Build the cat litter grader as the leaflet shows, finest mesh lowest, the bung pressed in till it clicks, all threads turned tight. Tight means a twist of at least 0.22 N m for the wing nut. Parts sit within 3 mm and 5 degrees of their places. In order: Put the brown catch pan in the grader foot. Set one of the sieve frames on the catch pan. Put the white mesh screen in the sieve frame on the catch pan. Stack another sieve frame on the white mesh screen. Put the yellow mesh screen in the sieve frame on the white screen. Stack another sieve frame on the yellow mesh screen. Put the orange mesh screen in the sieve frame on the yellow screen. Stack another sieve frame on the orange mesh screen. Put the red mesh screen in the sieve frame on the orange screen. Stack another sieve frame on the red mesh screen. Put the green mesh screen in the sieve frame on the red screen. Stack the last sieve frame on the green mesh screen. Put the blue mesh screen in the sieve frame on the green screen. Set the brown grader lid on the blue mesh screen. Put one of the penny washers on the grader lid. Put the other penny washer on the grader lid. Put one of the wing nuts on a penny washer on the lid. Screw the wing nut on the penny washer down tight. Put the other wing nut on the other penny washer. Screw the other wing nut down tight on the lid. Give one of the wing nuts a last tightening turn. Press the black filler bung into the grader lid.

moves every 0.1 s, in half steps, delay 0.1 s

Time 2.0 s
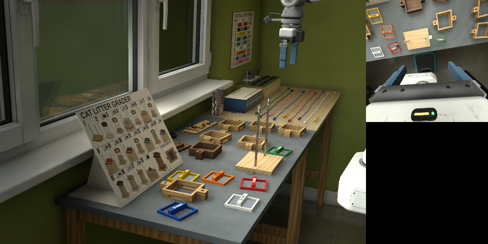C515 R594561666500600500548500588110e666490609

hold
B500500498
B500500493
B500500486
B500500475
B500500466
R501500503 B500500457
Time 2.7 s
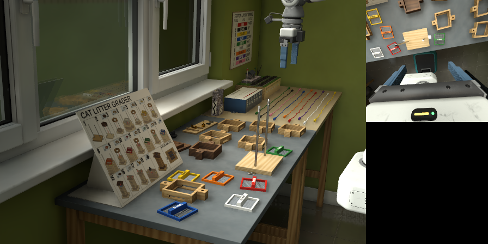C515 R595561667500600500549500587110e667490609

B500500447
B500500439
B499499430
B500499421
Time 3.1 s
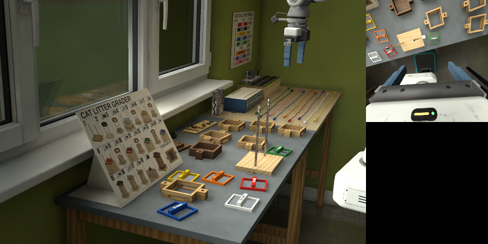C515 R602561675500600500558500582110e667490610

R502500501 B500499413
B500499407
B500499399
B501498393
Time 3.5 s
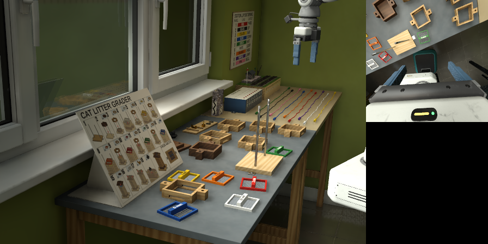C515 R615561687500600500570500571110e669490612

B500498388
R500500500500502500500 B497499383
R501496492 B499496385
B501494384
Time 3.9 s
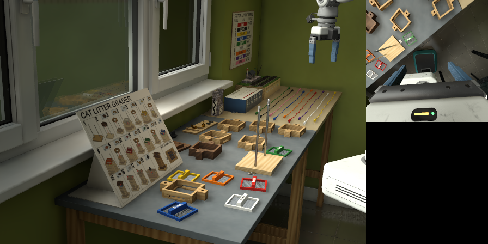C515 R636561698500600500585500552110e671490613

B499497382
R496496490 B498496379
B502491387
B500493388
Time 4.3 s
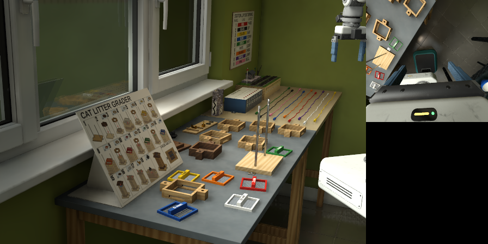C515 R662560705500600501596500528110e674490615

B498496389
B501490396
B501489404
B496495409
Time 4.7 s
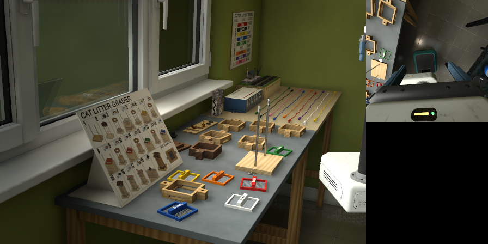C515 R692560708500600501600500501110e678490617

B498491409
B499487418
R513508512 B495492422
B496491421
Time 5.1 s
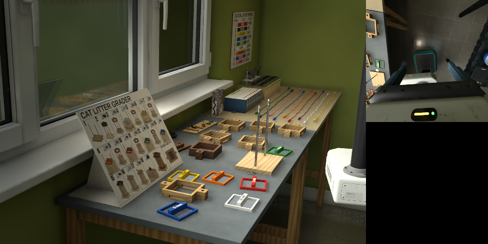C515 R716562705499600500598501480110e681490618

B498487431
B496489434
B496489436
R493496497 B497486445
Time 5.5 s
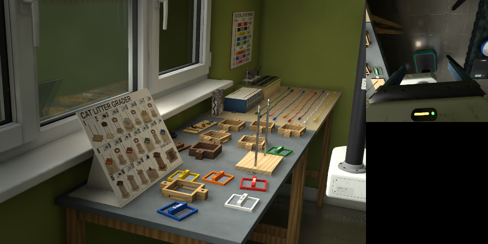C515 R731562698499600500593501464110e683490618

B497486450
R497500501500498500500 B498487454
B499486463
B499486473
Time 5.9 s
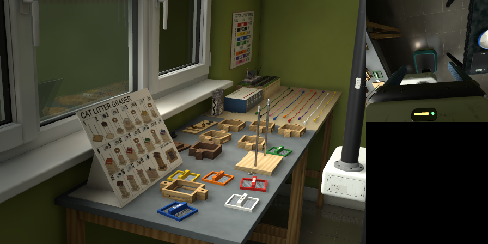C515 R738561691500600501589500455110e684490617

R498500499
B501486491
R499500502 B502486502
B503486512
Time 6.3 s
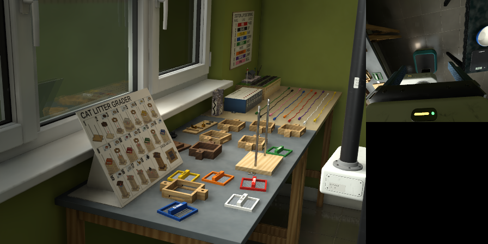C515 R741561689500600501588500452110e684490616

B504486524
B504486539
B505486552
B506486560
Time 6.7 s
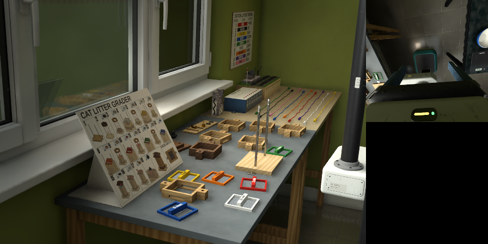C515 R739561692500600501589501455110e684490618

R499500502 B508487571
B509487581
B509487593
B510488602
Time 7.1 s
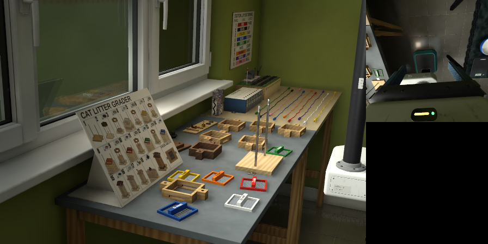C515 R730561700500600500593500464110e684490620

R497500501 B510489610
B510489617
R499500502500498500500 B509490624
R501500498 B510492628
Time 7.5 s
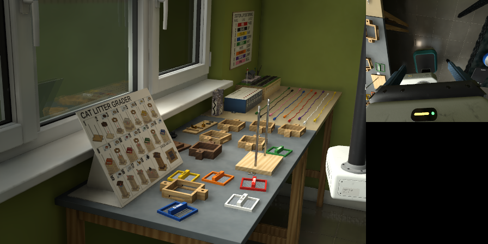C515 R714561712500600500598500482110e683490624

B511493632
B510492634
B510494638
R498498499 B512498640
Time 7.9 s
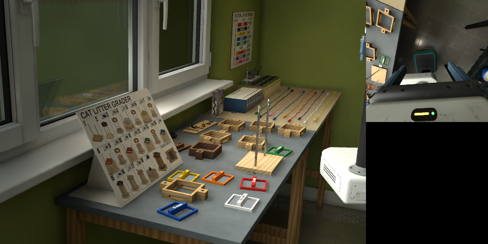C515 R690561720500600500600500506110e680490629

B510496641
B508495637
B511502625
B511502620
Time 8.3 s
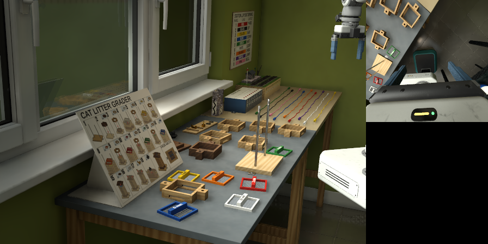C515 R661560723499600500594501534110e676490633

B509498615
B512503608
B513506603
B509500596
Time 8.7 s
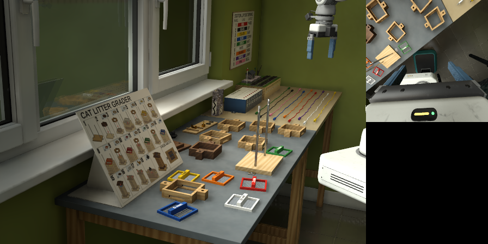C515 R631560718499600500582501558110e670490635

B509503593
R503500499 B512508582
B510505577
B509504573
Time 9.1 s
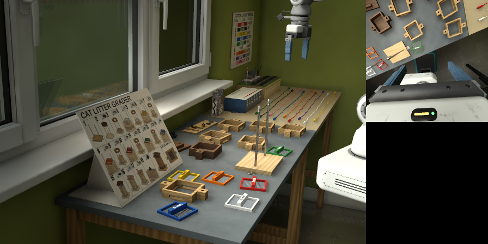C515 R607561708500600500567500574110e665490636

B510507563
R482504497 B506506556
R505498504500502500500 B503505551
B503507541
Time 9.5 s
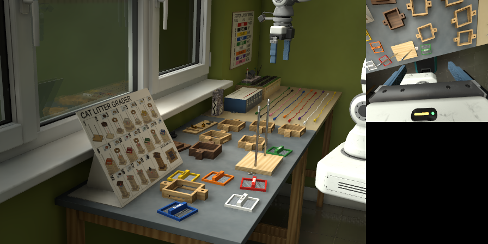C515 R592562699500600500554500584110e661490637

B502508534
R498502499 B501507528
B501508521
hold
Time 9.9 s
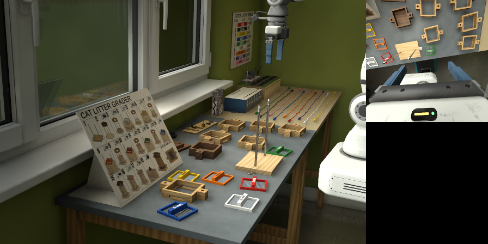C515 R587561693500600500548500588110e660490637

R497500501
hold
hold
hold
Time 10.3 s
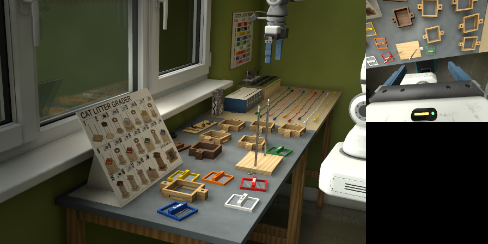C515 R586561692499600500546500589110e659490637

hold
hold
hold
hold
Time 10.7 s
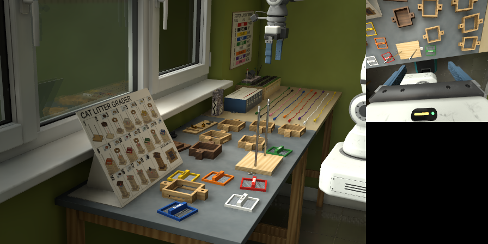C515 R586561692500600500546500589110e659490637

B500500500
R500510500e500510500
R500526500e500526500
R500540500e500538500
R500546500e500542500
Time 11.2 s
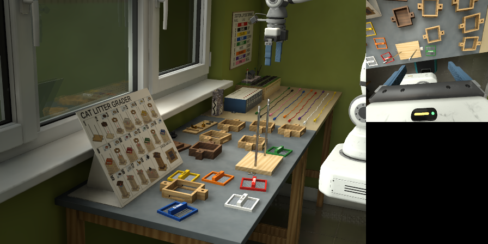C515 R586564692500600500546500589110e659492637

R500544500e500542500
R500534500e501542498
R500516500e501526498
hold
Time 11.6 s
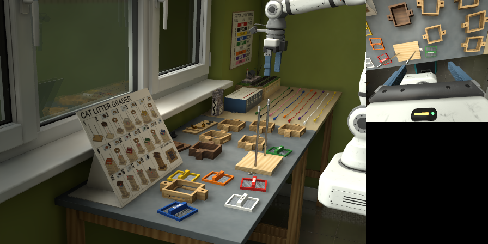C515 R586573692500600500546500589110e659501637

hold
hold
hold
R480526496
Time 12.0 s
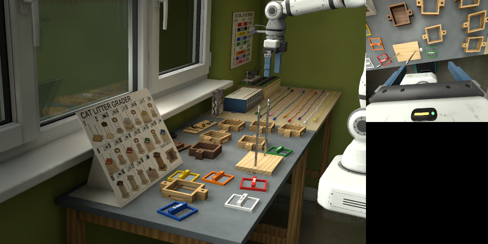C515 R586573692500600500546500589110e659502637

R458552491499498497500
R441570486499496497500
R433576485499496497500
R429578484499496497500
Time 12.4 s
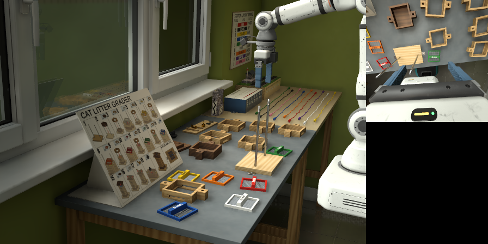C515 R576585690501600499545500589110e653502641

R425580487499496497500
R426580485498496499500
R428578486498496499500
R428578486499498497500
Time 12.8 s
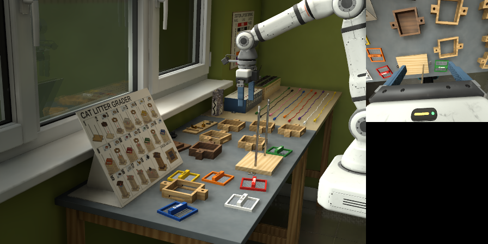C515 R560602687504600498542500591110e636506649

R428580486499498497500
R431582484498496499500
R433582485498496499500
R434582486499496497500
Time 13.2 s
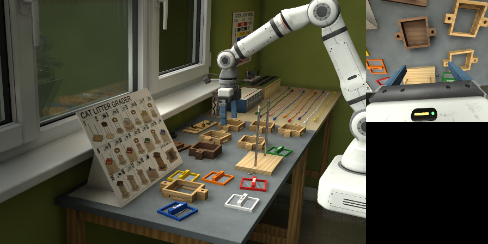C515 R545620683506600497540500592110e618513654

R439582486499496497500
R456568491
R474548494
R488524497499498502500
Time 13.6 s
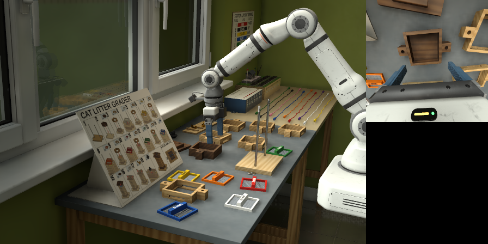C515 R534636681508600497538500592110e602523658

hold
R500498500500500500500
hold
hold
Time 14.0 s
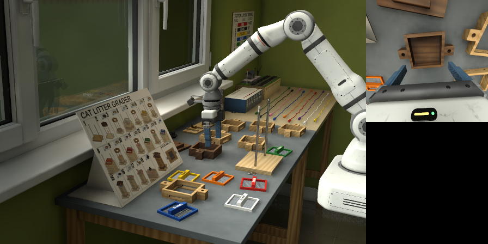C515 R533638681508600497538500593110e600525658

R502500501
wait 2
R502516501
R503532499
R503540499
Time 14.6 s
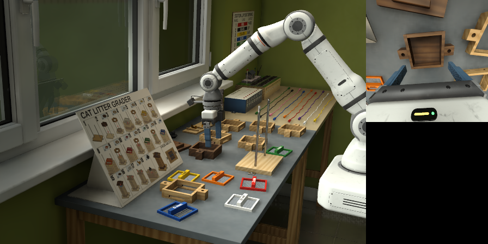C515 R533639681508600497538500593110e599526658

R500538500
R500532500
R500526500
R500516500
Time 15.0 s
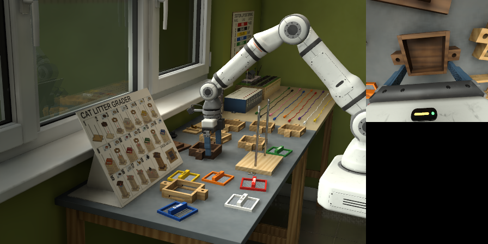C515 R533647681508600497538500593110e596529660

hold
hold
R500498500500502500480
hold
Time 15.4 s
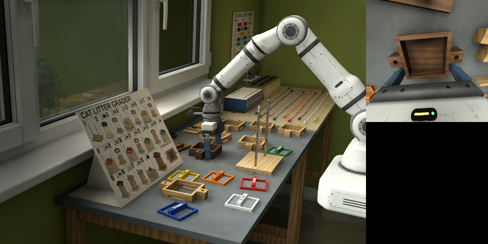C515 R533649681508600497538500593110e595530660

R500500500500500500500
hold
hold
hold
R503480499
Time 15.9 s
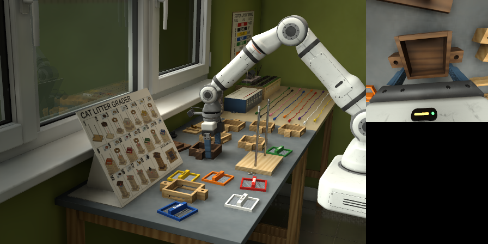C515 R533649681508600497538500592100e595530660

R506458496
R521440487
R535432478
R544422471
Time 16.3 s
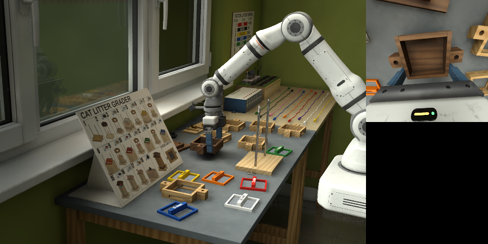C515 R535642680508600497538500592100e599525658

R550416467
R553414466
R553414466
R550414467
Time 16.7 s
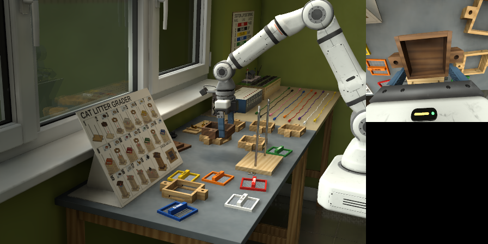C515 R545624673508600497538500592100e615514651

R549414466
R548412468500502500500
R550412469
R552412467
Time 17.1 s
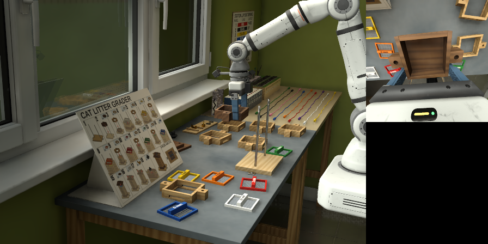C515 R556606666507600497539500592100e632506645

R554416468499502497500
R558428470
R559442472
R556464473500502500500
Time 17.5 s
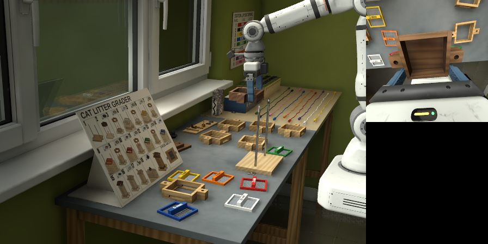C515 R568588659508600497540500592100e650503639

R552486478
R541508484
R531520489
R516516493
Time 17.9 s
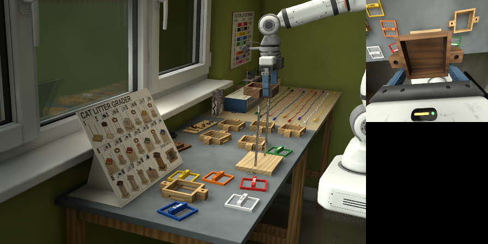C515 R579584654508600497540500592100e662502636

R505506498
hold
hold
hold
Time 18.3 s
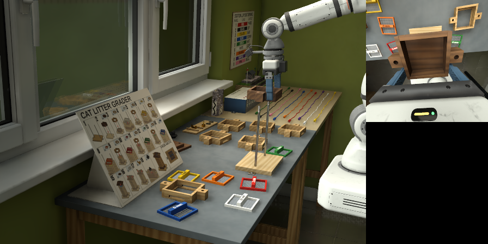C515 R581587653508600497540500592100e664502635

R502512501
R503526503499502497500
R501528503
R500522500
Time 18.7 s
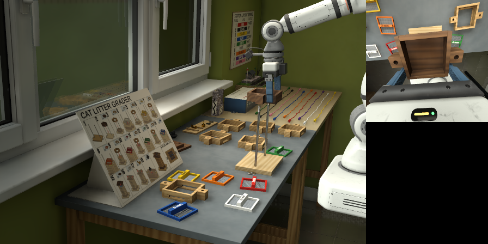C515 R582589654509600496541500591100e663502636

hold
R502502501
hold
R500500500
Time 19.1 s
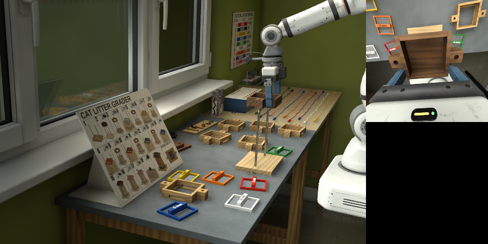C515 R582592654509600496541500591100e662502636

R500504500
R500530500
R500560500
R498584499
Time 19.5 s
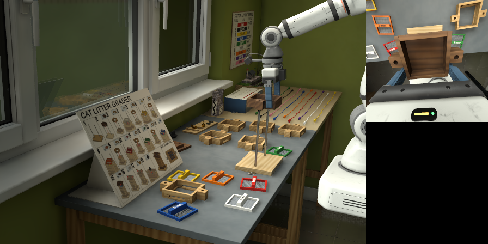C515 R582595654509600496541500591100e661502636

R500598500
R500602500
R500602500
R500602500
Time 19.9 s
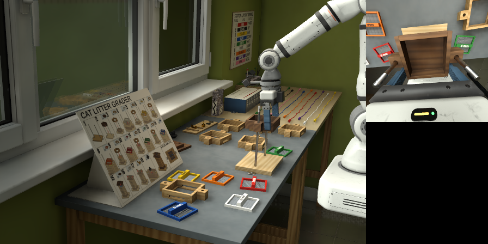C515 R582616654510599496541500591099e650503639

R500600500499498502500
R500588500
R500574500
R501552498
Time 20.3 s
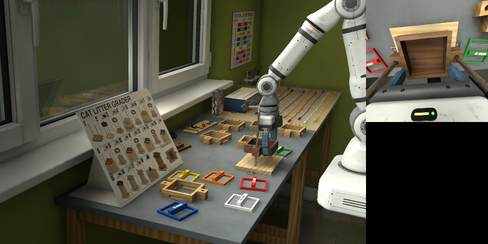C515 R582637654509599496541500591099e633506643

R501532498
R502514501
hold
hold
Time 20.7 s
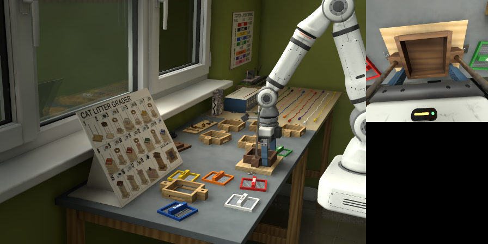C515 R582645654509600496541500591100e626508645

R500502500500500500511
hold
hold
hold
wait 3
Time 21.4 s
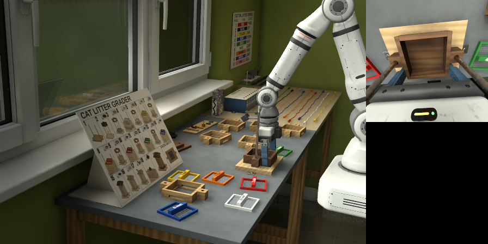C515 R582645654509600496541500591101e626508645

hold
R503484499
R506460496
R510448491
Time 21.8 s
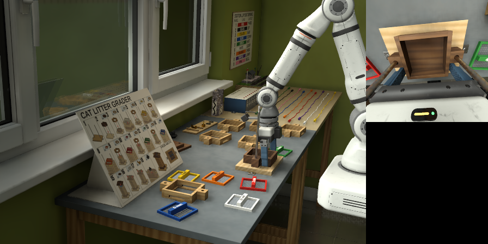C515 R582644654509600496541500591110e627508645

R512456486
R514464467
R519466439
R518468419
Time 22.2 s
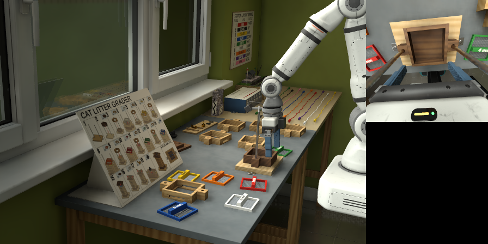C515 R584635650509600496541500591110e638505641

R505472414
R487478417
R467482424
R449486434
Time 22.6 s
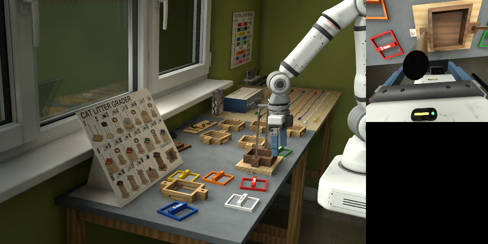C515 R586629632509600497541499591110e645503636

R433490442
R421496450498490499500
R408500456498472499500
R400502463497454501500
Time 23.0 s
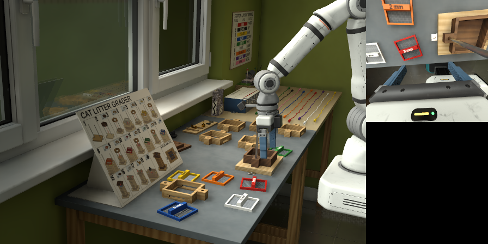C515 R572626619509600497538499593110e635505632

R398504469499440502500
R398506473499434502500
R397508473500432500500
R397510473500430500500
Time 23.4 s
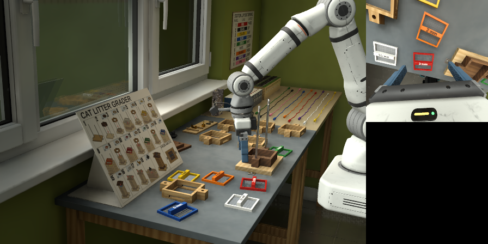C515 R550627612510600500497500600110e617512628

R398512473499430502500
R399516472499430502500
R402518466499432502500
R406524459499434502500
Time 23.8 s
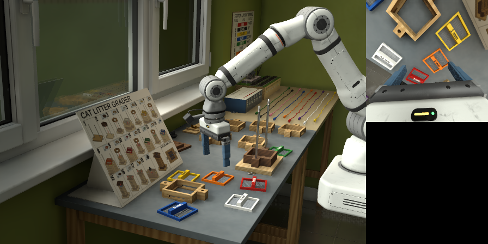C515 R528630606509600505447500585110e600523622

R416528457499436502500
R438532462499446502500
R463532470499460502500
R483524482499474502500
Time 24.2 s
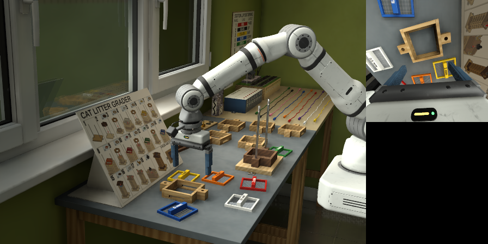C515 R510636597505600508415501552110e587536616

R494512493
hold
hold
hold
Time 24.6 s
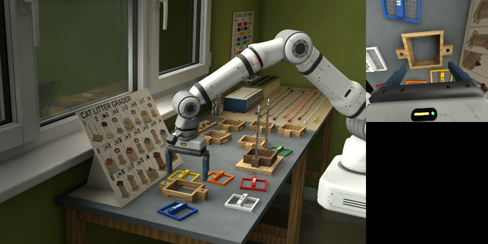C515 R508639594504600508409500542110e585539615

hold
R503522497
R506544496
R505550498
R503540499
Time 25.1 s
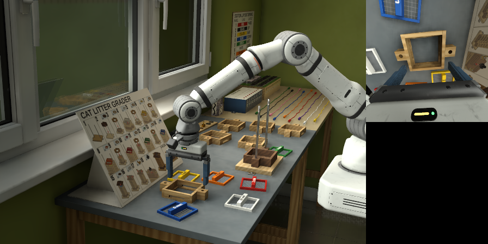C515 R509644594504600508409500542110e584540614

R501522498
R500508500
hold
R502500501500500500480
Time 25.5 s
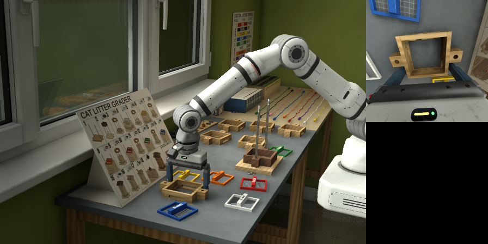C515 R509649594504600508409500542110e583542613

hold
hold
hold
hold
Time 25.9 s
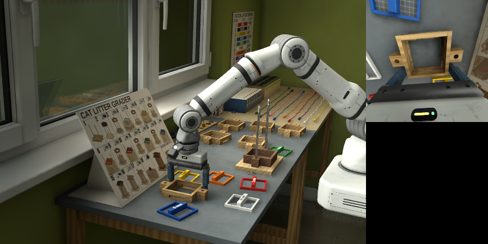C515 R509649594504600508409500542100e583542613

hold
hold
hold
R502480501
R505458504
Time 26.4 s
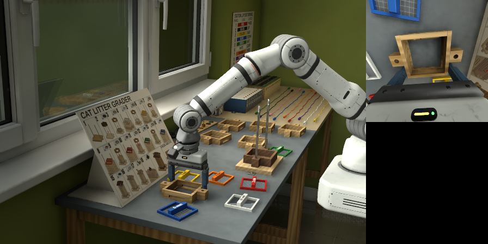C515 R509649594504600508409500542099e583542613

R523446518
R541444532
R553438544
R562434549500502500500
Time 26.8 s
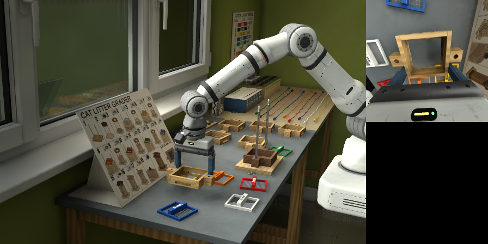C515 R515638599503600508409500542099e589534616

R565434553500508500500
R565432553501516498500
R563430552501532498500
R561430551501546498500
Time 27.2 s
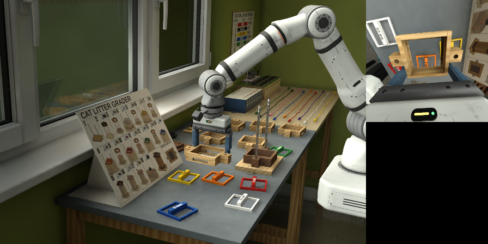C515 R529623610504600507413500550099e604520624

R559428550500554500500
R559426550500554500500
R559426550501554498500
R557426550501554498500
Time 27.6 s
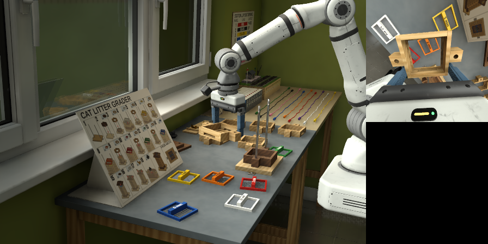C515 R542608621506600505439499579099e620511630

R557428551501554498500
R560430553500554500500
R566436555500554500500
R569444559501554498500
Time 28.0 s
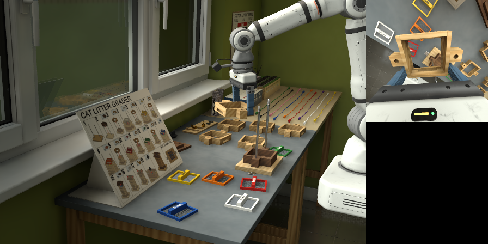C515 R555593632507600502475500597099e636505635

R572458562501554498500
R576472564500554500500
R579490561500554500500
R577506555501550498500
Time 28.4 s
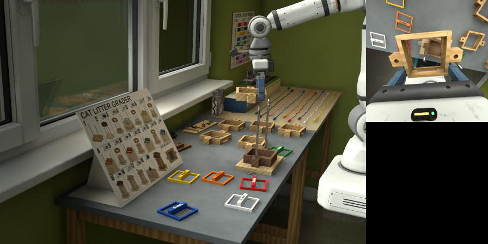C515 R571585646508600498515501599099e654502637

R556518543501538498500
R534522527501528498500
R516516513
hold
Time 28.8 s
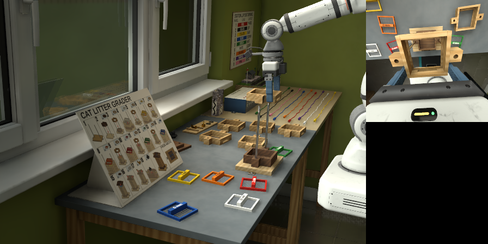C515 R582589653508600496540500592099e663502636

hold
hold
R500506500
R500514500499500497500
R500518500
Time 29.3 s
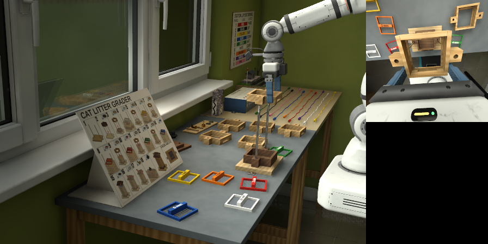C515 R582589654508600496540500592099e663502635

R500516500
hold
R500502500
hold
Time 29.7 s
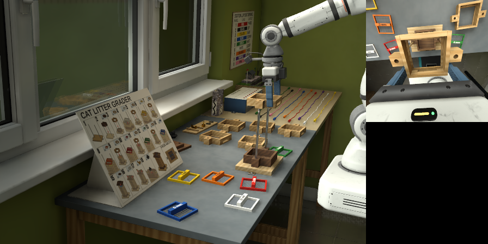C515 R582592654509599496540500592099e662502636

hold
R500534500
R500570500
R500594500
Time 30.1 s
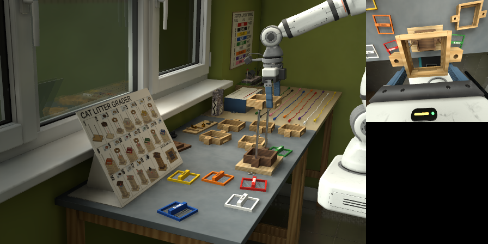C515 R582595654509599496540500592099e660502636

R500602500
R500608500
R500608500
R500598500
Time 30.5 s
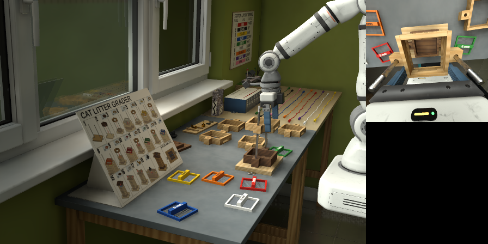C515 R582617654510599496540500592099e648503639

R500584500
R500560500
R501536498
R500516500
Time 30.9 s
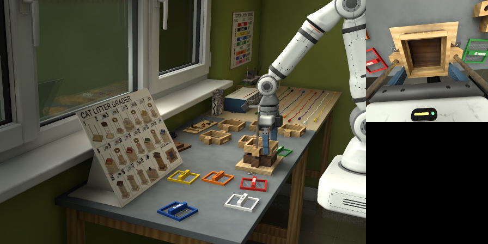C515 R582636654510599496540500592099e634506643

R500504500
hold
hold
R500502500500500500511
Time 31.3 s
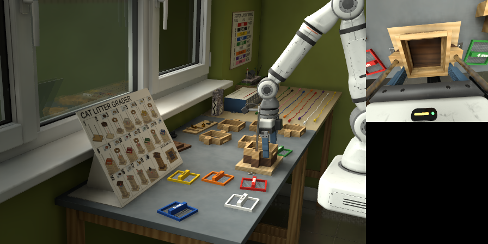C515 R582638654509599496540500592099e632506643

hold
hold
hold
R504484500
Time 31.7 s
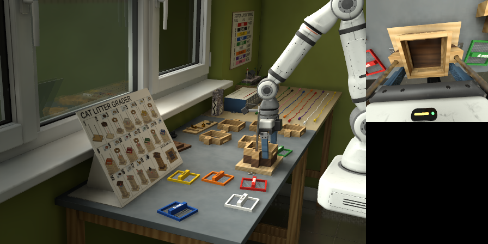C515 R582638654509599496540500592110e632506643

R508460497
R511448489
R512454481500498500500
R514464460500484500460
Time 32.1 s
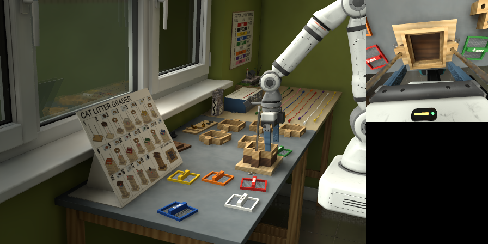C515 R584630652509600496540500592110e639504641

R519468432501464503460
R515474415501454503460
R502482412499454502460
R479494414499452502460
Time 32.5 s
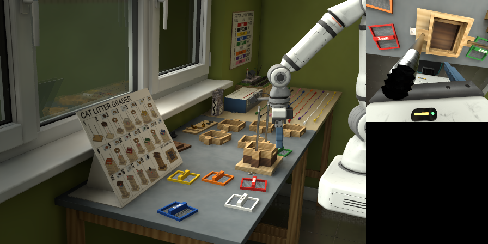C515 R587624637508600499515499599084e650503637

R458504413498450504460
R441512413498446504460
R429516415497444503500
R427518416497444503500
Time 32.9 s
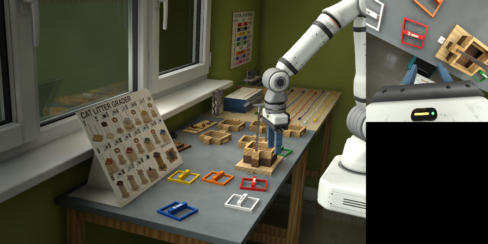C515 R577625619506600502476499597048e644504633

R427518416497444503500
R430520413497444503500
R433520410497444503500
R439522408496444505500
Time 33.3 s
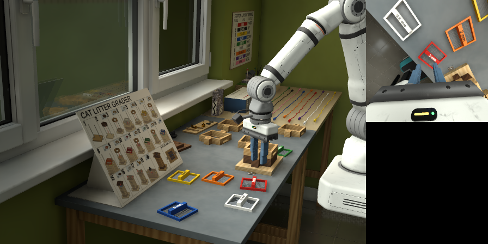C515 R563629600503600502439500579031e628508625

R444526405496444505500
R453530409497448503500
R462534419496456500500
R475536440496470500500
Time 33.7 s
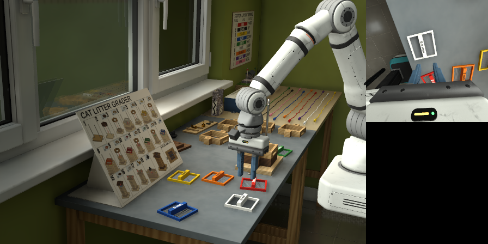C515 R552634580501600501413500549031e616515615

R485536463497486501500
R494526482
R496512494
hold
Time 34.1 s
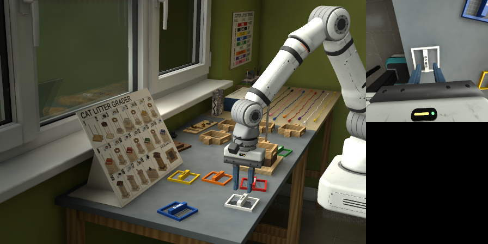C515 R549641573500600500408500540031e609520609

hold
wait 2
R504520502
R504538500
R503540499
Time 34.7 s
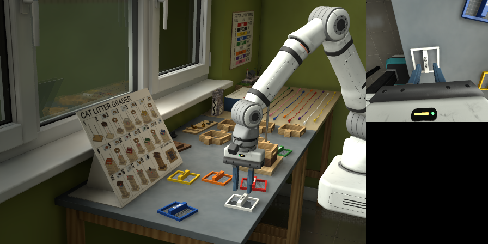C515 R549642573500600500409500541031e609521608

R502532501
R502518501
hold
hold
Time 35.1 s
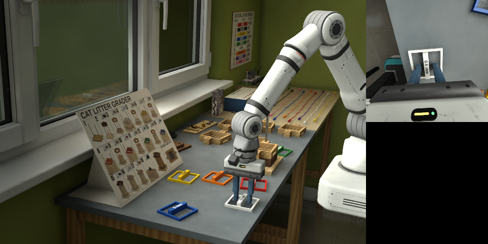C515 R550649573500600500409500541031e605524606

R500500500500500500477
hold
hold
hold
hold
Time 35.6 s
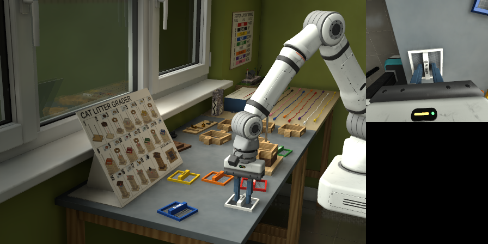C515 R550649573500600500409500541019e605524606

hold
hold
R500498500499500502496
R500498500500500500504
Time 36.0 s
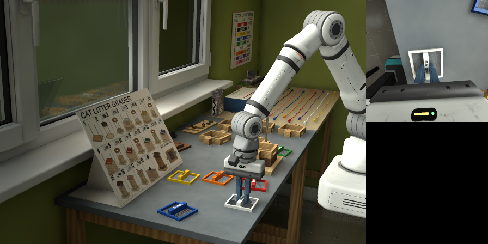C515 R550649573500600500409500541011e605524606

R500500500
hold
hold
hold
R500476500
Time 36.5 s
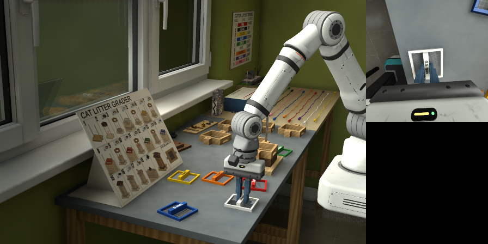C515 R550649573500600500409500541011e605524606

R501452503
R511446511
R518456525
R531460545
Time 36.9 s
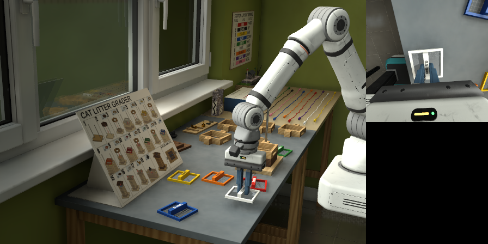C515 R550641574500600500409500541011e610520609

R543460563
R551460575
R551460581
R545456581
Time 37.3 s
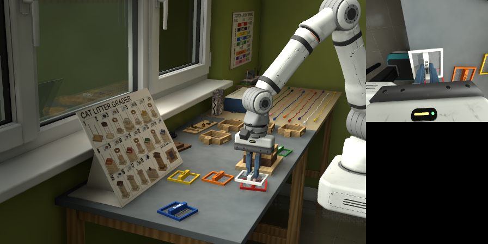C515 R559633587500600499409500541011e621512618

R542452578
R545460579
R550472583502500501500
R556484586
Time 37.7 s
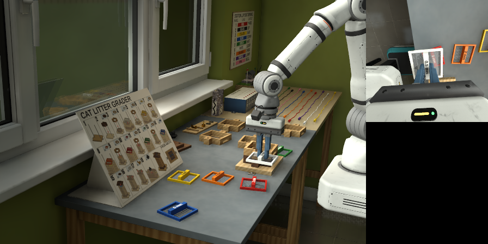C515 R568624604500600499409500541011e636505628

R559492587
R560496590
R560500590
R559502589
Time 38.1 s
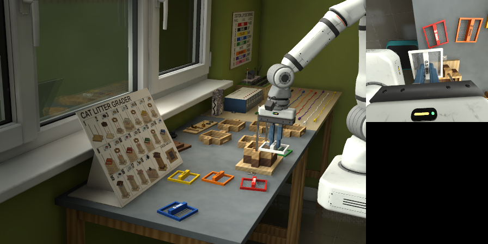C515 R581621623499600499409500541011e651503635

R557504588
R551506581
R541506573
R517504553
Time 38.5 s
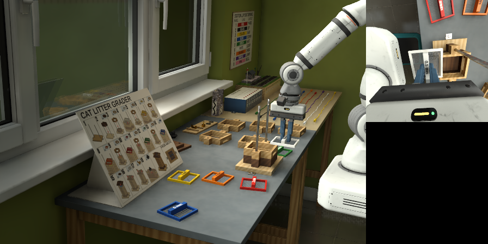C515 R593622642499600499409500541011e663502636

R488502534500500500500
R453504530498500504500
R428508533499500508500
R416510535497500512500
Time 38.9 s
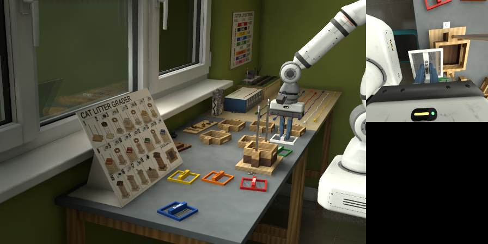C515 R591623651498600499409499541011e660502636

R420512532495500511500
R444520525497500507500
R471526514
R490518504
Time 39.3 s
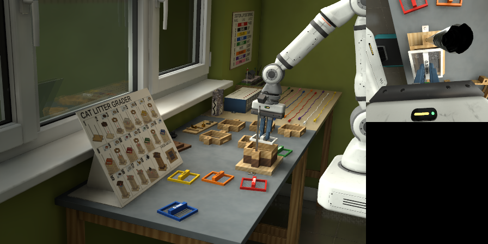C515 R576626658492600496409494541011e645503641

hold
hold
hold
hold
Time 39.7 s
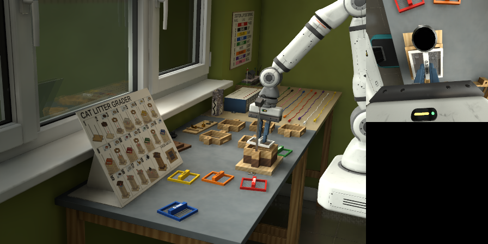C515 R574629658491600496409493541011e642504642

R501508498
R502516496
R504512500
R506506502
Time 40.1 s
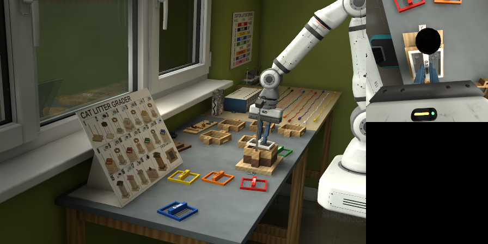C515 R574630658491600496409493541011e641504642

R506504502
R504506500502500501500
R500510500
R498514499
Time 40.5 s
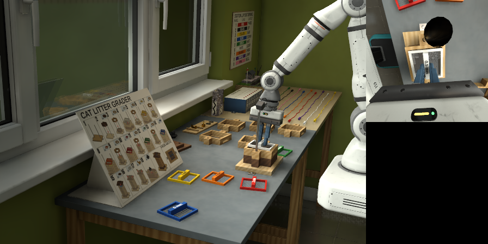C515 R575632658491600497409493541011e640504642

R498516499502500496500
R498512499506500496500
R498510499509500495500
R500510500507500494500
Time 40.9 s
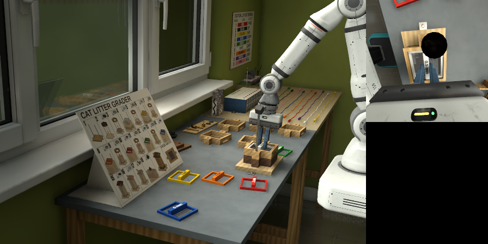C515 R575635658493600499409494541011e637505643

R500506500503500497500
R500502500
hold
hold
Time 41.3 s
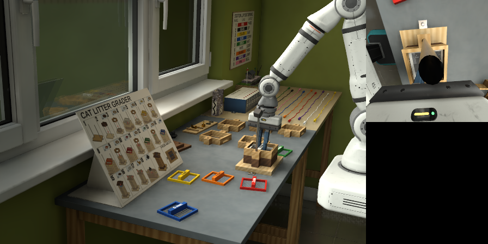C515 R575636658495600502409494540011e635505643

R500500500500500500513
hold
hold
hold
hold
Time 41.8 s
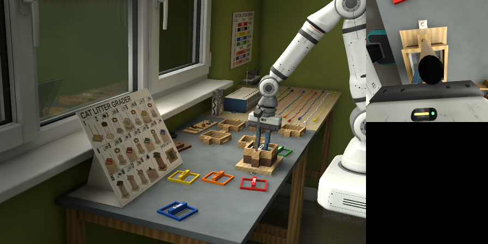C515 R575636658495600502409495540024e635506643

hold
R500484500
R500456500
R492440503
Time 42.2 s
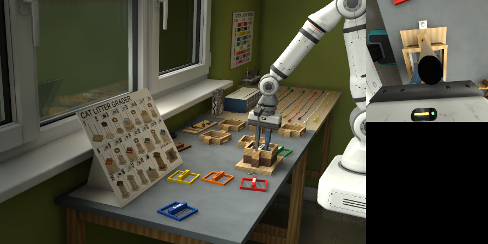C515 R575634658495600502409495540024e636505642

R478448511501500498500
R455466520500500496500
R429482531496500494500
R420490536496500494500
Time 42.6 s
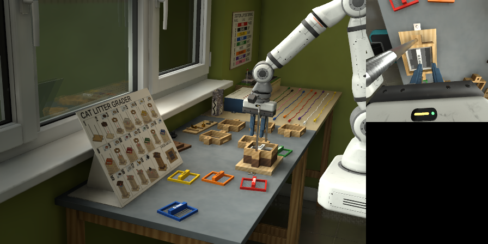C515 R568624661497600502409496540024e640504642

R426494532498500495500
R450496531499504497500
R478500537500510500500
R506506554499520502540
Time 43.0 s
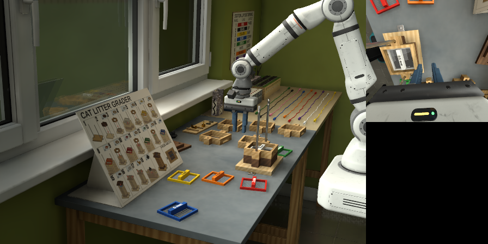C515 R554623668500600500409500542024e626508647

R525510577499532502540
R535510592499538502540
R543510595500540500540
R550510594500540500540
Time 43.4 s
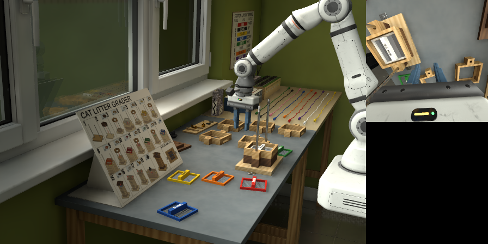C515 R560625686499600499422500563039e626509653

R555512592500540500540
R561510588500540500540
R569508580502540501540
R579506571502540501539
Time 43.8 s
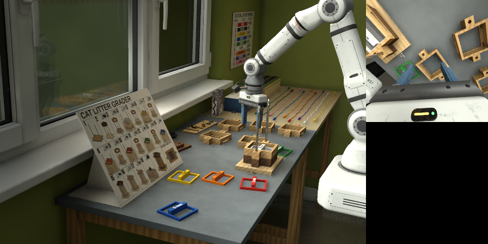C515 R572627705498600498444500583075e629510660

R589504563500542500500
R591506557500542500500
R591508557502540501500
R587508562502540501500
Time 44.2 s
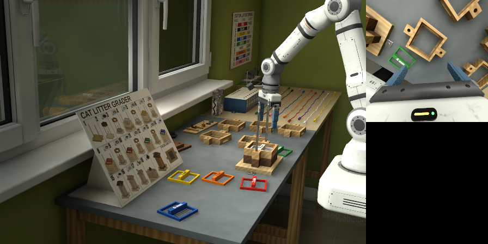C515 R591629719497600499473500596110e636509665

R586510565500540500500
R582512568500540500500
R580514569500540500500
R578516573502540501500
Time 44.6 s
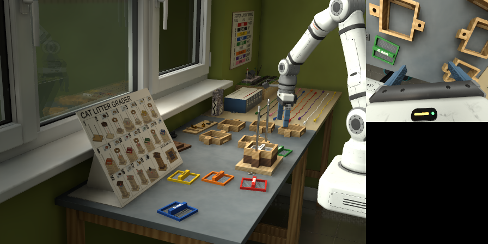C515 R609631733495600500503501600110e642510671

R577518577503540499500
R573520575501540498500
R570520576500540500500
R561522566502536501500
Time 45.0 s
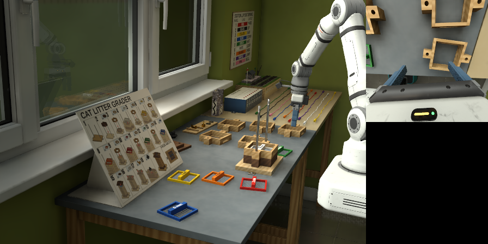C515 R625635750495600501532500595110e647514681

R545522549502526501500
R524514527503516499500
R508506512
R501500503
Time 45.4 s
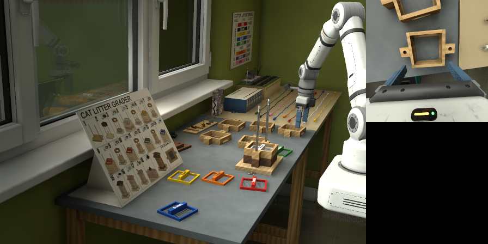C515 R634639759495600503548500588110e650518689

R500500500500500500500
hold
hold
R496522505
R492544508
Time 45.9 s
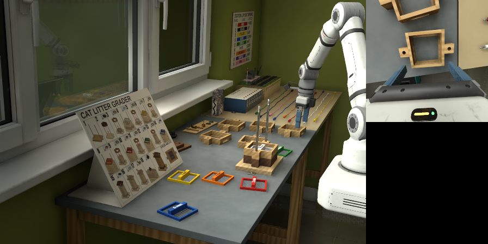C515 R634639759495600503548500588110e650518690

R493552506
R497542501
R500524500
hold
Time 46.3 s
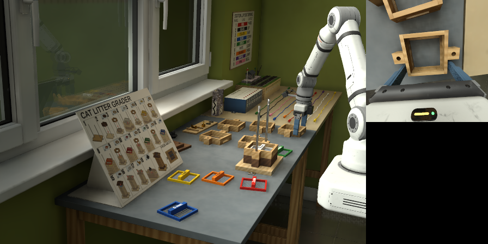C515 R632648760495600503548500588110e648522696

hold
R501498498500500500481
hold
hold
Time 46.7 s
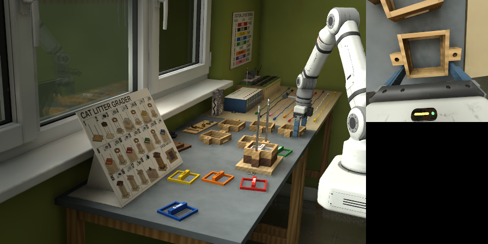C515 R633650760495600503548500588106e648523696

hold
hold
hold
R500482500
R498462495
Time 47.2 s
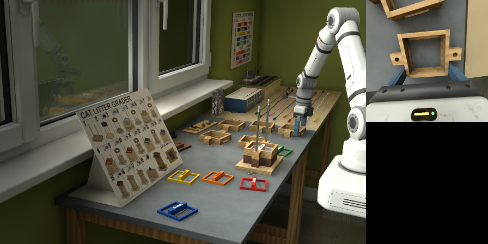C515 R633650760495600503548500588099e648523696

R489452474
R479452452
R471450434
R465446423
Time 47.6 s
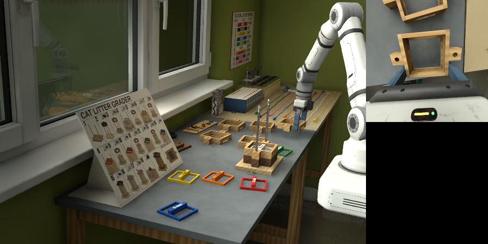C515 R630641755495600503548500588099e648517688

R463446418
R463446418
R462446419498498499500
R459444420500496500500
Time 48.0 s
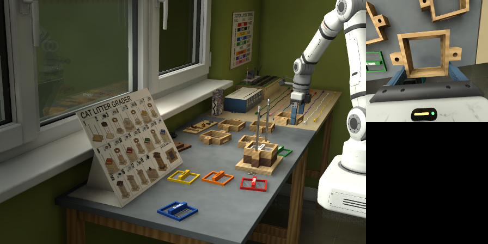C515 R622629738496600503548499588099e648509670

R459444420499496502500
R458442422497496501500
R457438426497496501500
R456436428
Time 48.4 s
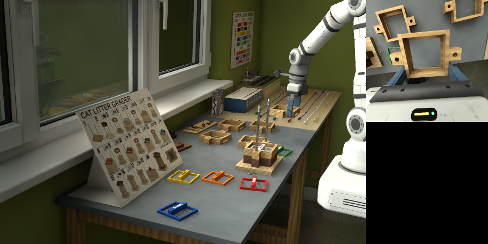C515 R614617720496600503546499589099e652504652

R457434431500498500500
R456432432500496500500
R455428436497496501500
R454428438497496501500
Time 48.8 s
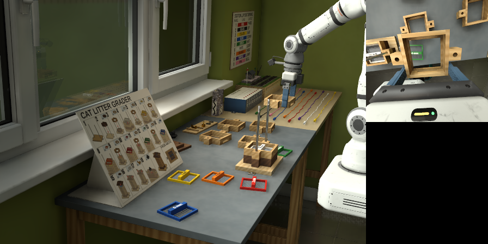C515 R604603705496600503544499590099e659502638

R455434436
R455442430500496500500
R457458420
R460472412
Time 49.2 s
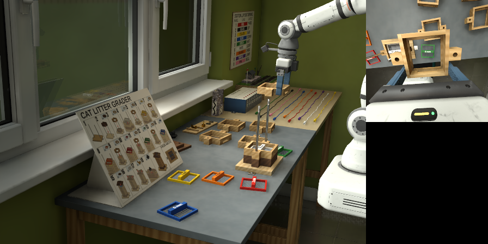C515 R595589690496600503541499591099e666502631

R463486407
R464498403
R465506401
R467512406
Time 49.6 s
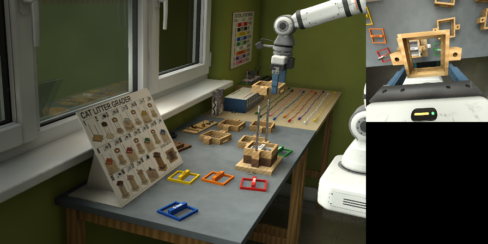C515 R587585671496600503541499591099e671503631

R476516427
R485518453
R492512477
R497504492
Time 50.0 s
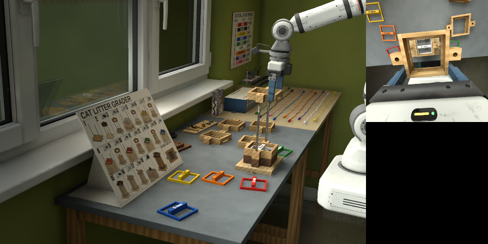C515 R582588655496600503541499591099e672503634

hold
hold
R500506500
R500514500498498499500
R500518500
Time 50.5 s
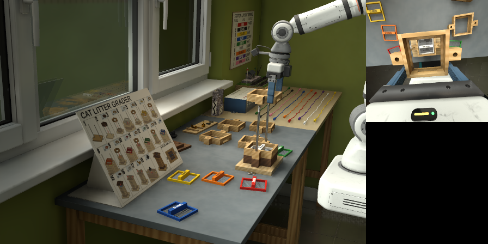C515 R582589654496600502541500591099e671503634

R500518500500500500500
hold
R500502500
hold
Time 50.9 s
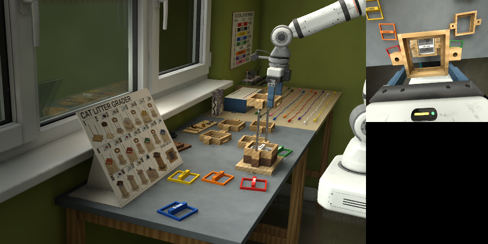C515 R582593654496600502540500591099e670503634

hold
R500528500
R500560500
R498582499
R500592500
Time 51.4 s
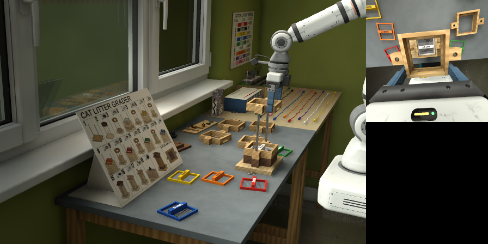C515 R582599654496600502540500591099e667502635

R500596500
R500594500
R501582498
R501568498
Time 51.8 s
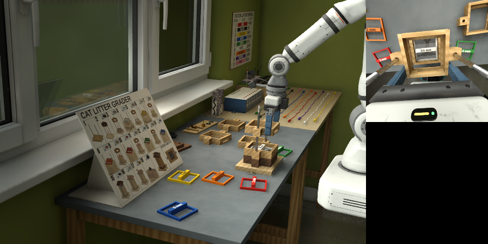C515 R582620654496600502541500591099e654502638

R502548501
R502530501
R500514500
hold
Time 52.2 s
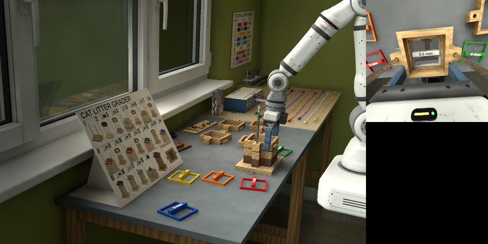C515 R582631654496600502541500591099e645503640

hold
R500502500500500500511
hold
hold
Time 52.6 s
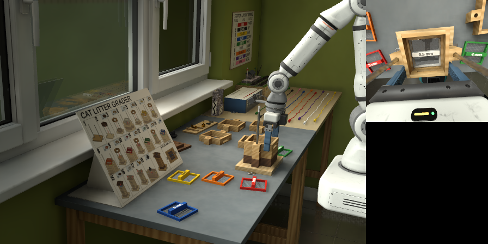C515 R582632654496600502541500591106e645503640

hold
R503484499
R507462499
R510450491
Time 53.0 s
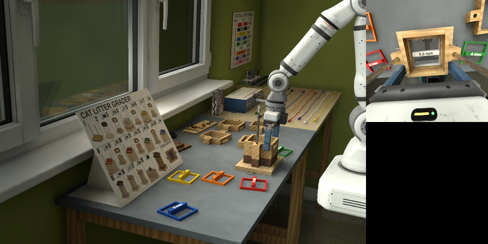C515 R582630654496600502541500591110e646503640

R511456485
R510466465500500500460
R510470439500500500460
R505474420500500500460
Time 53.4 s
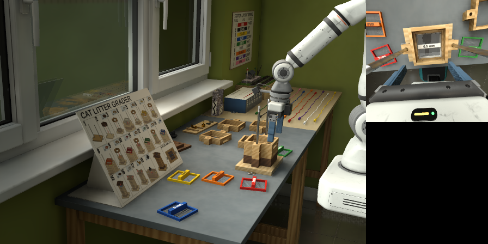C515 R584621648495600502541500591110e657502637

R492482414
R476490421498500499460
R462496430498500499460
R448502442498492499460
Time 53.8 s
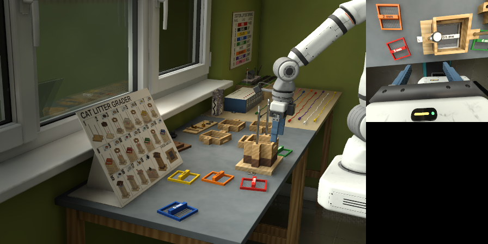C515 R582617630496600503541499591078e659502636

R436508450498478499460
R422514459498464499466
R410516467499450497500
R404520476499442497500
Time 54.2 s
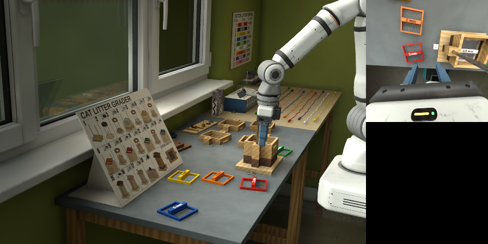C515 R567619620496600501522499598042e644503634

R401522483498440499500
R399522493498440499500
R397524499500440500500
R398526501500440500500
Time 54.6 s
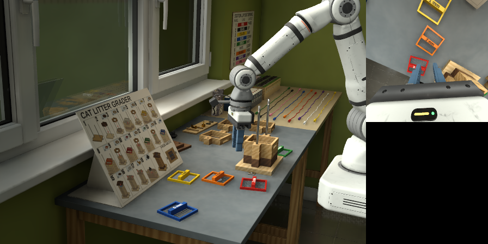C515 R545624617498600499477500597031e623509631

R400528506500440500500
R401530509500440500500
R400530511500438500500
R406534513502440501500
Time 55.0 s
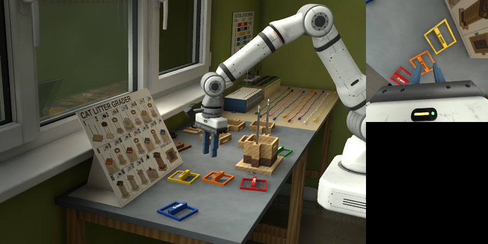C515 R523630618499600499436501577031e604519630

R415538513502444501500
R432540509502454501500
R459538505502466501500
R481526503502478501500
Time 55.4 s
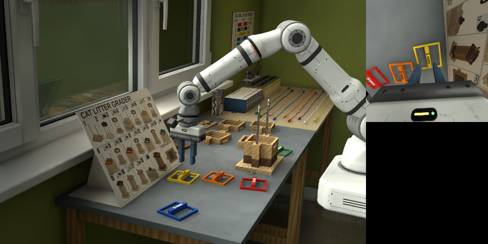C515 R507638620500600500412500547031e588532630

R493510501
R498502499499498502500
R500500500
hold
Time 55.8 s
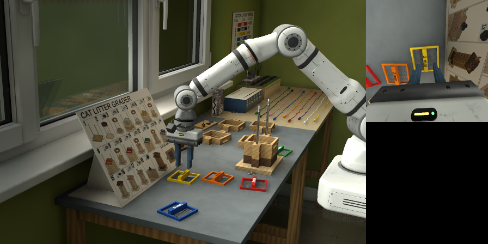C515 R505641620500600500409500541031e585535630

hold
hold
R503518497
R505536493
R502540494
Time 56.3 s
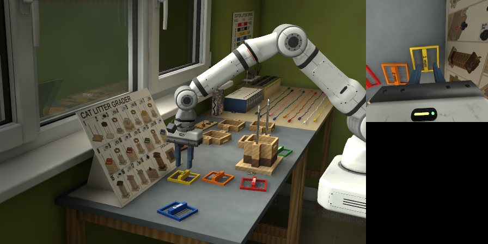C515 R505642620500600500409500541031e585536630

R501530498
R502518501
hold
hold
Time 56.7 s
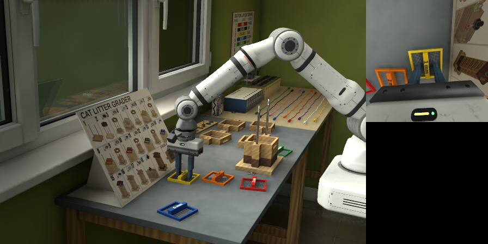C515 R506649620500600500409500541031e583538629

R500498500500500500477
R500500500
hold
hold
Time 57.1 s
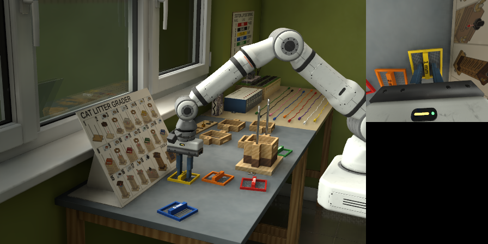C515 R506649620500600500409500541019e583539629

hold
hold
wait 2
R500478500
R501458503
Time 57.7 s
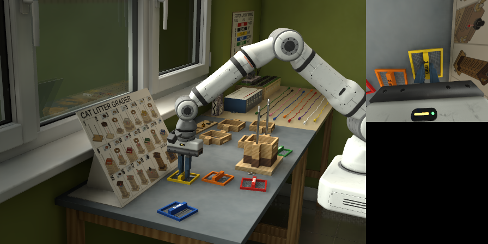C515 R506649620500600500409500541011e583539629

R511456511
R522466524
R538466544
R553460561
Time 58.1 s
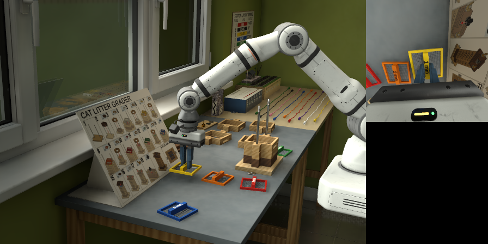C515 R508641622500600500409500541011e587533631

R562458571
R565460574
R565462574
R565462574501498498500
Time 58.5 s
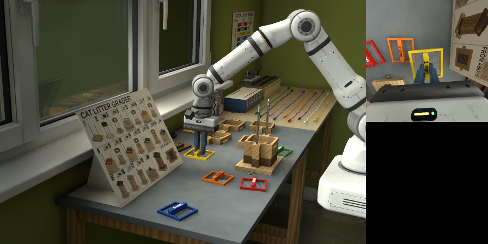C515 R520633637499600500409499541011e599523637

R565460574
R565460574
R568462571
R571466568
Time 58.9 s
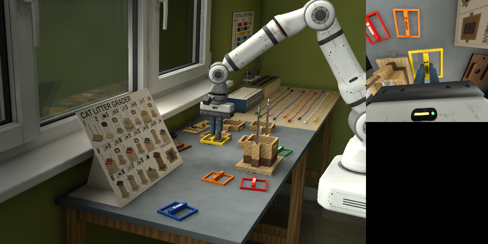C515 R534624653499600500408500540011e612514643

R571470559
R567474547
R557484525
R546494504500500500500
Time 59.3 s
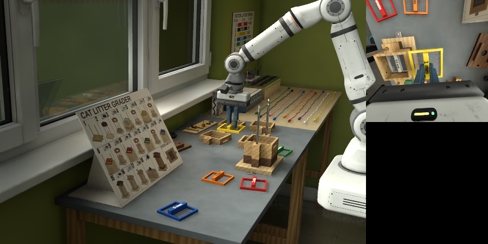C515 R550618666499600500408500540011e626509646

R552500485498500504500
R569504470497500507500
R578506463495500511500
R575510464496500509500
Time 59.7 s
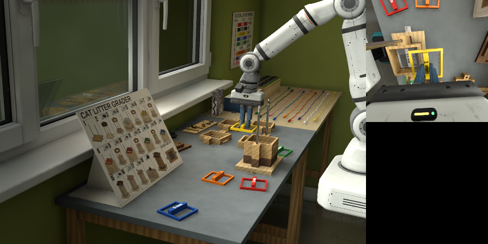C515 R562617664496600499409497540011e637505643

R554520475498500506500
R528526485497500503500
R509518493
hold
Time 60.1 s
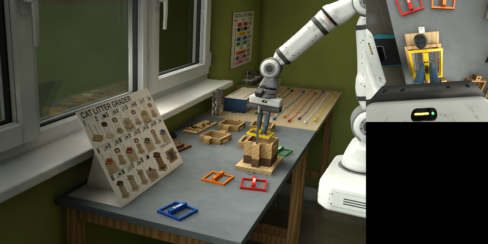C515 R574621658491600496409493540011e647503640

hold
hold
R499500502
hold
hold
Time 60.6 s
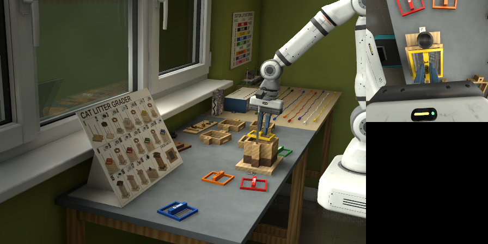C515 R574622658491600496409493541011e647503640

hold
R501508498502500501500
R503514499
R504512500
R507506503
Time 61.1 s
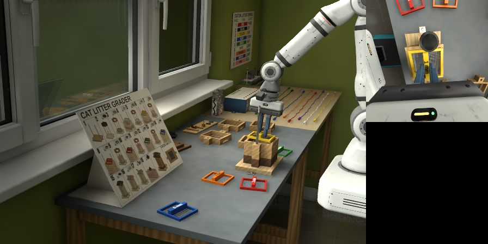C515 R574624658491600497409493541011e646503640

R506504502
R502506501
R500512500
R498514499501500498500
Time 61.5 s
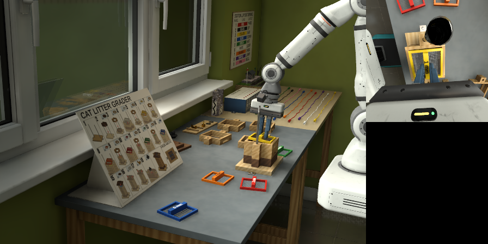C515 R575625658491600497409493541011e646503641

R498514499503500497500
R498512499506500496500
R500512500509500495500
R500510500509500495500
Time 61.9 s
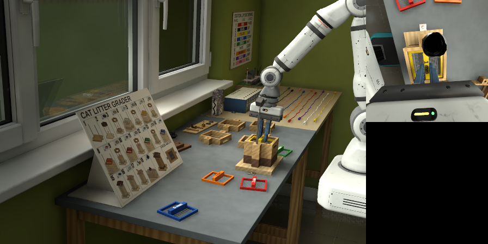C515 R575628658493600499409494541011e643504641

R498506499
hold
hold
R500500500500500500513
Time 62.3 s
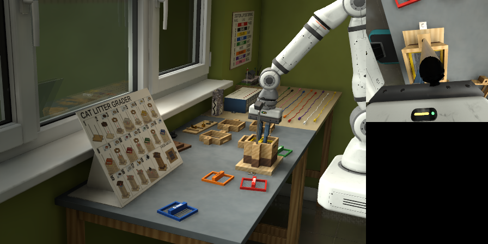C515 R575630658495600503409494540011e641504641

hold
hold
hold
R502496501
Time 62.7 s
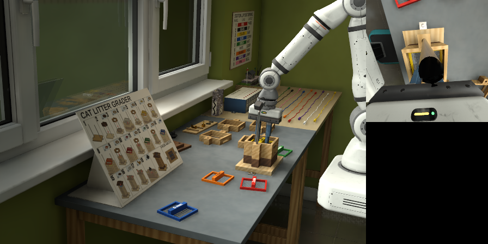C515 R575630658495600503409495540024e640504641

R502476501
R497456501
R479458509499500497500
R458472517
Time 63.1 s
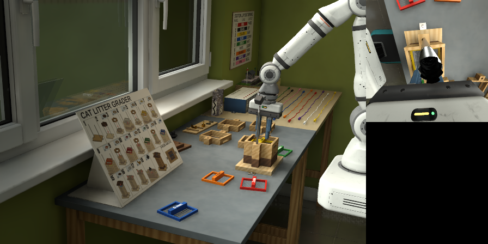C515 R574623658495600503409494540024e644503640

R431484530498502495500
R418490537498500495500
R425494534498500495500
R447496530497500497500
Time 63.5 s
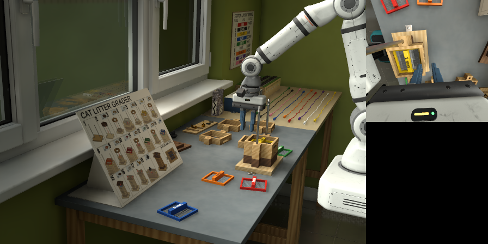C515 R559620665499600501409499540024e634506644

R477498536
R501502550500500500540
R523504575502500501540
R536504591502500501540
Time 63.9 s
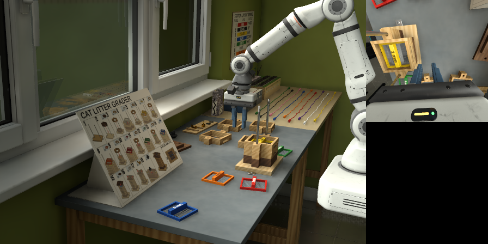C515 R556620674500600500409501540024e627508648

R544504598500500500540
R546504599500500500540
R548506600500500500540
R548506598502500501540
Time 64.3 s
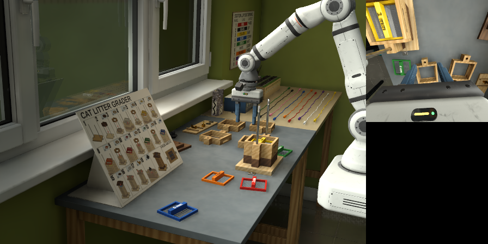C515 R565621696500600499409500540058e629509655

R551506597502500501540
R551508597500504500539
R549516596500528500500
R547522595500552500500
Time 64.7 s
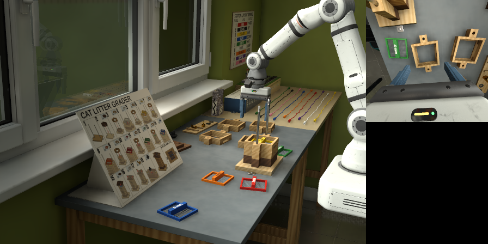C515 R576623717499600499410500544094e631510663

R546524594500566500500
R545524596500574500500
R547524597500576500500
R547524595499576502500
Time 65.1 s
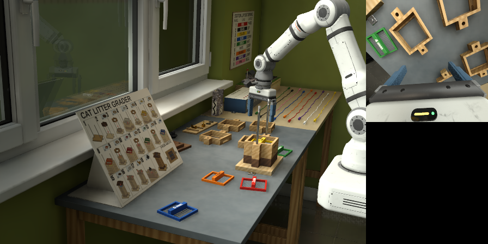C515 R586628738498600498443500582110e631515676

R546524594501576503500
R545526596501574503500
R546526594501574503500
R545528590502570501500
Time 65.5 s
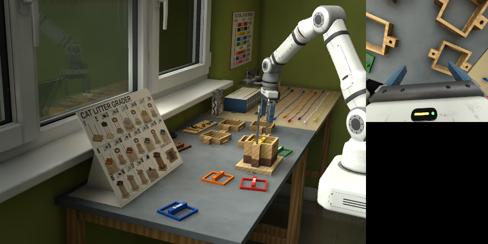C515 R596634759496600499496501600110e633521689

R534526570502556501500
R521522548502540501500
R510512523502520501500
hold
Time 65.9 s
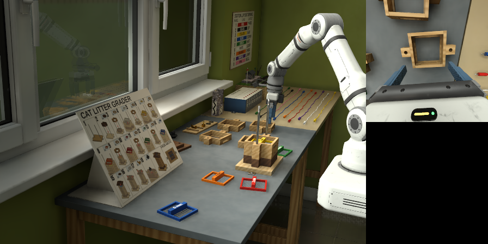C515 R602639772495600501533500594110e635528699

hold
R501498498
R500500500500500500500
R500500500
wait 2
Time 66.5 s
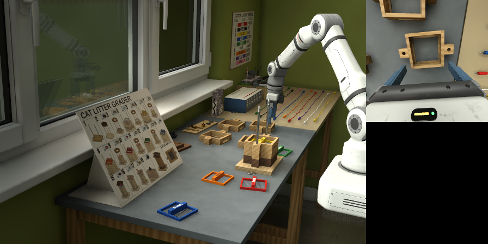C515 R602639773495600502534500594110e635529700

R497522503
R493544506
R494550504
R497542501
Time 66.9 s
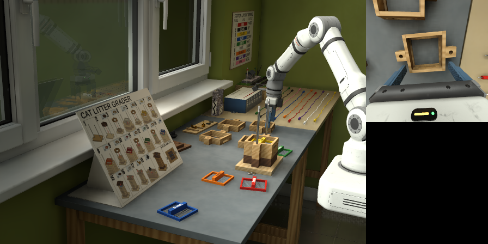C515 R601645773495600502534500594110e634531702

R501524498
hold
hold
R500498500500502500480
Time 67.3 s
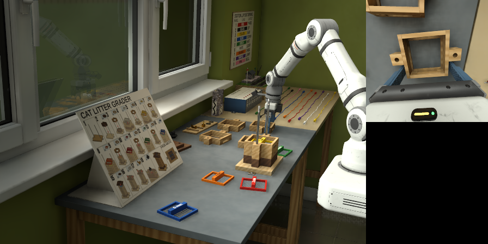C515 R601650773495600502534500594110e633534704

hold
hold
hold
hold
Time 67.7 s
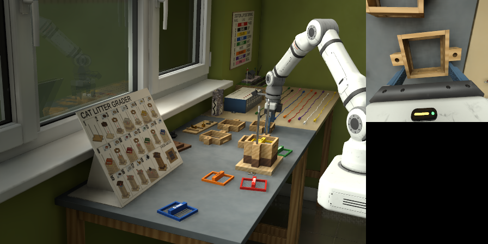C515 R601650773495600502535500594100e633534704

hold
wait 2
R501482498
R501466492
R498456469
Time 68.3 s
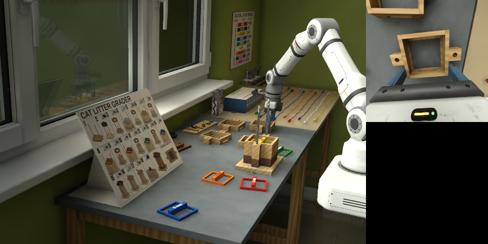C515 R601647773495600502535500594099e633533704

R492456445
R490452425
R488450413
R488446409
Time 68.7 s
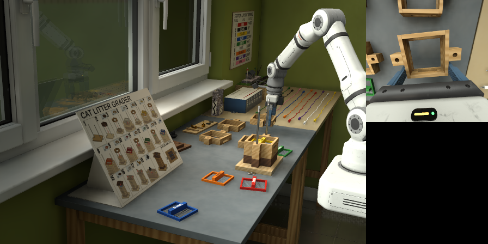C515 R600637760495600502535500594099e634524694

R488444409
R489442411
R490440414
R491436416
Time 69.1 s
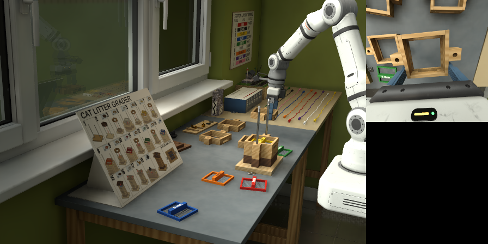C515 R597625740495600502535500594099e638513676

R490430418
R491426423
R492424425
R489424426
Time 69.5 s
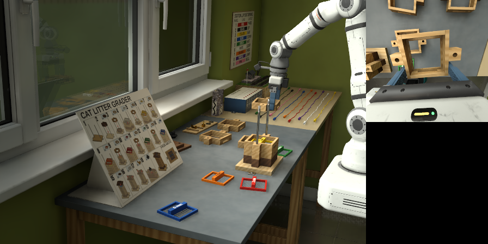C515 R595610723495600502535500594099e645506659

R487424426
R486430423
R485436416
R481448410
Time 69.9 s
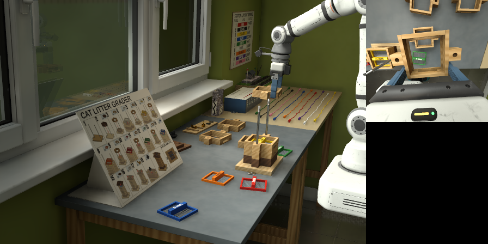C515 R593595706495600502535500594099e654503643

R479460405
R478474400
R477482398500500500500
R476488395500504500500
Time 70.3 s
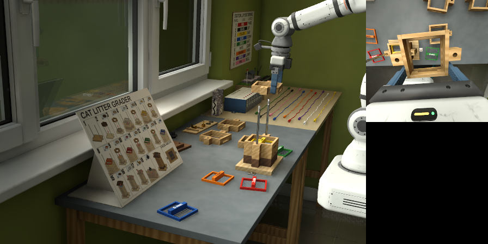C515 R589587686495600502535499594099e663502634

R476494395497508501500
R477502398497508501500
R479506403497508501500
R482510423
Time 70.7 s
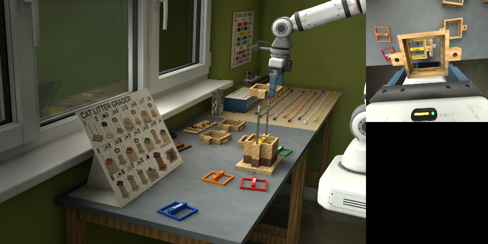C515 R584587663495600503539499592099e671503632

R486514449
R493510475
hold
R500498500500500500500
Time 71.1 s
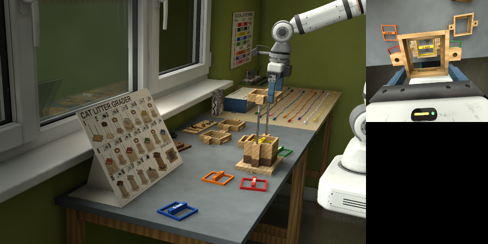C515 R582589654495600502541500591099e672503634

hold
R498502499
R498508499
R498514499498502499500
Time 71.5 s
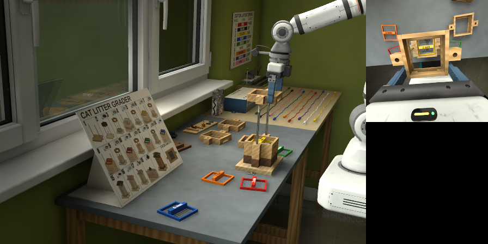C515 R582589654495600502541500591099e672503634

R500518500
R500516500500500500500
R500510500
R500502500
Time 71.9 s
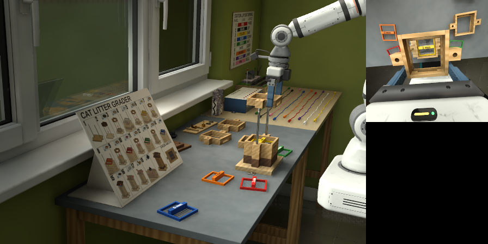C515 R582593654496600502541500591099e670503634

hold
hold
R500532500
R500568500
R500592500
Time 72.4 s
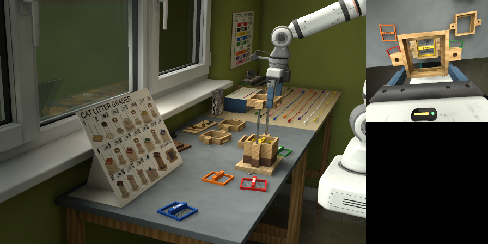C515 R582595654496600502541500591099e669503634

R500600500
R500596500
R500582500
R501558498
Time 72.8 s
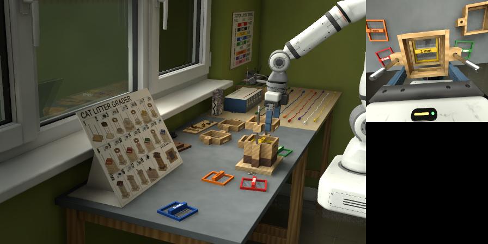C515 R582616654496600502541500591099e657502637

R501536498
R500516500
hold
hold
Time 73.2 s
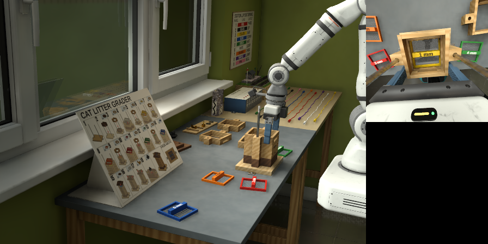C515 R582625654496600502541500591099e651503638

R500502500500500500511
hold
hold
hold
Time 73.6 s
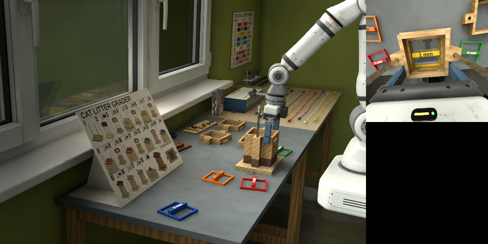C515 R582625654496600502541500591108e650503639

R502494501
R505472498
R509452495
R509452489
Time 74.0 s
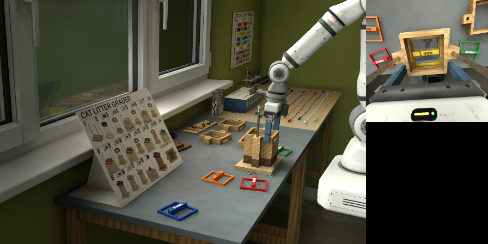C515 R582622653496600502541500591110e653502638

R503460482500500500460
R500466459500500500460
R501470435500500500460
R494478420
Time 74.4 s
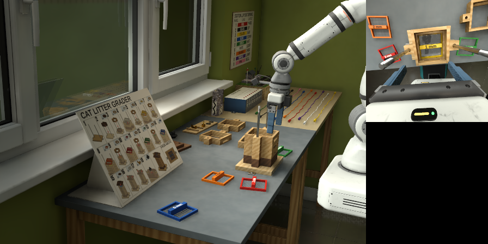C515 R583613647495600502541500591106e662502636

R484486413498500499460
R476496417498500499460
R470506427498498499460
R460514438498484499460
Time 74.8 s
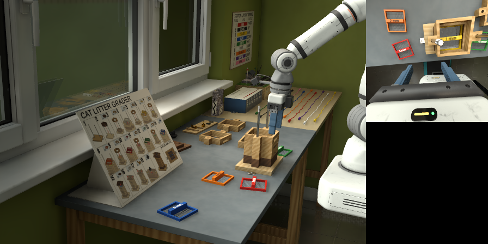C515 R580610629496600502541500591070e661502637

R450522447498466499465
R441530460498450499500
R432538472499438497500
R420546484499428497500
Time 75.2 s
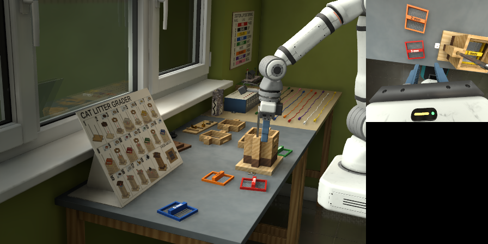C515 R568616619496600501513500599034e647503634

R412552494499420497500
R409554506499416497500
R409556512501414498500
R411558515501416498500
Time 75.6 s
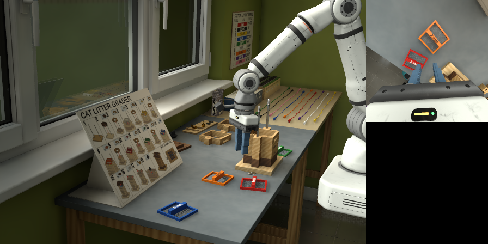C515 R549627618499600499455500589030e624509631

R419558514500422500500
R442552509502438501500
R468540504502456501500
R487522499501476503500
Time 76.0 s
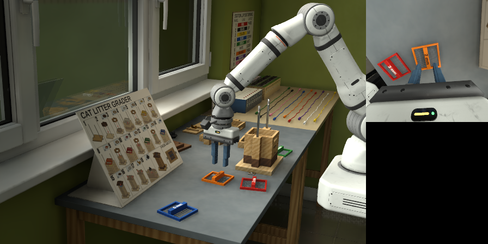C515 R535639620501600500416501554030e605519630

hold
R502500501500500500500
hold
hold
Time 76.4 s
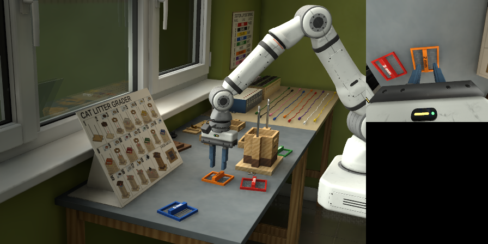C515 R534641620500600500413500549030e603520630

hold
R503518499
R503536497
R503540497
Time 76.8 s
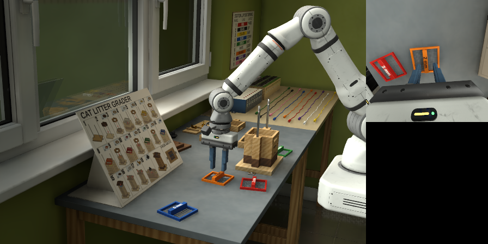C515 R534644620500600500413500549030e602521630

R503532499
R502518501
R500506500
hold
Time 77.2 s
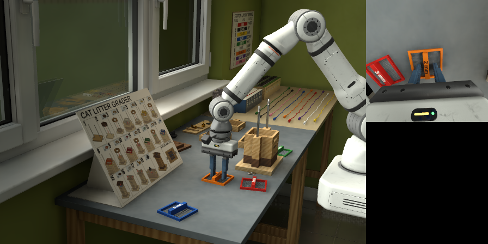C515 R534649620500600500413500549030e598524629

R500498500500502500477
hold
hold
hold
hold
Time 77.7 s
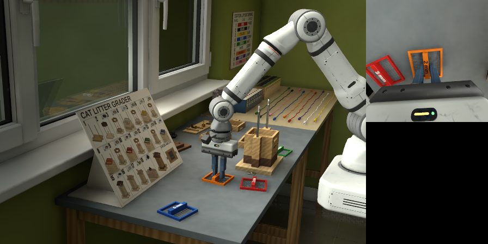C515 R534649620500600500413500550012e598524629

hold
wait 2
R500478500
R499456502
R503448514
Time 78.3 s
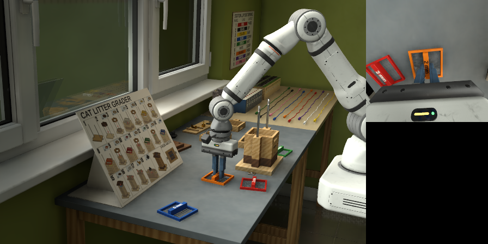C515 R534648620500600500413500550011e599523629

R507452531
R510448554
R513440574
R514440586
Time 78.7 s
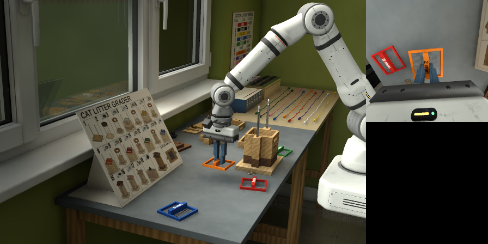C515 R535636627500600500413500550011e606518633

R513444590
R515448590
R518450592500498500500
R528452589500494500500
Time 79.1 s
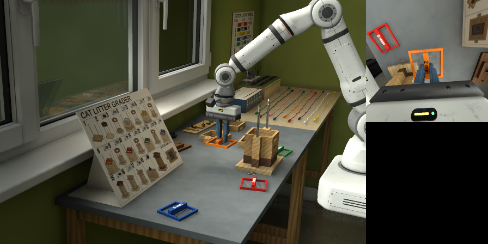C515 R538624646500600500413500550011e615513640

R539452583502490501500
R549456570503490499500
R556462553501490498500
R551476528500492500500
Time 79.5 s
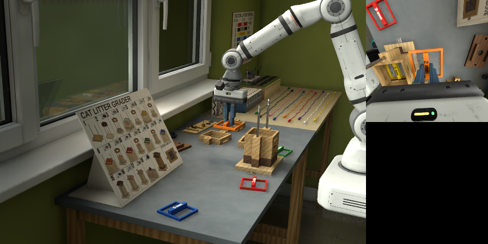C515 R546614664499600500410500544011e625509645

R545486506501494503500
R554498483500496504500
R569506468497500507500
R579508461496500509500
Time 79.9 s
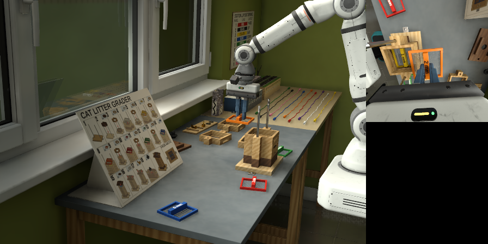C515 R557611666498600500408498540011e636505644

R578510463496500509500
R556518473496500505500
R529524486497500503500
R509518495
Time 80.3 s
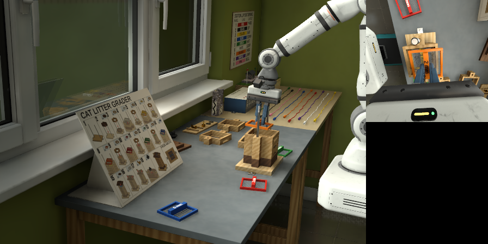C515 R573613659491600497409493540011e652503639

hold
hold
hold
R500500500
hold
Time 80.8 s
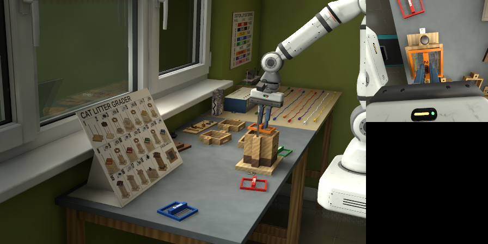C515 R574616658491600496409493540011e652502639

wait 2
R501508498
R503516497503502499500
R504514500
R508506501
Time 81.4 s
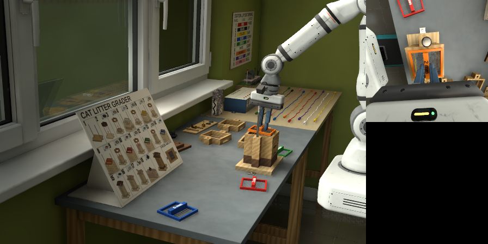C515 R575618658491600497409493541011e651503639

R506502502
R504506502
R500510500
R500514500
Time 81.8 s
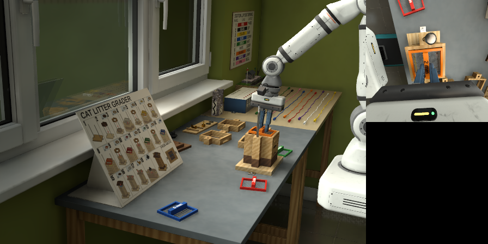C515 R575619658491600498409493541011e651503639

R500514500503500497500
R499514497506500496500
R499512497507500494500
R500510500507500494500
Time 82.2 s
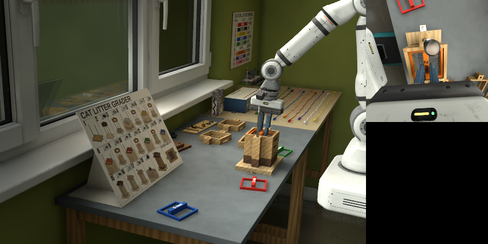C515 R575622658493600500409494541011e648503640

R500506500
hold
hold
R500500500500500500513
hold
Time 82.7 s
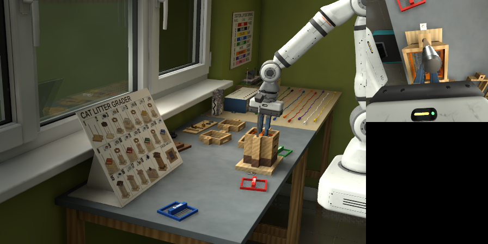C515 R575623658495600503409495541011e646503640

hold
hold
hold
hold
R500488500
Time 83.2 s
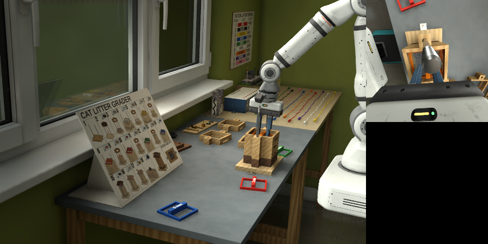C515 R575623658495600503409495541024e646503640

R500466500
R491456505501500498500
R476464512
R452478521497500497500
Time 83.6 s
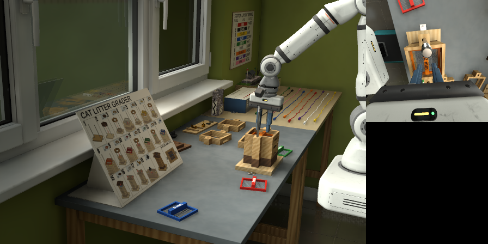C515 R575617658496600503409495541024e649503639

R429486531495500496500
R420492536498500495500
R426496532498500495500
R447496530499502497500
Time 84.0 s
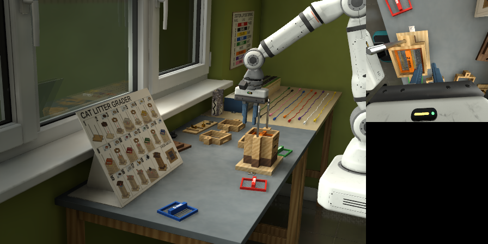C515 R561614664499600501409499541024e637505643

R467496532499506502500
R489498543499518502540
R504498558497536503540
R517500570497550503540
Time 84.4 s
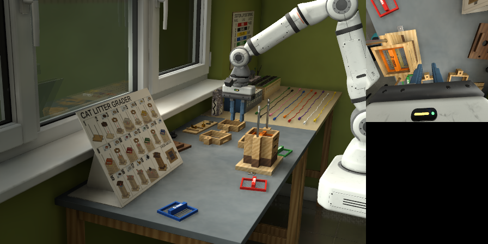C515 R553613672500600500412500547027e629507647

R528504574497556503540
R539512572496560505540
R550520568498562506540
R562530560498564504540
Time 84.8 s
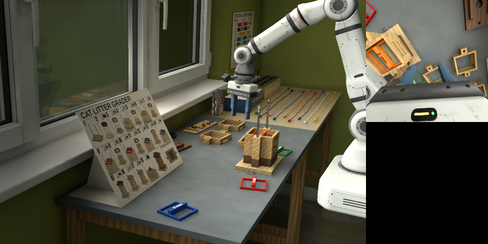C515 R558614687496600497438500578063e631508652

R569542554498568506539
R569550552500570506500
R567554552500570506500
R556556547502564505500
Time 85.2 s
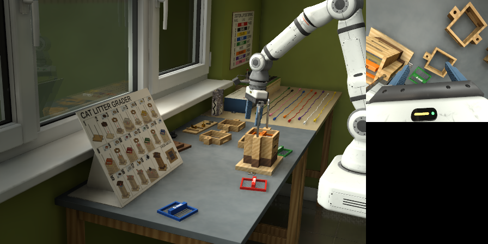C515 R572623700491600498484500599099e636507656

R542556541503556503500
R525550528501544503500
R513542516501534503500
R505528509501522503500
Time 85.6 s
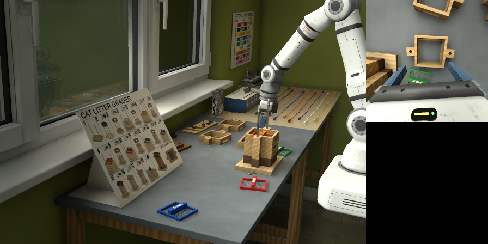C515 R582635709487599503526500597110e635509662

R501512503
hold
hold
hold
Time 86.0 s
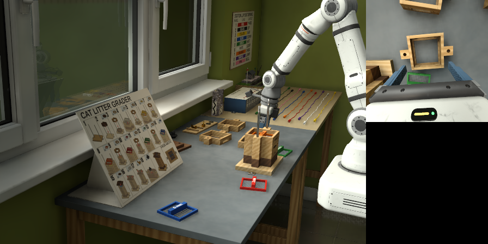C515 R583639710487599505535500594110e633510664

hold
R499524502
R499546502
R499550502
R500540500
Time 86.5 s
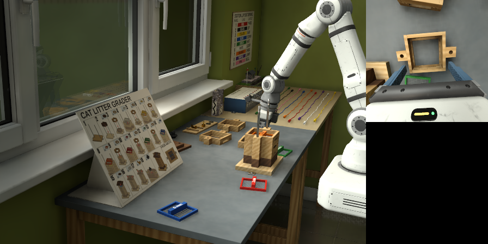C515 R582645710487599505535500594110e630512667

R500522500
hold
R500500500
R500500500500500500480
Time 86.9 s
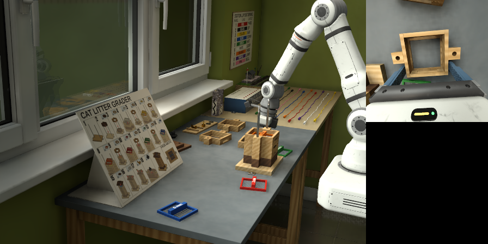C515 R582649710487599505535500594110e627514670

R500500500
hold
hold
hold
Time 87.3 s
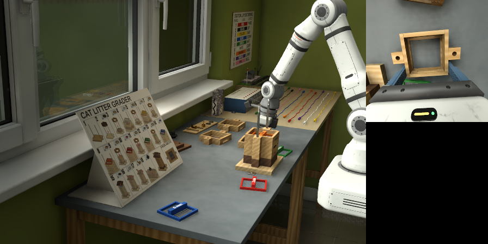C515 R582649710487599505535500594100e627514670

hold
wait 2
R499472497
R499442493
R496420479
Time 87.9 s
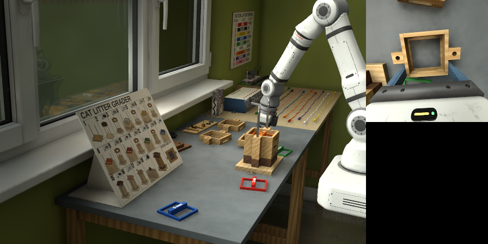C515 R582645710487599505535500594099e628513669

R490412466
R483408456
R479408450
R476408447
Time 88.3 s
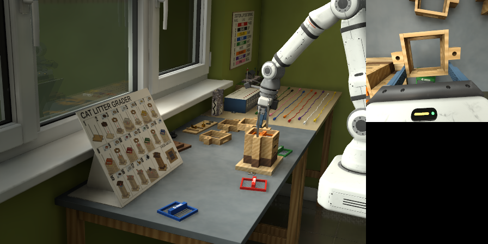C515 R580626702487599505535500594099e639506656

R476408447
R476408447500500500500
R477408445
R481410440
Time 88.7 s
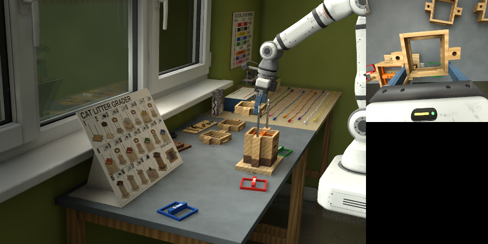C515 R575606690487599506535499594099e649503644

R487414436
R498426430
R507438425
R517456421498504499500
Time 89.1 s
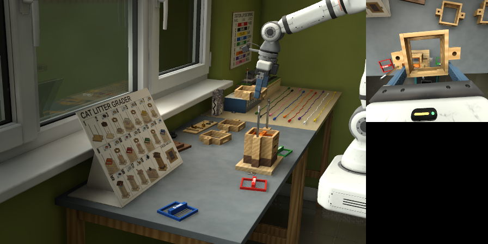C515 R573589676487599506535499594099e660502636

R527474418
R532496422500504500500
R533512431499506502500
R523522453497506501500
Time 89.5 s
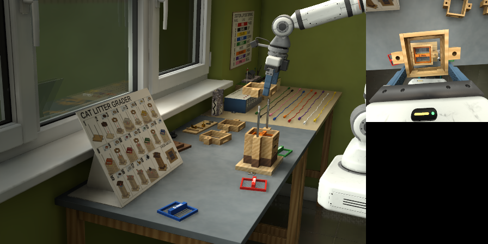C515 R579584659487599507538499592099e673503633

R513526475498504499500
R505518489
hold
hold
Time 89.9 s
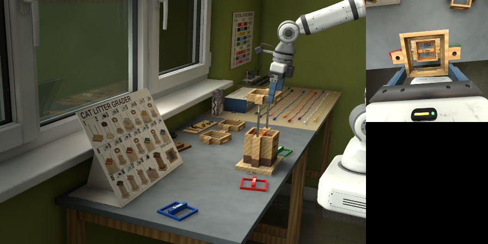C515 R582588654487599506541500591099e677504633

hold
R500508500
R500516500
R500518500
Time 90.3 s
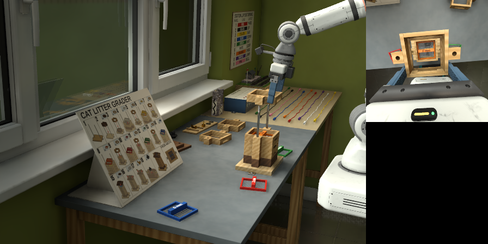C515 R582590654487599506541500591099e676504633

R500516500
R500510500500498500500
hold
hold
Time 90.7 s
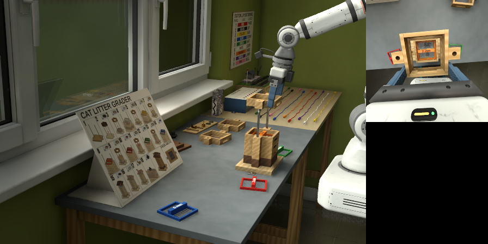C515 R582593654487599506540500592099e675503633

hold
R500524500
R500554500
R500576500
R501584498
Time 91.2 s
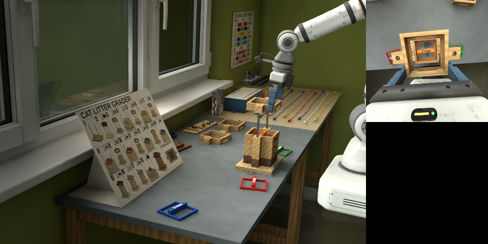C515 R582598654488599506540500592099e673503634

R501576498
R500562500
R500542500
R500528500
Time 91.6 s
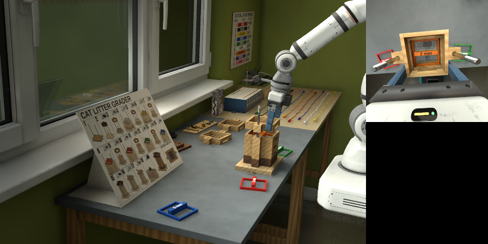C515 R582615654488599506540500592099e663502636

R500514500
hold
R502502501
hold
R502502501501500498511
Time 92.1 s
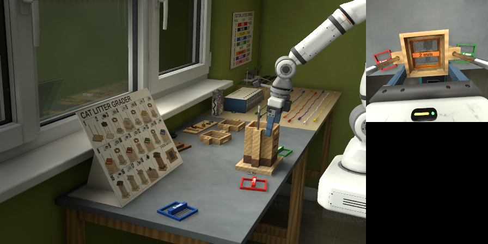C515 R582618654487599505540500592099e661502636

hold
hold
hold
hold
hold
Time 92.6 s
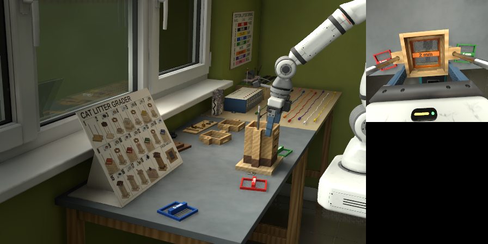C515 R582618654487599505540500592099e661502636

hold
hold
R500494500
R503474497
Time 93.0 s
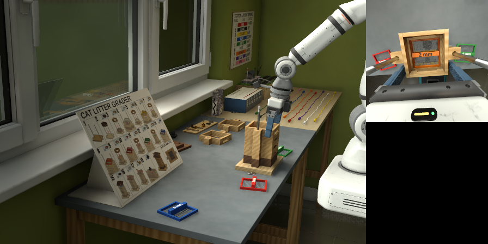C515 R582619654488599506540500592110e660502636

R509454495500502500500
R506454492500504500500
R500464485500510500460
R492472462499524497460
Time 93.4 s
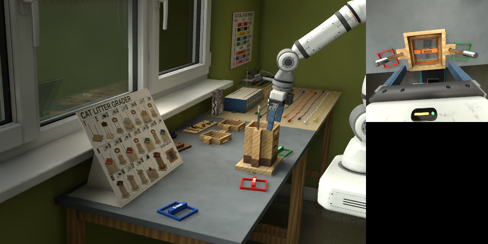C515 R583611652488599506541500591110e667502635

R486478440497538497460
R478492426497546497500
R474508422495550496460
R468528424495552496460
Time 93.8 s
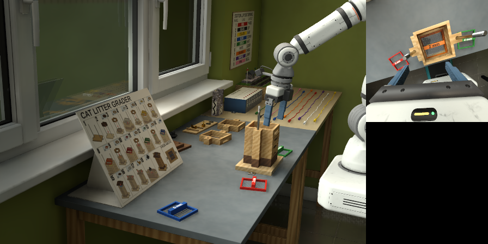C515 R580606641492599508563499578092e666502636

R463546426494554498460
R459560431494558500460
R458570435492560499466
R457574437492560499500
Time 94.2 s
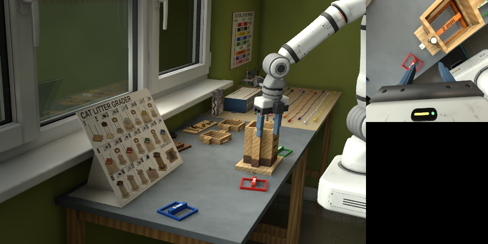C515 R573615625497600507589500546056e649503635

R459576438494560500500
R463574442494558500500
R469570448493554501500
R480558466495542502500
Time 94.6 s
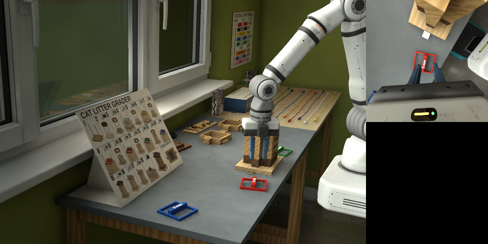C515 R564631612501600503600499503031e628508628

R490544483496528500500
R496524494497516501500
hold
hold
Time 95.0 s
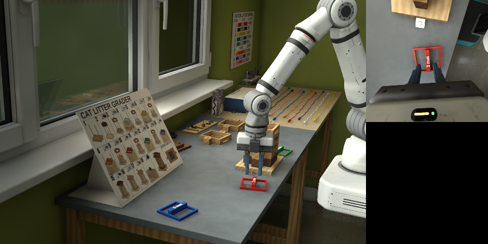C515 R561641607501600501598499480031e619512625

R500500500
hold
hold
hold
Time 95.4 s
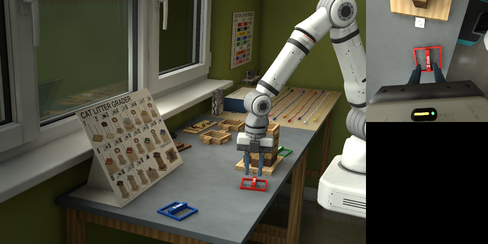C515 R561641607500600500598500480031e619512624

R504518500
R507536499
R504542500
R502534501
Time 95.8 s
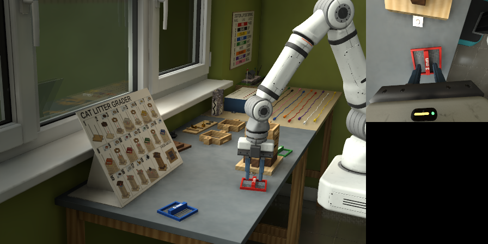C515 R562646606500600500598500480031e617513624

R500518500
R500506500
hold
R500500500500500500477
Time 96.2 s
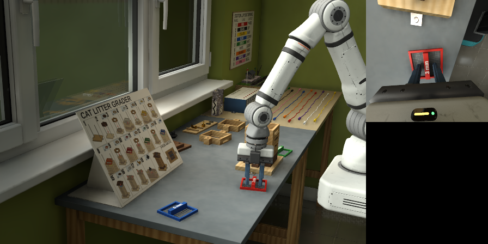C515 R562649607500600500598500480031e613515623

hold
hold
hold
hold
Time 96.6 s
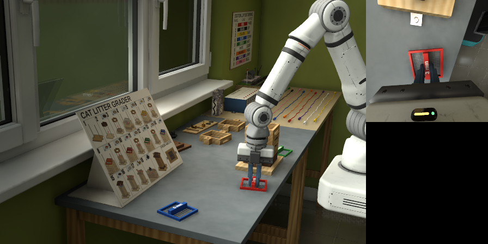C515 R562650607500600500598500480012e613515623

hold
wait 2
R500478500
R502456501
R514450508
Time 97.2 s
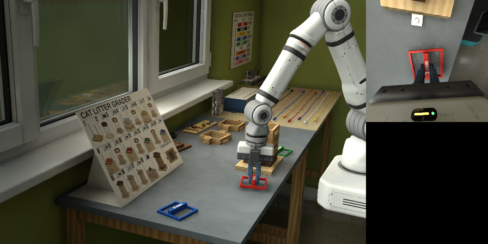C515 R562646607500600500598500480011e614514623

R526454515
R544446525
R562436534500504500500
R571434538500522500500
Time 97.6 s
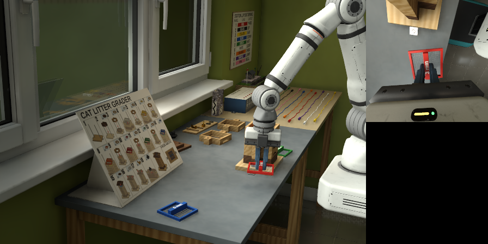C515 R569635611500600500598500480011e627508627

R571436538500538500500
R571436538501530498500
R571436542501514498500
R565440548
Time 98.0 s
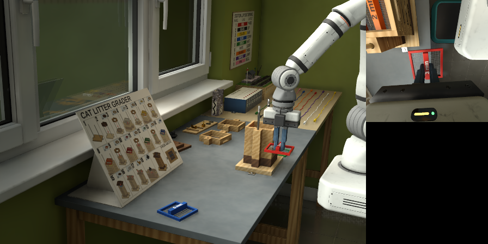C515 R585621619499600500592500461011e651503634

R554444557501502498500
R540450571
R529456581
R515464580
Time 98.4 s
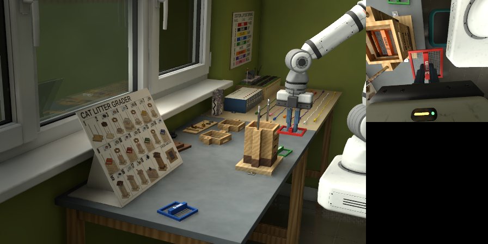C515 R595609633499600499592500460011e674503637

R501470572
R487482553
R472494536502500496500
R448502533503500493500
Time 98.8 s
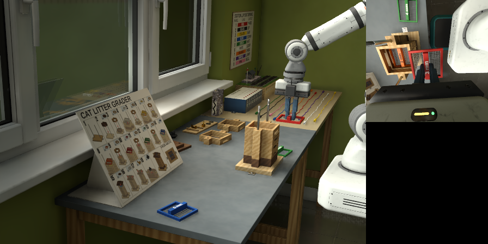C515 R595604646500600500591500460011e678504634

R426506537504500491500
R419510538504500491500
R427512535506500492500
R449518524504500495500
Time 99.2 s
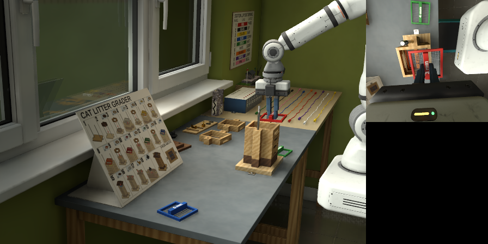C515 R580605654507600502591494460011e658502637

R471524512
R490516504500500500500
hold
R500500500
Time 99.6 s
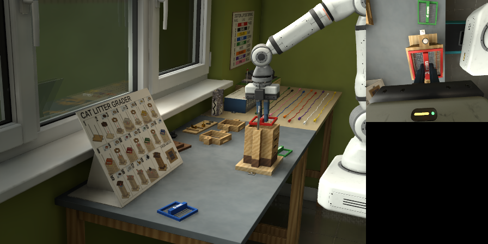C515 R574609656509600503591493460011e647503639

hold
hold
R501510498502500501500
R501516498
R497512497
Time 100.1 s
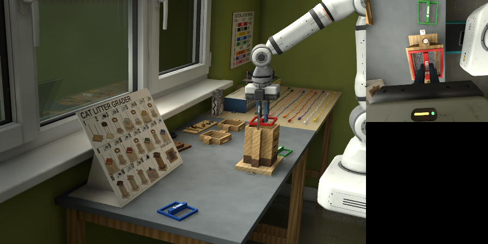C515 R574610656509600504591493459011e647503639

R493506497
R494506498
R498508499
R502512501
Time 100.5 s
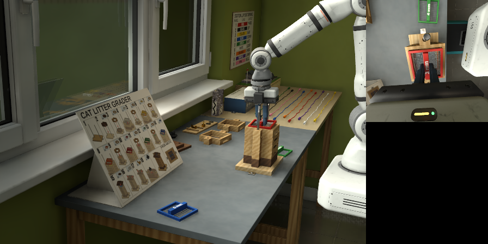C515 R573612655509599504591493460011e645503639

R504516502499500502500
R504516502498500506500
R502514501496500509500
R500510500495500511500
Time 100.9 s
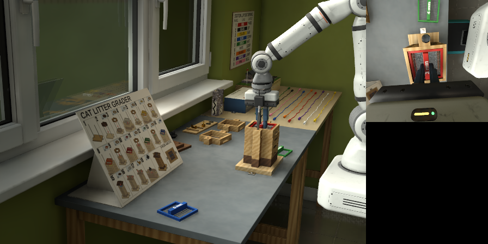C515 R574615656507600503591495459011e644503639

R500510500497500512500
hold
hold
hold
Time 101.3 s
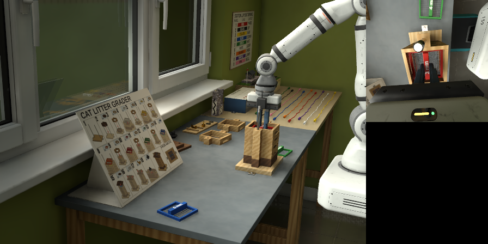C515 R574617656500600501591501460011e647503639

R500500500500500500513
hold
hold
hold
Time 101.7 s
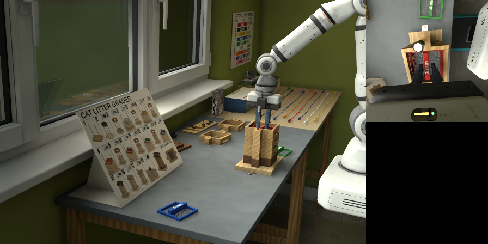C515 R574617656500600501591501460024e647503639

R500494500
R500470500
R500442500498500499500
R503424499
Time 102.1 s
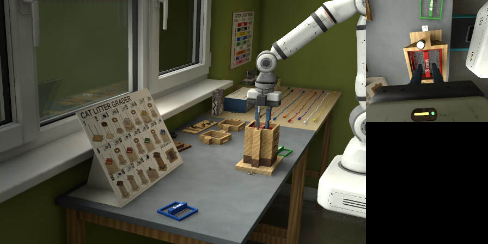C515 R574613656500600501591500460024e648503639

R499418502
R497428514500492500500
R495442528501480498540
R491448555503468499540
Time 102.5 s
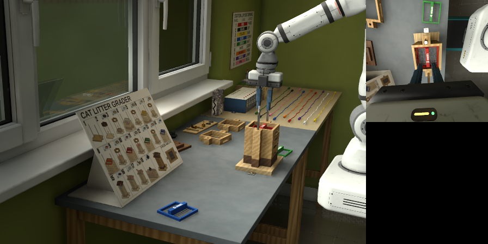C515 R574597658500600500593500464024e657502637

R488450577503460499540
R490464593505456498540
R491482600505454498540
R493502601504452500540
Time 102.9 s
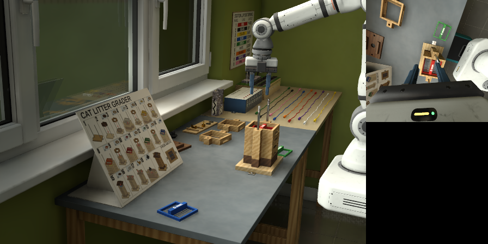C515 R571588675500600503600500493048e654502638

R494518604504452500540
R497530602506452500540
R498540601506452502539
R499546597506452502500
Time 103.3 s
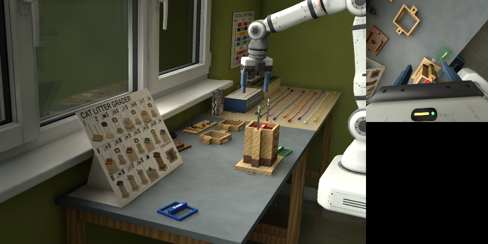C515 R570592697498600506596500529084e646503645

R498550594506454502500
R496554594506454502500
R497556592506452502500
R497556592504452502500
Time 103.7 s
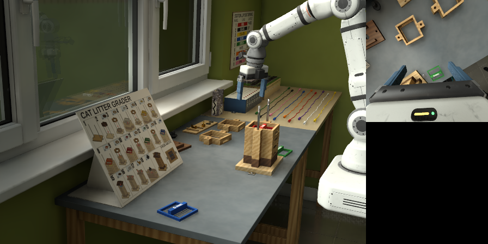C515 R570603717494600507580500561110e638506655

R495556591503452503500
R495556591505452504500
R496556589505456504500
R496556589503470503500
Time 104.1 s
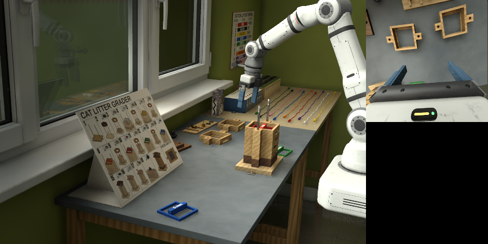C515 R569614737489599507553500585110e631512669

R496558589501484503500
R496556589
R496556589
R496556589
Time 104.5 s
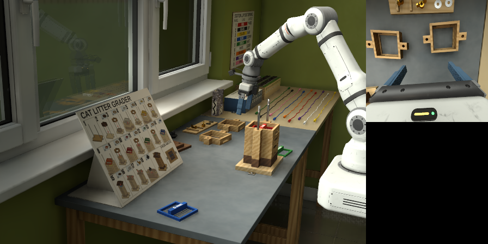C515 R568626757487599505543501590110e625522685

R494554584
R496546563
R497536540
R499518519
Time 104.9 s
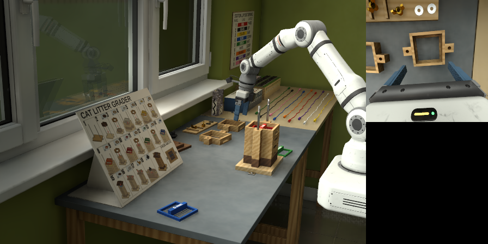C515 R567637773487599506543501590110e620535699

R500506506
hold
hold
hold
R496522498
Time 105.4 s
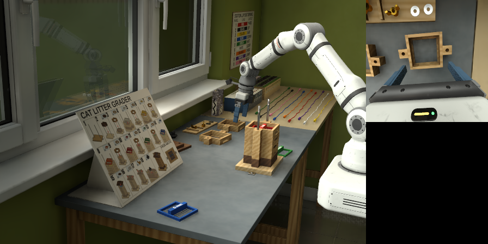C515 R567639774487599506544500590110e619538701

R492544499
R493550501
R497540501
R501524498
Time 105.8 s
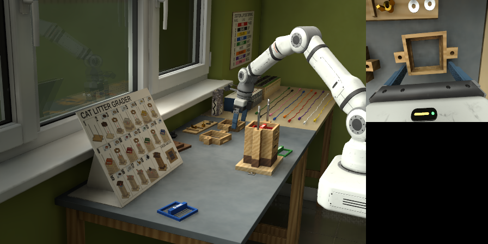C515 R566647774487599506544500590110e618541704

R501508498
hold
R502498501500500500481
hold
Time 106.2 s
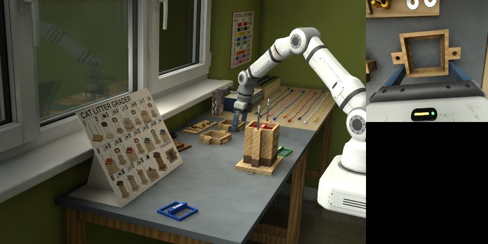C515 R566649774487599506544500590110e617542704

R500500500
hold
hold
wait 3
R501482498
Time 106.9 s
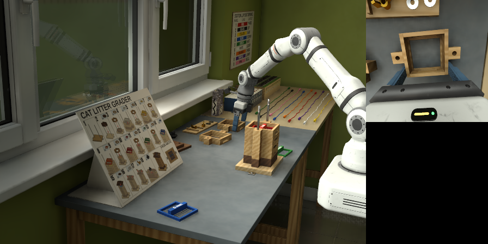C515 R566649774487599506544500590099e617542704

R501466492
R503458471
R507456447
R510454424
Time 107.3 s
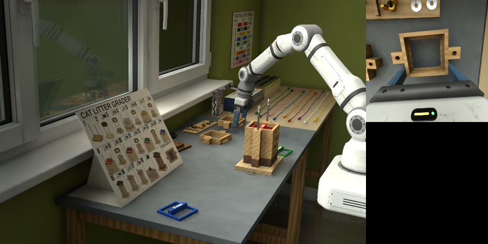C515 R566644771487599506544500590099e618538701

R511450411
R510450407
R512450408
R512450408
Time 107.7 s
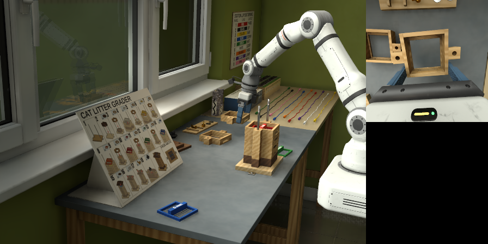C515 R568633753487599507544500590099e623524687

R510448407
R509446409
R509446409498498499500
R509444411
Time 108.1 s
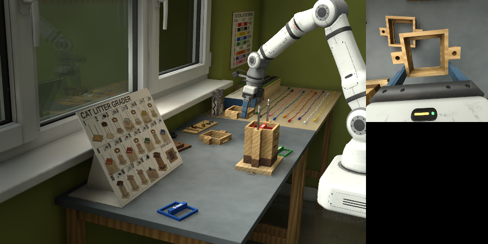C515 R571622733487599507544500590099e630513671

R508442412
R508442412
R508440412500498500500
R507438414
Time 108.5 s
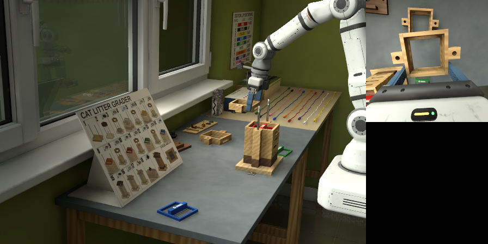C515 R573610714487599506543500590099e640506656

R509436415
R509436415
R507438414498498499500
R508442412
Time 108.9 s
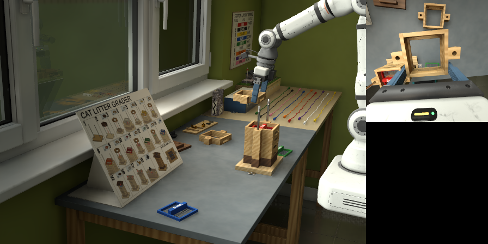C515 R575597695487599507542499591099e652503642

R511448411
R513458406
R515472400
R518490399500498500500
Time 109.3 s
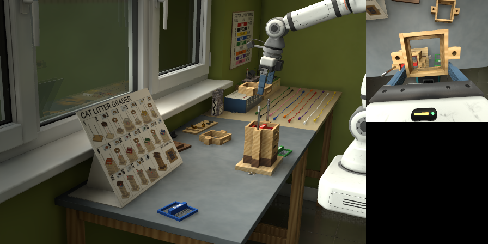C515 R577586676487599506542499591099e665502634

R519506406
R514516428
R508522454
R505514478
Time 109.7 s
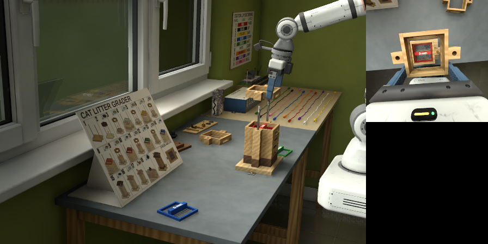C515 R581587656487599507541499591099e676504632

R500504494
hold
hold
hold
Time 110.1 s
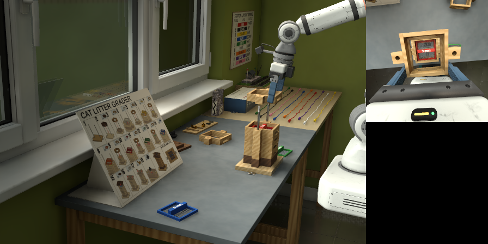C515 R582589654487599506541500591099e677504633

R500508500
R501516498498500499500
R501518498
R500516500
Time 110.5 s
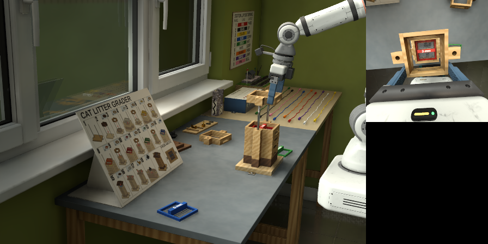C515 R582590654488599506541500591099e676504633

hold
hold
hold
R502530501
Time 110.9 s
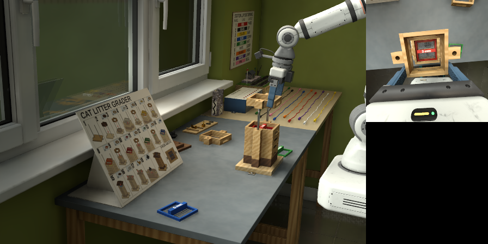C515 R582593654488599505541500591099e675503633

R500564500
R500576500
R500572500
R500554500
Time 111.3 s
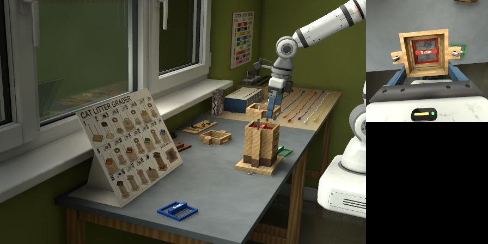C515 R582603654488599505541500591099e670503634

R500534500
R503516499
hold
R500502500
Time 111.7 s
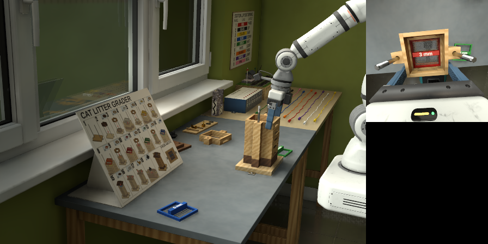C515 R582612654487599505541500591099e665502635

hold
R500502500500498500511
hold
hold
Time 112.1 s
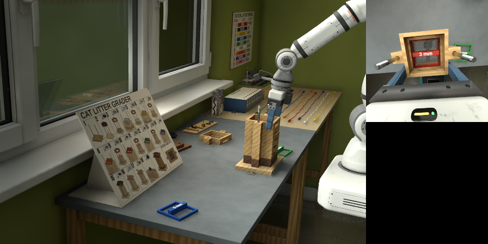C515 R582612654488599505540500591101e665502635

hold
R500494500
R505474498
R508452497
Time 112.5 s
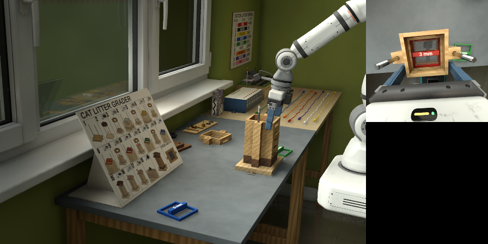C515 R582611654488599505540500592110e665502635

R508442497
R500442500
R491430505
R488418513501500498460
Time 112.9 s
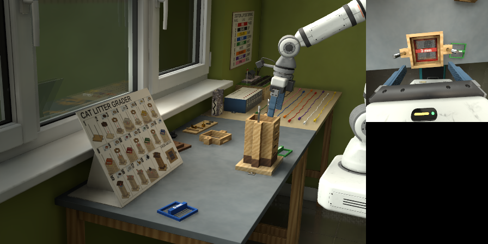C515 R583599653487599505540500592110e673503634

R489426521501498498460
R490446530500494500460
R497470540499482497460
R506490548499470497460
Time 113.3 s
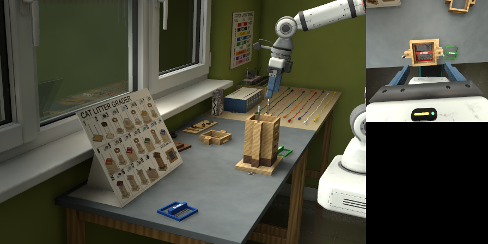C515 R581584658488599505536500593088e675503632

R520514562500456496460
R531532571500444494460
R541550573500436494465
R546564571500432494500
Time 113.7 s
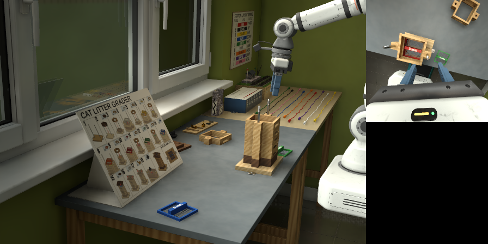C515 R585588672490600500501500600052e671503631

R549574565503430493500
R545580559503430493500
R541586554505430493500
R534592549504430495500
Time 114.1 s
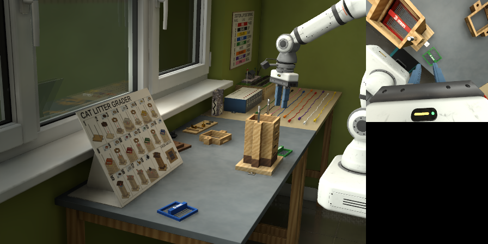C515 R595604686496600497451500587030e662502634

R525594539504432495500
R515596528506440496500
R504600517505460498500
R496598509503480499500
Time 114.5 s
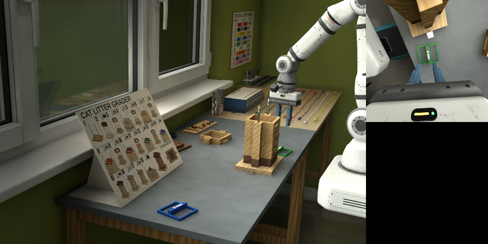C515 R600625694499600499417500556030e651503645

R492580503503492499500
R494556498
R497528497
R498508499
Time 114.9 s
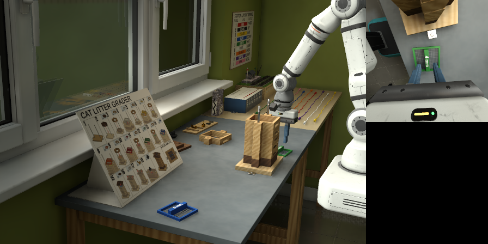C515 R599640694500600500414500551030e639506656

R500500500
hold
hold
R500518500
R500536500500502500500
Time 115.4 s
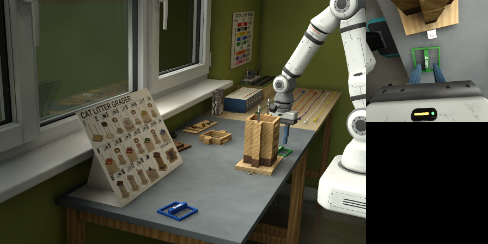C515 R598641694500600500414500552030e638507657

R499542502
R500532500
R500518500
hold
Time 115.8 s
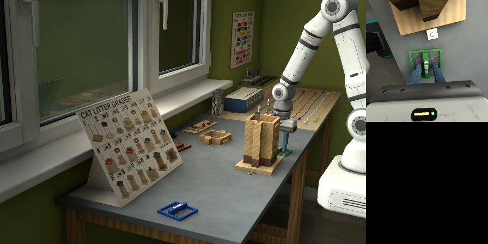C515 R598649694500600500415500552030e633509662

R500500500
R500498500500500500477
hold
R500500500
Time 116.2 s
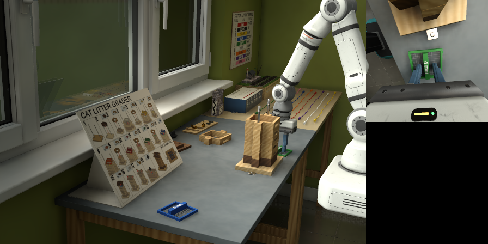C515 R598649695500600500415500552024e632510663

hold
hold
hold
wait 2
R500468500
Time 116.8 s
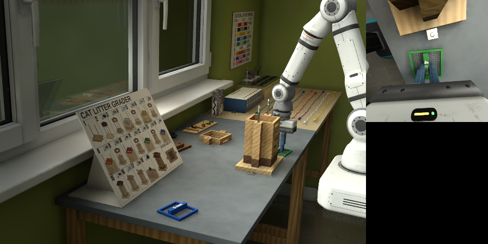C515 R598649695500600500415500552011e632510663

R500436500
R497410497
R491400496
R484394496
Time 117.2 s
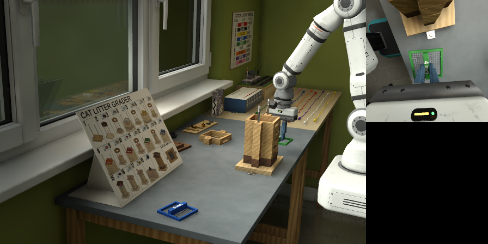C515 R598634694500600500415500552011e641506655

R485394494
R486394492
R486394488498498499500
R487396484498496499500
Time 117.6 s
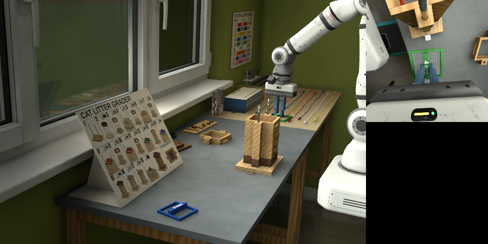C515 R595611693500600500415500552011e653503642

R486398477500494500500
R484408465500494500500
R480422455500494500500
R473440444498494499500
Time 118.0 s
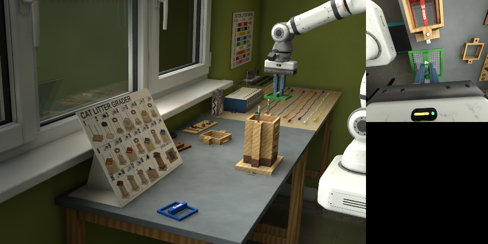C515 R592590686500600501412500548011e662502635

R466456434498494499500
R457474426500494500500
R453492420499494502500
R452512426497494501500
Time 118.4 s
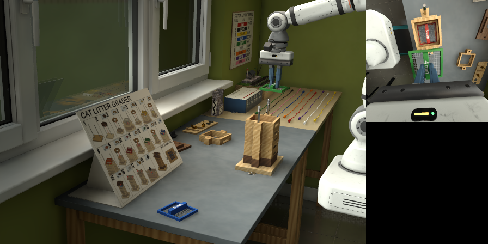C515 R584582671500600501410500544011e666502633

R458528439
R466540456500496500500
R477550471499496502500
R488556487497498507500
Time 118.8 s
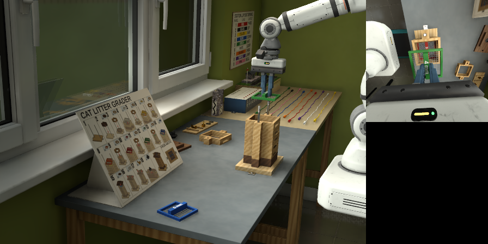C515 R576588659500600501409500541011e662502636

R495558496495498511500
R499554497495500513500
R498546499495500511500
R498526499
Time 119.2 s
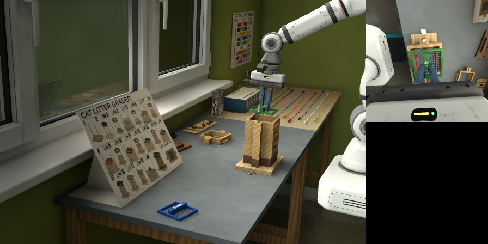C515 R575600658493600497409494541011e660502636

R498508499499500502500
hold
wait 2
R501508498
R502514496
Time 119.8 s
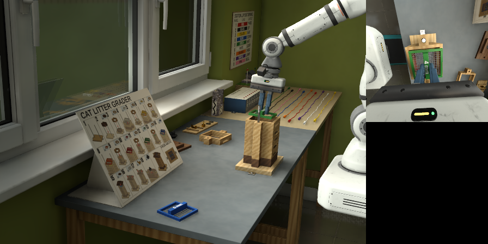C515 R574603658491600497409493541011e659502637

R504512500
R508506501
R506504502
R500508500
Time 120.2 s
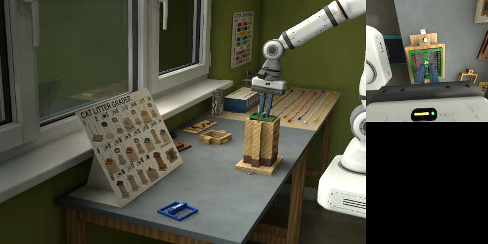C515 R575605658491600496409493541011e659502637

R498514499501500498500
R496516498502500496500
R498516499503500493500
R498514499504500491500
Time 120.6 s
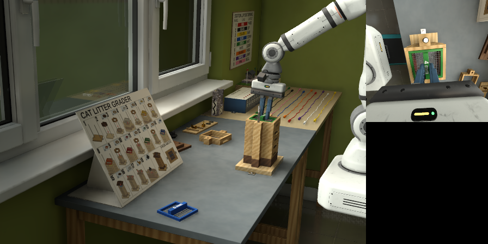C515 R575608658492600497409494541011e657502637

R500512500504500491500
R500510500504500491500
hold
hold
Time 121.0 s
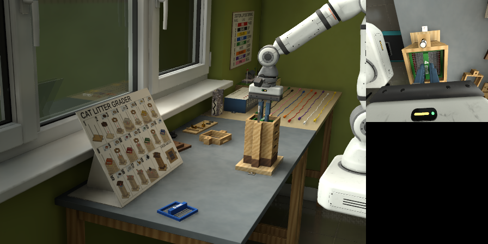C515 R575610658499600500409499541011e652502638

R500500500
hold
R500500500501500498513
hold
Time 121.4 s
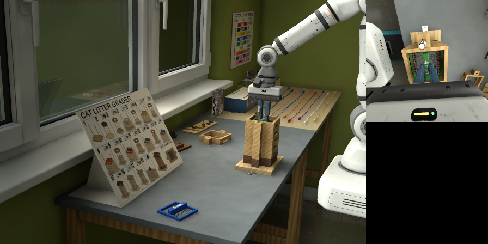C515 R575611658500600500409500541011e651503639

hold
hold
hold
hold
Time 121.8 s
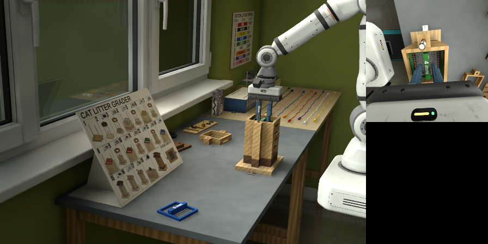C515 R575611658501600501409500541024e651503639

R500494500
R500470500
R500446500499500502500
R499444502499502502500
R494454508499508502500
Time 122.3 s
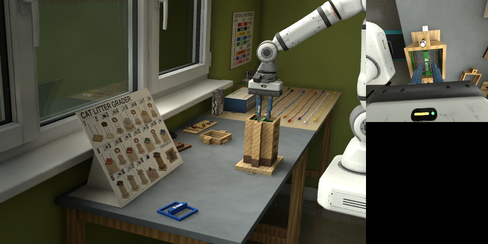C515 R575605658500600500409500541024e654502638

R479466526497522501500
R467476545497536501540
R456490564497548501540
R449500576497556503540
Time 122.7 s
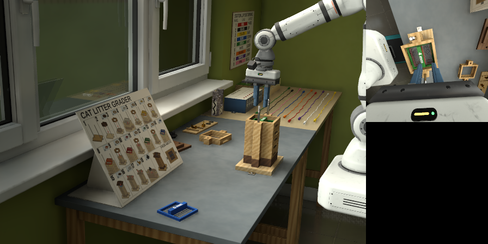C515 R571596663499600499416500554024e653502638

R446512584497560503540
R450524585498560504540
R454538585498560506540
R459546583500562506540
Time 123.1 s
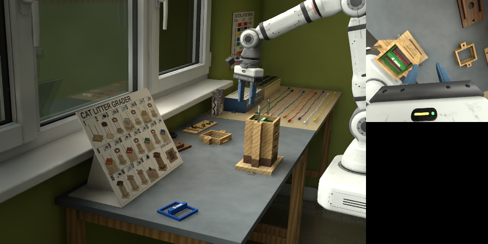C515 R559599680496600497447500585052e640505646

R464556582500562504540
R470564578500562504540
R474568578501562507500
R480568576501562507500
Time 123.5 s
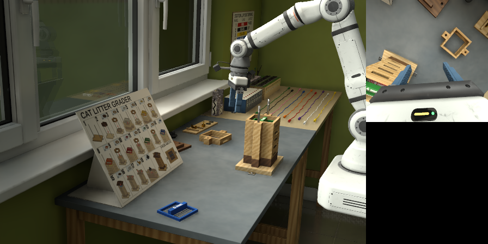C515 R552611698492600499491501600088e627510657

R481568577502562505500
R481570577504560506500
R480568570504552506500
R485566559503542503500
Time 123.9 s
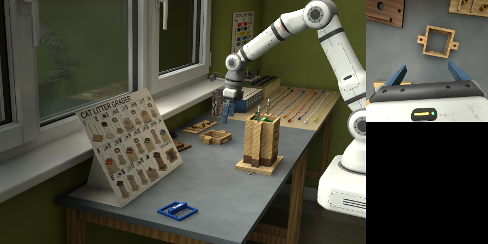C515 R547626715489599504537500593110e618517667

R488556539502524501500
R494544519502508501500
R498522504
R500506500
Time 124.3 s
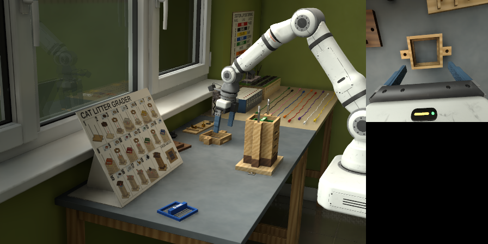C515 R544638724489599507555500584110e611524675

R501500498
hold
hold
hold
R501522498
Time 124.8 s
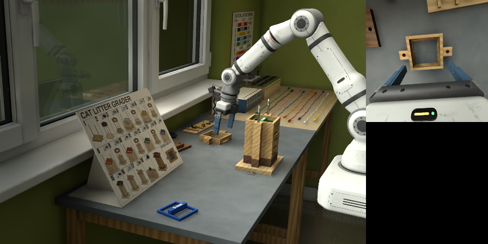C515 R544639724489599508555500584110e610524675

R499546497
R498552499500502500500
R500542500
R501522498
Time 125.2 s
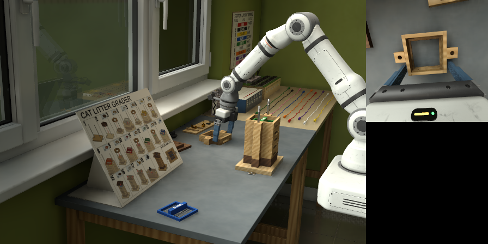C515 R544648724489599508555500583110e607527677

hold
hold
R502500501500500500481
hold
hold
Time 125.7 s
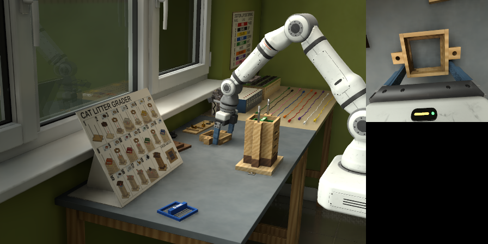C515 R544649724489599508555500583110e606529678

hold
hold
hold
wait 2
R501480498
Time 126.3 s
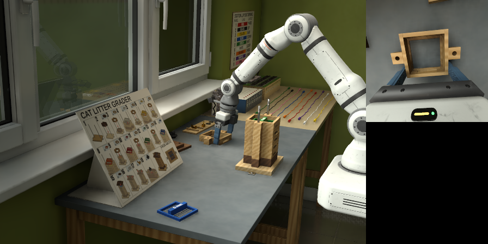C515 R544649724489599508555500583099e606529678

R503460493
R513444475
R521438455500498500500
R527432440500496500500
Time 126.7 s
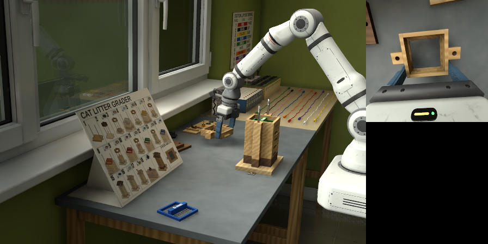C515 R546641720489599508555500583099e610524675

R533430431500492500500
R534428428500492500500
R535426426498492499500
R534426428498492499500
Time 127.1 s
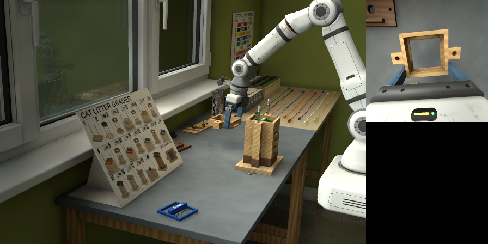C515 R553625705488599508551499586099e622513662

R533426429498492499500
R533426429500492500500
R533424431500492500500
R534422434498492499500
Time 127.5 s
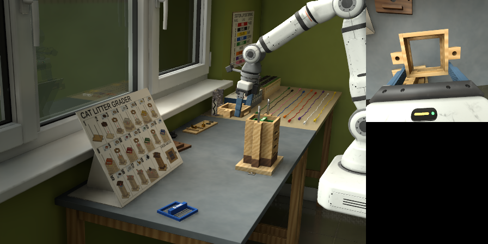C515 R560609690487599507546499589099e637506649

R534422434498492499500
R534424432498494499500
R540428430
R542442429500498500500
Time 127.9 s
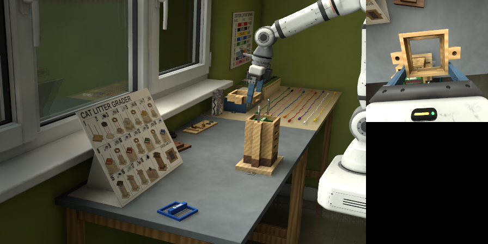C515 R568593675487599506541500591099e654502639

R542456429
R543478431
R542496435
R532512448
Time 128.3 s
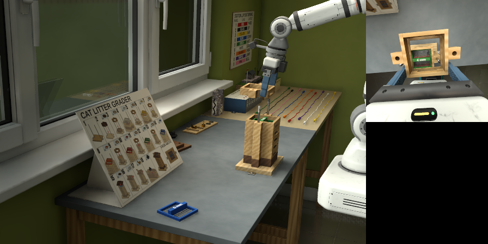C515 R578585660487599506541499591099e671503633

R521520465
R509516484
R502506494
hold
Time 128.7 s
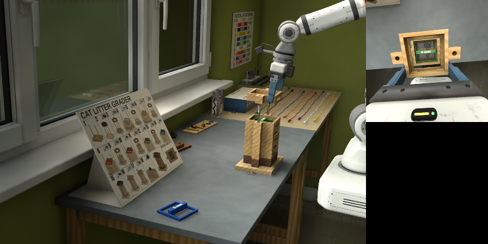C515 R582589654487599506541500591099e677504633

hold
R500508500499500497500
R500516500
R500518500
R502516501
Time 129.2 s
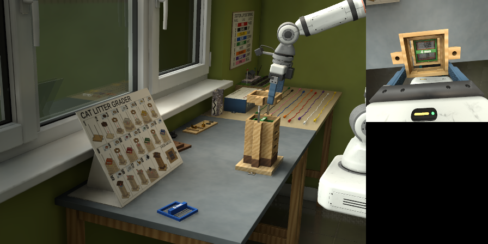C515 R582590654488599505541500591099e675503633

R500508500
hold
R500500500
hold
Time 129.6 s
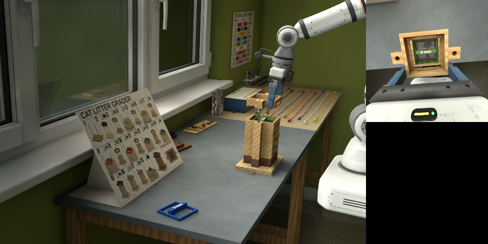C515 R582593654488599505541500591099e675503633

R500504500
R500522500
R500542500
R500548500
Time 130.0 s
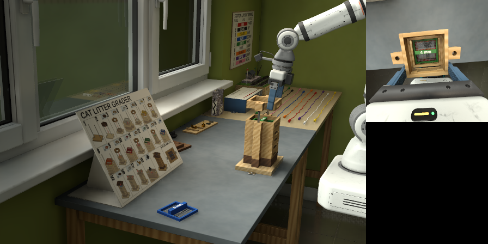C515 R582596654488599505541500591099e674503633

R500544500
R500532500
R500522500
R500512500
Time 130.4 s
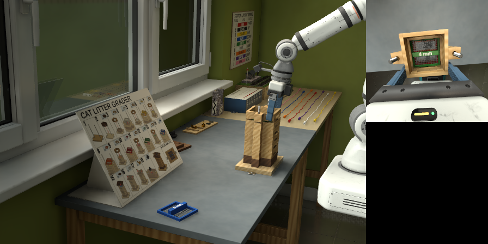C515 R582605654488599505541500591099e670503634

hold
hold
R501502498500500500511
hold
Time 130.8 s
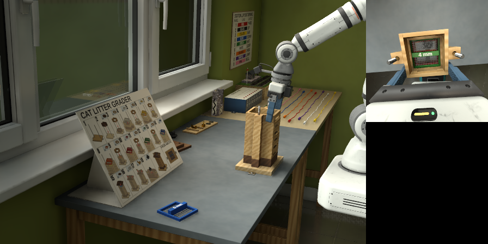C515 R582605654488599506541500591099e669503634

hold
hold
R502494501
R504474500
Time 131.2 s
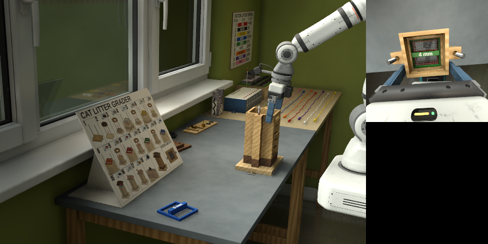C515 R582606653488599506541500591110e669503634

R509454495
R503454486
R492466473500500500460
R475478444501500498460
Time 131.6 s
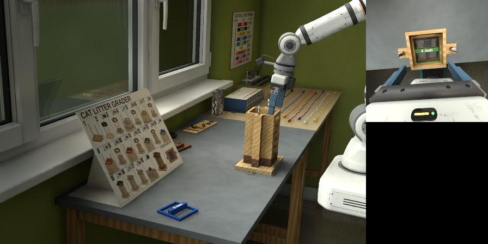C515 R583597651487599506541500591110e674503634

R464484418500500500460
R457492405498500499460
R452498402498500499460
R444506404498500499460
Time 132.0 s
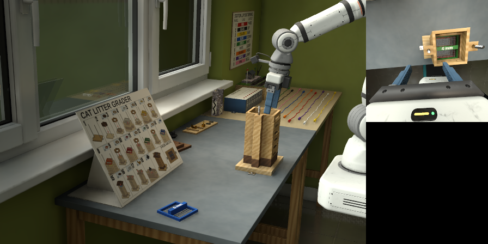C515 R575594634488599506541499591077e670503637

R442514405497500501460
R437526411497500501467
R430536417
R425544426
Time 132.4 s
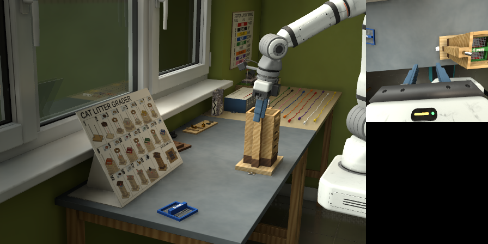C515 R562598614489599506541499591041e653502635

R423548434499498502500
R424552438499496502500
R421554439498492499500
R419554439497470497500
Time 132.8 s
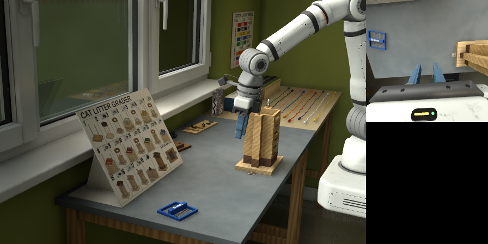C515 R546609599488599506539499592031e632506627

R419552439497448497500
R423550436498438495500
R424550432498436495500
R424548432500434496500
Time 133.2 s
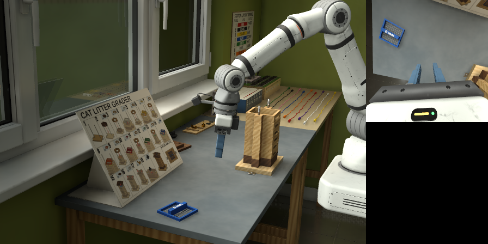C515 R529619586492600501503499600031e612516618

R424546432500434496500
R428546429500436494500
R428548427502436494500
R432548429502436494500
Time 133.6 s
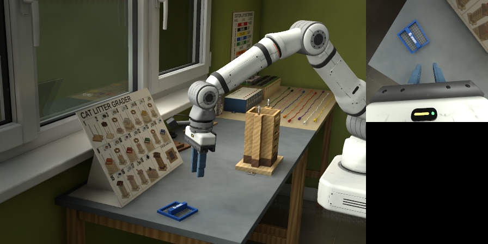C515 R513629570497600499456500590031e595531608

R440548434502440496500
R457544452501454498500
R475536472503468499500
R489520489500484500500
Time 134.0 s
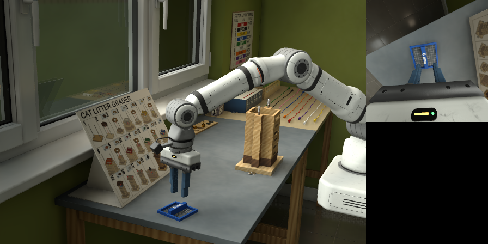C515 R502639558500600500425500566031e582551599

hold
R500498500499500502500
hold
hold
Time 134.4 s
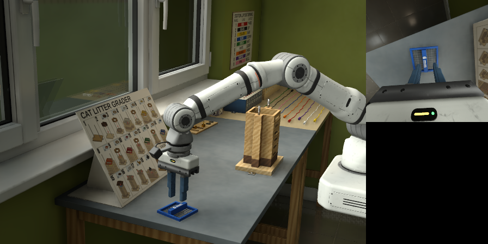C515 R502641557500600500422500562031e581554598

hold
R503518497
R508536492
R507542494
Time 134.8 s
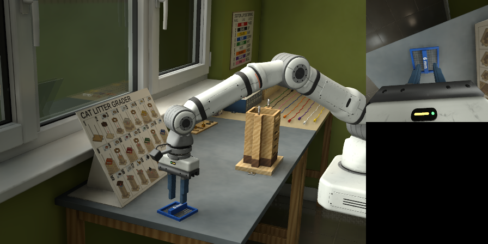C515 R502643556500600500422500562031e581555597

R503534499
R500520500
hold
hold
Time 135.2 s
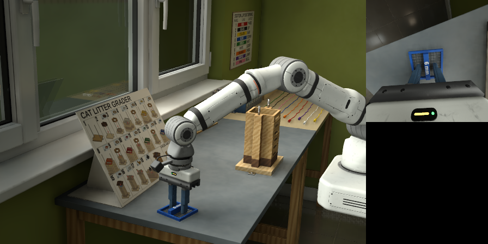C515 R503650556500600500422500562031e580557596

R500498500500500500477
hold
hold
hold
hold
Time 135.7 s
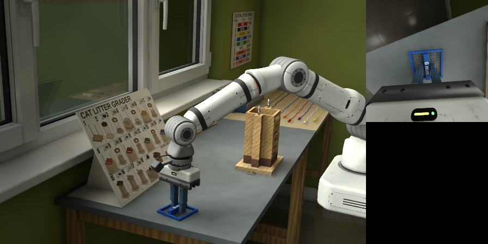C515 R503649556500600500422500562013e580557596

hold
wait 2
R500476500
R502454505
R515444521500498500500
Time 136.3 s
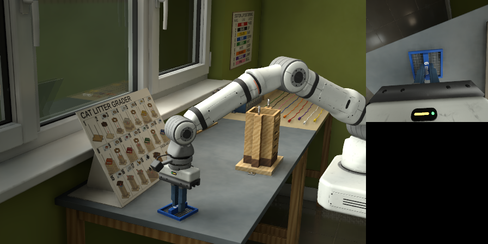C515 R503648556500600500422500562011e580557596

R529446540501496498500
R541444558500494500500
R551442571500494500500
R554440579501494498500
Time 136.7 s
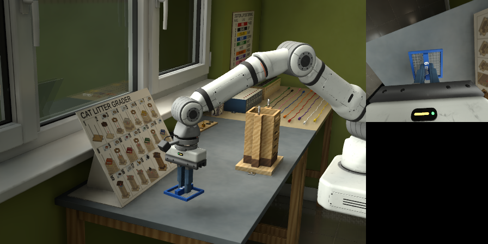C515 R508636564500600500420500560011e586543602

R554440579501494498500
R552440578501494498500
R553440576501494498500
R552440578501494498500
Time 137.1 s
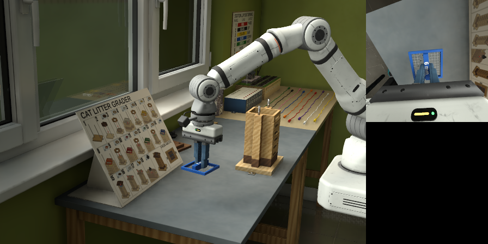C515 R519623581500600500417500556011e599527613

R552440578501494498500
R552440578502494501500
R552440578502494501500
R552440578501494498500
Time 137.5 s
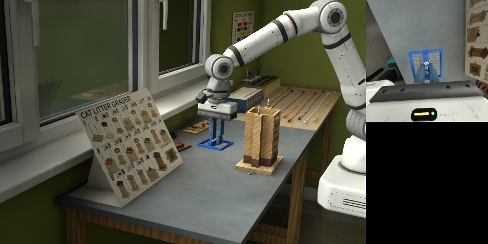C515 R531610597499600500415500553011e613515623

R552440580501494498500
R552442580501494498500
R554444579501494498500
R553446580501494498500
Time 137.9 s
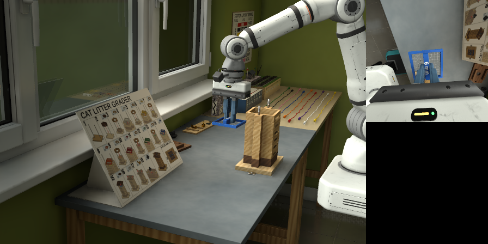C515 R542597615500600500413500549011e629507631

R555448581503494499500
R557452582503494499500
R558458585500494500500
R560470585500494500500
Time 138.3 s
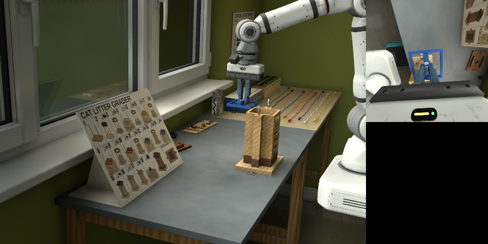C515 R554587632500600500410500545011e644503636

R563484584501494498500
R559502576
R552518567501498498500
R543536552
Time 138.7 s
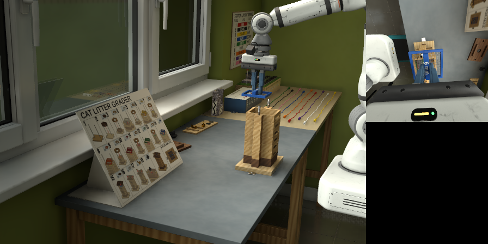C515 R567583650500600499409500541011e657502637

R532546537
R518542520501500503500
R505530509499500508500
R498524499497500514500
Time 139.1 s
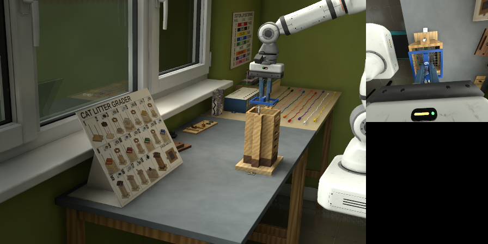C515 R575592658499600499409500541011e660502636

R496520498495500513500
R498512499497500507500
hold
hold
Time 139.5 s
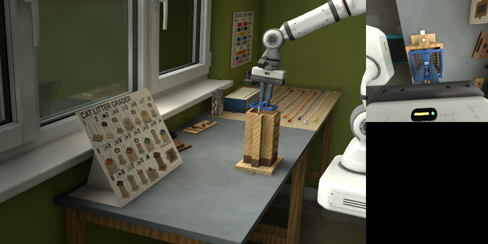C515 R574596658491600497409493541011e662502636

hold
hold
R499508497
R498516495
R502514496500498500500
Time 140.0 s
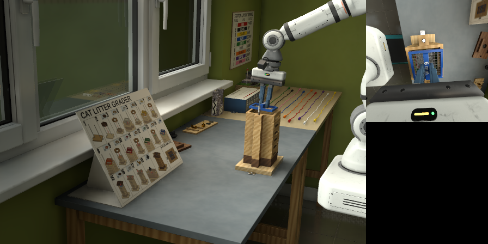C515 R574597658491600497409493541011e662502636

R504506500
R506504502
R504506502
R502508501
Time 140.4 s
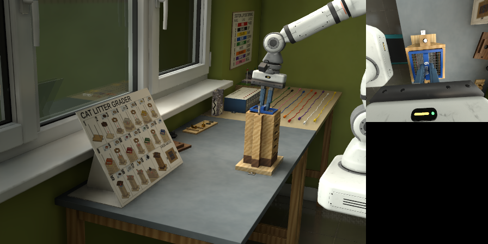C515 R575599658491600497409493540011e661502636

R500510500
R498512499501500498500
R498514499502500494500
R498512499503500493500
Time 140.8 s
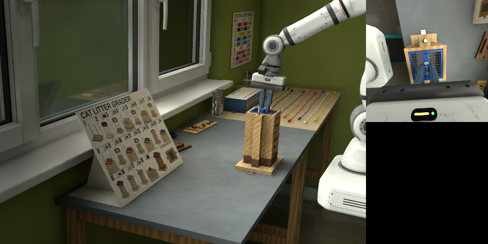C515 R575602658492600497409494540011e660502636

R498510499504500491500
R500510500504500491500
R500510500504500491500
hold
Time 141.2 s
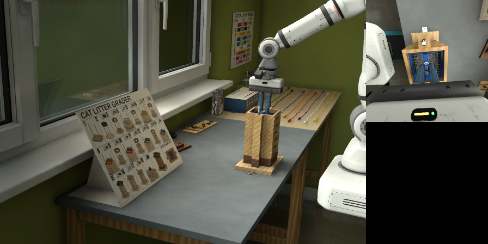C515 R574604657499600500408499540011e656502637

hold
hold
R500500500500500500513
hold
hold
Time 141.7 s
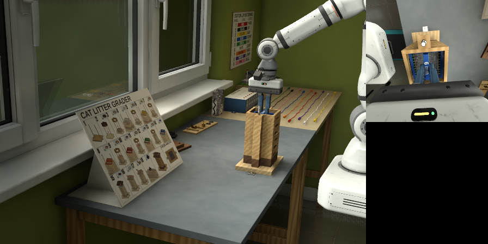C515 R574604657500600500408500540011e654502638

hold
hold
hold
R500484500
R500456500
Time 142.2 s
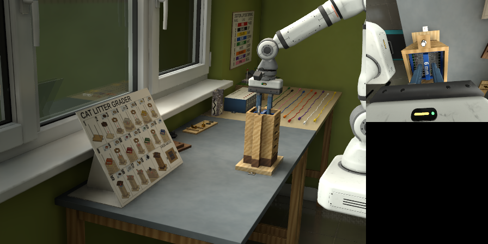C515 R574604657500600500408500540024e654502638

R497446501
R492456503
R471472512497512501500
R443484522497530501500
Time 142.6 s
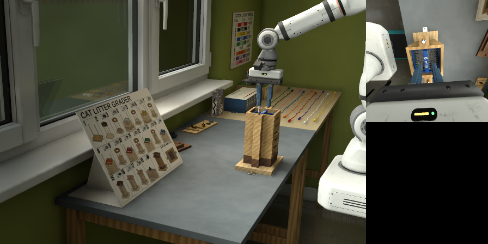C515 R574595658500600500408500540024e658502637

R420496532497546501540
R405506537497554503540
R400514539496558505540
R401520541498560506540
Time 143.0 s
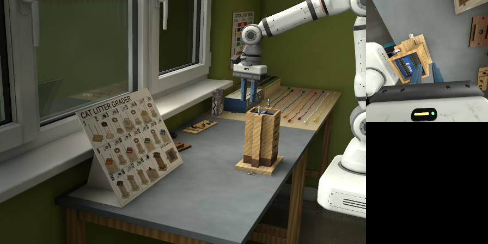C515 R558593664499600498425500566030e643504641

R404532538498558504540
R412546535498558506540
R422562533500558506539
R429574531500558506500
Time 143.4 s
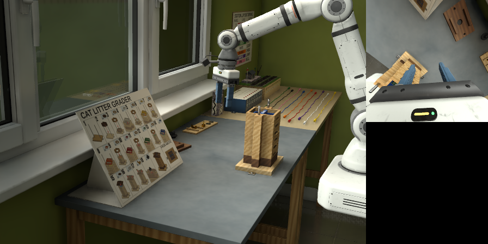C515 R537600672495600497460500592066e624510648

R431580530500558506500
R431580532500560506500
R428576533501560507500
R424572533502558505500
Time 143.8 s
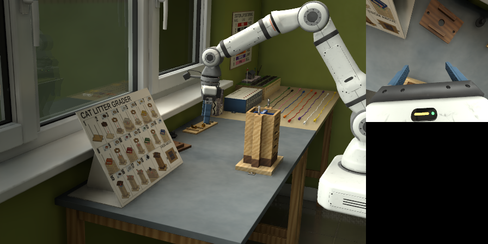C515 R522617679491600500503500600096e607519654

R421570535502558505500
R421568535504558506500
R434560529504548506500
R452548521502530505500
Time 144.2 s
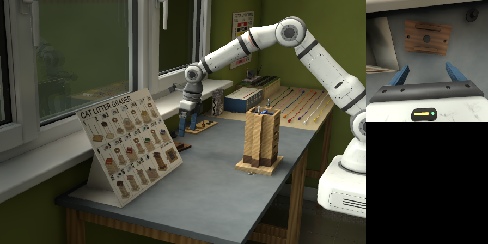C515 R505632686490599506546500589096e591533659

R473530513501514503500
R490512504
hold
hold
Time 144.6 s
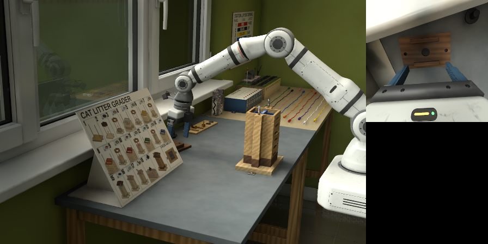C515 R498639689489599508558500581096e585540661

hold
hold
R498516499
R498534499
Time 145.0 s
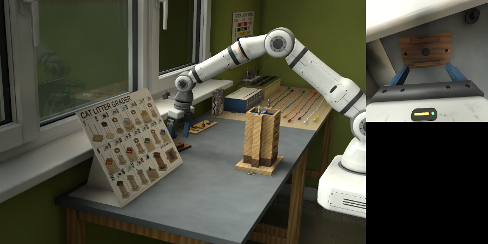C515 R498640689489599508558500581096e585540661

R498540499
R500530500
R500516500
R500506500
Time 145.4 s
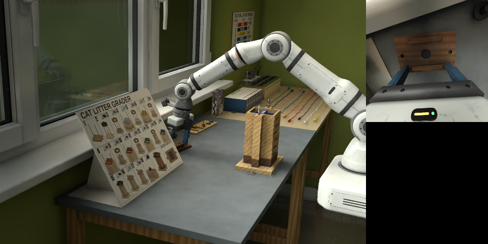C515 R498647689489599508558500581096e582543661

hold
R500498500500500500474
R500498500
hold
hold
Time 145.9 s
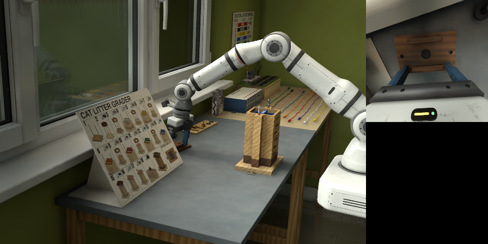C515 R498647689489599508558500581092e582544661

hold
hold
hold
hold
R503482499
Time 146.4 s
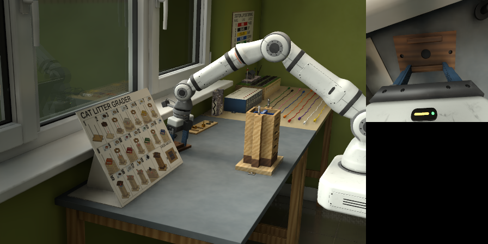C515 R498647689489599508558500581079e582544661

R508462497
R526448489500498500500
R545444480500494500500
R562440471500492500500
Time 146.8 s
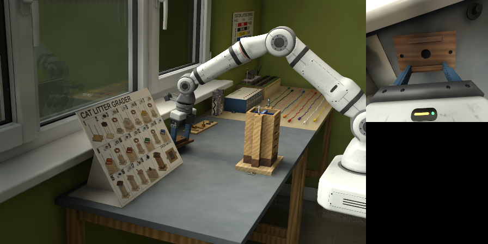C515 R501639688489599508557500582079e586539660

R573436465500492500500
R575436464500490500500
R575434464500490500500
R575434464499490497500
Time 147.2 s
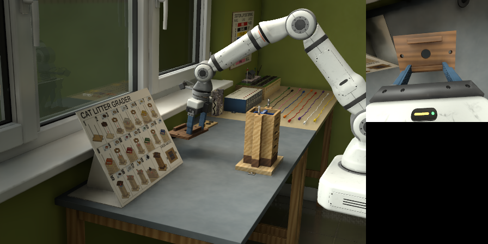C515 R517626681487599508551500586079e600524655

R577434465499492497500
R576436467500492500500
R575434466500490500500
R575432466501490498500
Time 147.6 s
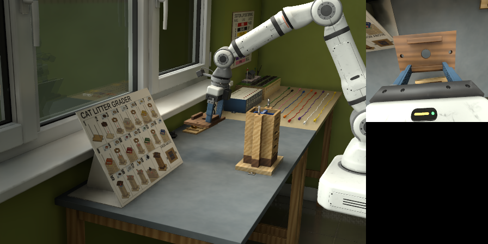C515 R533612673487599507545500589079e618512648

R575432466499492497500
R575434466
R575434466500498500500
R576434467
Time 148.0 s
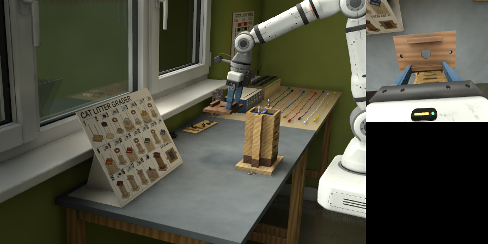C515 R549597666487599506541500591079e638505642

R580438468
R582446469
R582456469
R579474472
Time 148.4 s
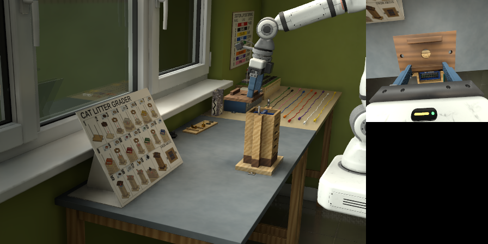C515 R567585659486599506541500591079e660502636

R573494476
R555512482
R535522488
R515518495
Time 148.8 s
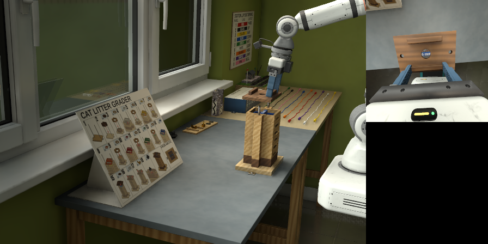C515 R581585654487599506541500591079e676504633

R505506498
hold
R500498500
hold
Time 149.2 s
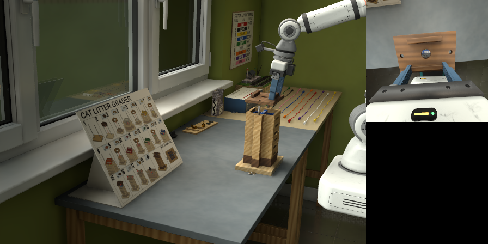C515 R582587654487599506541500591079e678504633

hold
R500508500
R500514500500498500500
R500516500
R500516500
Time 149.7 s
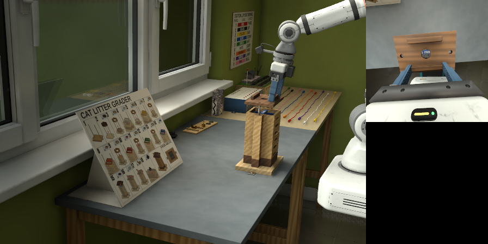C515 R582589654487599506540500592079e677504633

hold
R500502500
hold
hold
R500516500
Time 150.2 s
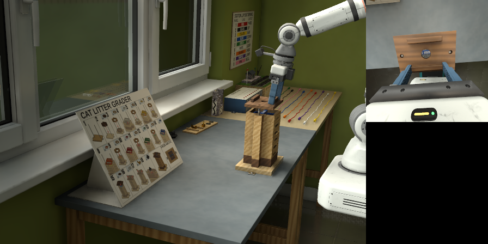C515 R582590654487599506540500592079e676504633

R500530500
R500532500
R500522500
R500510500
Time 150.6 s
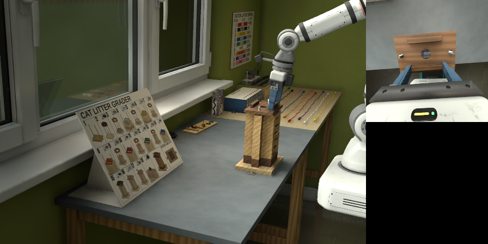C515 R582596654487599506540500592079e674503633

R500504500
hold
hold
R500502500500500500517
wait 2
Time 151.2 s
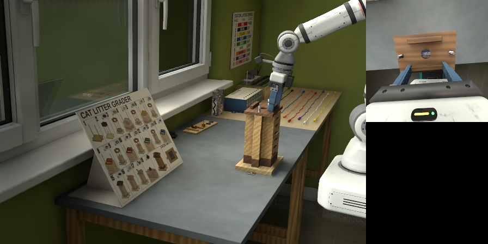C515 R582597654487599506540500592082e674503633

hold
hold
hold
R503488499
R508470497
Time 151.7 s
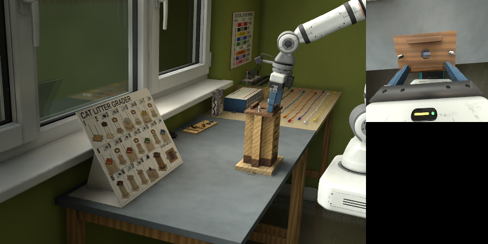C515 R582597654487599506540500592096e674503633

R506460502
R494462515
R476470533501500498460
R457476556501500498460
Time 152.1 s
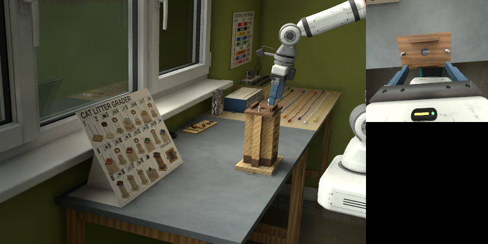C515 R582590655487599506540500592096e677504633

R445486570500500500460
R439502579500500500460
R441520580500500500460
R441534580502500501460
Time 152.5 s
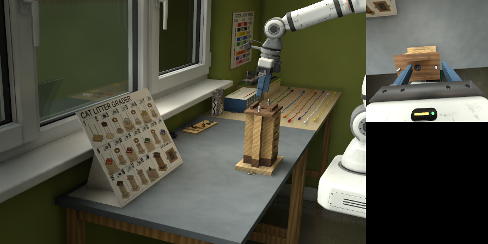C515 R572587669488599505540500592074e663502635

R444544579502500501460
R447550576502500501463
R452554575
R454556574
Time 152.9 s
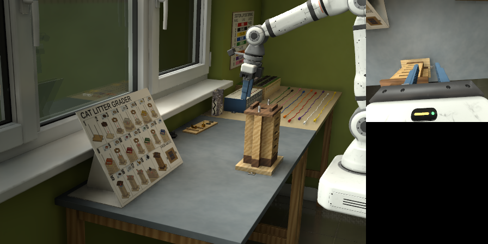C515 R559596686488599506540500592038e644504644

R454558576
R454558576
R455556577
R455554579501502503500
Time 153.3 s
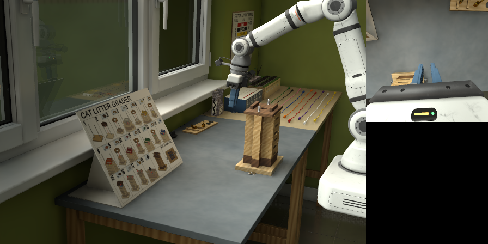C515 R549608702488599506540500592019e628509656

R456554581499504502500
R457552579500504500500
R456550581500506500500
R456550581500508500500
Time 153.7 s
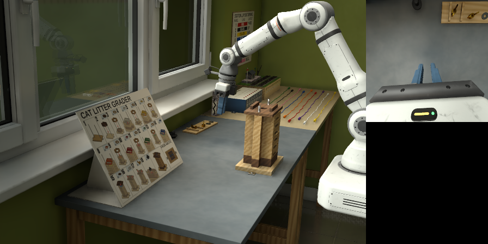C515 R540620720488599505542500591019e615519669

R458550582500508500500
R458548582502506501500
R458548582502506501500
R459548578500506500500
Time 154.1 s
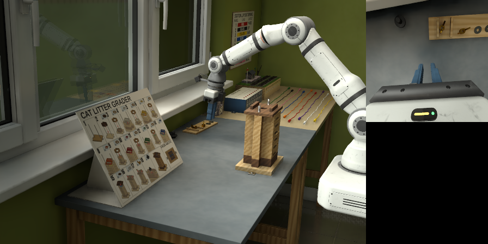C515 R530630737489599505546500589019e604533682

R467546564
R479540541502502501500
R490526520
R495510507
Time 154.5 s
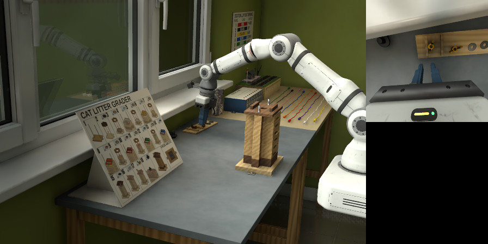C515 R524640751490599505549500587019e596548692

hold
hold
hold
hold
R491514505
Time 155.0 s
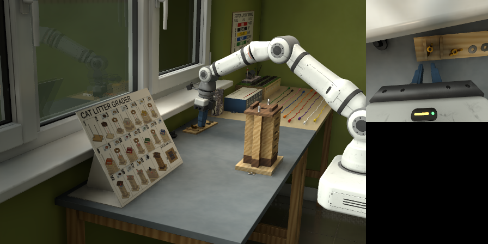C515 R523642752489599506549500587019e596550693

R482526508
R484532507
R492526503
hold
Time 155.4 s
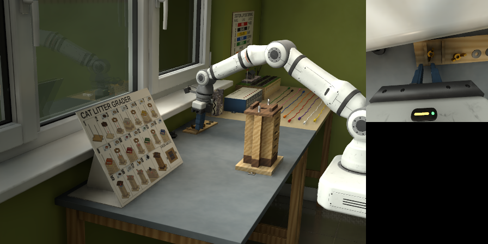C515 R520646753489599506549500587019e593554694

R500504500
hold
R500500500500500500481
R500500500
hold
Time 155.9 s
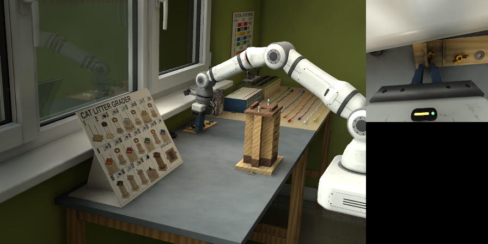C515 R520648753489599506549500587019e593555694

hold
hold
hold
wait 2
R514498493
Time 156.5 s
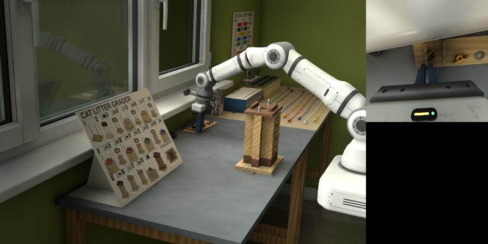C515 R520648753489599506549500587007e593555694

R529498488
R534498486
R529500488
R522498489
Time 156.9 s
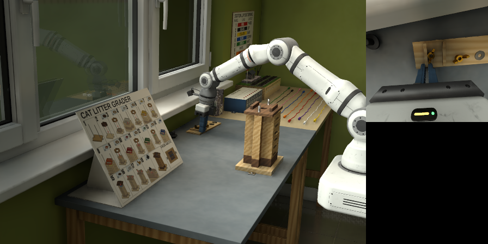C515 R525648751489599506549500587007e595551693

R518498492
hold
hold
hold
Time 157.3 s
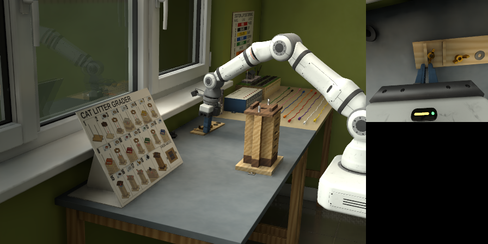C515 R528648750489599506549500587007e597547692

hold
R501500498500500500512
hold
hold
hold
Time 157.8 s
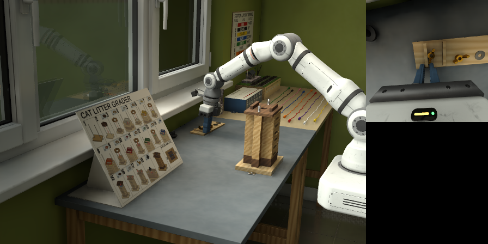C515 R528648750489599506549500587017e597547692

hold
hold
R503488499
R508466497
R509454499500504500500
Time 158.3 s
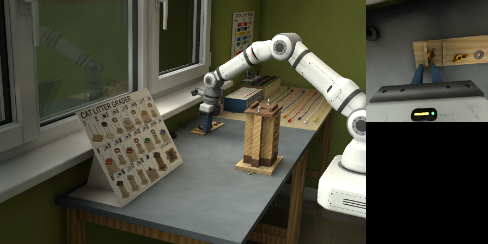C515 R529647749489599506549500587019e598547692

R507460505498510499500
R508472518499520497511
R513474538497532497500
R519472558495544496500
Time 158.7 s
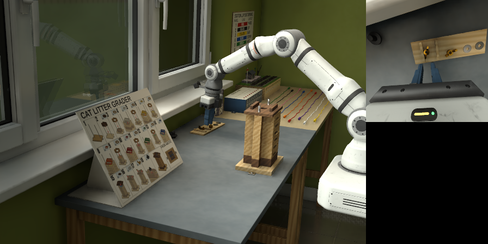C515 R530639752491599506559500581019e600543691

R525478575496556494500
R527488580496558494500
R526498578495556496500
R526514573494554498500
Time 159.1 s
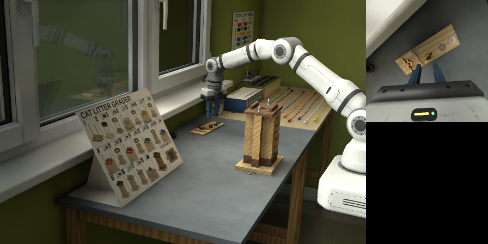C515 R536635768497600505586500552030e600551699

R524530568494554498500
R519536553494546498500
R510536532496534498500
R505524515498522499500
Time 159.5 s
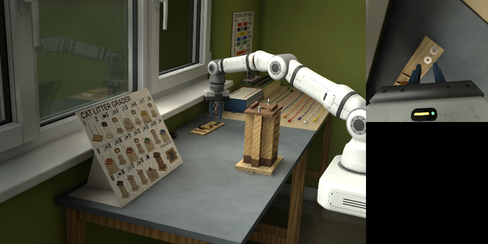C515 R540641781500600500599500517030e600568709

R502510505
hold
hold
R498500499
hold
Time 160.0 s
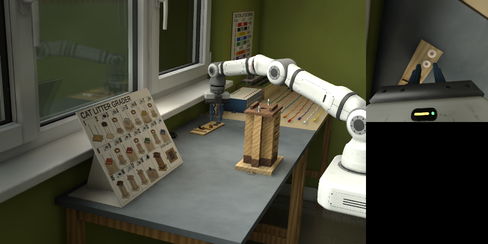C515 R541643782500600500599500510030e600573711

hold
hold
R501512498
R499524497
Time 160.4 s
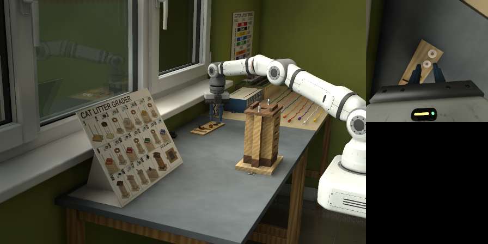C515 R540643782500600500599500511030e600573711

R499526497
R498522499
hold
R500502500
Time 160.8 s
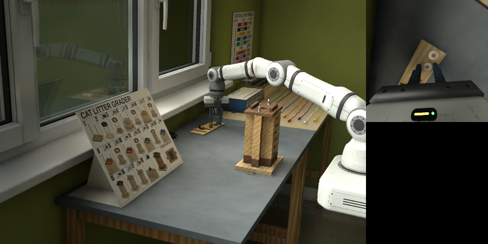C515 R540649782500600500599500511030e599575711

R500500500500500500481
hold
hold
hold
hold
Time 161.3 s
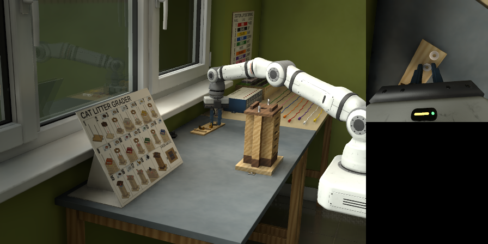C515 R540649782500600500599500511022e599575712

hold
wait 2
R503480499
R502460496
R507452483
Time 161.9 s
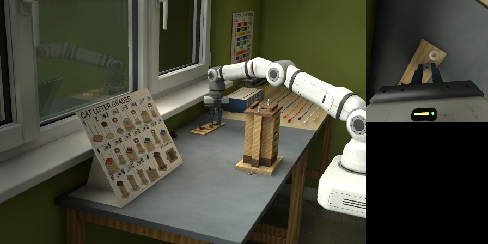C515 R540647782500600500599500511021e599574711

R512458466
R520454441
R527448423
R533444414
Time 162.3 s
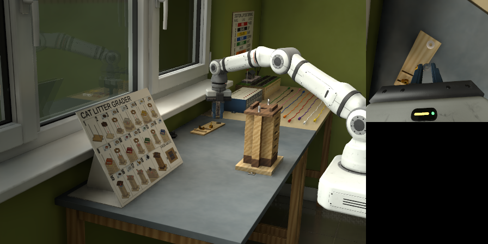C515 R543638774500600500599500511021e602558706

R532444412
R532446412
R532446412
R531446413
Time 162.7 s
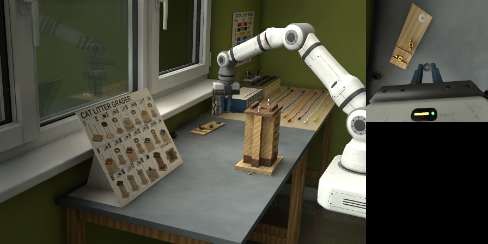C515 R550626756500600501599500510021e610535692

R531446413
R531444413
R531442415
R531442415
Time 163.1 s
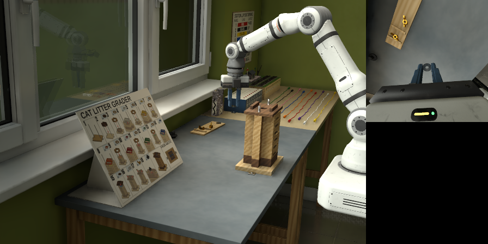C515 R557614737500600501599500511021e619520677

R531444415
R532442418
R532440418
R530440417
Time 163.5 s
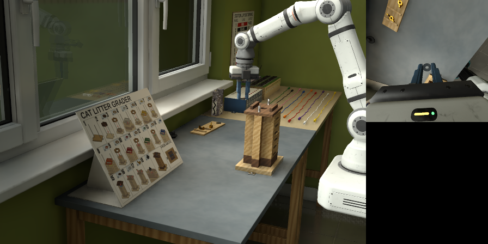C515 R563602718500600501599500511021e630510662

R530438417
R529438419
R529438419
R530440417
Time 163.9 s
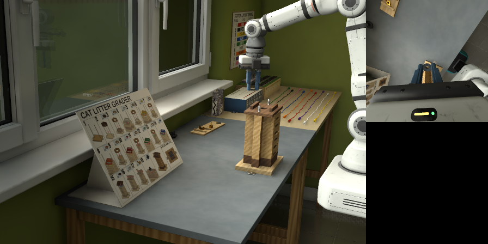C515 R570589700500600501599500511021e643504648

R531446415
R531464413
R529484414
R521506433
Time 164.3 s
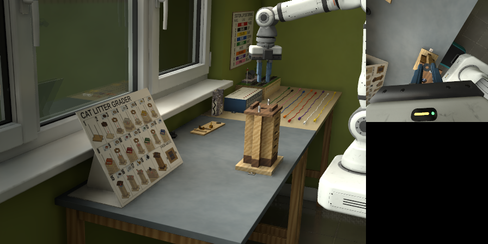C515 R577579682500600501599500511021e657502638

R513520458
R503516482
R500504496
hold
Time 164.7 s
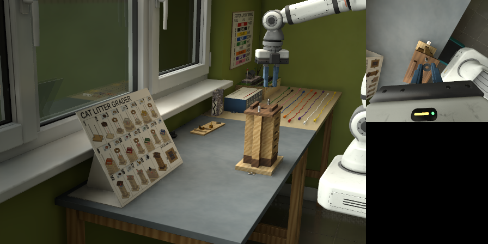C515 R581581672501600500599499511021e663502635

hold
hold
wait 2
R498526499
R498550499
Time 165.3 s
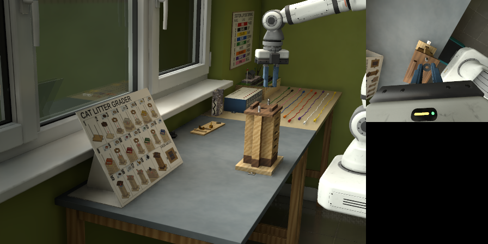C515 R581581672500600500599500511021e663502635

R498552499
R500538500
R500528500
R500518500
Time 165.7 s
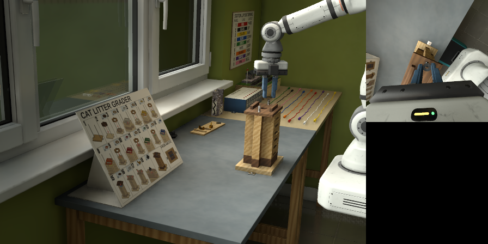C515 R580592672501600500599499511021e661502636

R500510500
hold
hold
hold
R500512500
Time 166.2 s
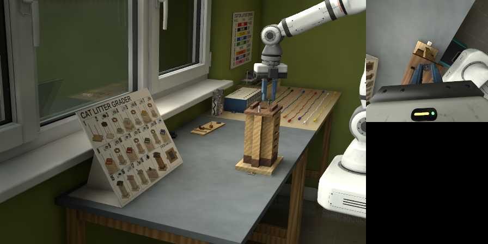C515 R580594672501600500599499511021e660502636

R500526500
R500522500
R500508500500500500510
hold
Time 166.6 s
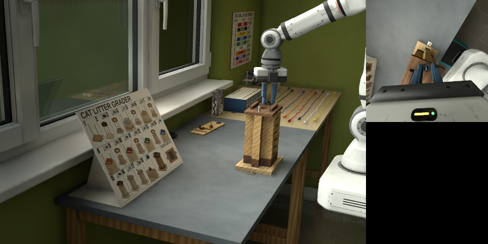C515 R580597672501600500599499511021e658502637

hold
hold
R500494500
R500472500
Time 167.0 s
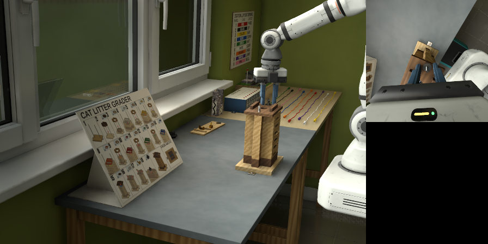C515 R580597672501600500599499511031e658502637

R499454502
R499460508
R494480519
R485504546
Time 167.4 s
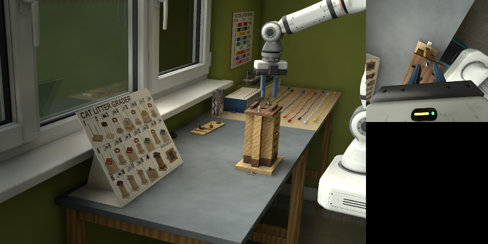C515 R580590672500600500599500511031e660502636

R478520573
R472532590
R471536596
R470538598
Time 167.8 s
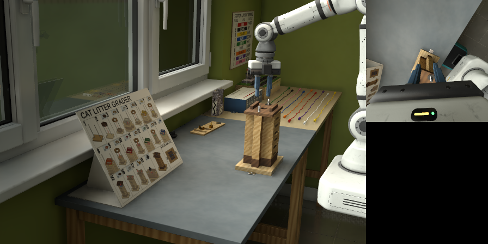C515 R576593686501600499599499511031e651503642

R470540598
R470542598504496502500
R471542596504490502500
R471542596504486502500
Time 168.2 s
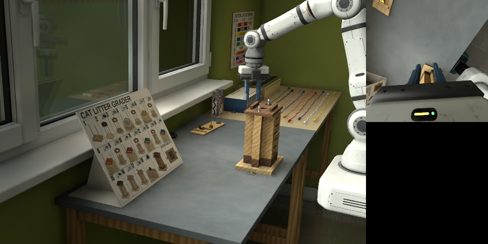C515 R569602708500600500599500512031e637507655

R472542599506484502500
R472542599506482502500
R472542599506482500500
R472544599506482500500
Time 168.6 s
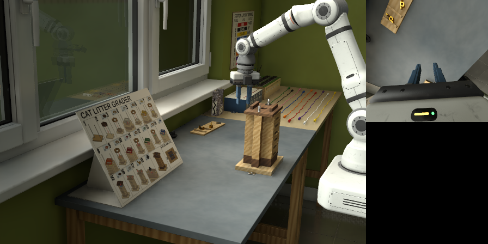C515 R563611729499600502597500523031e626514669

R473544597506482502500
R473544597506484502500
R470544598506484502500
R469544597504482502500
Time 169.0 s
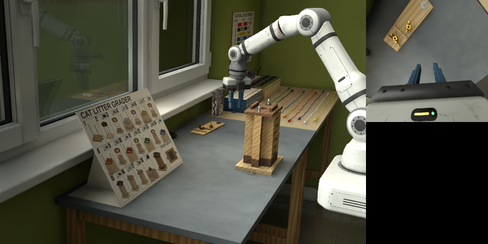C515 R558620750498600505594500535031e617525684

R468544595504482502500
R466546594505482504500
R466548594505482504500
R466550592506484502500
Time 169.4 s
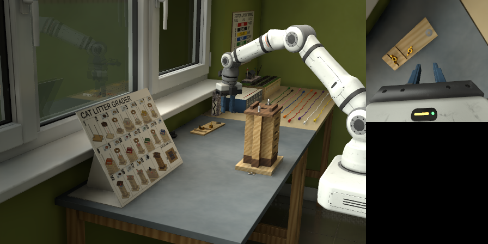C515 R551630771496600507588500547031e610542699

R467550586506484502500
R474542567506486502500
R484532545503490503500
R490516520
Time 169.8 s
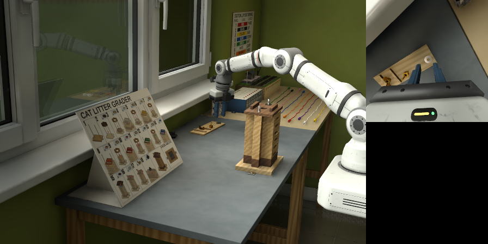C515 R544641788494599509582500557031e604564711

R495506507
hold
hold
hold
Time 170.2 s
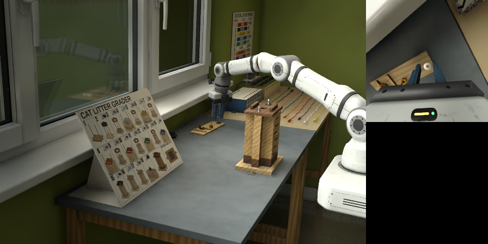C515 R543643791493599509581500559031e603570713

R501512498
R502524501
R502528501
R500520500
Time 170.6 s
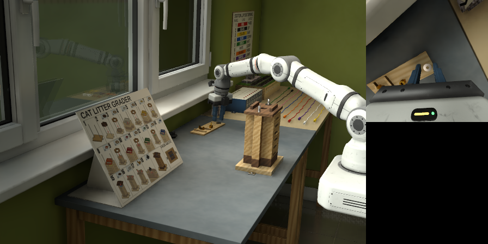C515 R543646791493599510581500559031e603570713

R500510500
hold
hold
R500500500501500498480
hold
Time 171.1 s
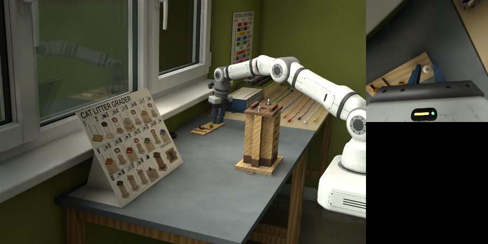C515 R543648791493599509581500559032e603572713

hold
hold
hold
hold
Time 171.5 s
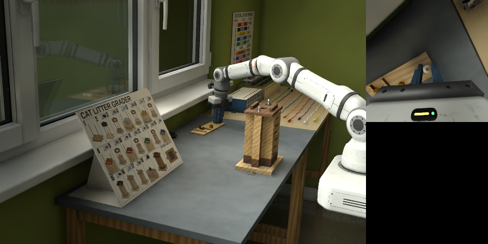C515 R543648791493599510581500559022e603572713

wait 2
R502480501
R502460496
R501454481
R504464458
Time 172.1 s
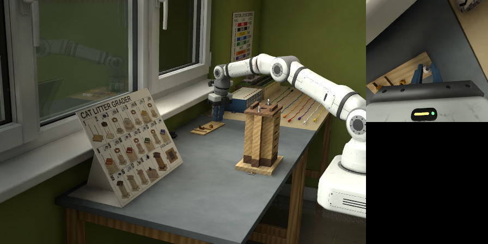C515 R543644791493599510581500559021e603570713

R506462433
R509458411
R512456401
R513458399
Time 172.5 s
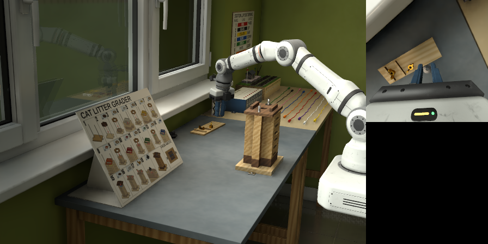C515 R544636778493599510581500559021e606551703

R514460402
R513458399
R517456401
R518454404
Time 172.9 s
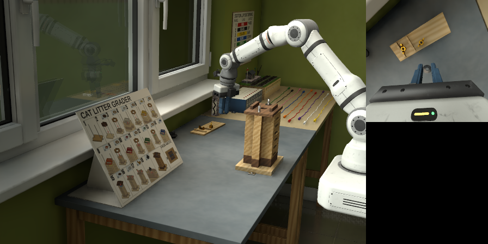C515 R547627756493599510581499559021e611532689

R521452407
R524448410
R526446411
R526444411
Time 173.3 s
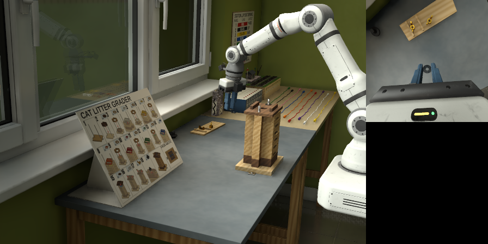C515 R552617735493599510581499559021e619519674

R523446408
R521448407
R519452406
R517454405
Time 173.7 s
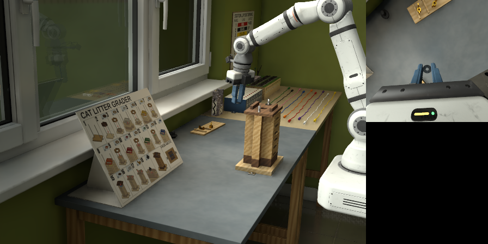C515 R557605716493599510581499559021e630509659

R514456402
R514458402
R512460401
R512460401
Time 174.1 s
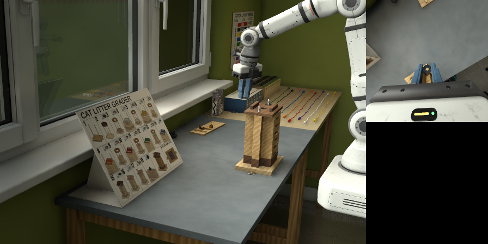C515 R561596694493599510581499559021e641504647

R511460401499500502500
R511462399
R510464398
R510468398
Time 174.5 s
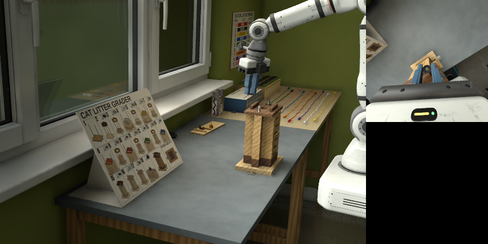C515 R564588673492599511581500559021e653502639

R510470398
R508474402
R506484422
R502494449
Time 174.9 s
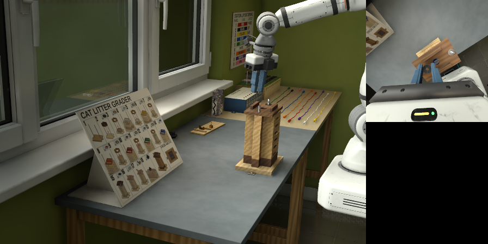C515 R567582651492599511581500559021e661502636

R500498474
hold
hold
hold
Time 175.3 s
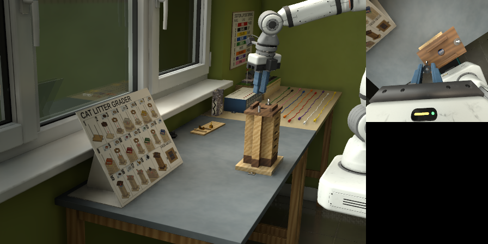C515 R567581644493599510581500559021e662502636

hold
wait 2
R498524499502500501500
R498550499504500502500
R498552499
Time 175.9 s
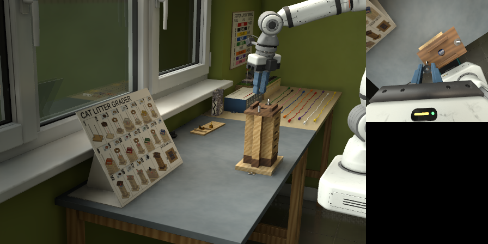C515 R567583644492599510581500559021e662502636

R501540498
R503528499
R500518500
R500508500
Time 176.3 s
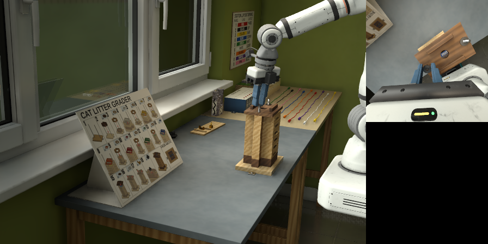C515 R567592644492599511581500559021e659502636

hold
hold
R500500500
R500502500
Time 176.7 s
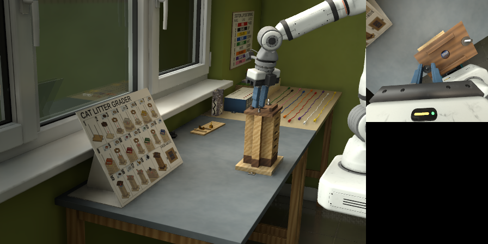C515 R567593644492599511581500559021e659502636

R500514500
R500526500
R500520500
R500506500500500500510
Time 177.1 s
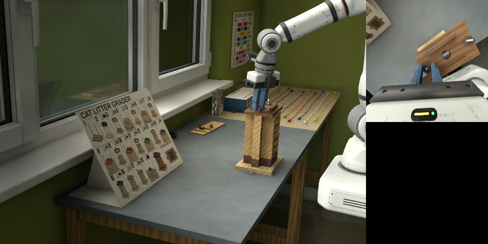C515 R567596644492599511581500559021e657502636

hold
R500500500
hold
hold
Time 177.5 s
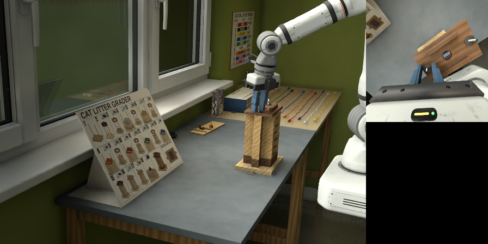C515 R567597644492599511581500559030e657502636

hold
R500494500
R500472500
R499452502500498500500
R496456509500496500500
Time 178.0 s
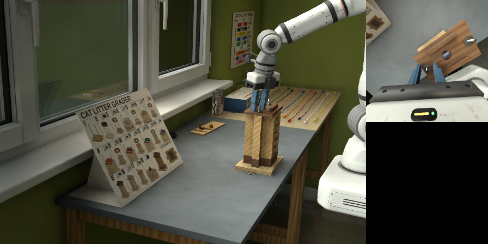C515 R567595644492599511581500559031e658502636

R491474522500490500500
R478488549500480500500
R470496574500472500515
R461504590500466500500
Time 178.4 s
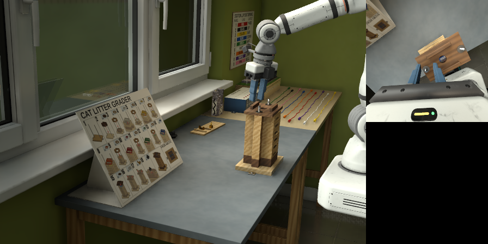C515 R565588649491599511576500565031e658502636

R458510597500462500500
R457516599500460500500
R460518598500460500500
R460522596503462499500
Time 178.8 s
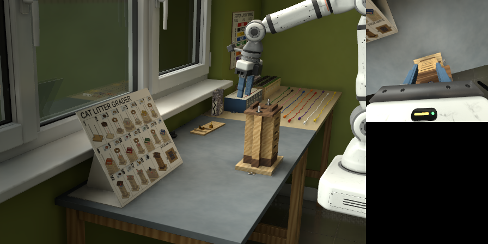C515 R556590669488599507555501583046e647503640

R459528595502462501500
R459536594500460500500
R461544590500460500500
R462552586502462501500
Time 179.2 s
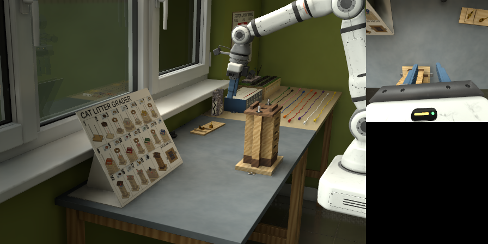C515 R547596690487599503528501596046e633507650

R466558583502462501500
R469564580500462500500
R470566578500460500500
R470566578502460501500
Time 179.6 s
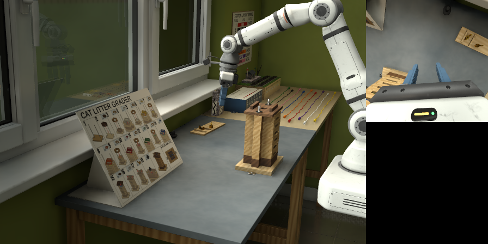C515 R539608709487599499500501600046e620514663

R471562581502462501500
R472558584503462499500
R471554587501462498500
R470550589500462500500
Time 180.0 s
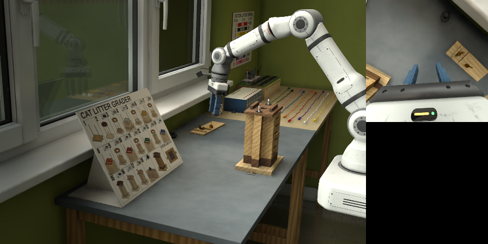C515 R533621726488599496470500595046e608526677

R469548591502462501500
R470544589502462501500
R469542585502466501500
R477538566500480500500
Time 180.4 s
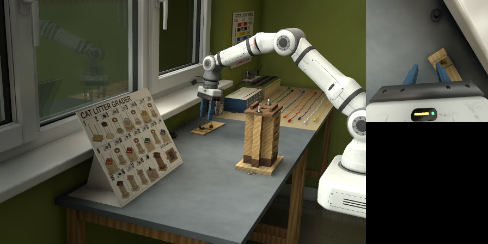C515 R526632746490599493444500583046e599545692

R484530543
R493514521
R497504507501500503500
hold
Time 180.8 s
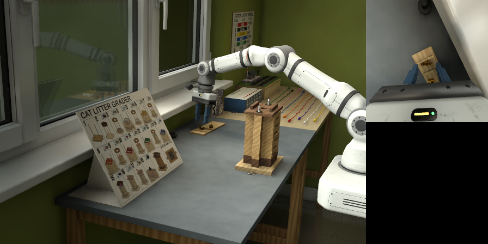C515 R523638756491599492437501577046e595559699

hold
hold
hold
R503516499500502500500
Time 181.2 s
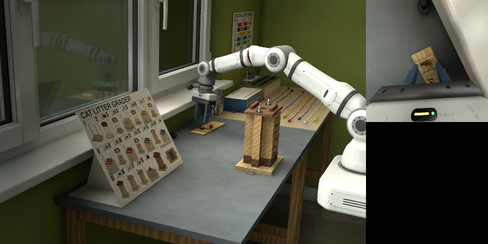C515 R523638756490599492437500577046e595559699

R503532499
R503536499500502500500
R500530500
R501516498
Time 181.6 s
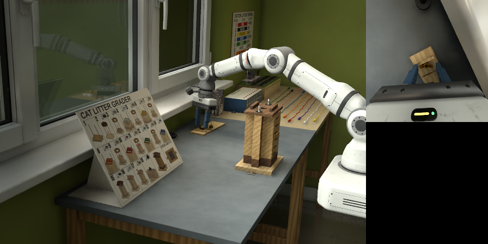C515 R523645756490599492438500578046e594560700

hold
hold
R500500500500500500481
hold
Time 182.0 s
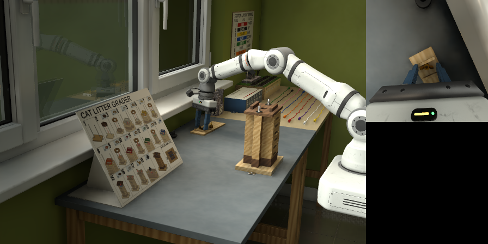C515 R523646756490599492438500578046e594561700

hold
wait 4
R500498500500500500504
hold
hold
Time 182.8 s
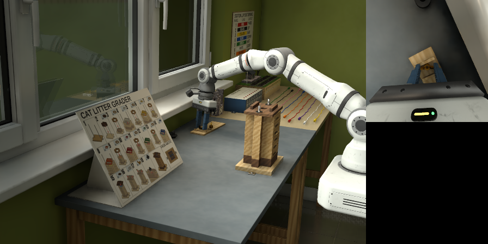C515 R523646756490599492438500578034e594561700

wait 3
R502478501
R503458497
R511452485
R519456469
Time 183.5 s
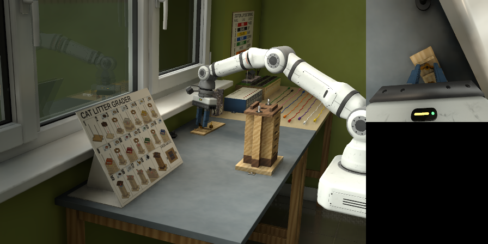C515 R523642756490599492438500578034e595559699

R531450450
R542442435501498498500
R549438427501488498500
R550440425498478499500
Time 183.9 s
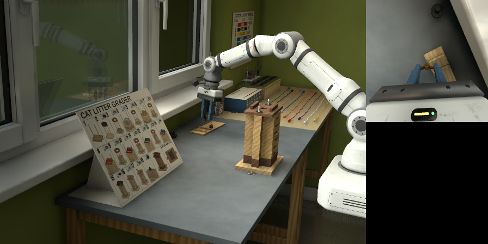C515 R529631746490599493437499578034e601543692

R549442427498472499500
R550442425498470499500
R550440425498470499500
R549440427499468497500
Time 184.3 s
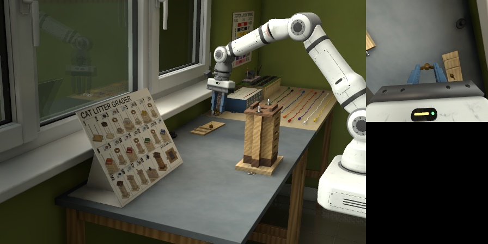C515 R540618730491599491424499565034e611526679

R549440427499468497500
R547438428498468499500
R549436429498468499500
R549438429500470500500
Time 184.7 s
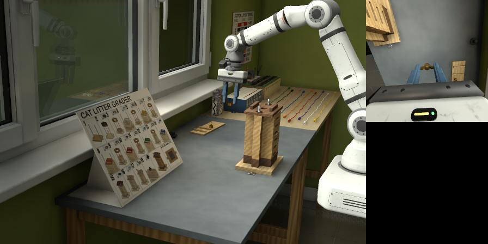C515 R551605715494599489411500546034e623514667

R549438429500470500500
R548434431498468499500
R548434431499468497500
R548436431499468497500
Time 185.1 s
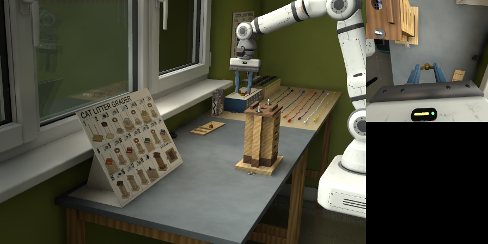C515 R561592699496599489403499524034e636507654

R550438430498470499500
R550444430498470499500
R551462428500470500500
R546484430500472500500
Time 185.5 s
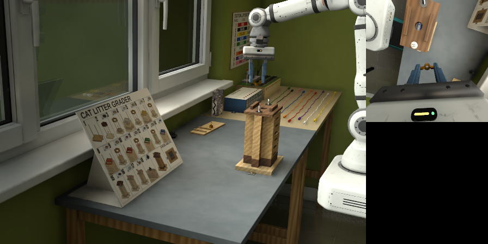C515 R572579684499599488400500502034e650503643

R535506445498478499500
R523520466499484497500
R509516484
R502504494
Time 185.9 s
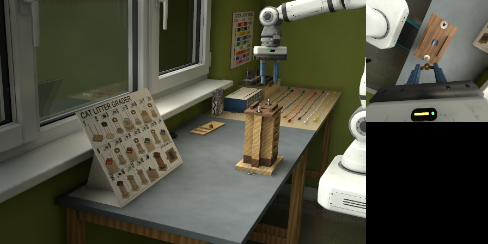C515 R580579672502599488401500485034e660502636

hold
hold
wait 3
R501524498
R499546497
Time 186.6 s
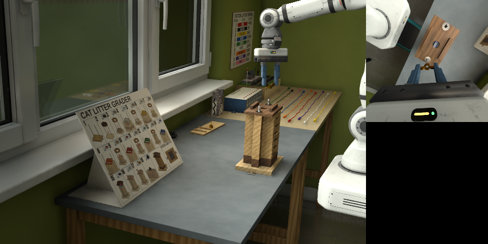C515 R581580671502599488401500484034e660502636

R499546497
R500532500
R500522500
R500516500
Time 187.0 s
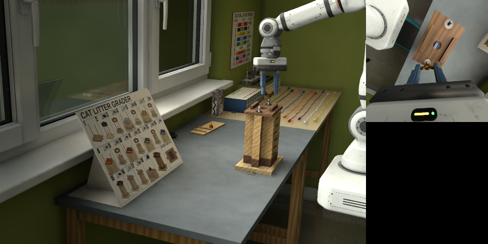C515 R581588671502599488401500484034e658502637

R500508500
hold
R500500500
hold
R500502500
R500510500
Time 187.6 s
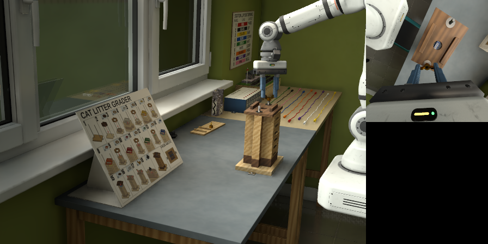C515 R581591671502599488401500484034e657502638

R500516500
R500514500
R500508500499506502500
R499504502499544502500
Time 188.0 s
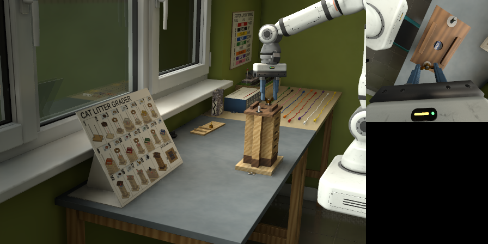C515 R581593671502599488401500484034e657502638

R499504502500586500500
R500504500502606501500
R500504500502604501512
R500504500500566500500
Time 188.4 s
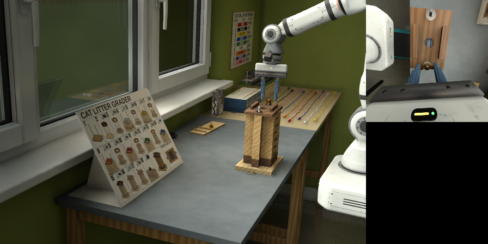C515 R580593671495599489407499536034e660502636

hold
hold
hold
hold
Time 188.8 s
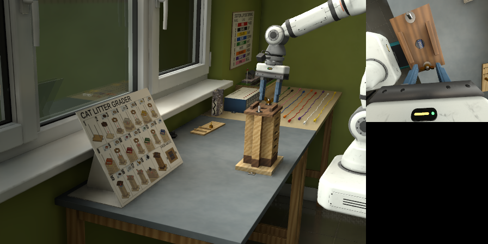C515 R580594671492599490420500561046e661502635

R500498500501502498500
R499496502510502491500
R498496499519500486500
R488496487515498489500
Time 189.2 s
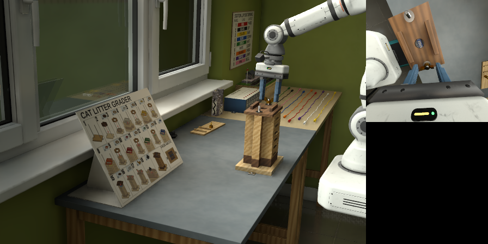C515 R580594671496600496421500561046e661502636

R479498476
R470498488500496500500
R466496508500492500500
R464498520500488500500
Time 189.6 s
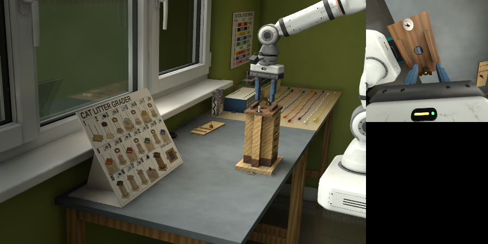C515 R575593668500600500419500559046e658502637

R466500525500488500500
R484500534500488500500
R503500540500488500500
R522498537500488500500
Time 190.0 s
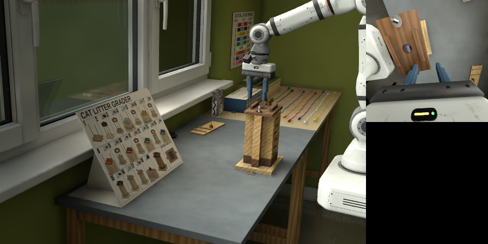C515 R570593675500600500414500552047e651503640

R530500532500488500500
R537500511500488500500
R536500487500488500500
R521500465500488500500
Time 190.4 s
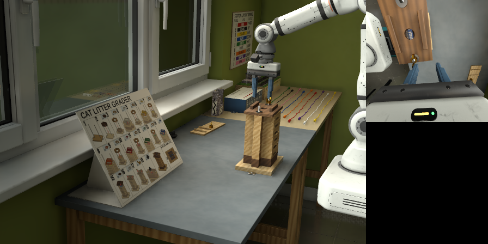C515 R576593679500600500410500544046e654502640

R504498454500488500500
R485500453501490498500
R472500458500490500500
R463500480498488499500
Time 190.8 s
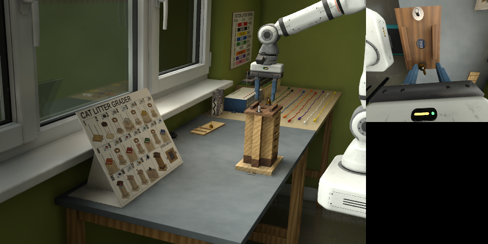C515 R576593670500600501407500536046e657502637

R462500504498488499500
R473500524499488502500
R489500537499488502500
R509500542500490500500
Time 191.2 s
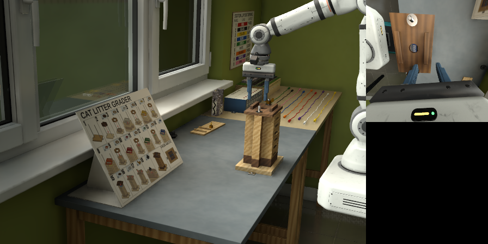C515 R570593672500600500404500527046e652503640

R520500541502488501500
R532500522502488501500
R538498496500488500500
R528498473501488498500
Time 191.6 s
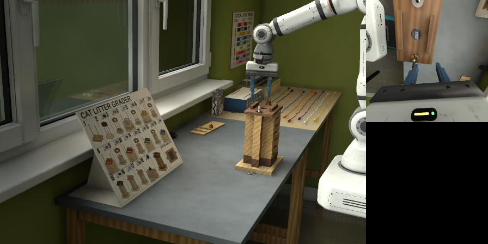C515 R574593677499600500402499519046e653502640

R515500459501488498500
R499500450500488500500
R486500451500488500500
R471500471498488499500
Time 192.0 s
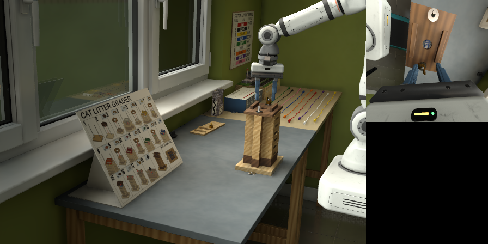C515 R576593669500600501401499510046e658502637

R461500495498490499500
R466500519500490500500
R479500535499488502500
R495500543499488502500
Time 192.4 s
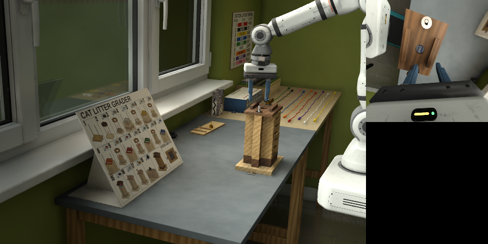C515 R570593669501600500400501502046e653502639

R508500544500488500500
R525500528500488500500
R539500505500488500500
R536500480502488501500
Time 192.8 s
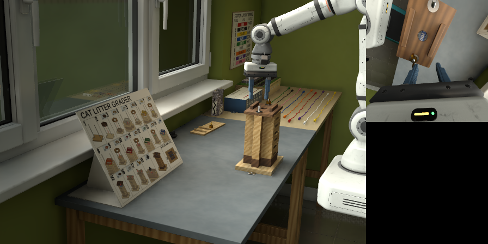C515 R573593676500600499400500493046e652503640

R526500463500488500500
R511500453501488498500
R497498449501490498500
R479500461498490499500
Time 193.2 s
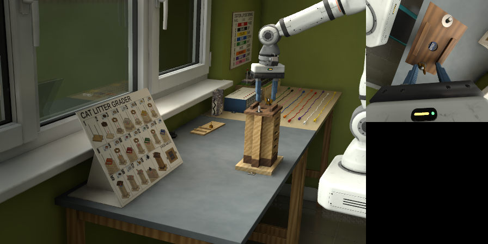C515 R577593668500600501401500484046e658502637

R466500484498488499500
R464500509500488500500
R471500529499488502500
R485500541499488502500
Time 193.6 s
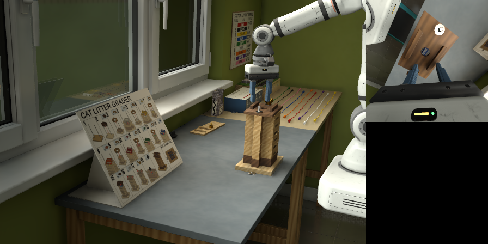C515 R571593666501600500403501476047e654502638

R497500544500488500500
R517500533500488500500
R534500516500488500500
R540500493502488501500
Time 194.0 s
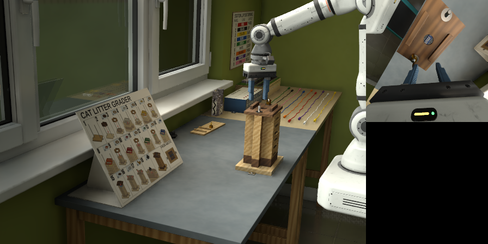C515 R572594674500600499406500467046e652503640

R534500471502488501500
R525498461500488500500
R518498462498490499500
R508500475
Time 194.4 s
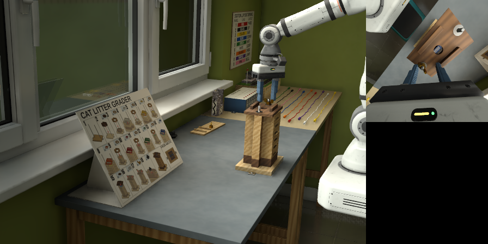C515 R579593668500600500409500459046e659502637

R501500492500498500500
hold
hold
R500484500
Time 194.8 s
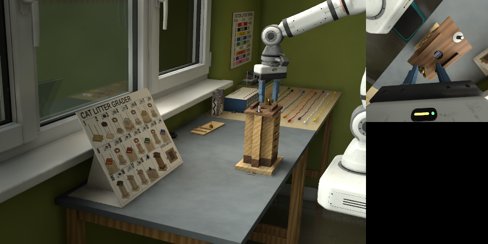C515 R579593666500600500410500457046e661502636

R498468506
R489470526
R477484551500500500482
R466496577
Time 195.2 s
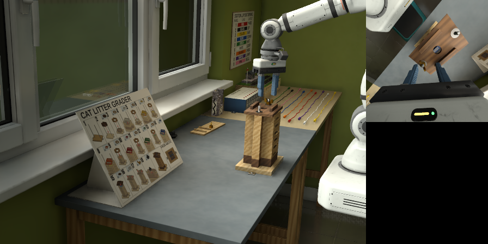C515 R577588670500600500410500457046e661502636

R460502592
R458508597
R458514597
R458520597500504500500
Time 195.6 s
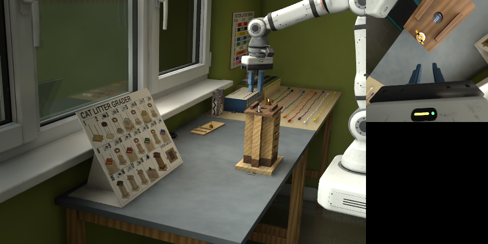C515 R569589689500600499410500457028e648503643

R458526597502508501500
R459534595502514501500
R460538592502516501500
R461546590502518501500
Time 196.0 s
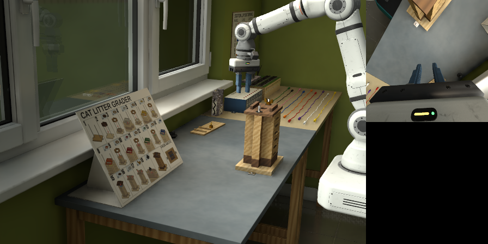C515 R560595710500600499407500464028e633508656

R462552586502518501500
R464558582502518501500
R465562581502518501500
R465564581500518500500
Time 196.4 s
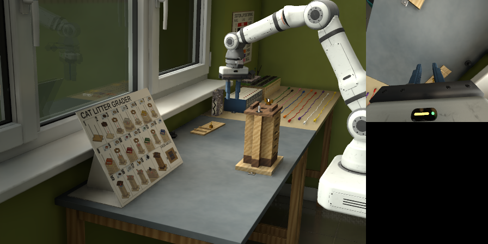C515 R552607728500600500403500477028e621516670

R464562582500518500500
R464560582502518501500
R465556585502518501500
R465554585502520501500
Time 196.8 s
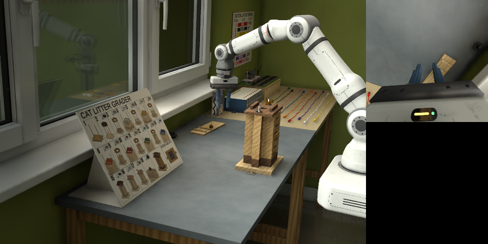C515 R544620746500600499401500490028e610530685

R463554584502520501500
R465556581502518501500
R470556574502516501500
R479550550502512501500
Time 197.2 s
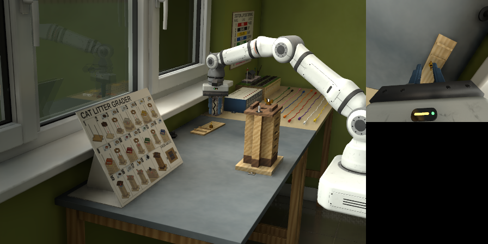C515 R537632764500600499400500504028e601550698

R489538526502508501500
R496518509
R498506504
hold
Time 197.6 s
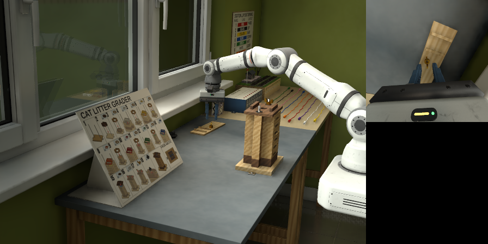C515 R535639770500600500400500509028e598562704

hold
hold
R498518499
R498538499500502500500
R500546500
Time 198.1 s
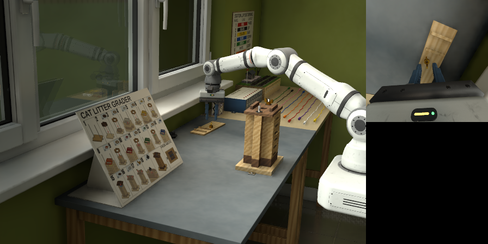C515 R534640770500600500400500509028e597562704

R502536501
R502520501
hold
hold
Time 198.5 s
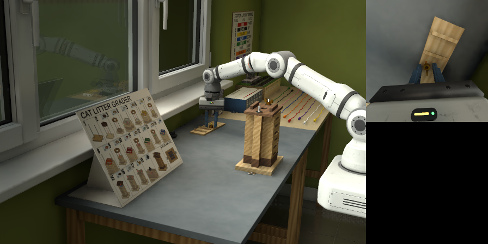C515 R534648770500600500400500509028e597565705

R500498500500500500481
hold
hold
hold
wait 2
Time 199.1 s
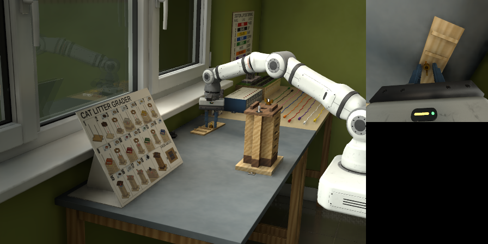C515 R534648770500600500400500509028e597565705

hold
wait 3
R500498500500500500493
hold
hold
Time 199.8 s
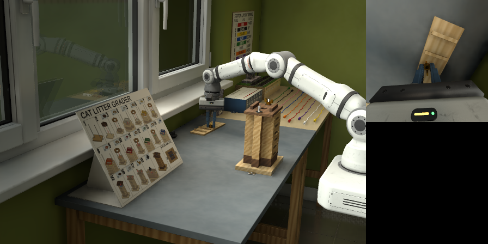C515 R534648770500600500400500509016e597565705

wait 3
R500478500
R502458496
R506454481
R512462461
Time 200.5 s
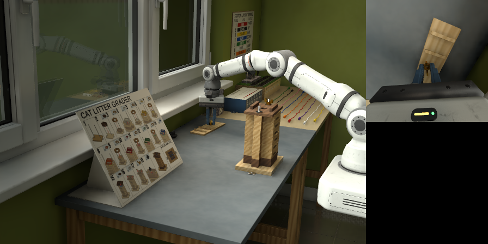C515 R534643770500600500400500509016e597563704

R516460440
R524454421
R528452410
R529452408
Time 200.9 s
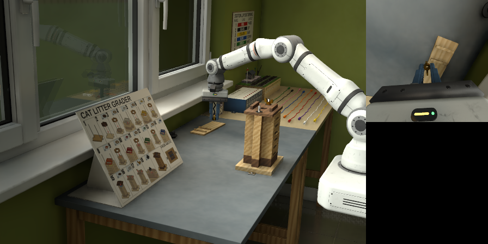C515 R538635758500600500400500509016e601547696

R530450411
R531446413
R533442419
R533438420
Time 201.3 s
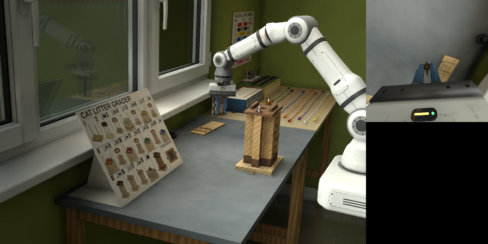C515 R544624738500600501400500509016e609529682

R530436422
R528436421
R527438418
R524442415
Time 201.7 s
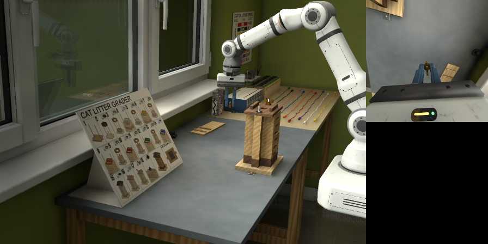C515 R551610721500600501400500509016e620516668

R521448411498504499500
R520452409498510499500
R519454406500522500500
R519456406500534500500
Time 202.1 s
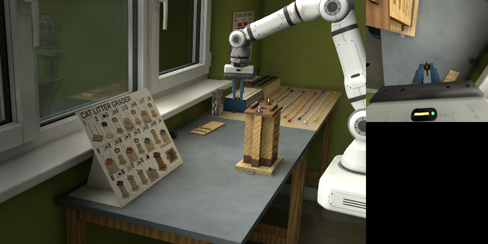C515 R556599702500600500401500513016e630508655

R520460404498538499500
R518462404498538499500
R518462404500538500500
R518464404500540500500
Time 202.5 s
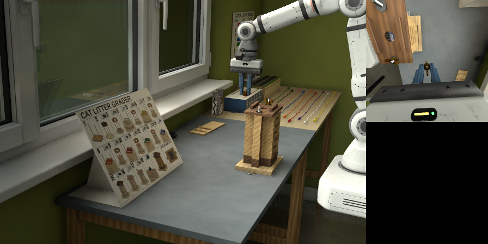C515 R561590681500600501408500538016e642504645

R517466401497540501500
R517468401497540501500
R516472403498538499500
R515476407498536499500
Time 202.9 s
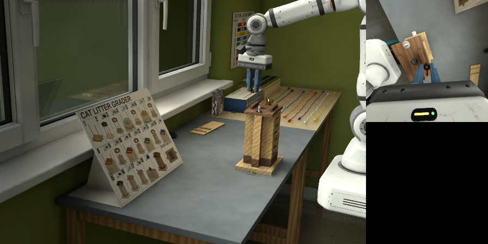C515 R565583660499600501423499564016e653502638

R511486427498528499500
R507494451498520499500
R502498475
R499500491500504500500
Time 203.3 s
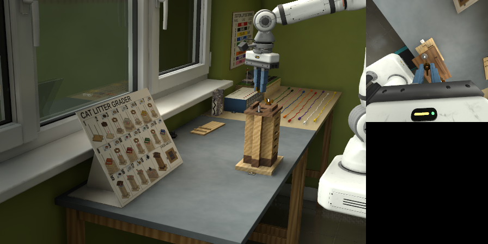C515 R568580644500600500438500578016e659502636

hold
hold
hold
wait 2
R502526501
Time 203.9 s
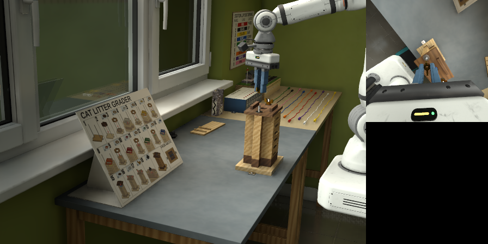C515 R568580643500600500439500580016e659502636

R503550499
R503552499
R501540498
R500528500
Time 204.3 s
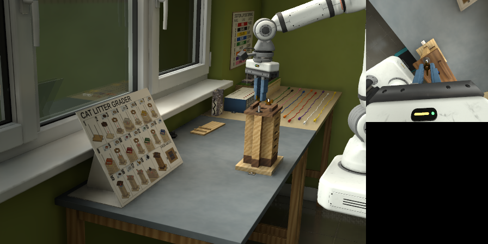C515 R568588643500600500439500580016e657502637

R500518500
R500508500
hold
hold
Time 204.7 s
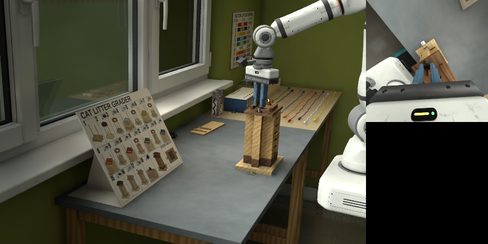C515 R568593643500600500439500580016e656502637

R500510500500500500507
R502518501
R500516500
R500508500500508500500
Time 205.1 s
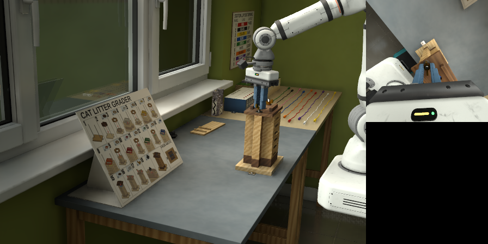C515 R568595643500600500439500580016e655502637

R500504500500546500500
R500504500500586500500
R501504498500606500500
R501502498500602500514
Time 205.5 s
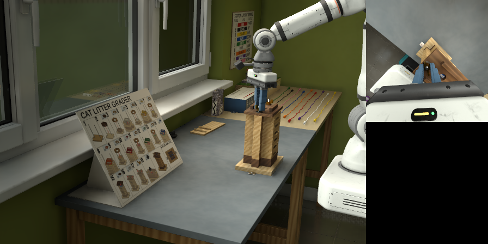C515 R568596642500600500468500595016e654502637

R498502499500564500500
R500502500500524500500
R500500500
hold
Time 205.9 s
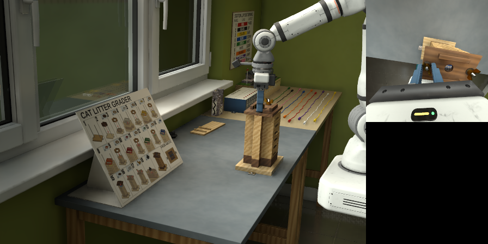C515 R568596642500600500517500599028e654502637

hold
R499498502500498500516
R498488510500488500500
R494480519500478500500
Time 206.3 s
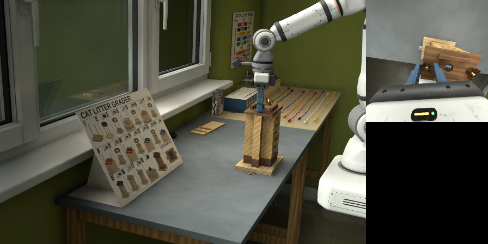C515 R568596642500600500516500599039e654502637

R478484521500474500500
R461494521500474500500
R465500527500472500500
R486502535500472500500
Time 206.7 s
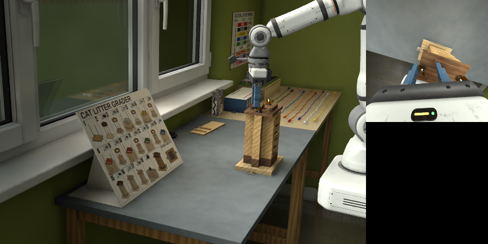C515 R564593647500600500498500600047e651503637

R509500532502474501500
R525500523502474501500
R537500511500472500500
R540500502500472500500
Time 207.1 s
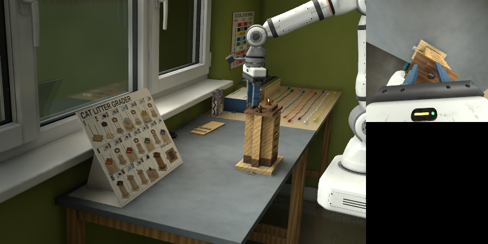C515 R564593652500600500478500598047e651503638

R530498484500472500500
R514498467500474500500
R492500462501474498500
R472500463501472498500
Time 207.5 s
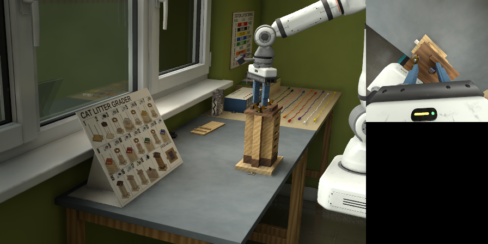C515 R570593650499600500459500591046e657502637

R456500469498472499500
R451500478498474499500
R457502500500474500500
R468500519499474502500
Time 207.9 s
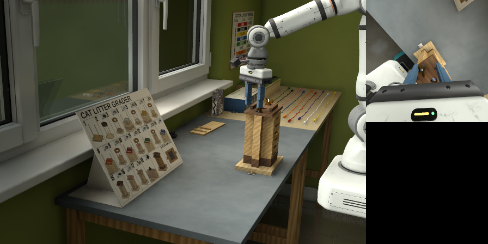C515 R562593644501600500441500581046e649503637

R487500531499474502500
R507500535500472500500
R522500531500472500500
R531500524500474500500
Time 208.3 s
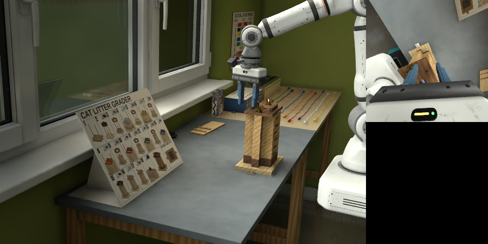C515 R559593648500600500426500567047e646503638

R535500504500474500500
R532500481502472501500
R515500463500472500500
R497498454500472500500
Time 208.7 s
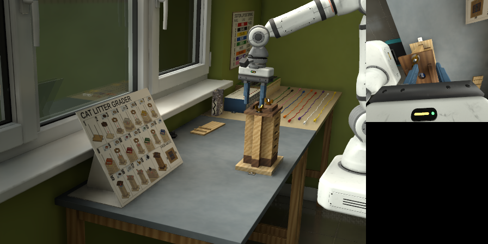C515 R565593650499600500414500550046e652502638

R481500451501474498500
R471500454500474500500
R463500474498474499500
R462500497498472499500
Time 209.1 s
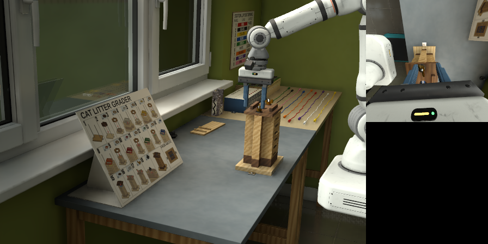C515 R562593640500600501405500532046e650503637

R471500518499472502500
R486500533499474502500
R504498538500474500500
R511500537500474500500
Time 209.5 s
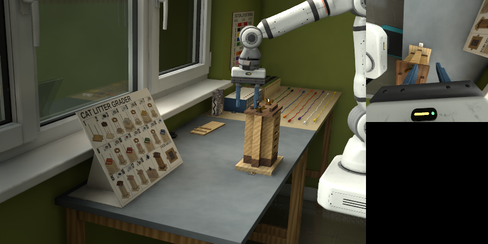C515 R557593642500600500401500512047e645503637

R526500521500472500500
R536500502500472500500
R534500480502474501500
R527498461500474500500
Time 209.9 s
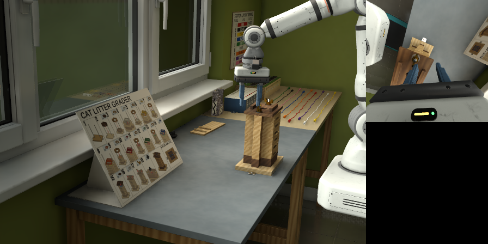C515 R561593647500600499400500491046e649503638

R514500450501472498500
R502500447501472498500
R485500457500474500500
R471500475498474499500
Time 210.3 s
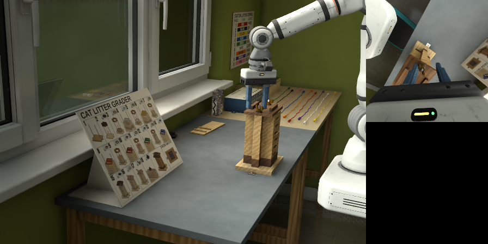C515 R565593637500600501404500471046e652502637

R466500499498474499500
R468500519500474500500
R478500532499472502500
R487500536499472502500
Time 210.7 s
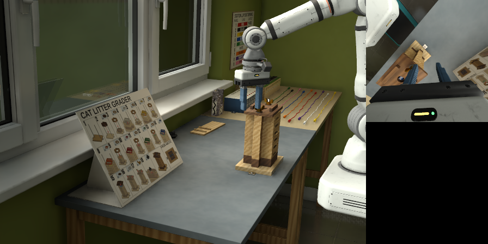C515 R559593636501600500412501453046e646503636

R508500534500472500500
R529500523500474500500
R540498502500474500500
R544500483500472500500
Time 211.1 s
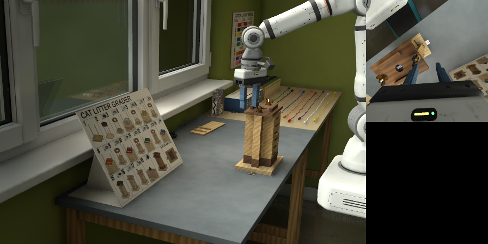C515 R560594642500600500424500435046e647503637

R539500473500472500500
R534500475500476500497
R514500502500486500500
R497504529
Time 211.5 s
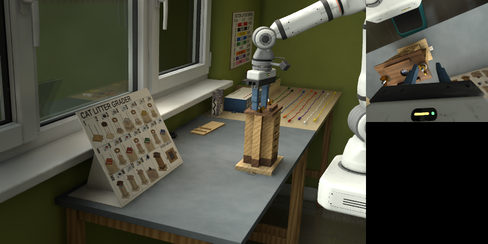C515 R568594638500600500438500421046e655502637

R493512527
R498516510500506500497
R500510500500540500500
R500502500500578500497
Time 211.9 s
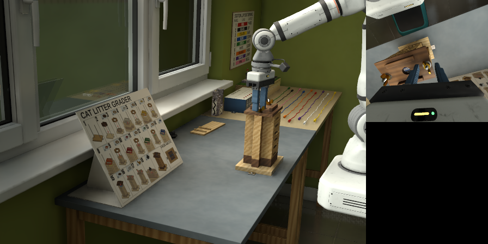C515 R568596642500600500438500421040e654502637

R500500500502594501500
R500500500502598501497
R500500500500598500500
R500500500500596500497
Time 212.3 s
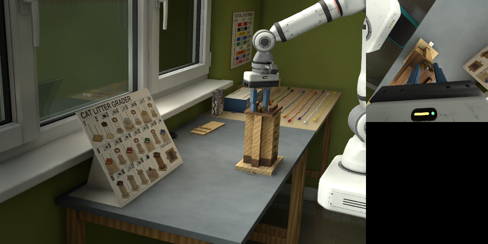C515 R568596642500600500403500474035e654502637

R498498499500586500500
R498498499500570500497
R496498498500540500500
R496498498500514500500
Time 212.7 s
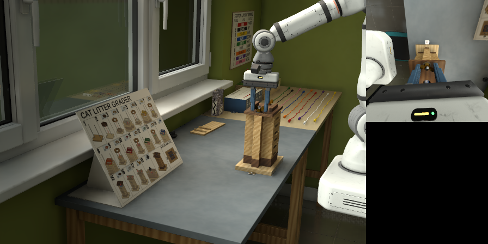C515 R568596643500600500407500537033e654502637

hold
hold
R496498498499498502511
hold
hold
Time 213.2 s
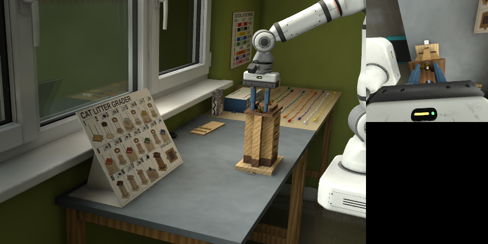C515 R568596642500600500409500542033e654502637

hold
R500500500500494500500
R502500501500470500500
R502500501500442500500
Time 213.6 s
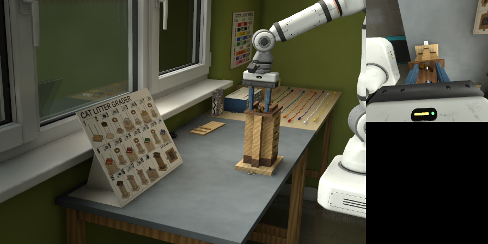C515 R568596642500600500409500541044e654502637

R502500501500428500500
R500500500500426500497
R500500500500428500500
R500500500500432500500
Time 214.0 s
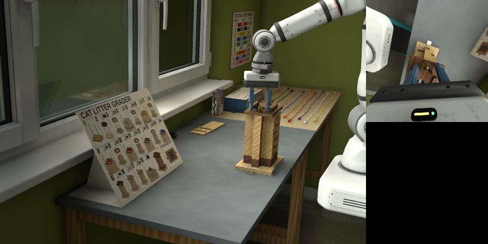C515 R568596642500600500400500493044e654502637

R502498501500458500497
R500498500500486500500
R500500500500498500497
hold
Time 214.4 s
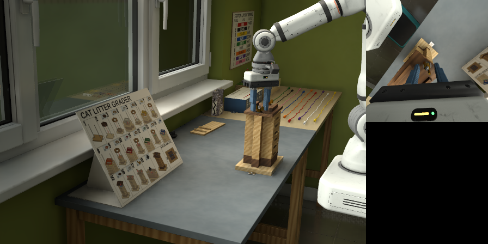C515 R568596643500600500408500462038e654502637

R500500500500500500497
hold
R500500500500500500497
hold
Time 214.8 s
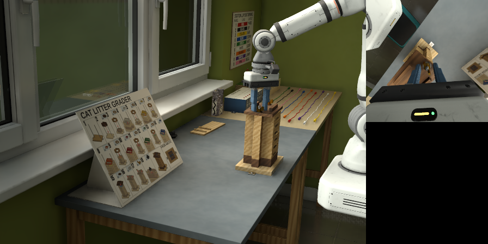C515 R568596642500600500408500461032e654502637

R500500500500500500497
hold
R500500500500500500497
hold
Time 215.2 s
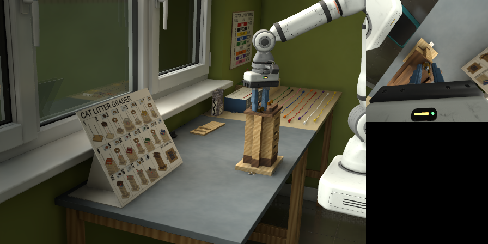C515 R568596642500600500408500461026e654502637

R500498500500500500497
hold
R500500500500500500497
hold
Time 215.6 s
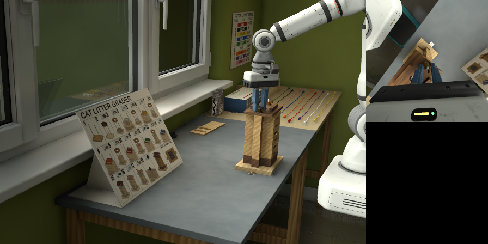C515 R568596642500600500408500461020e654502637

R500500500500500500497
hold
R500500500500500500497
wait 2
R500500500500504500500
R500500500500528500500
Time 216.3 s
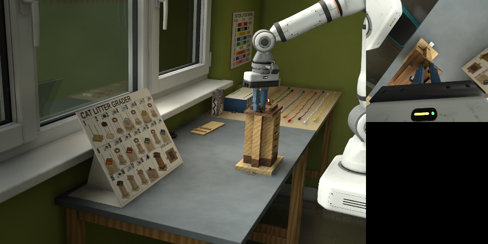C515 R568596642500600500408500462016e654502637

R500500500500550500500
R500500500500556500500
R500500500500548500500
R500498500500528500500
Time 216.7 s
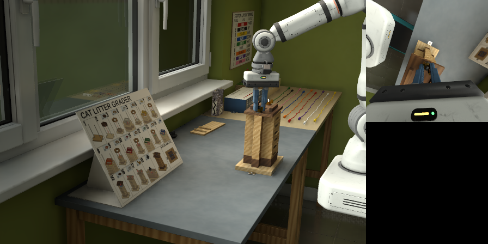C515 R568596643500600500400500494016e654502637

hold
hold
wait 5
R500496500500542500500
R500496500500582500500
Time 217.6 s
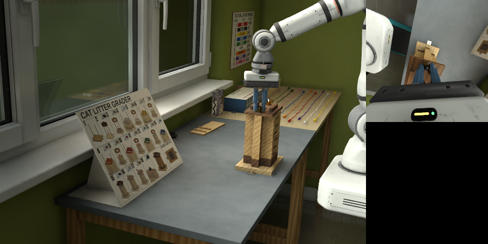C515 R568596643500600500400500502016e654502637

R500496500501588503500
R500498500502572501500
R498498499500542500500
hold
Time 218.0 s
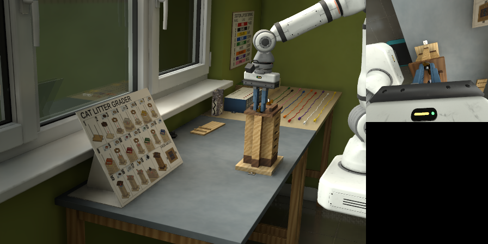C515 R568596643500600500418500557016e654502637

hold
R498498499500544500500
R498498499499590502500
R498498499499606502500
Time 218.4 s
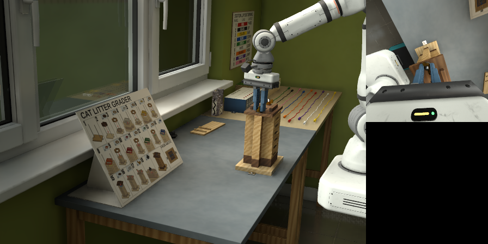C515 R568596642500600500430500571016e654502637

R499498502500608500500
R499498502500608500500
R499498502502608501500
R499498502502608501500
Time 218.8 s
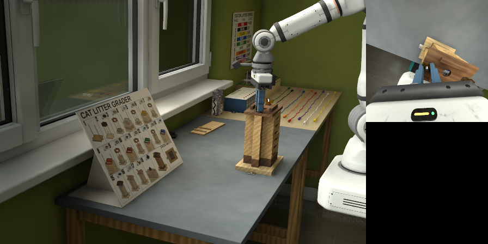C515 R568596642500600500502500600016e654502637

R499496502502604501500
R499496502502594501500
R499496502500578500500
R499496502500546500500
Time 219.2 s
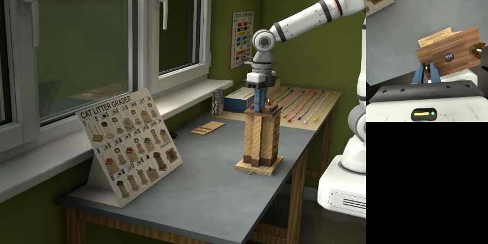C515 R568596642500600500570500571016e654502637

hold
R499496502502504501500
hold
hold
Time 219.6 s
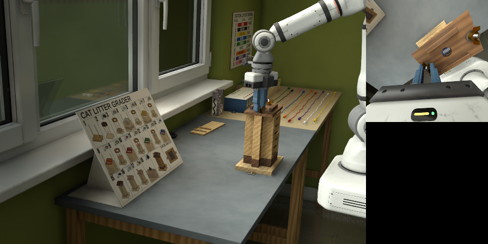C515 R568596642500600500583500556016e654502637

hold
R499496502500528500500
R499496502500558500500
R499496502502568501500
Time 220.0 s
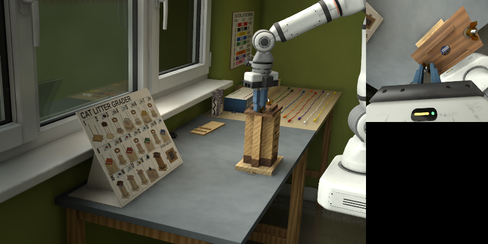C515 R568596642501600500590500543016e654502637

R499496502502568501500
R499496502501562503500
R499496502499550502500
R499496502500530500500
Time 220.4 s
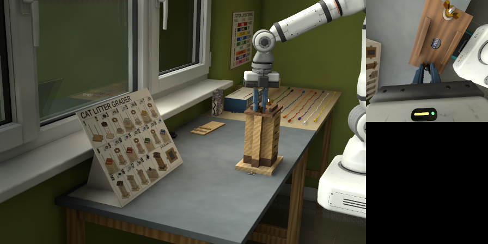C515 R568596642500600500600500498016e654502637

hold
hold
hold
R499496502502530501500
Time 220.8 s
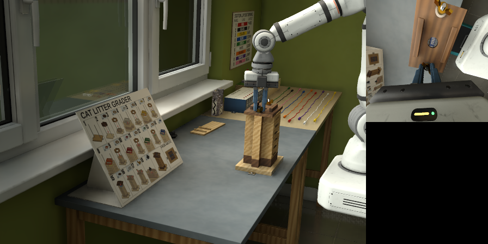C515 R568596642500600500599500490016e654502637

R499496502502558501500
R500496500500570500500
R500498500500574500497
R500498500500572500497
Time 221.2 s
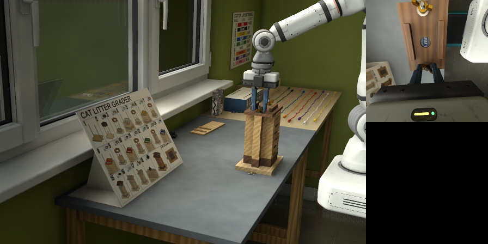C515 R568596643500600500590500456027e654502637

R499498491499560502500
R497498486499536502497
R496498483497518501500
hold
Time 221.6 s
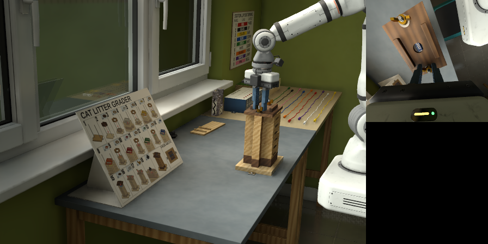C515 R569596645501600502571500429024e654502637

hold
hold
hold
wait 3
R494500482497500503522
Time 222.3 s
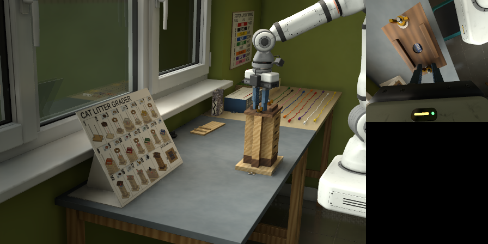C515 R569596645501600502569500428025e654502637

hold
hold
hold
R497500497
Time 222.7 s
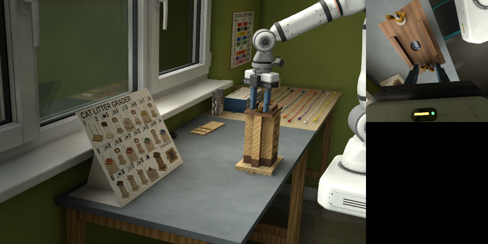C515 R568596642500600501569501428047e654502637

hold
R500498500
R502484501498498499500
R501464503498492499500
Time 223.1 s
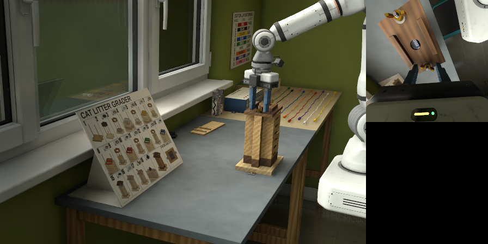C515 R568596642500600500569500428047e654502637

R504466506500472500500
R506482511500448500497
R507494516500430500500
R508498518500418500497
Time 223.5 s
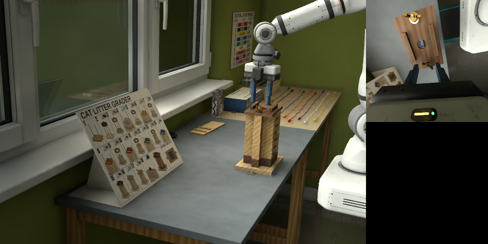C515 R569590644500600500587500450044e657502637

R509500519500414500500
R509500521500412500497
R509500521501412498500
R509500519501412498497
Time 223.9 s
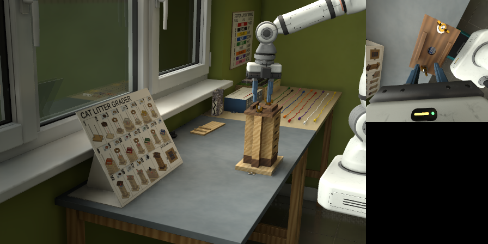C515 R571590649500600500599500512038e658502637

R508500518500412500500
R509500521500412500497
R509500519501412498500
R509498519501412498500
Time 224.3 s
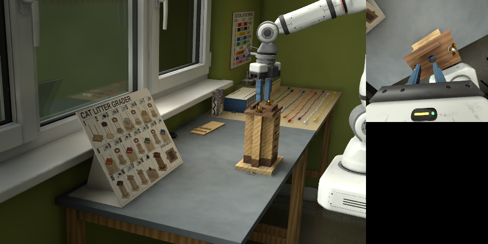C515 R572590653500600500571500571032e659502636

R508498518500412500500
R509500519500412500500
R509500521500412500500
R507500520500412500497
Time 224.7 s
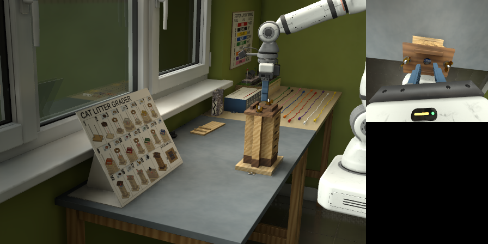C515 R574590657500600500512500599032e660502636

R508500518500414500500
R509500519501414498500
R509498519501412498500
R507500520500412500500
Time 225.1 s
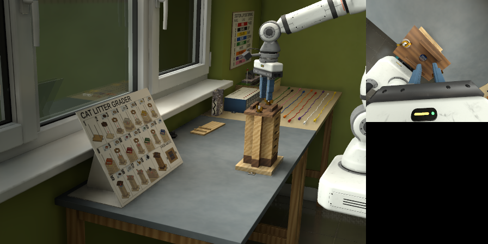C515 R576590661500600500449500586029e661502636

R509500521500412500500
R509500519500412500500
R508500518500412500500
R509500519500412500500
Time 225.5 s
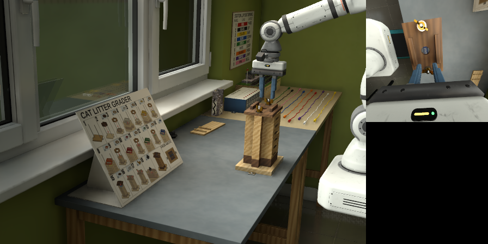C515 R578590665500600500407500537029e661502636

R509500519500412500500
R509500519500414500500
R506504518500424500500
R505510513500438500500
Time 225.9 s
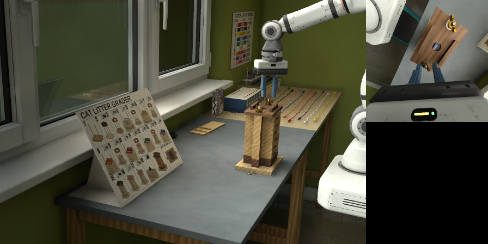C515 R580590670500600499404500473029e661502636

R503524508500462500500
R503534503502486501497
R500526500502530501500
R500510500500576500500
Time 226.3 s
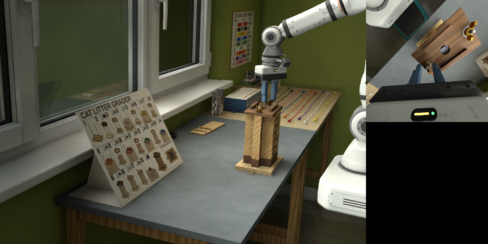C515 R580595671500600500411500454026e660502636

R500500500500598500497
R500498500500602500500
R498498499500604500497
R498498499500602500500
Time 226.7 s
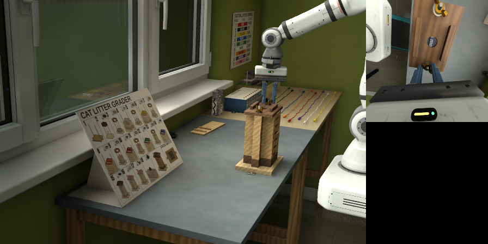C515 R581596671500600500403500524021e659502637

R498498499500592500497
R498498499500580500500
R498498499500552500500
R498498499500522500500
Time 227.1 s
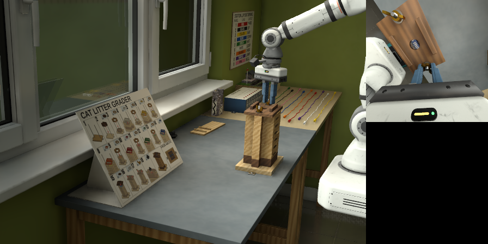C515 R581596671500600500435500576021e659502637

hold
hold
R498498499500504500521
hold
hold
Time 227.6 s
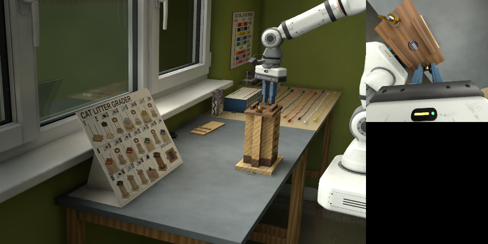C515 R581596671500600500438500579022e659502637

hold
hold
hold
R500492500
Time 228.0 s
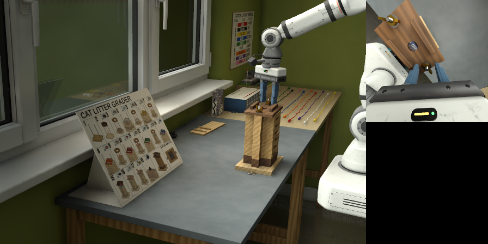C515 R580596671500600500439500580042e659502637

R502470501
R496458505499502502500
R479468513498506506500
R456488527495510507497
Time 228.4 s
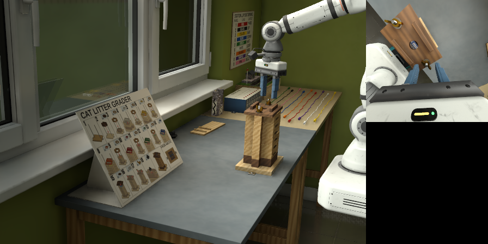C515 R580590672499600499440500580042e661502636

R430502545493516512500
R413512555491520516500
R408520560491522518497
R408530561491522518500
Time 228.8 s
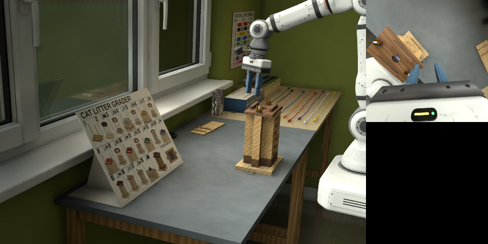C515 R564590682490599494451500587036e650503642

R413542559492522518497
R419556555494522519500
R429570551493522521497
R436580550495522522500
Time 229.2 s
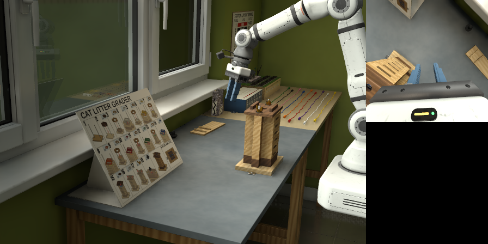C515 R546601694476597491466500594030e634507653

R439582548496522520497
R436578550496522520500
R428570555498522521500
R422560559498524521500
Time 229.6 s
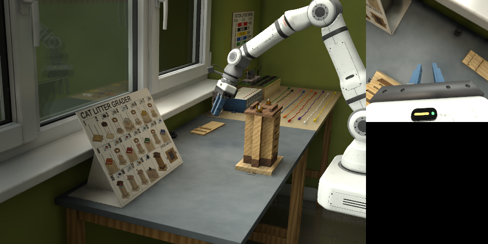C515 R532618705461592492482501598027e621514663

R415548560500524522500
R411540563500522522500
R411536565500522522500
R410534567502522522500
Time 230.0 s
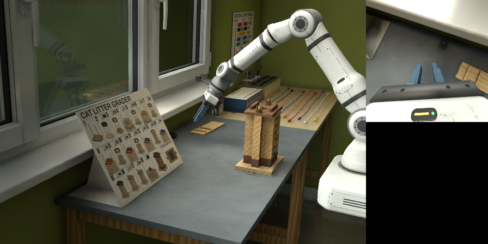C515 R513628718447585499499501600027e609524673

R409530564502524520500
R418526557503522519500
R437524543504516517500
R461518527502510512500
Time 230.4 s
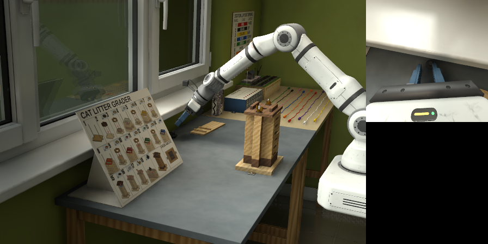C515 R495635731437577509514500599027e598538681

R482508512
hold
R501498498502500501500
hold
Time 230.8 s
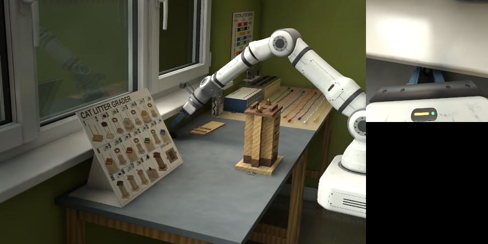C515 R491637734434575511517500598027e594542683

hold
hold
R497514501
R495526502
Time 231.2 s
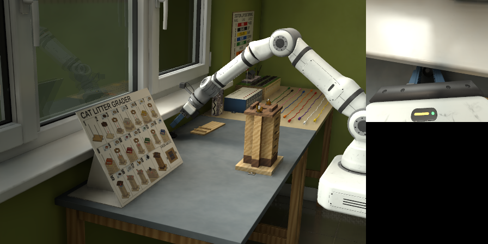C515 R491637734434574512517500598027e595542683

R496532500
R498526499
R501524498
R500522500
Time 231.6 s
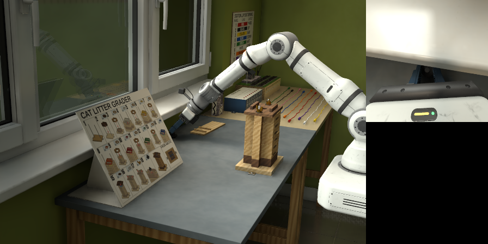C515 R491643734434574512517500598027e592545684

R500512500
hold
R500502500
R500502500500500500481
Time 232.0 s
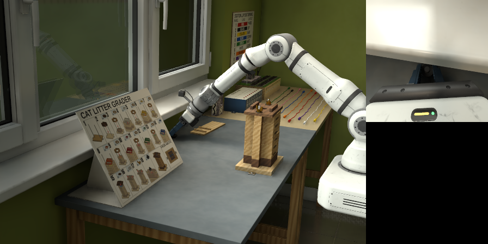C515 R491646734434574512517500598027e592547685

hold
hold
hold
hold
hold
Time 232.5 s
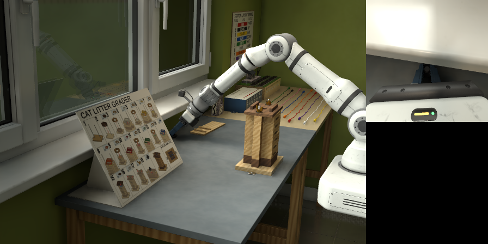C515 R491646734434574512517500598015e592547685

hold
hold
R500482500
R503464497500496500500
R517454481500484500500
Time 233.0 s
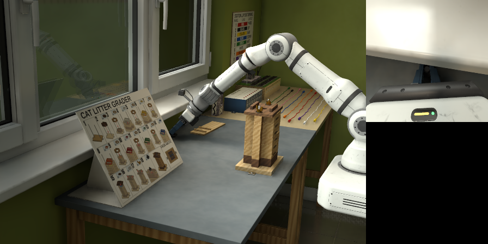C515 R491643734434574511517500599014e592546685

R533458462500468500500
R551456445500454500500
R565452432498444499500
R570450425498440499500
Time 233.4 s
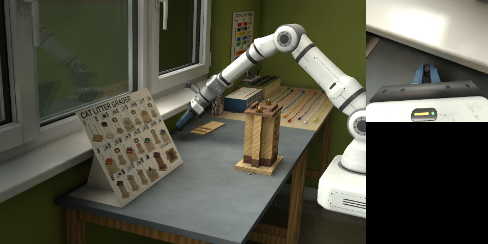C515 R499634724433574494491499600014e598538683

R572450426498438499500
R574450426498438499500
R575450427498438499500
R575450427498438499500
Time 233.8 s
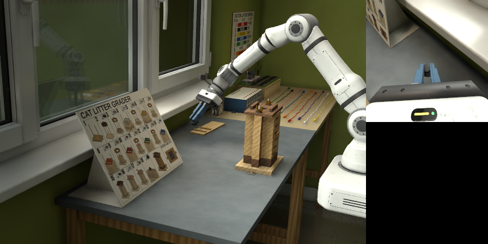C515 R514623708443574466448500586015e608529680

R575448427500438500500
R576446430500438500500
R578446432499440497500
R577446434499448497500
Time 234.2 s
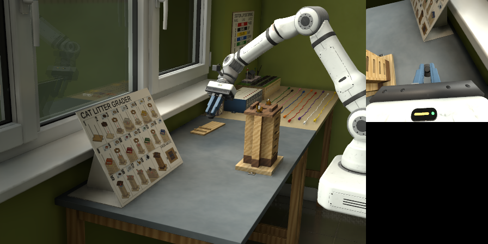C515 R531612693463574444416499555015e614522676

R574444435498458499500
R571440438498476499500
R568440439
R568440439
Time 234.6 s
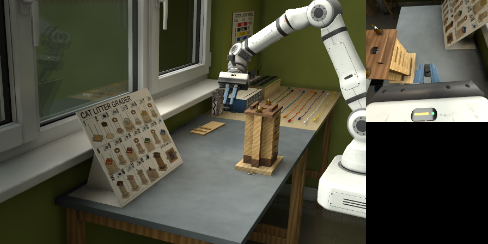C515 R546600680478574437406500533015e622515667

R567440441500498500500
R567444441
R568450439
R567466441
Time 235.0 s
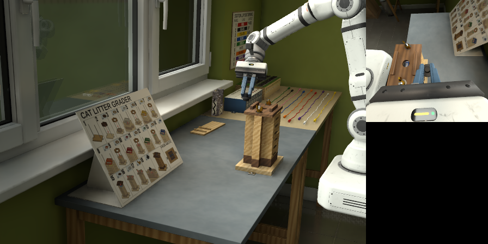C515 R561588667478574437405499532015e639506654

R561486445
R545508458
R528520473
R513516488
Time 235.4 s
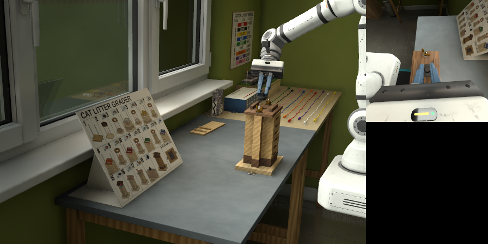C515 R573586656478574437405499532015e652503643

hold
hold
hold
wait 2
R499516497
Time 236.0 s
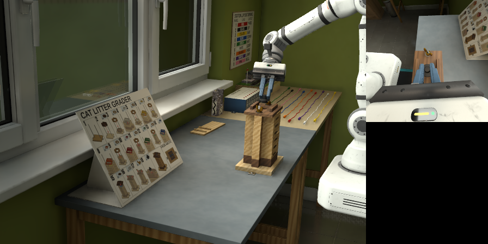C515 R574587656478574436405500532015e653503642

R497530497
R499528497
R500518500
R502516501
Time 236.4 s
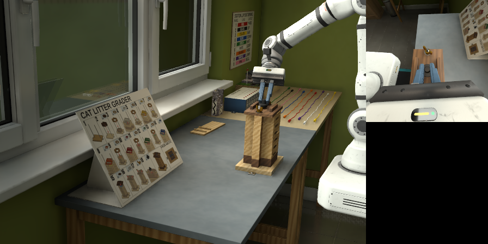C515 R573592655478574436405500532015e651503643

R499520502
R499522502
R499524502
R499520502
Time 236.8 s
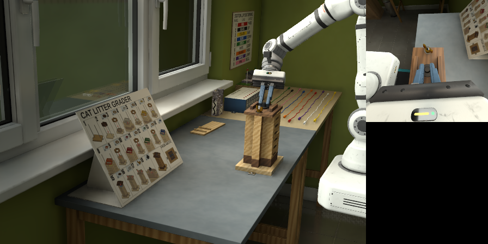C515 R573595655478573436405499532015e649503645

hold
R499518502503500497500
hold
hold
R499506502
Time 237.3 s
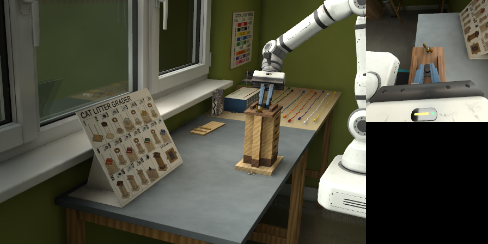C515 R573595655478573435405500532014e649503645

R499496502
R499494502
hold
hold
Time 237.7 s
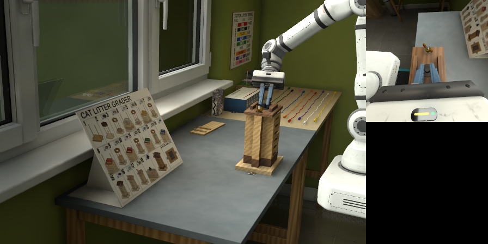C515 R573595655479574436405500532014e650503644

R499494502500500500510
hold
hold
hold
hold
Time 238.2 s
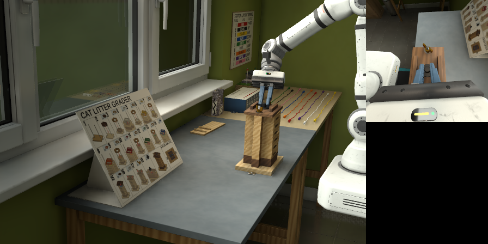C515 R573595655479574437405501532014e649503644

hold
R500484500
R500452500
R501422498499500502540
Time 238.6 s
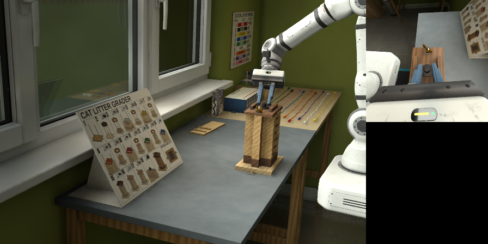C515 R573593655479574437405500532024e650503644

R501402498500500500540
R500406500500500500537
R500426500
R500454500
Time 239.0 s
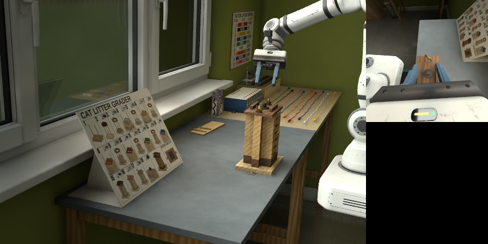C515 R573574655479575437405500532051e657502639

hold
hold
hold
R500500500
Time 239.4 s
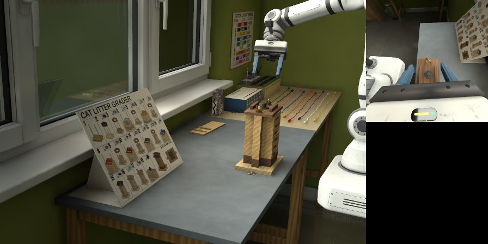C515 R573568655479574437405500532070e658502638

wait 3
R500502500
hold
R500500500
hold
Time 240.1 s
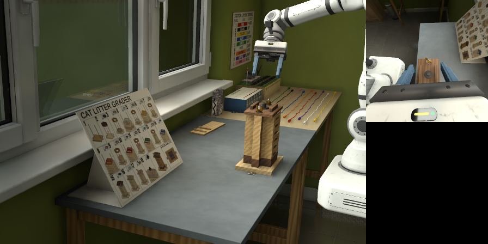C515 R573568655479574436405500532070e658502638

hold
hold
hold
hold
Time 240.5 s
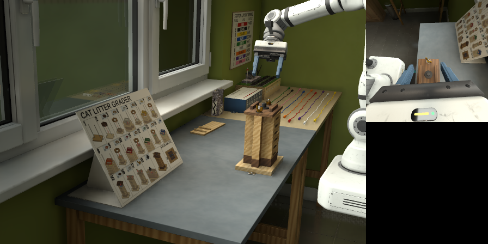C515 R573568655479574436405500532070e658502638

hold
hold
hold
hold
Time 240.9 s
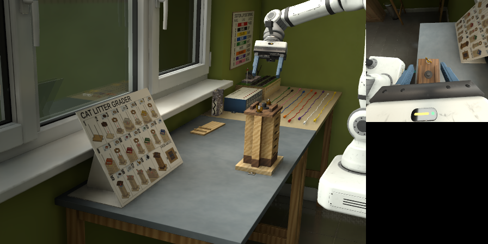C515 R573568655479574436405500532070e658502638

done
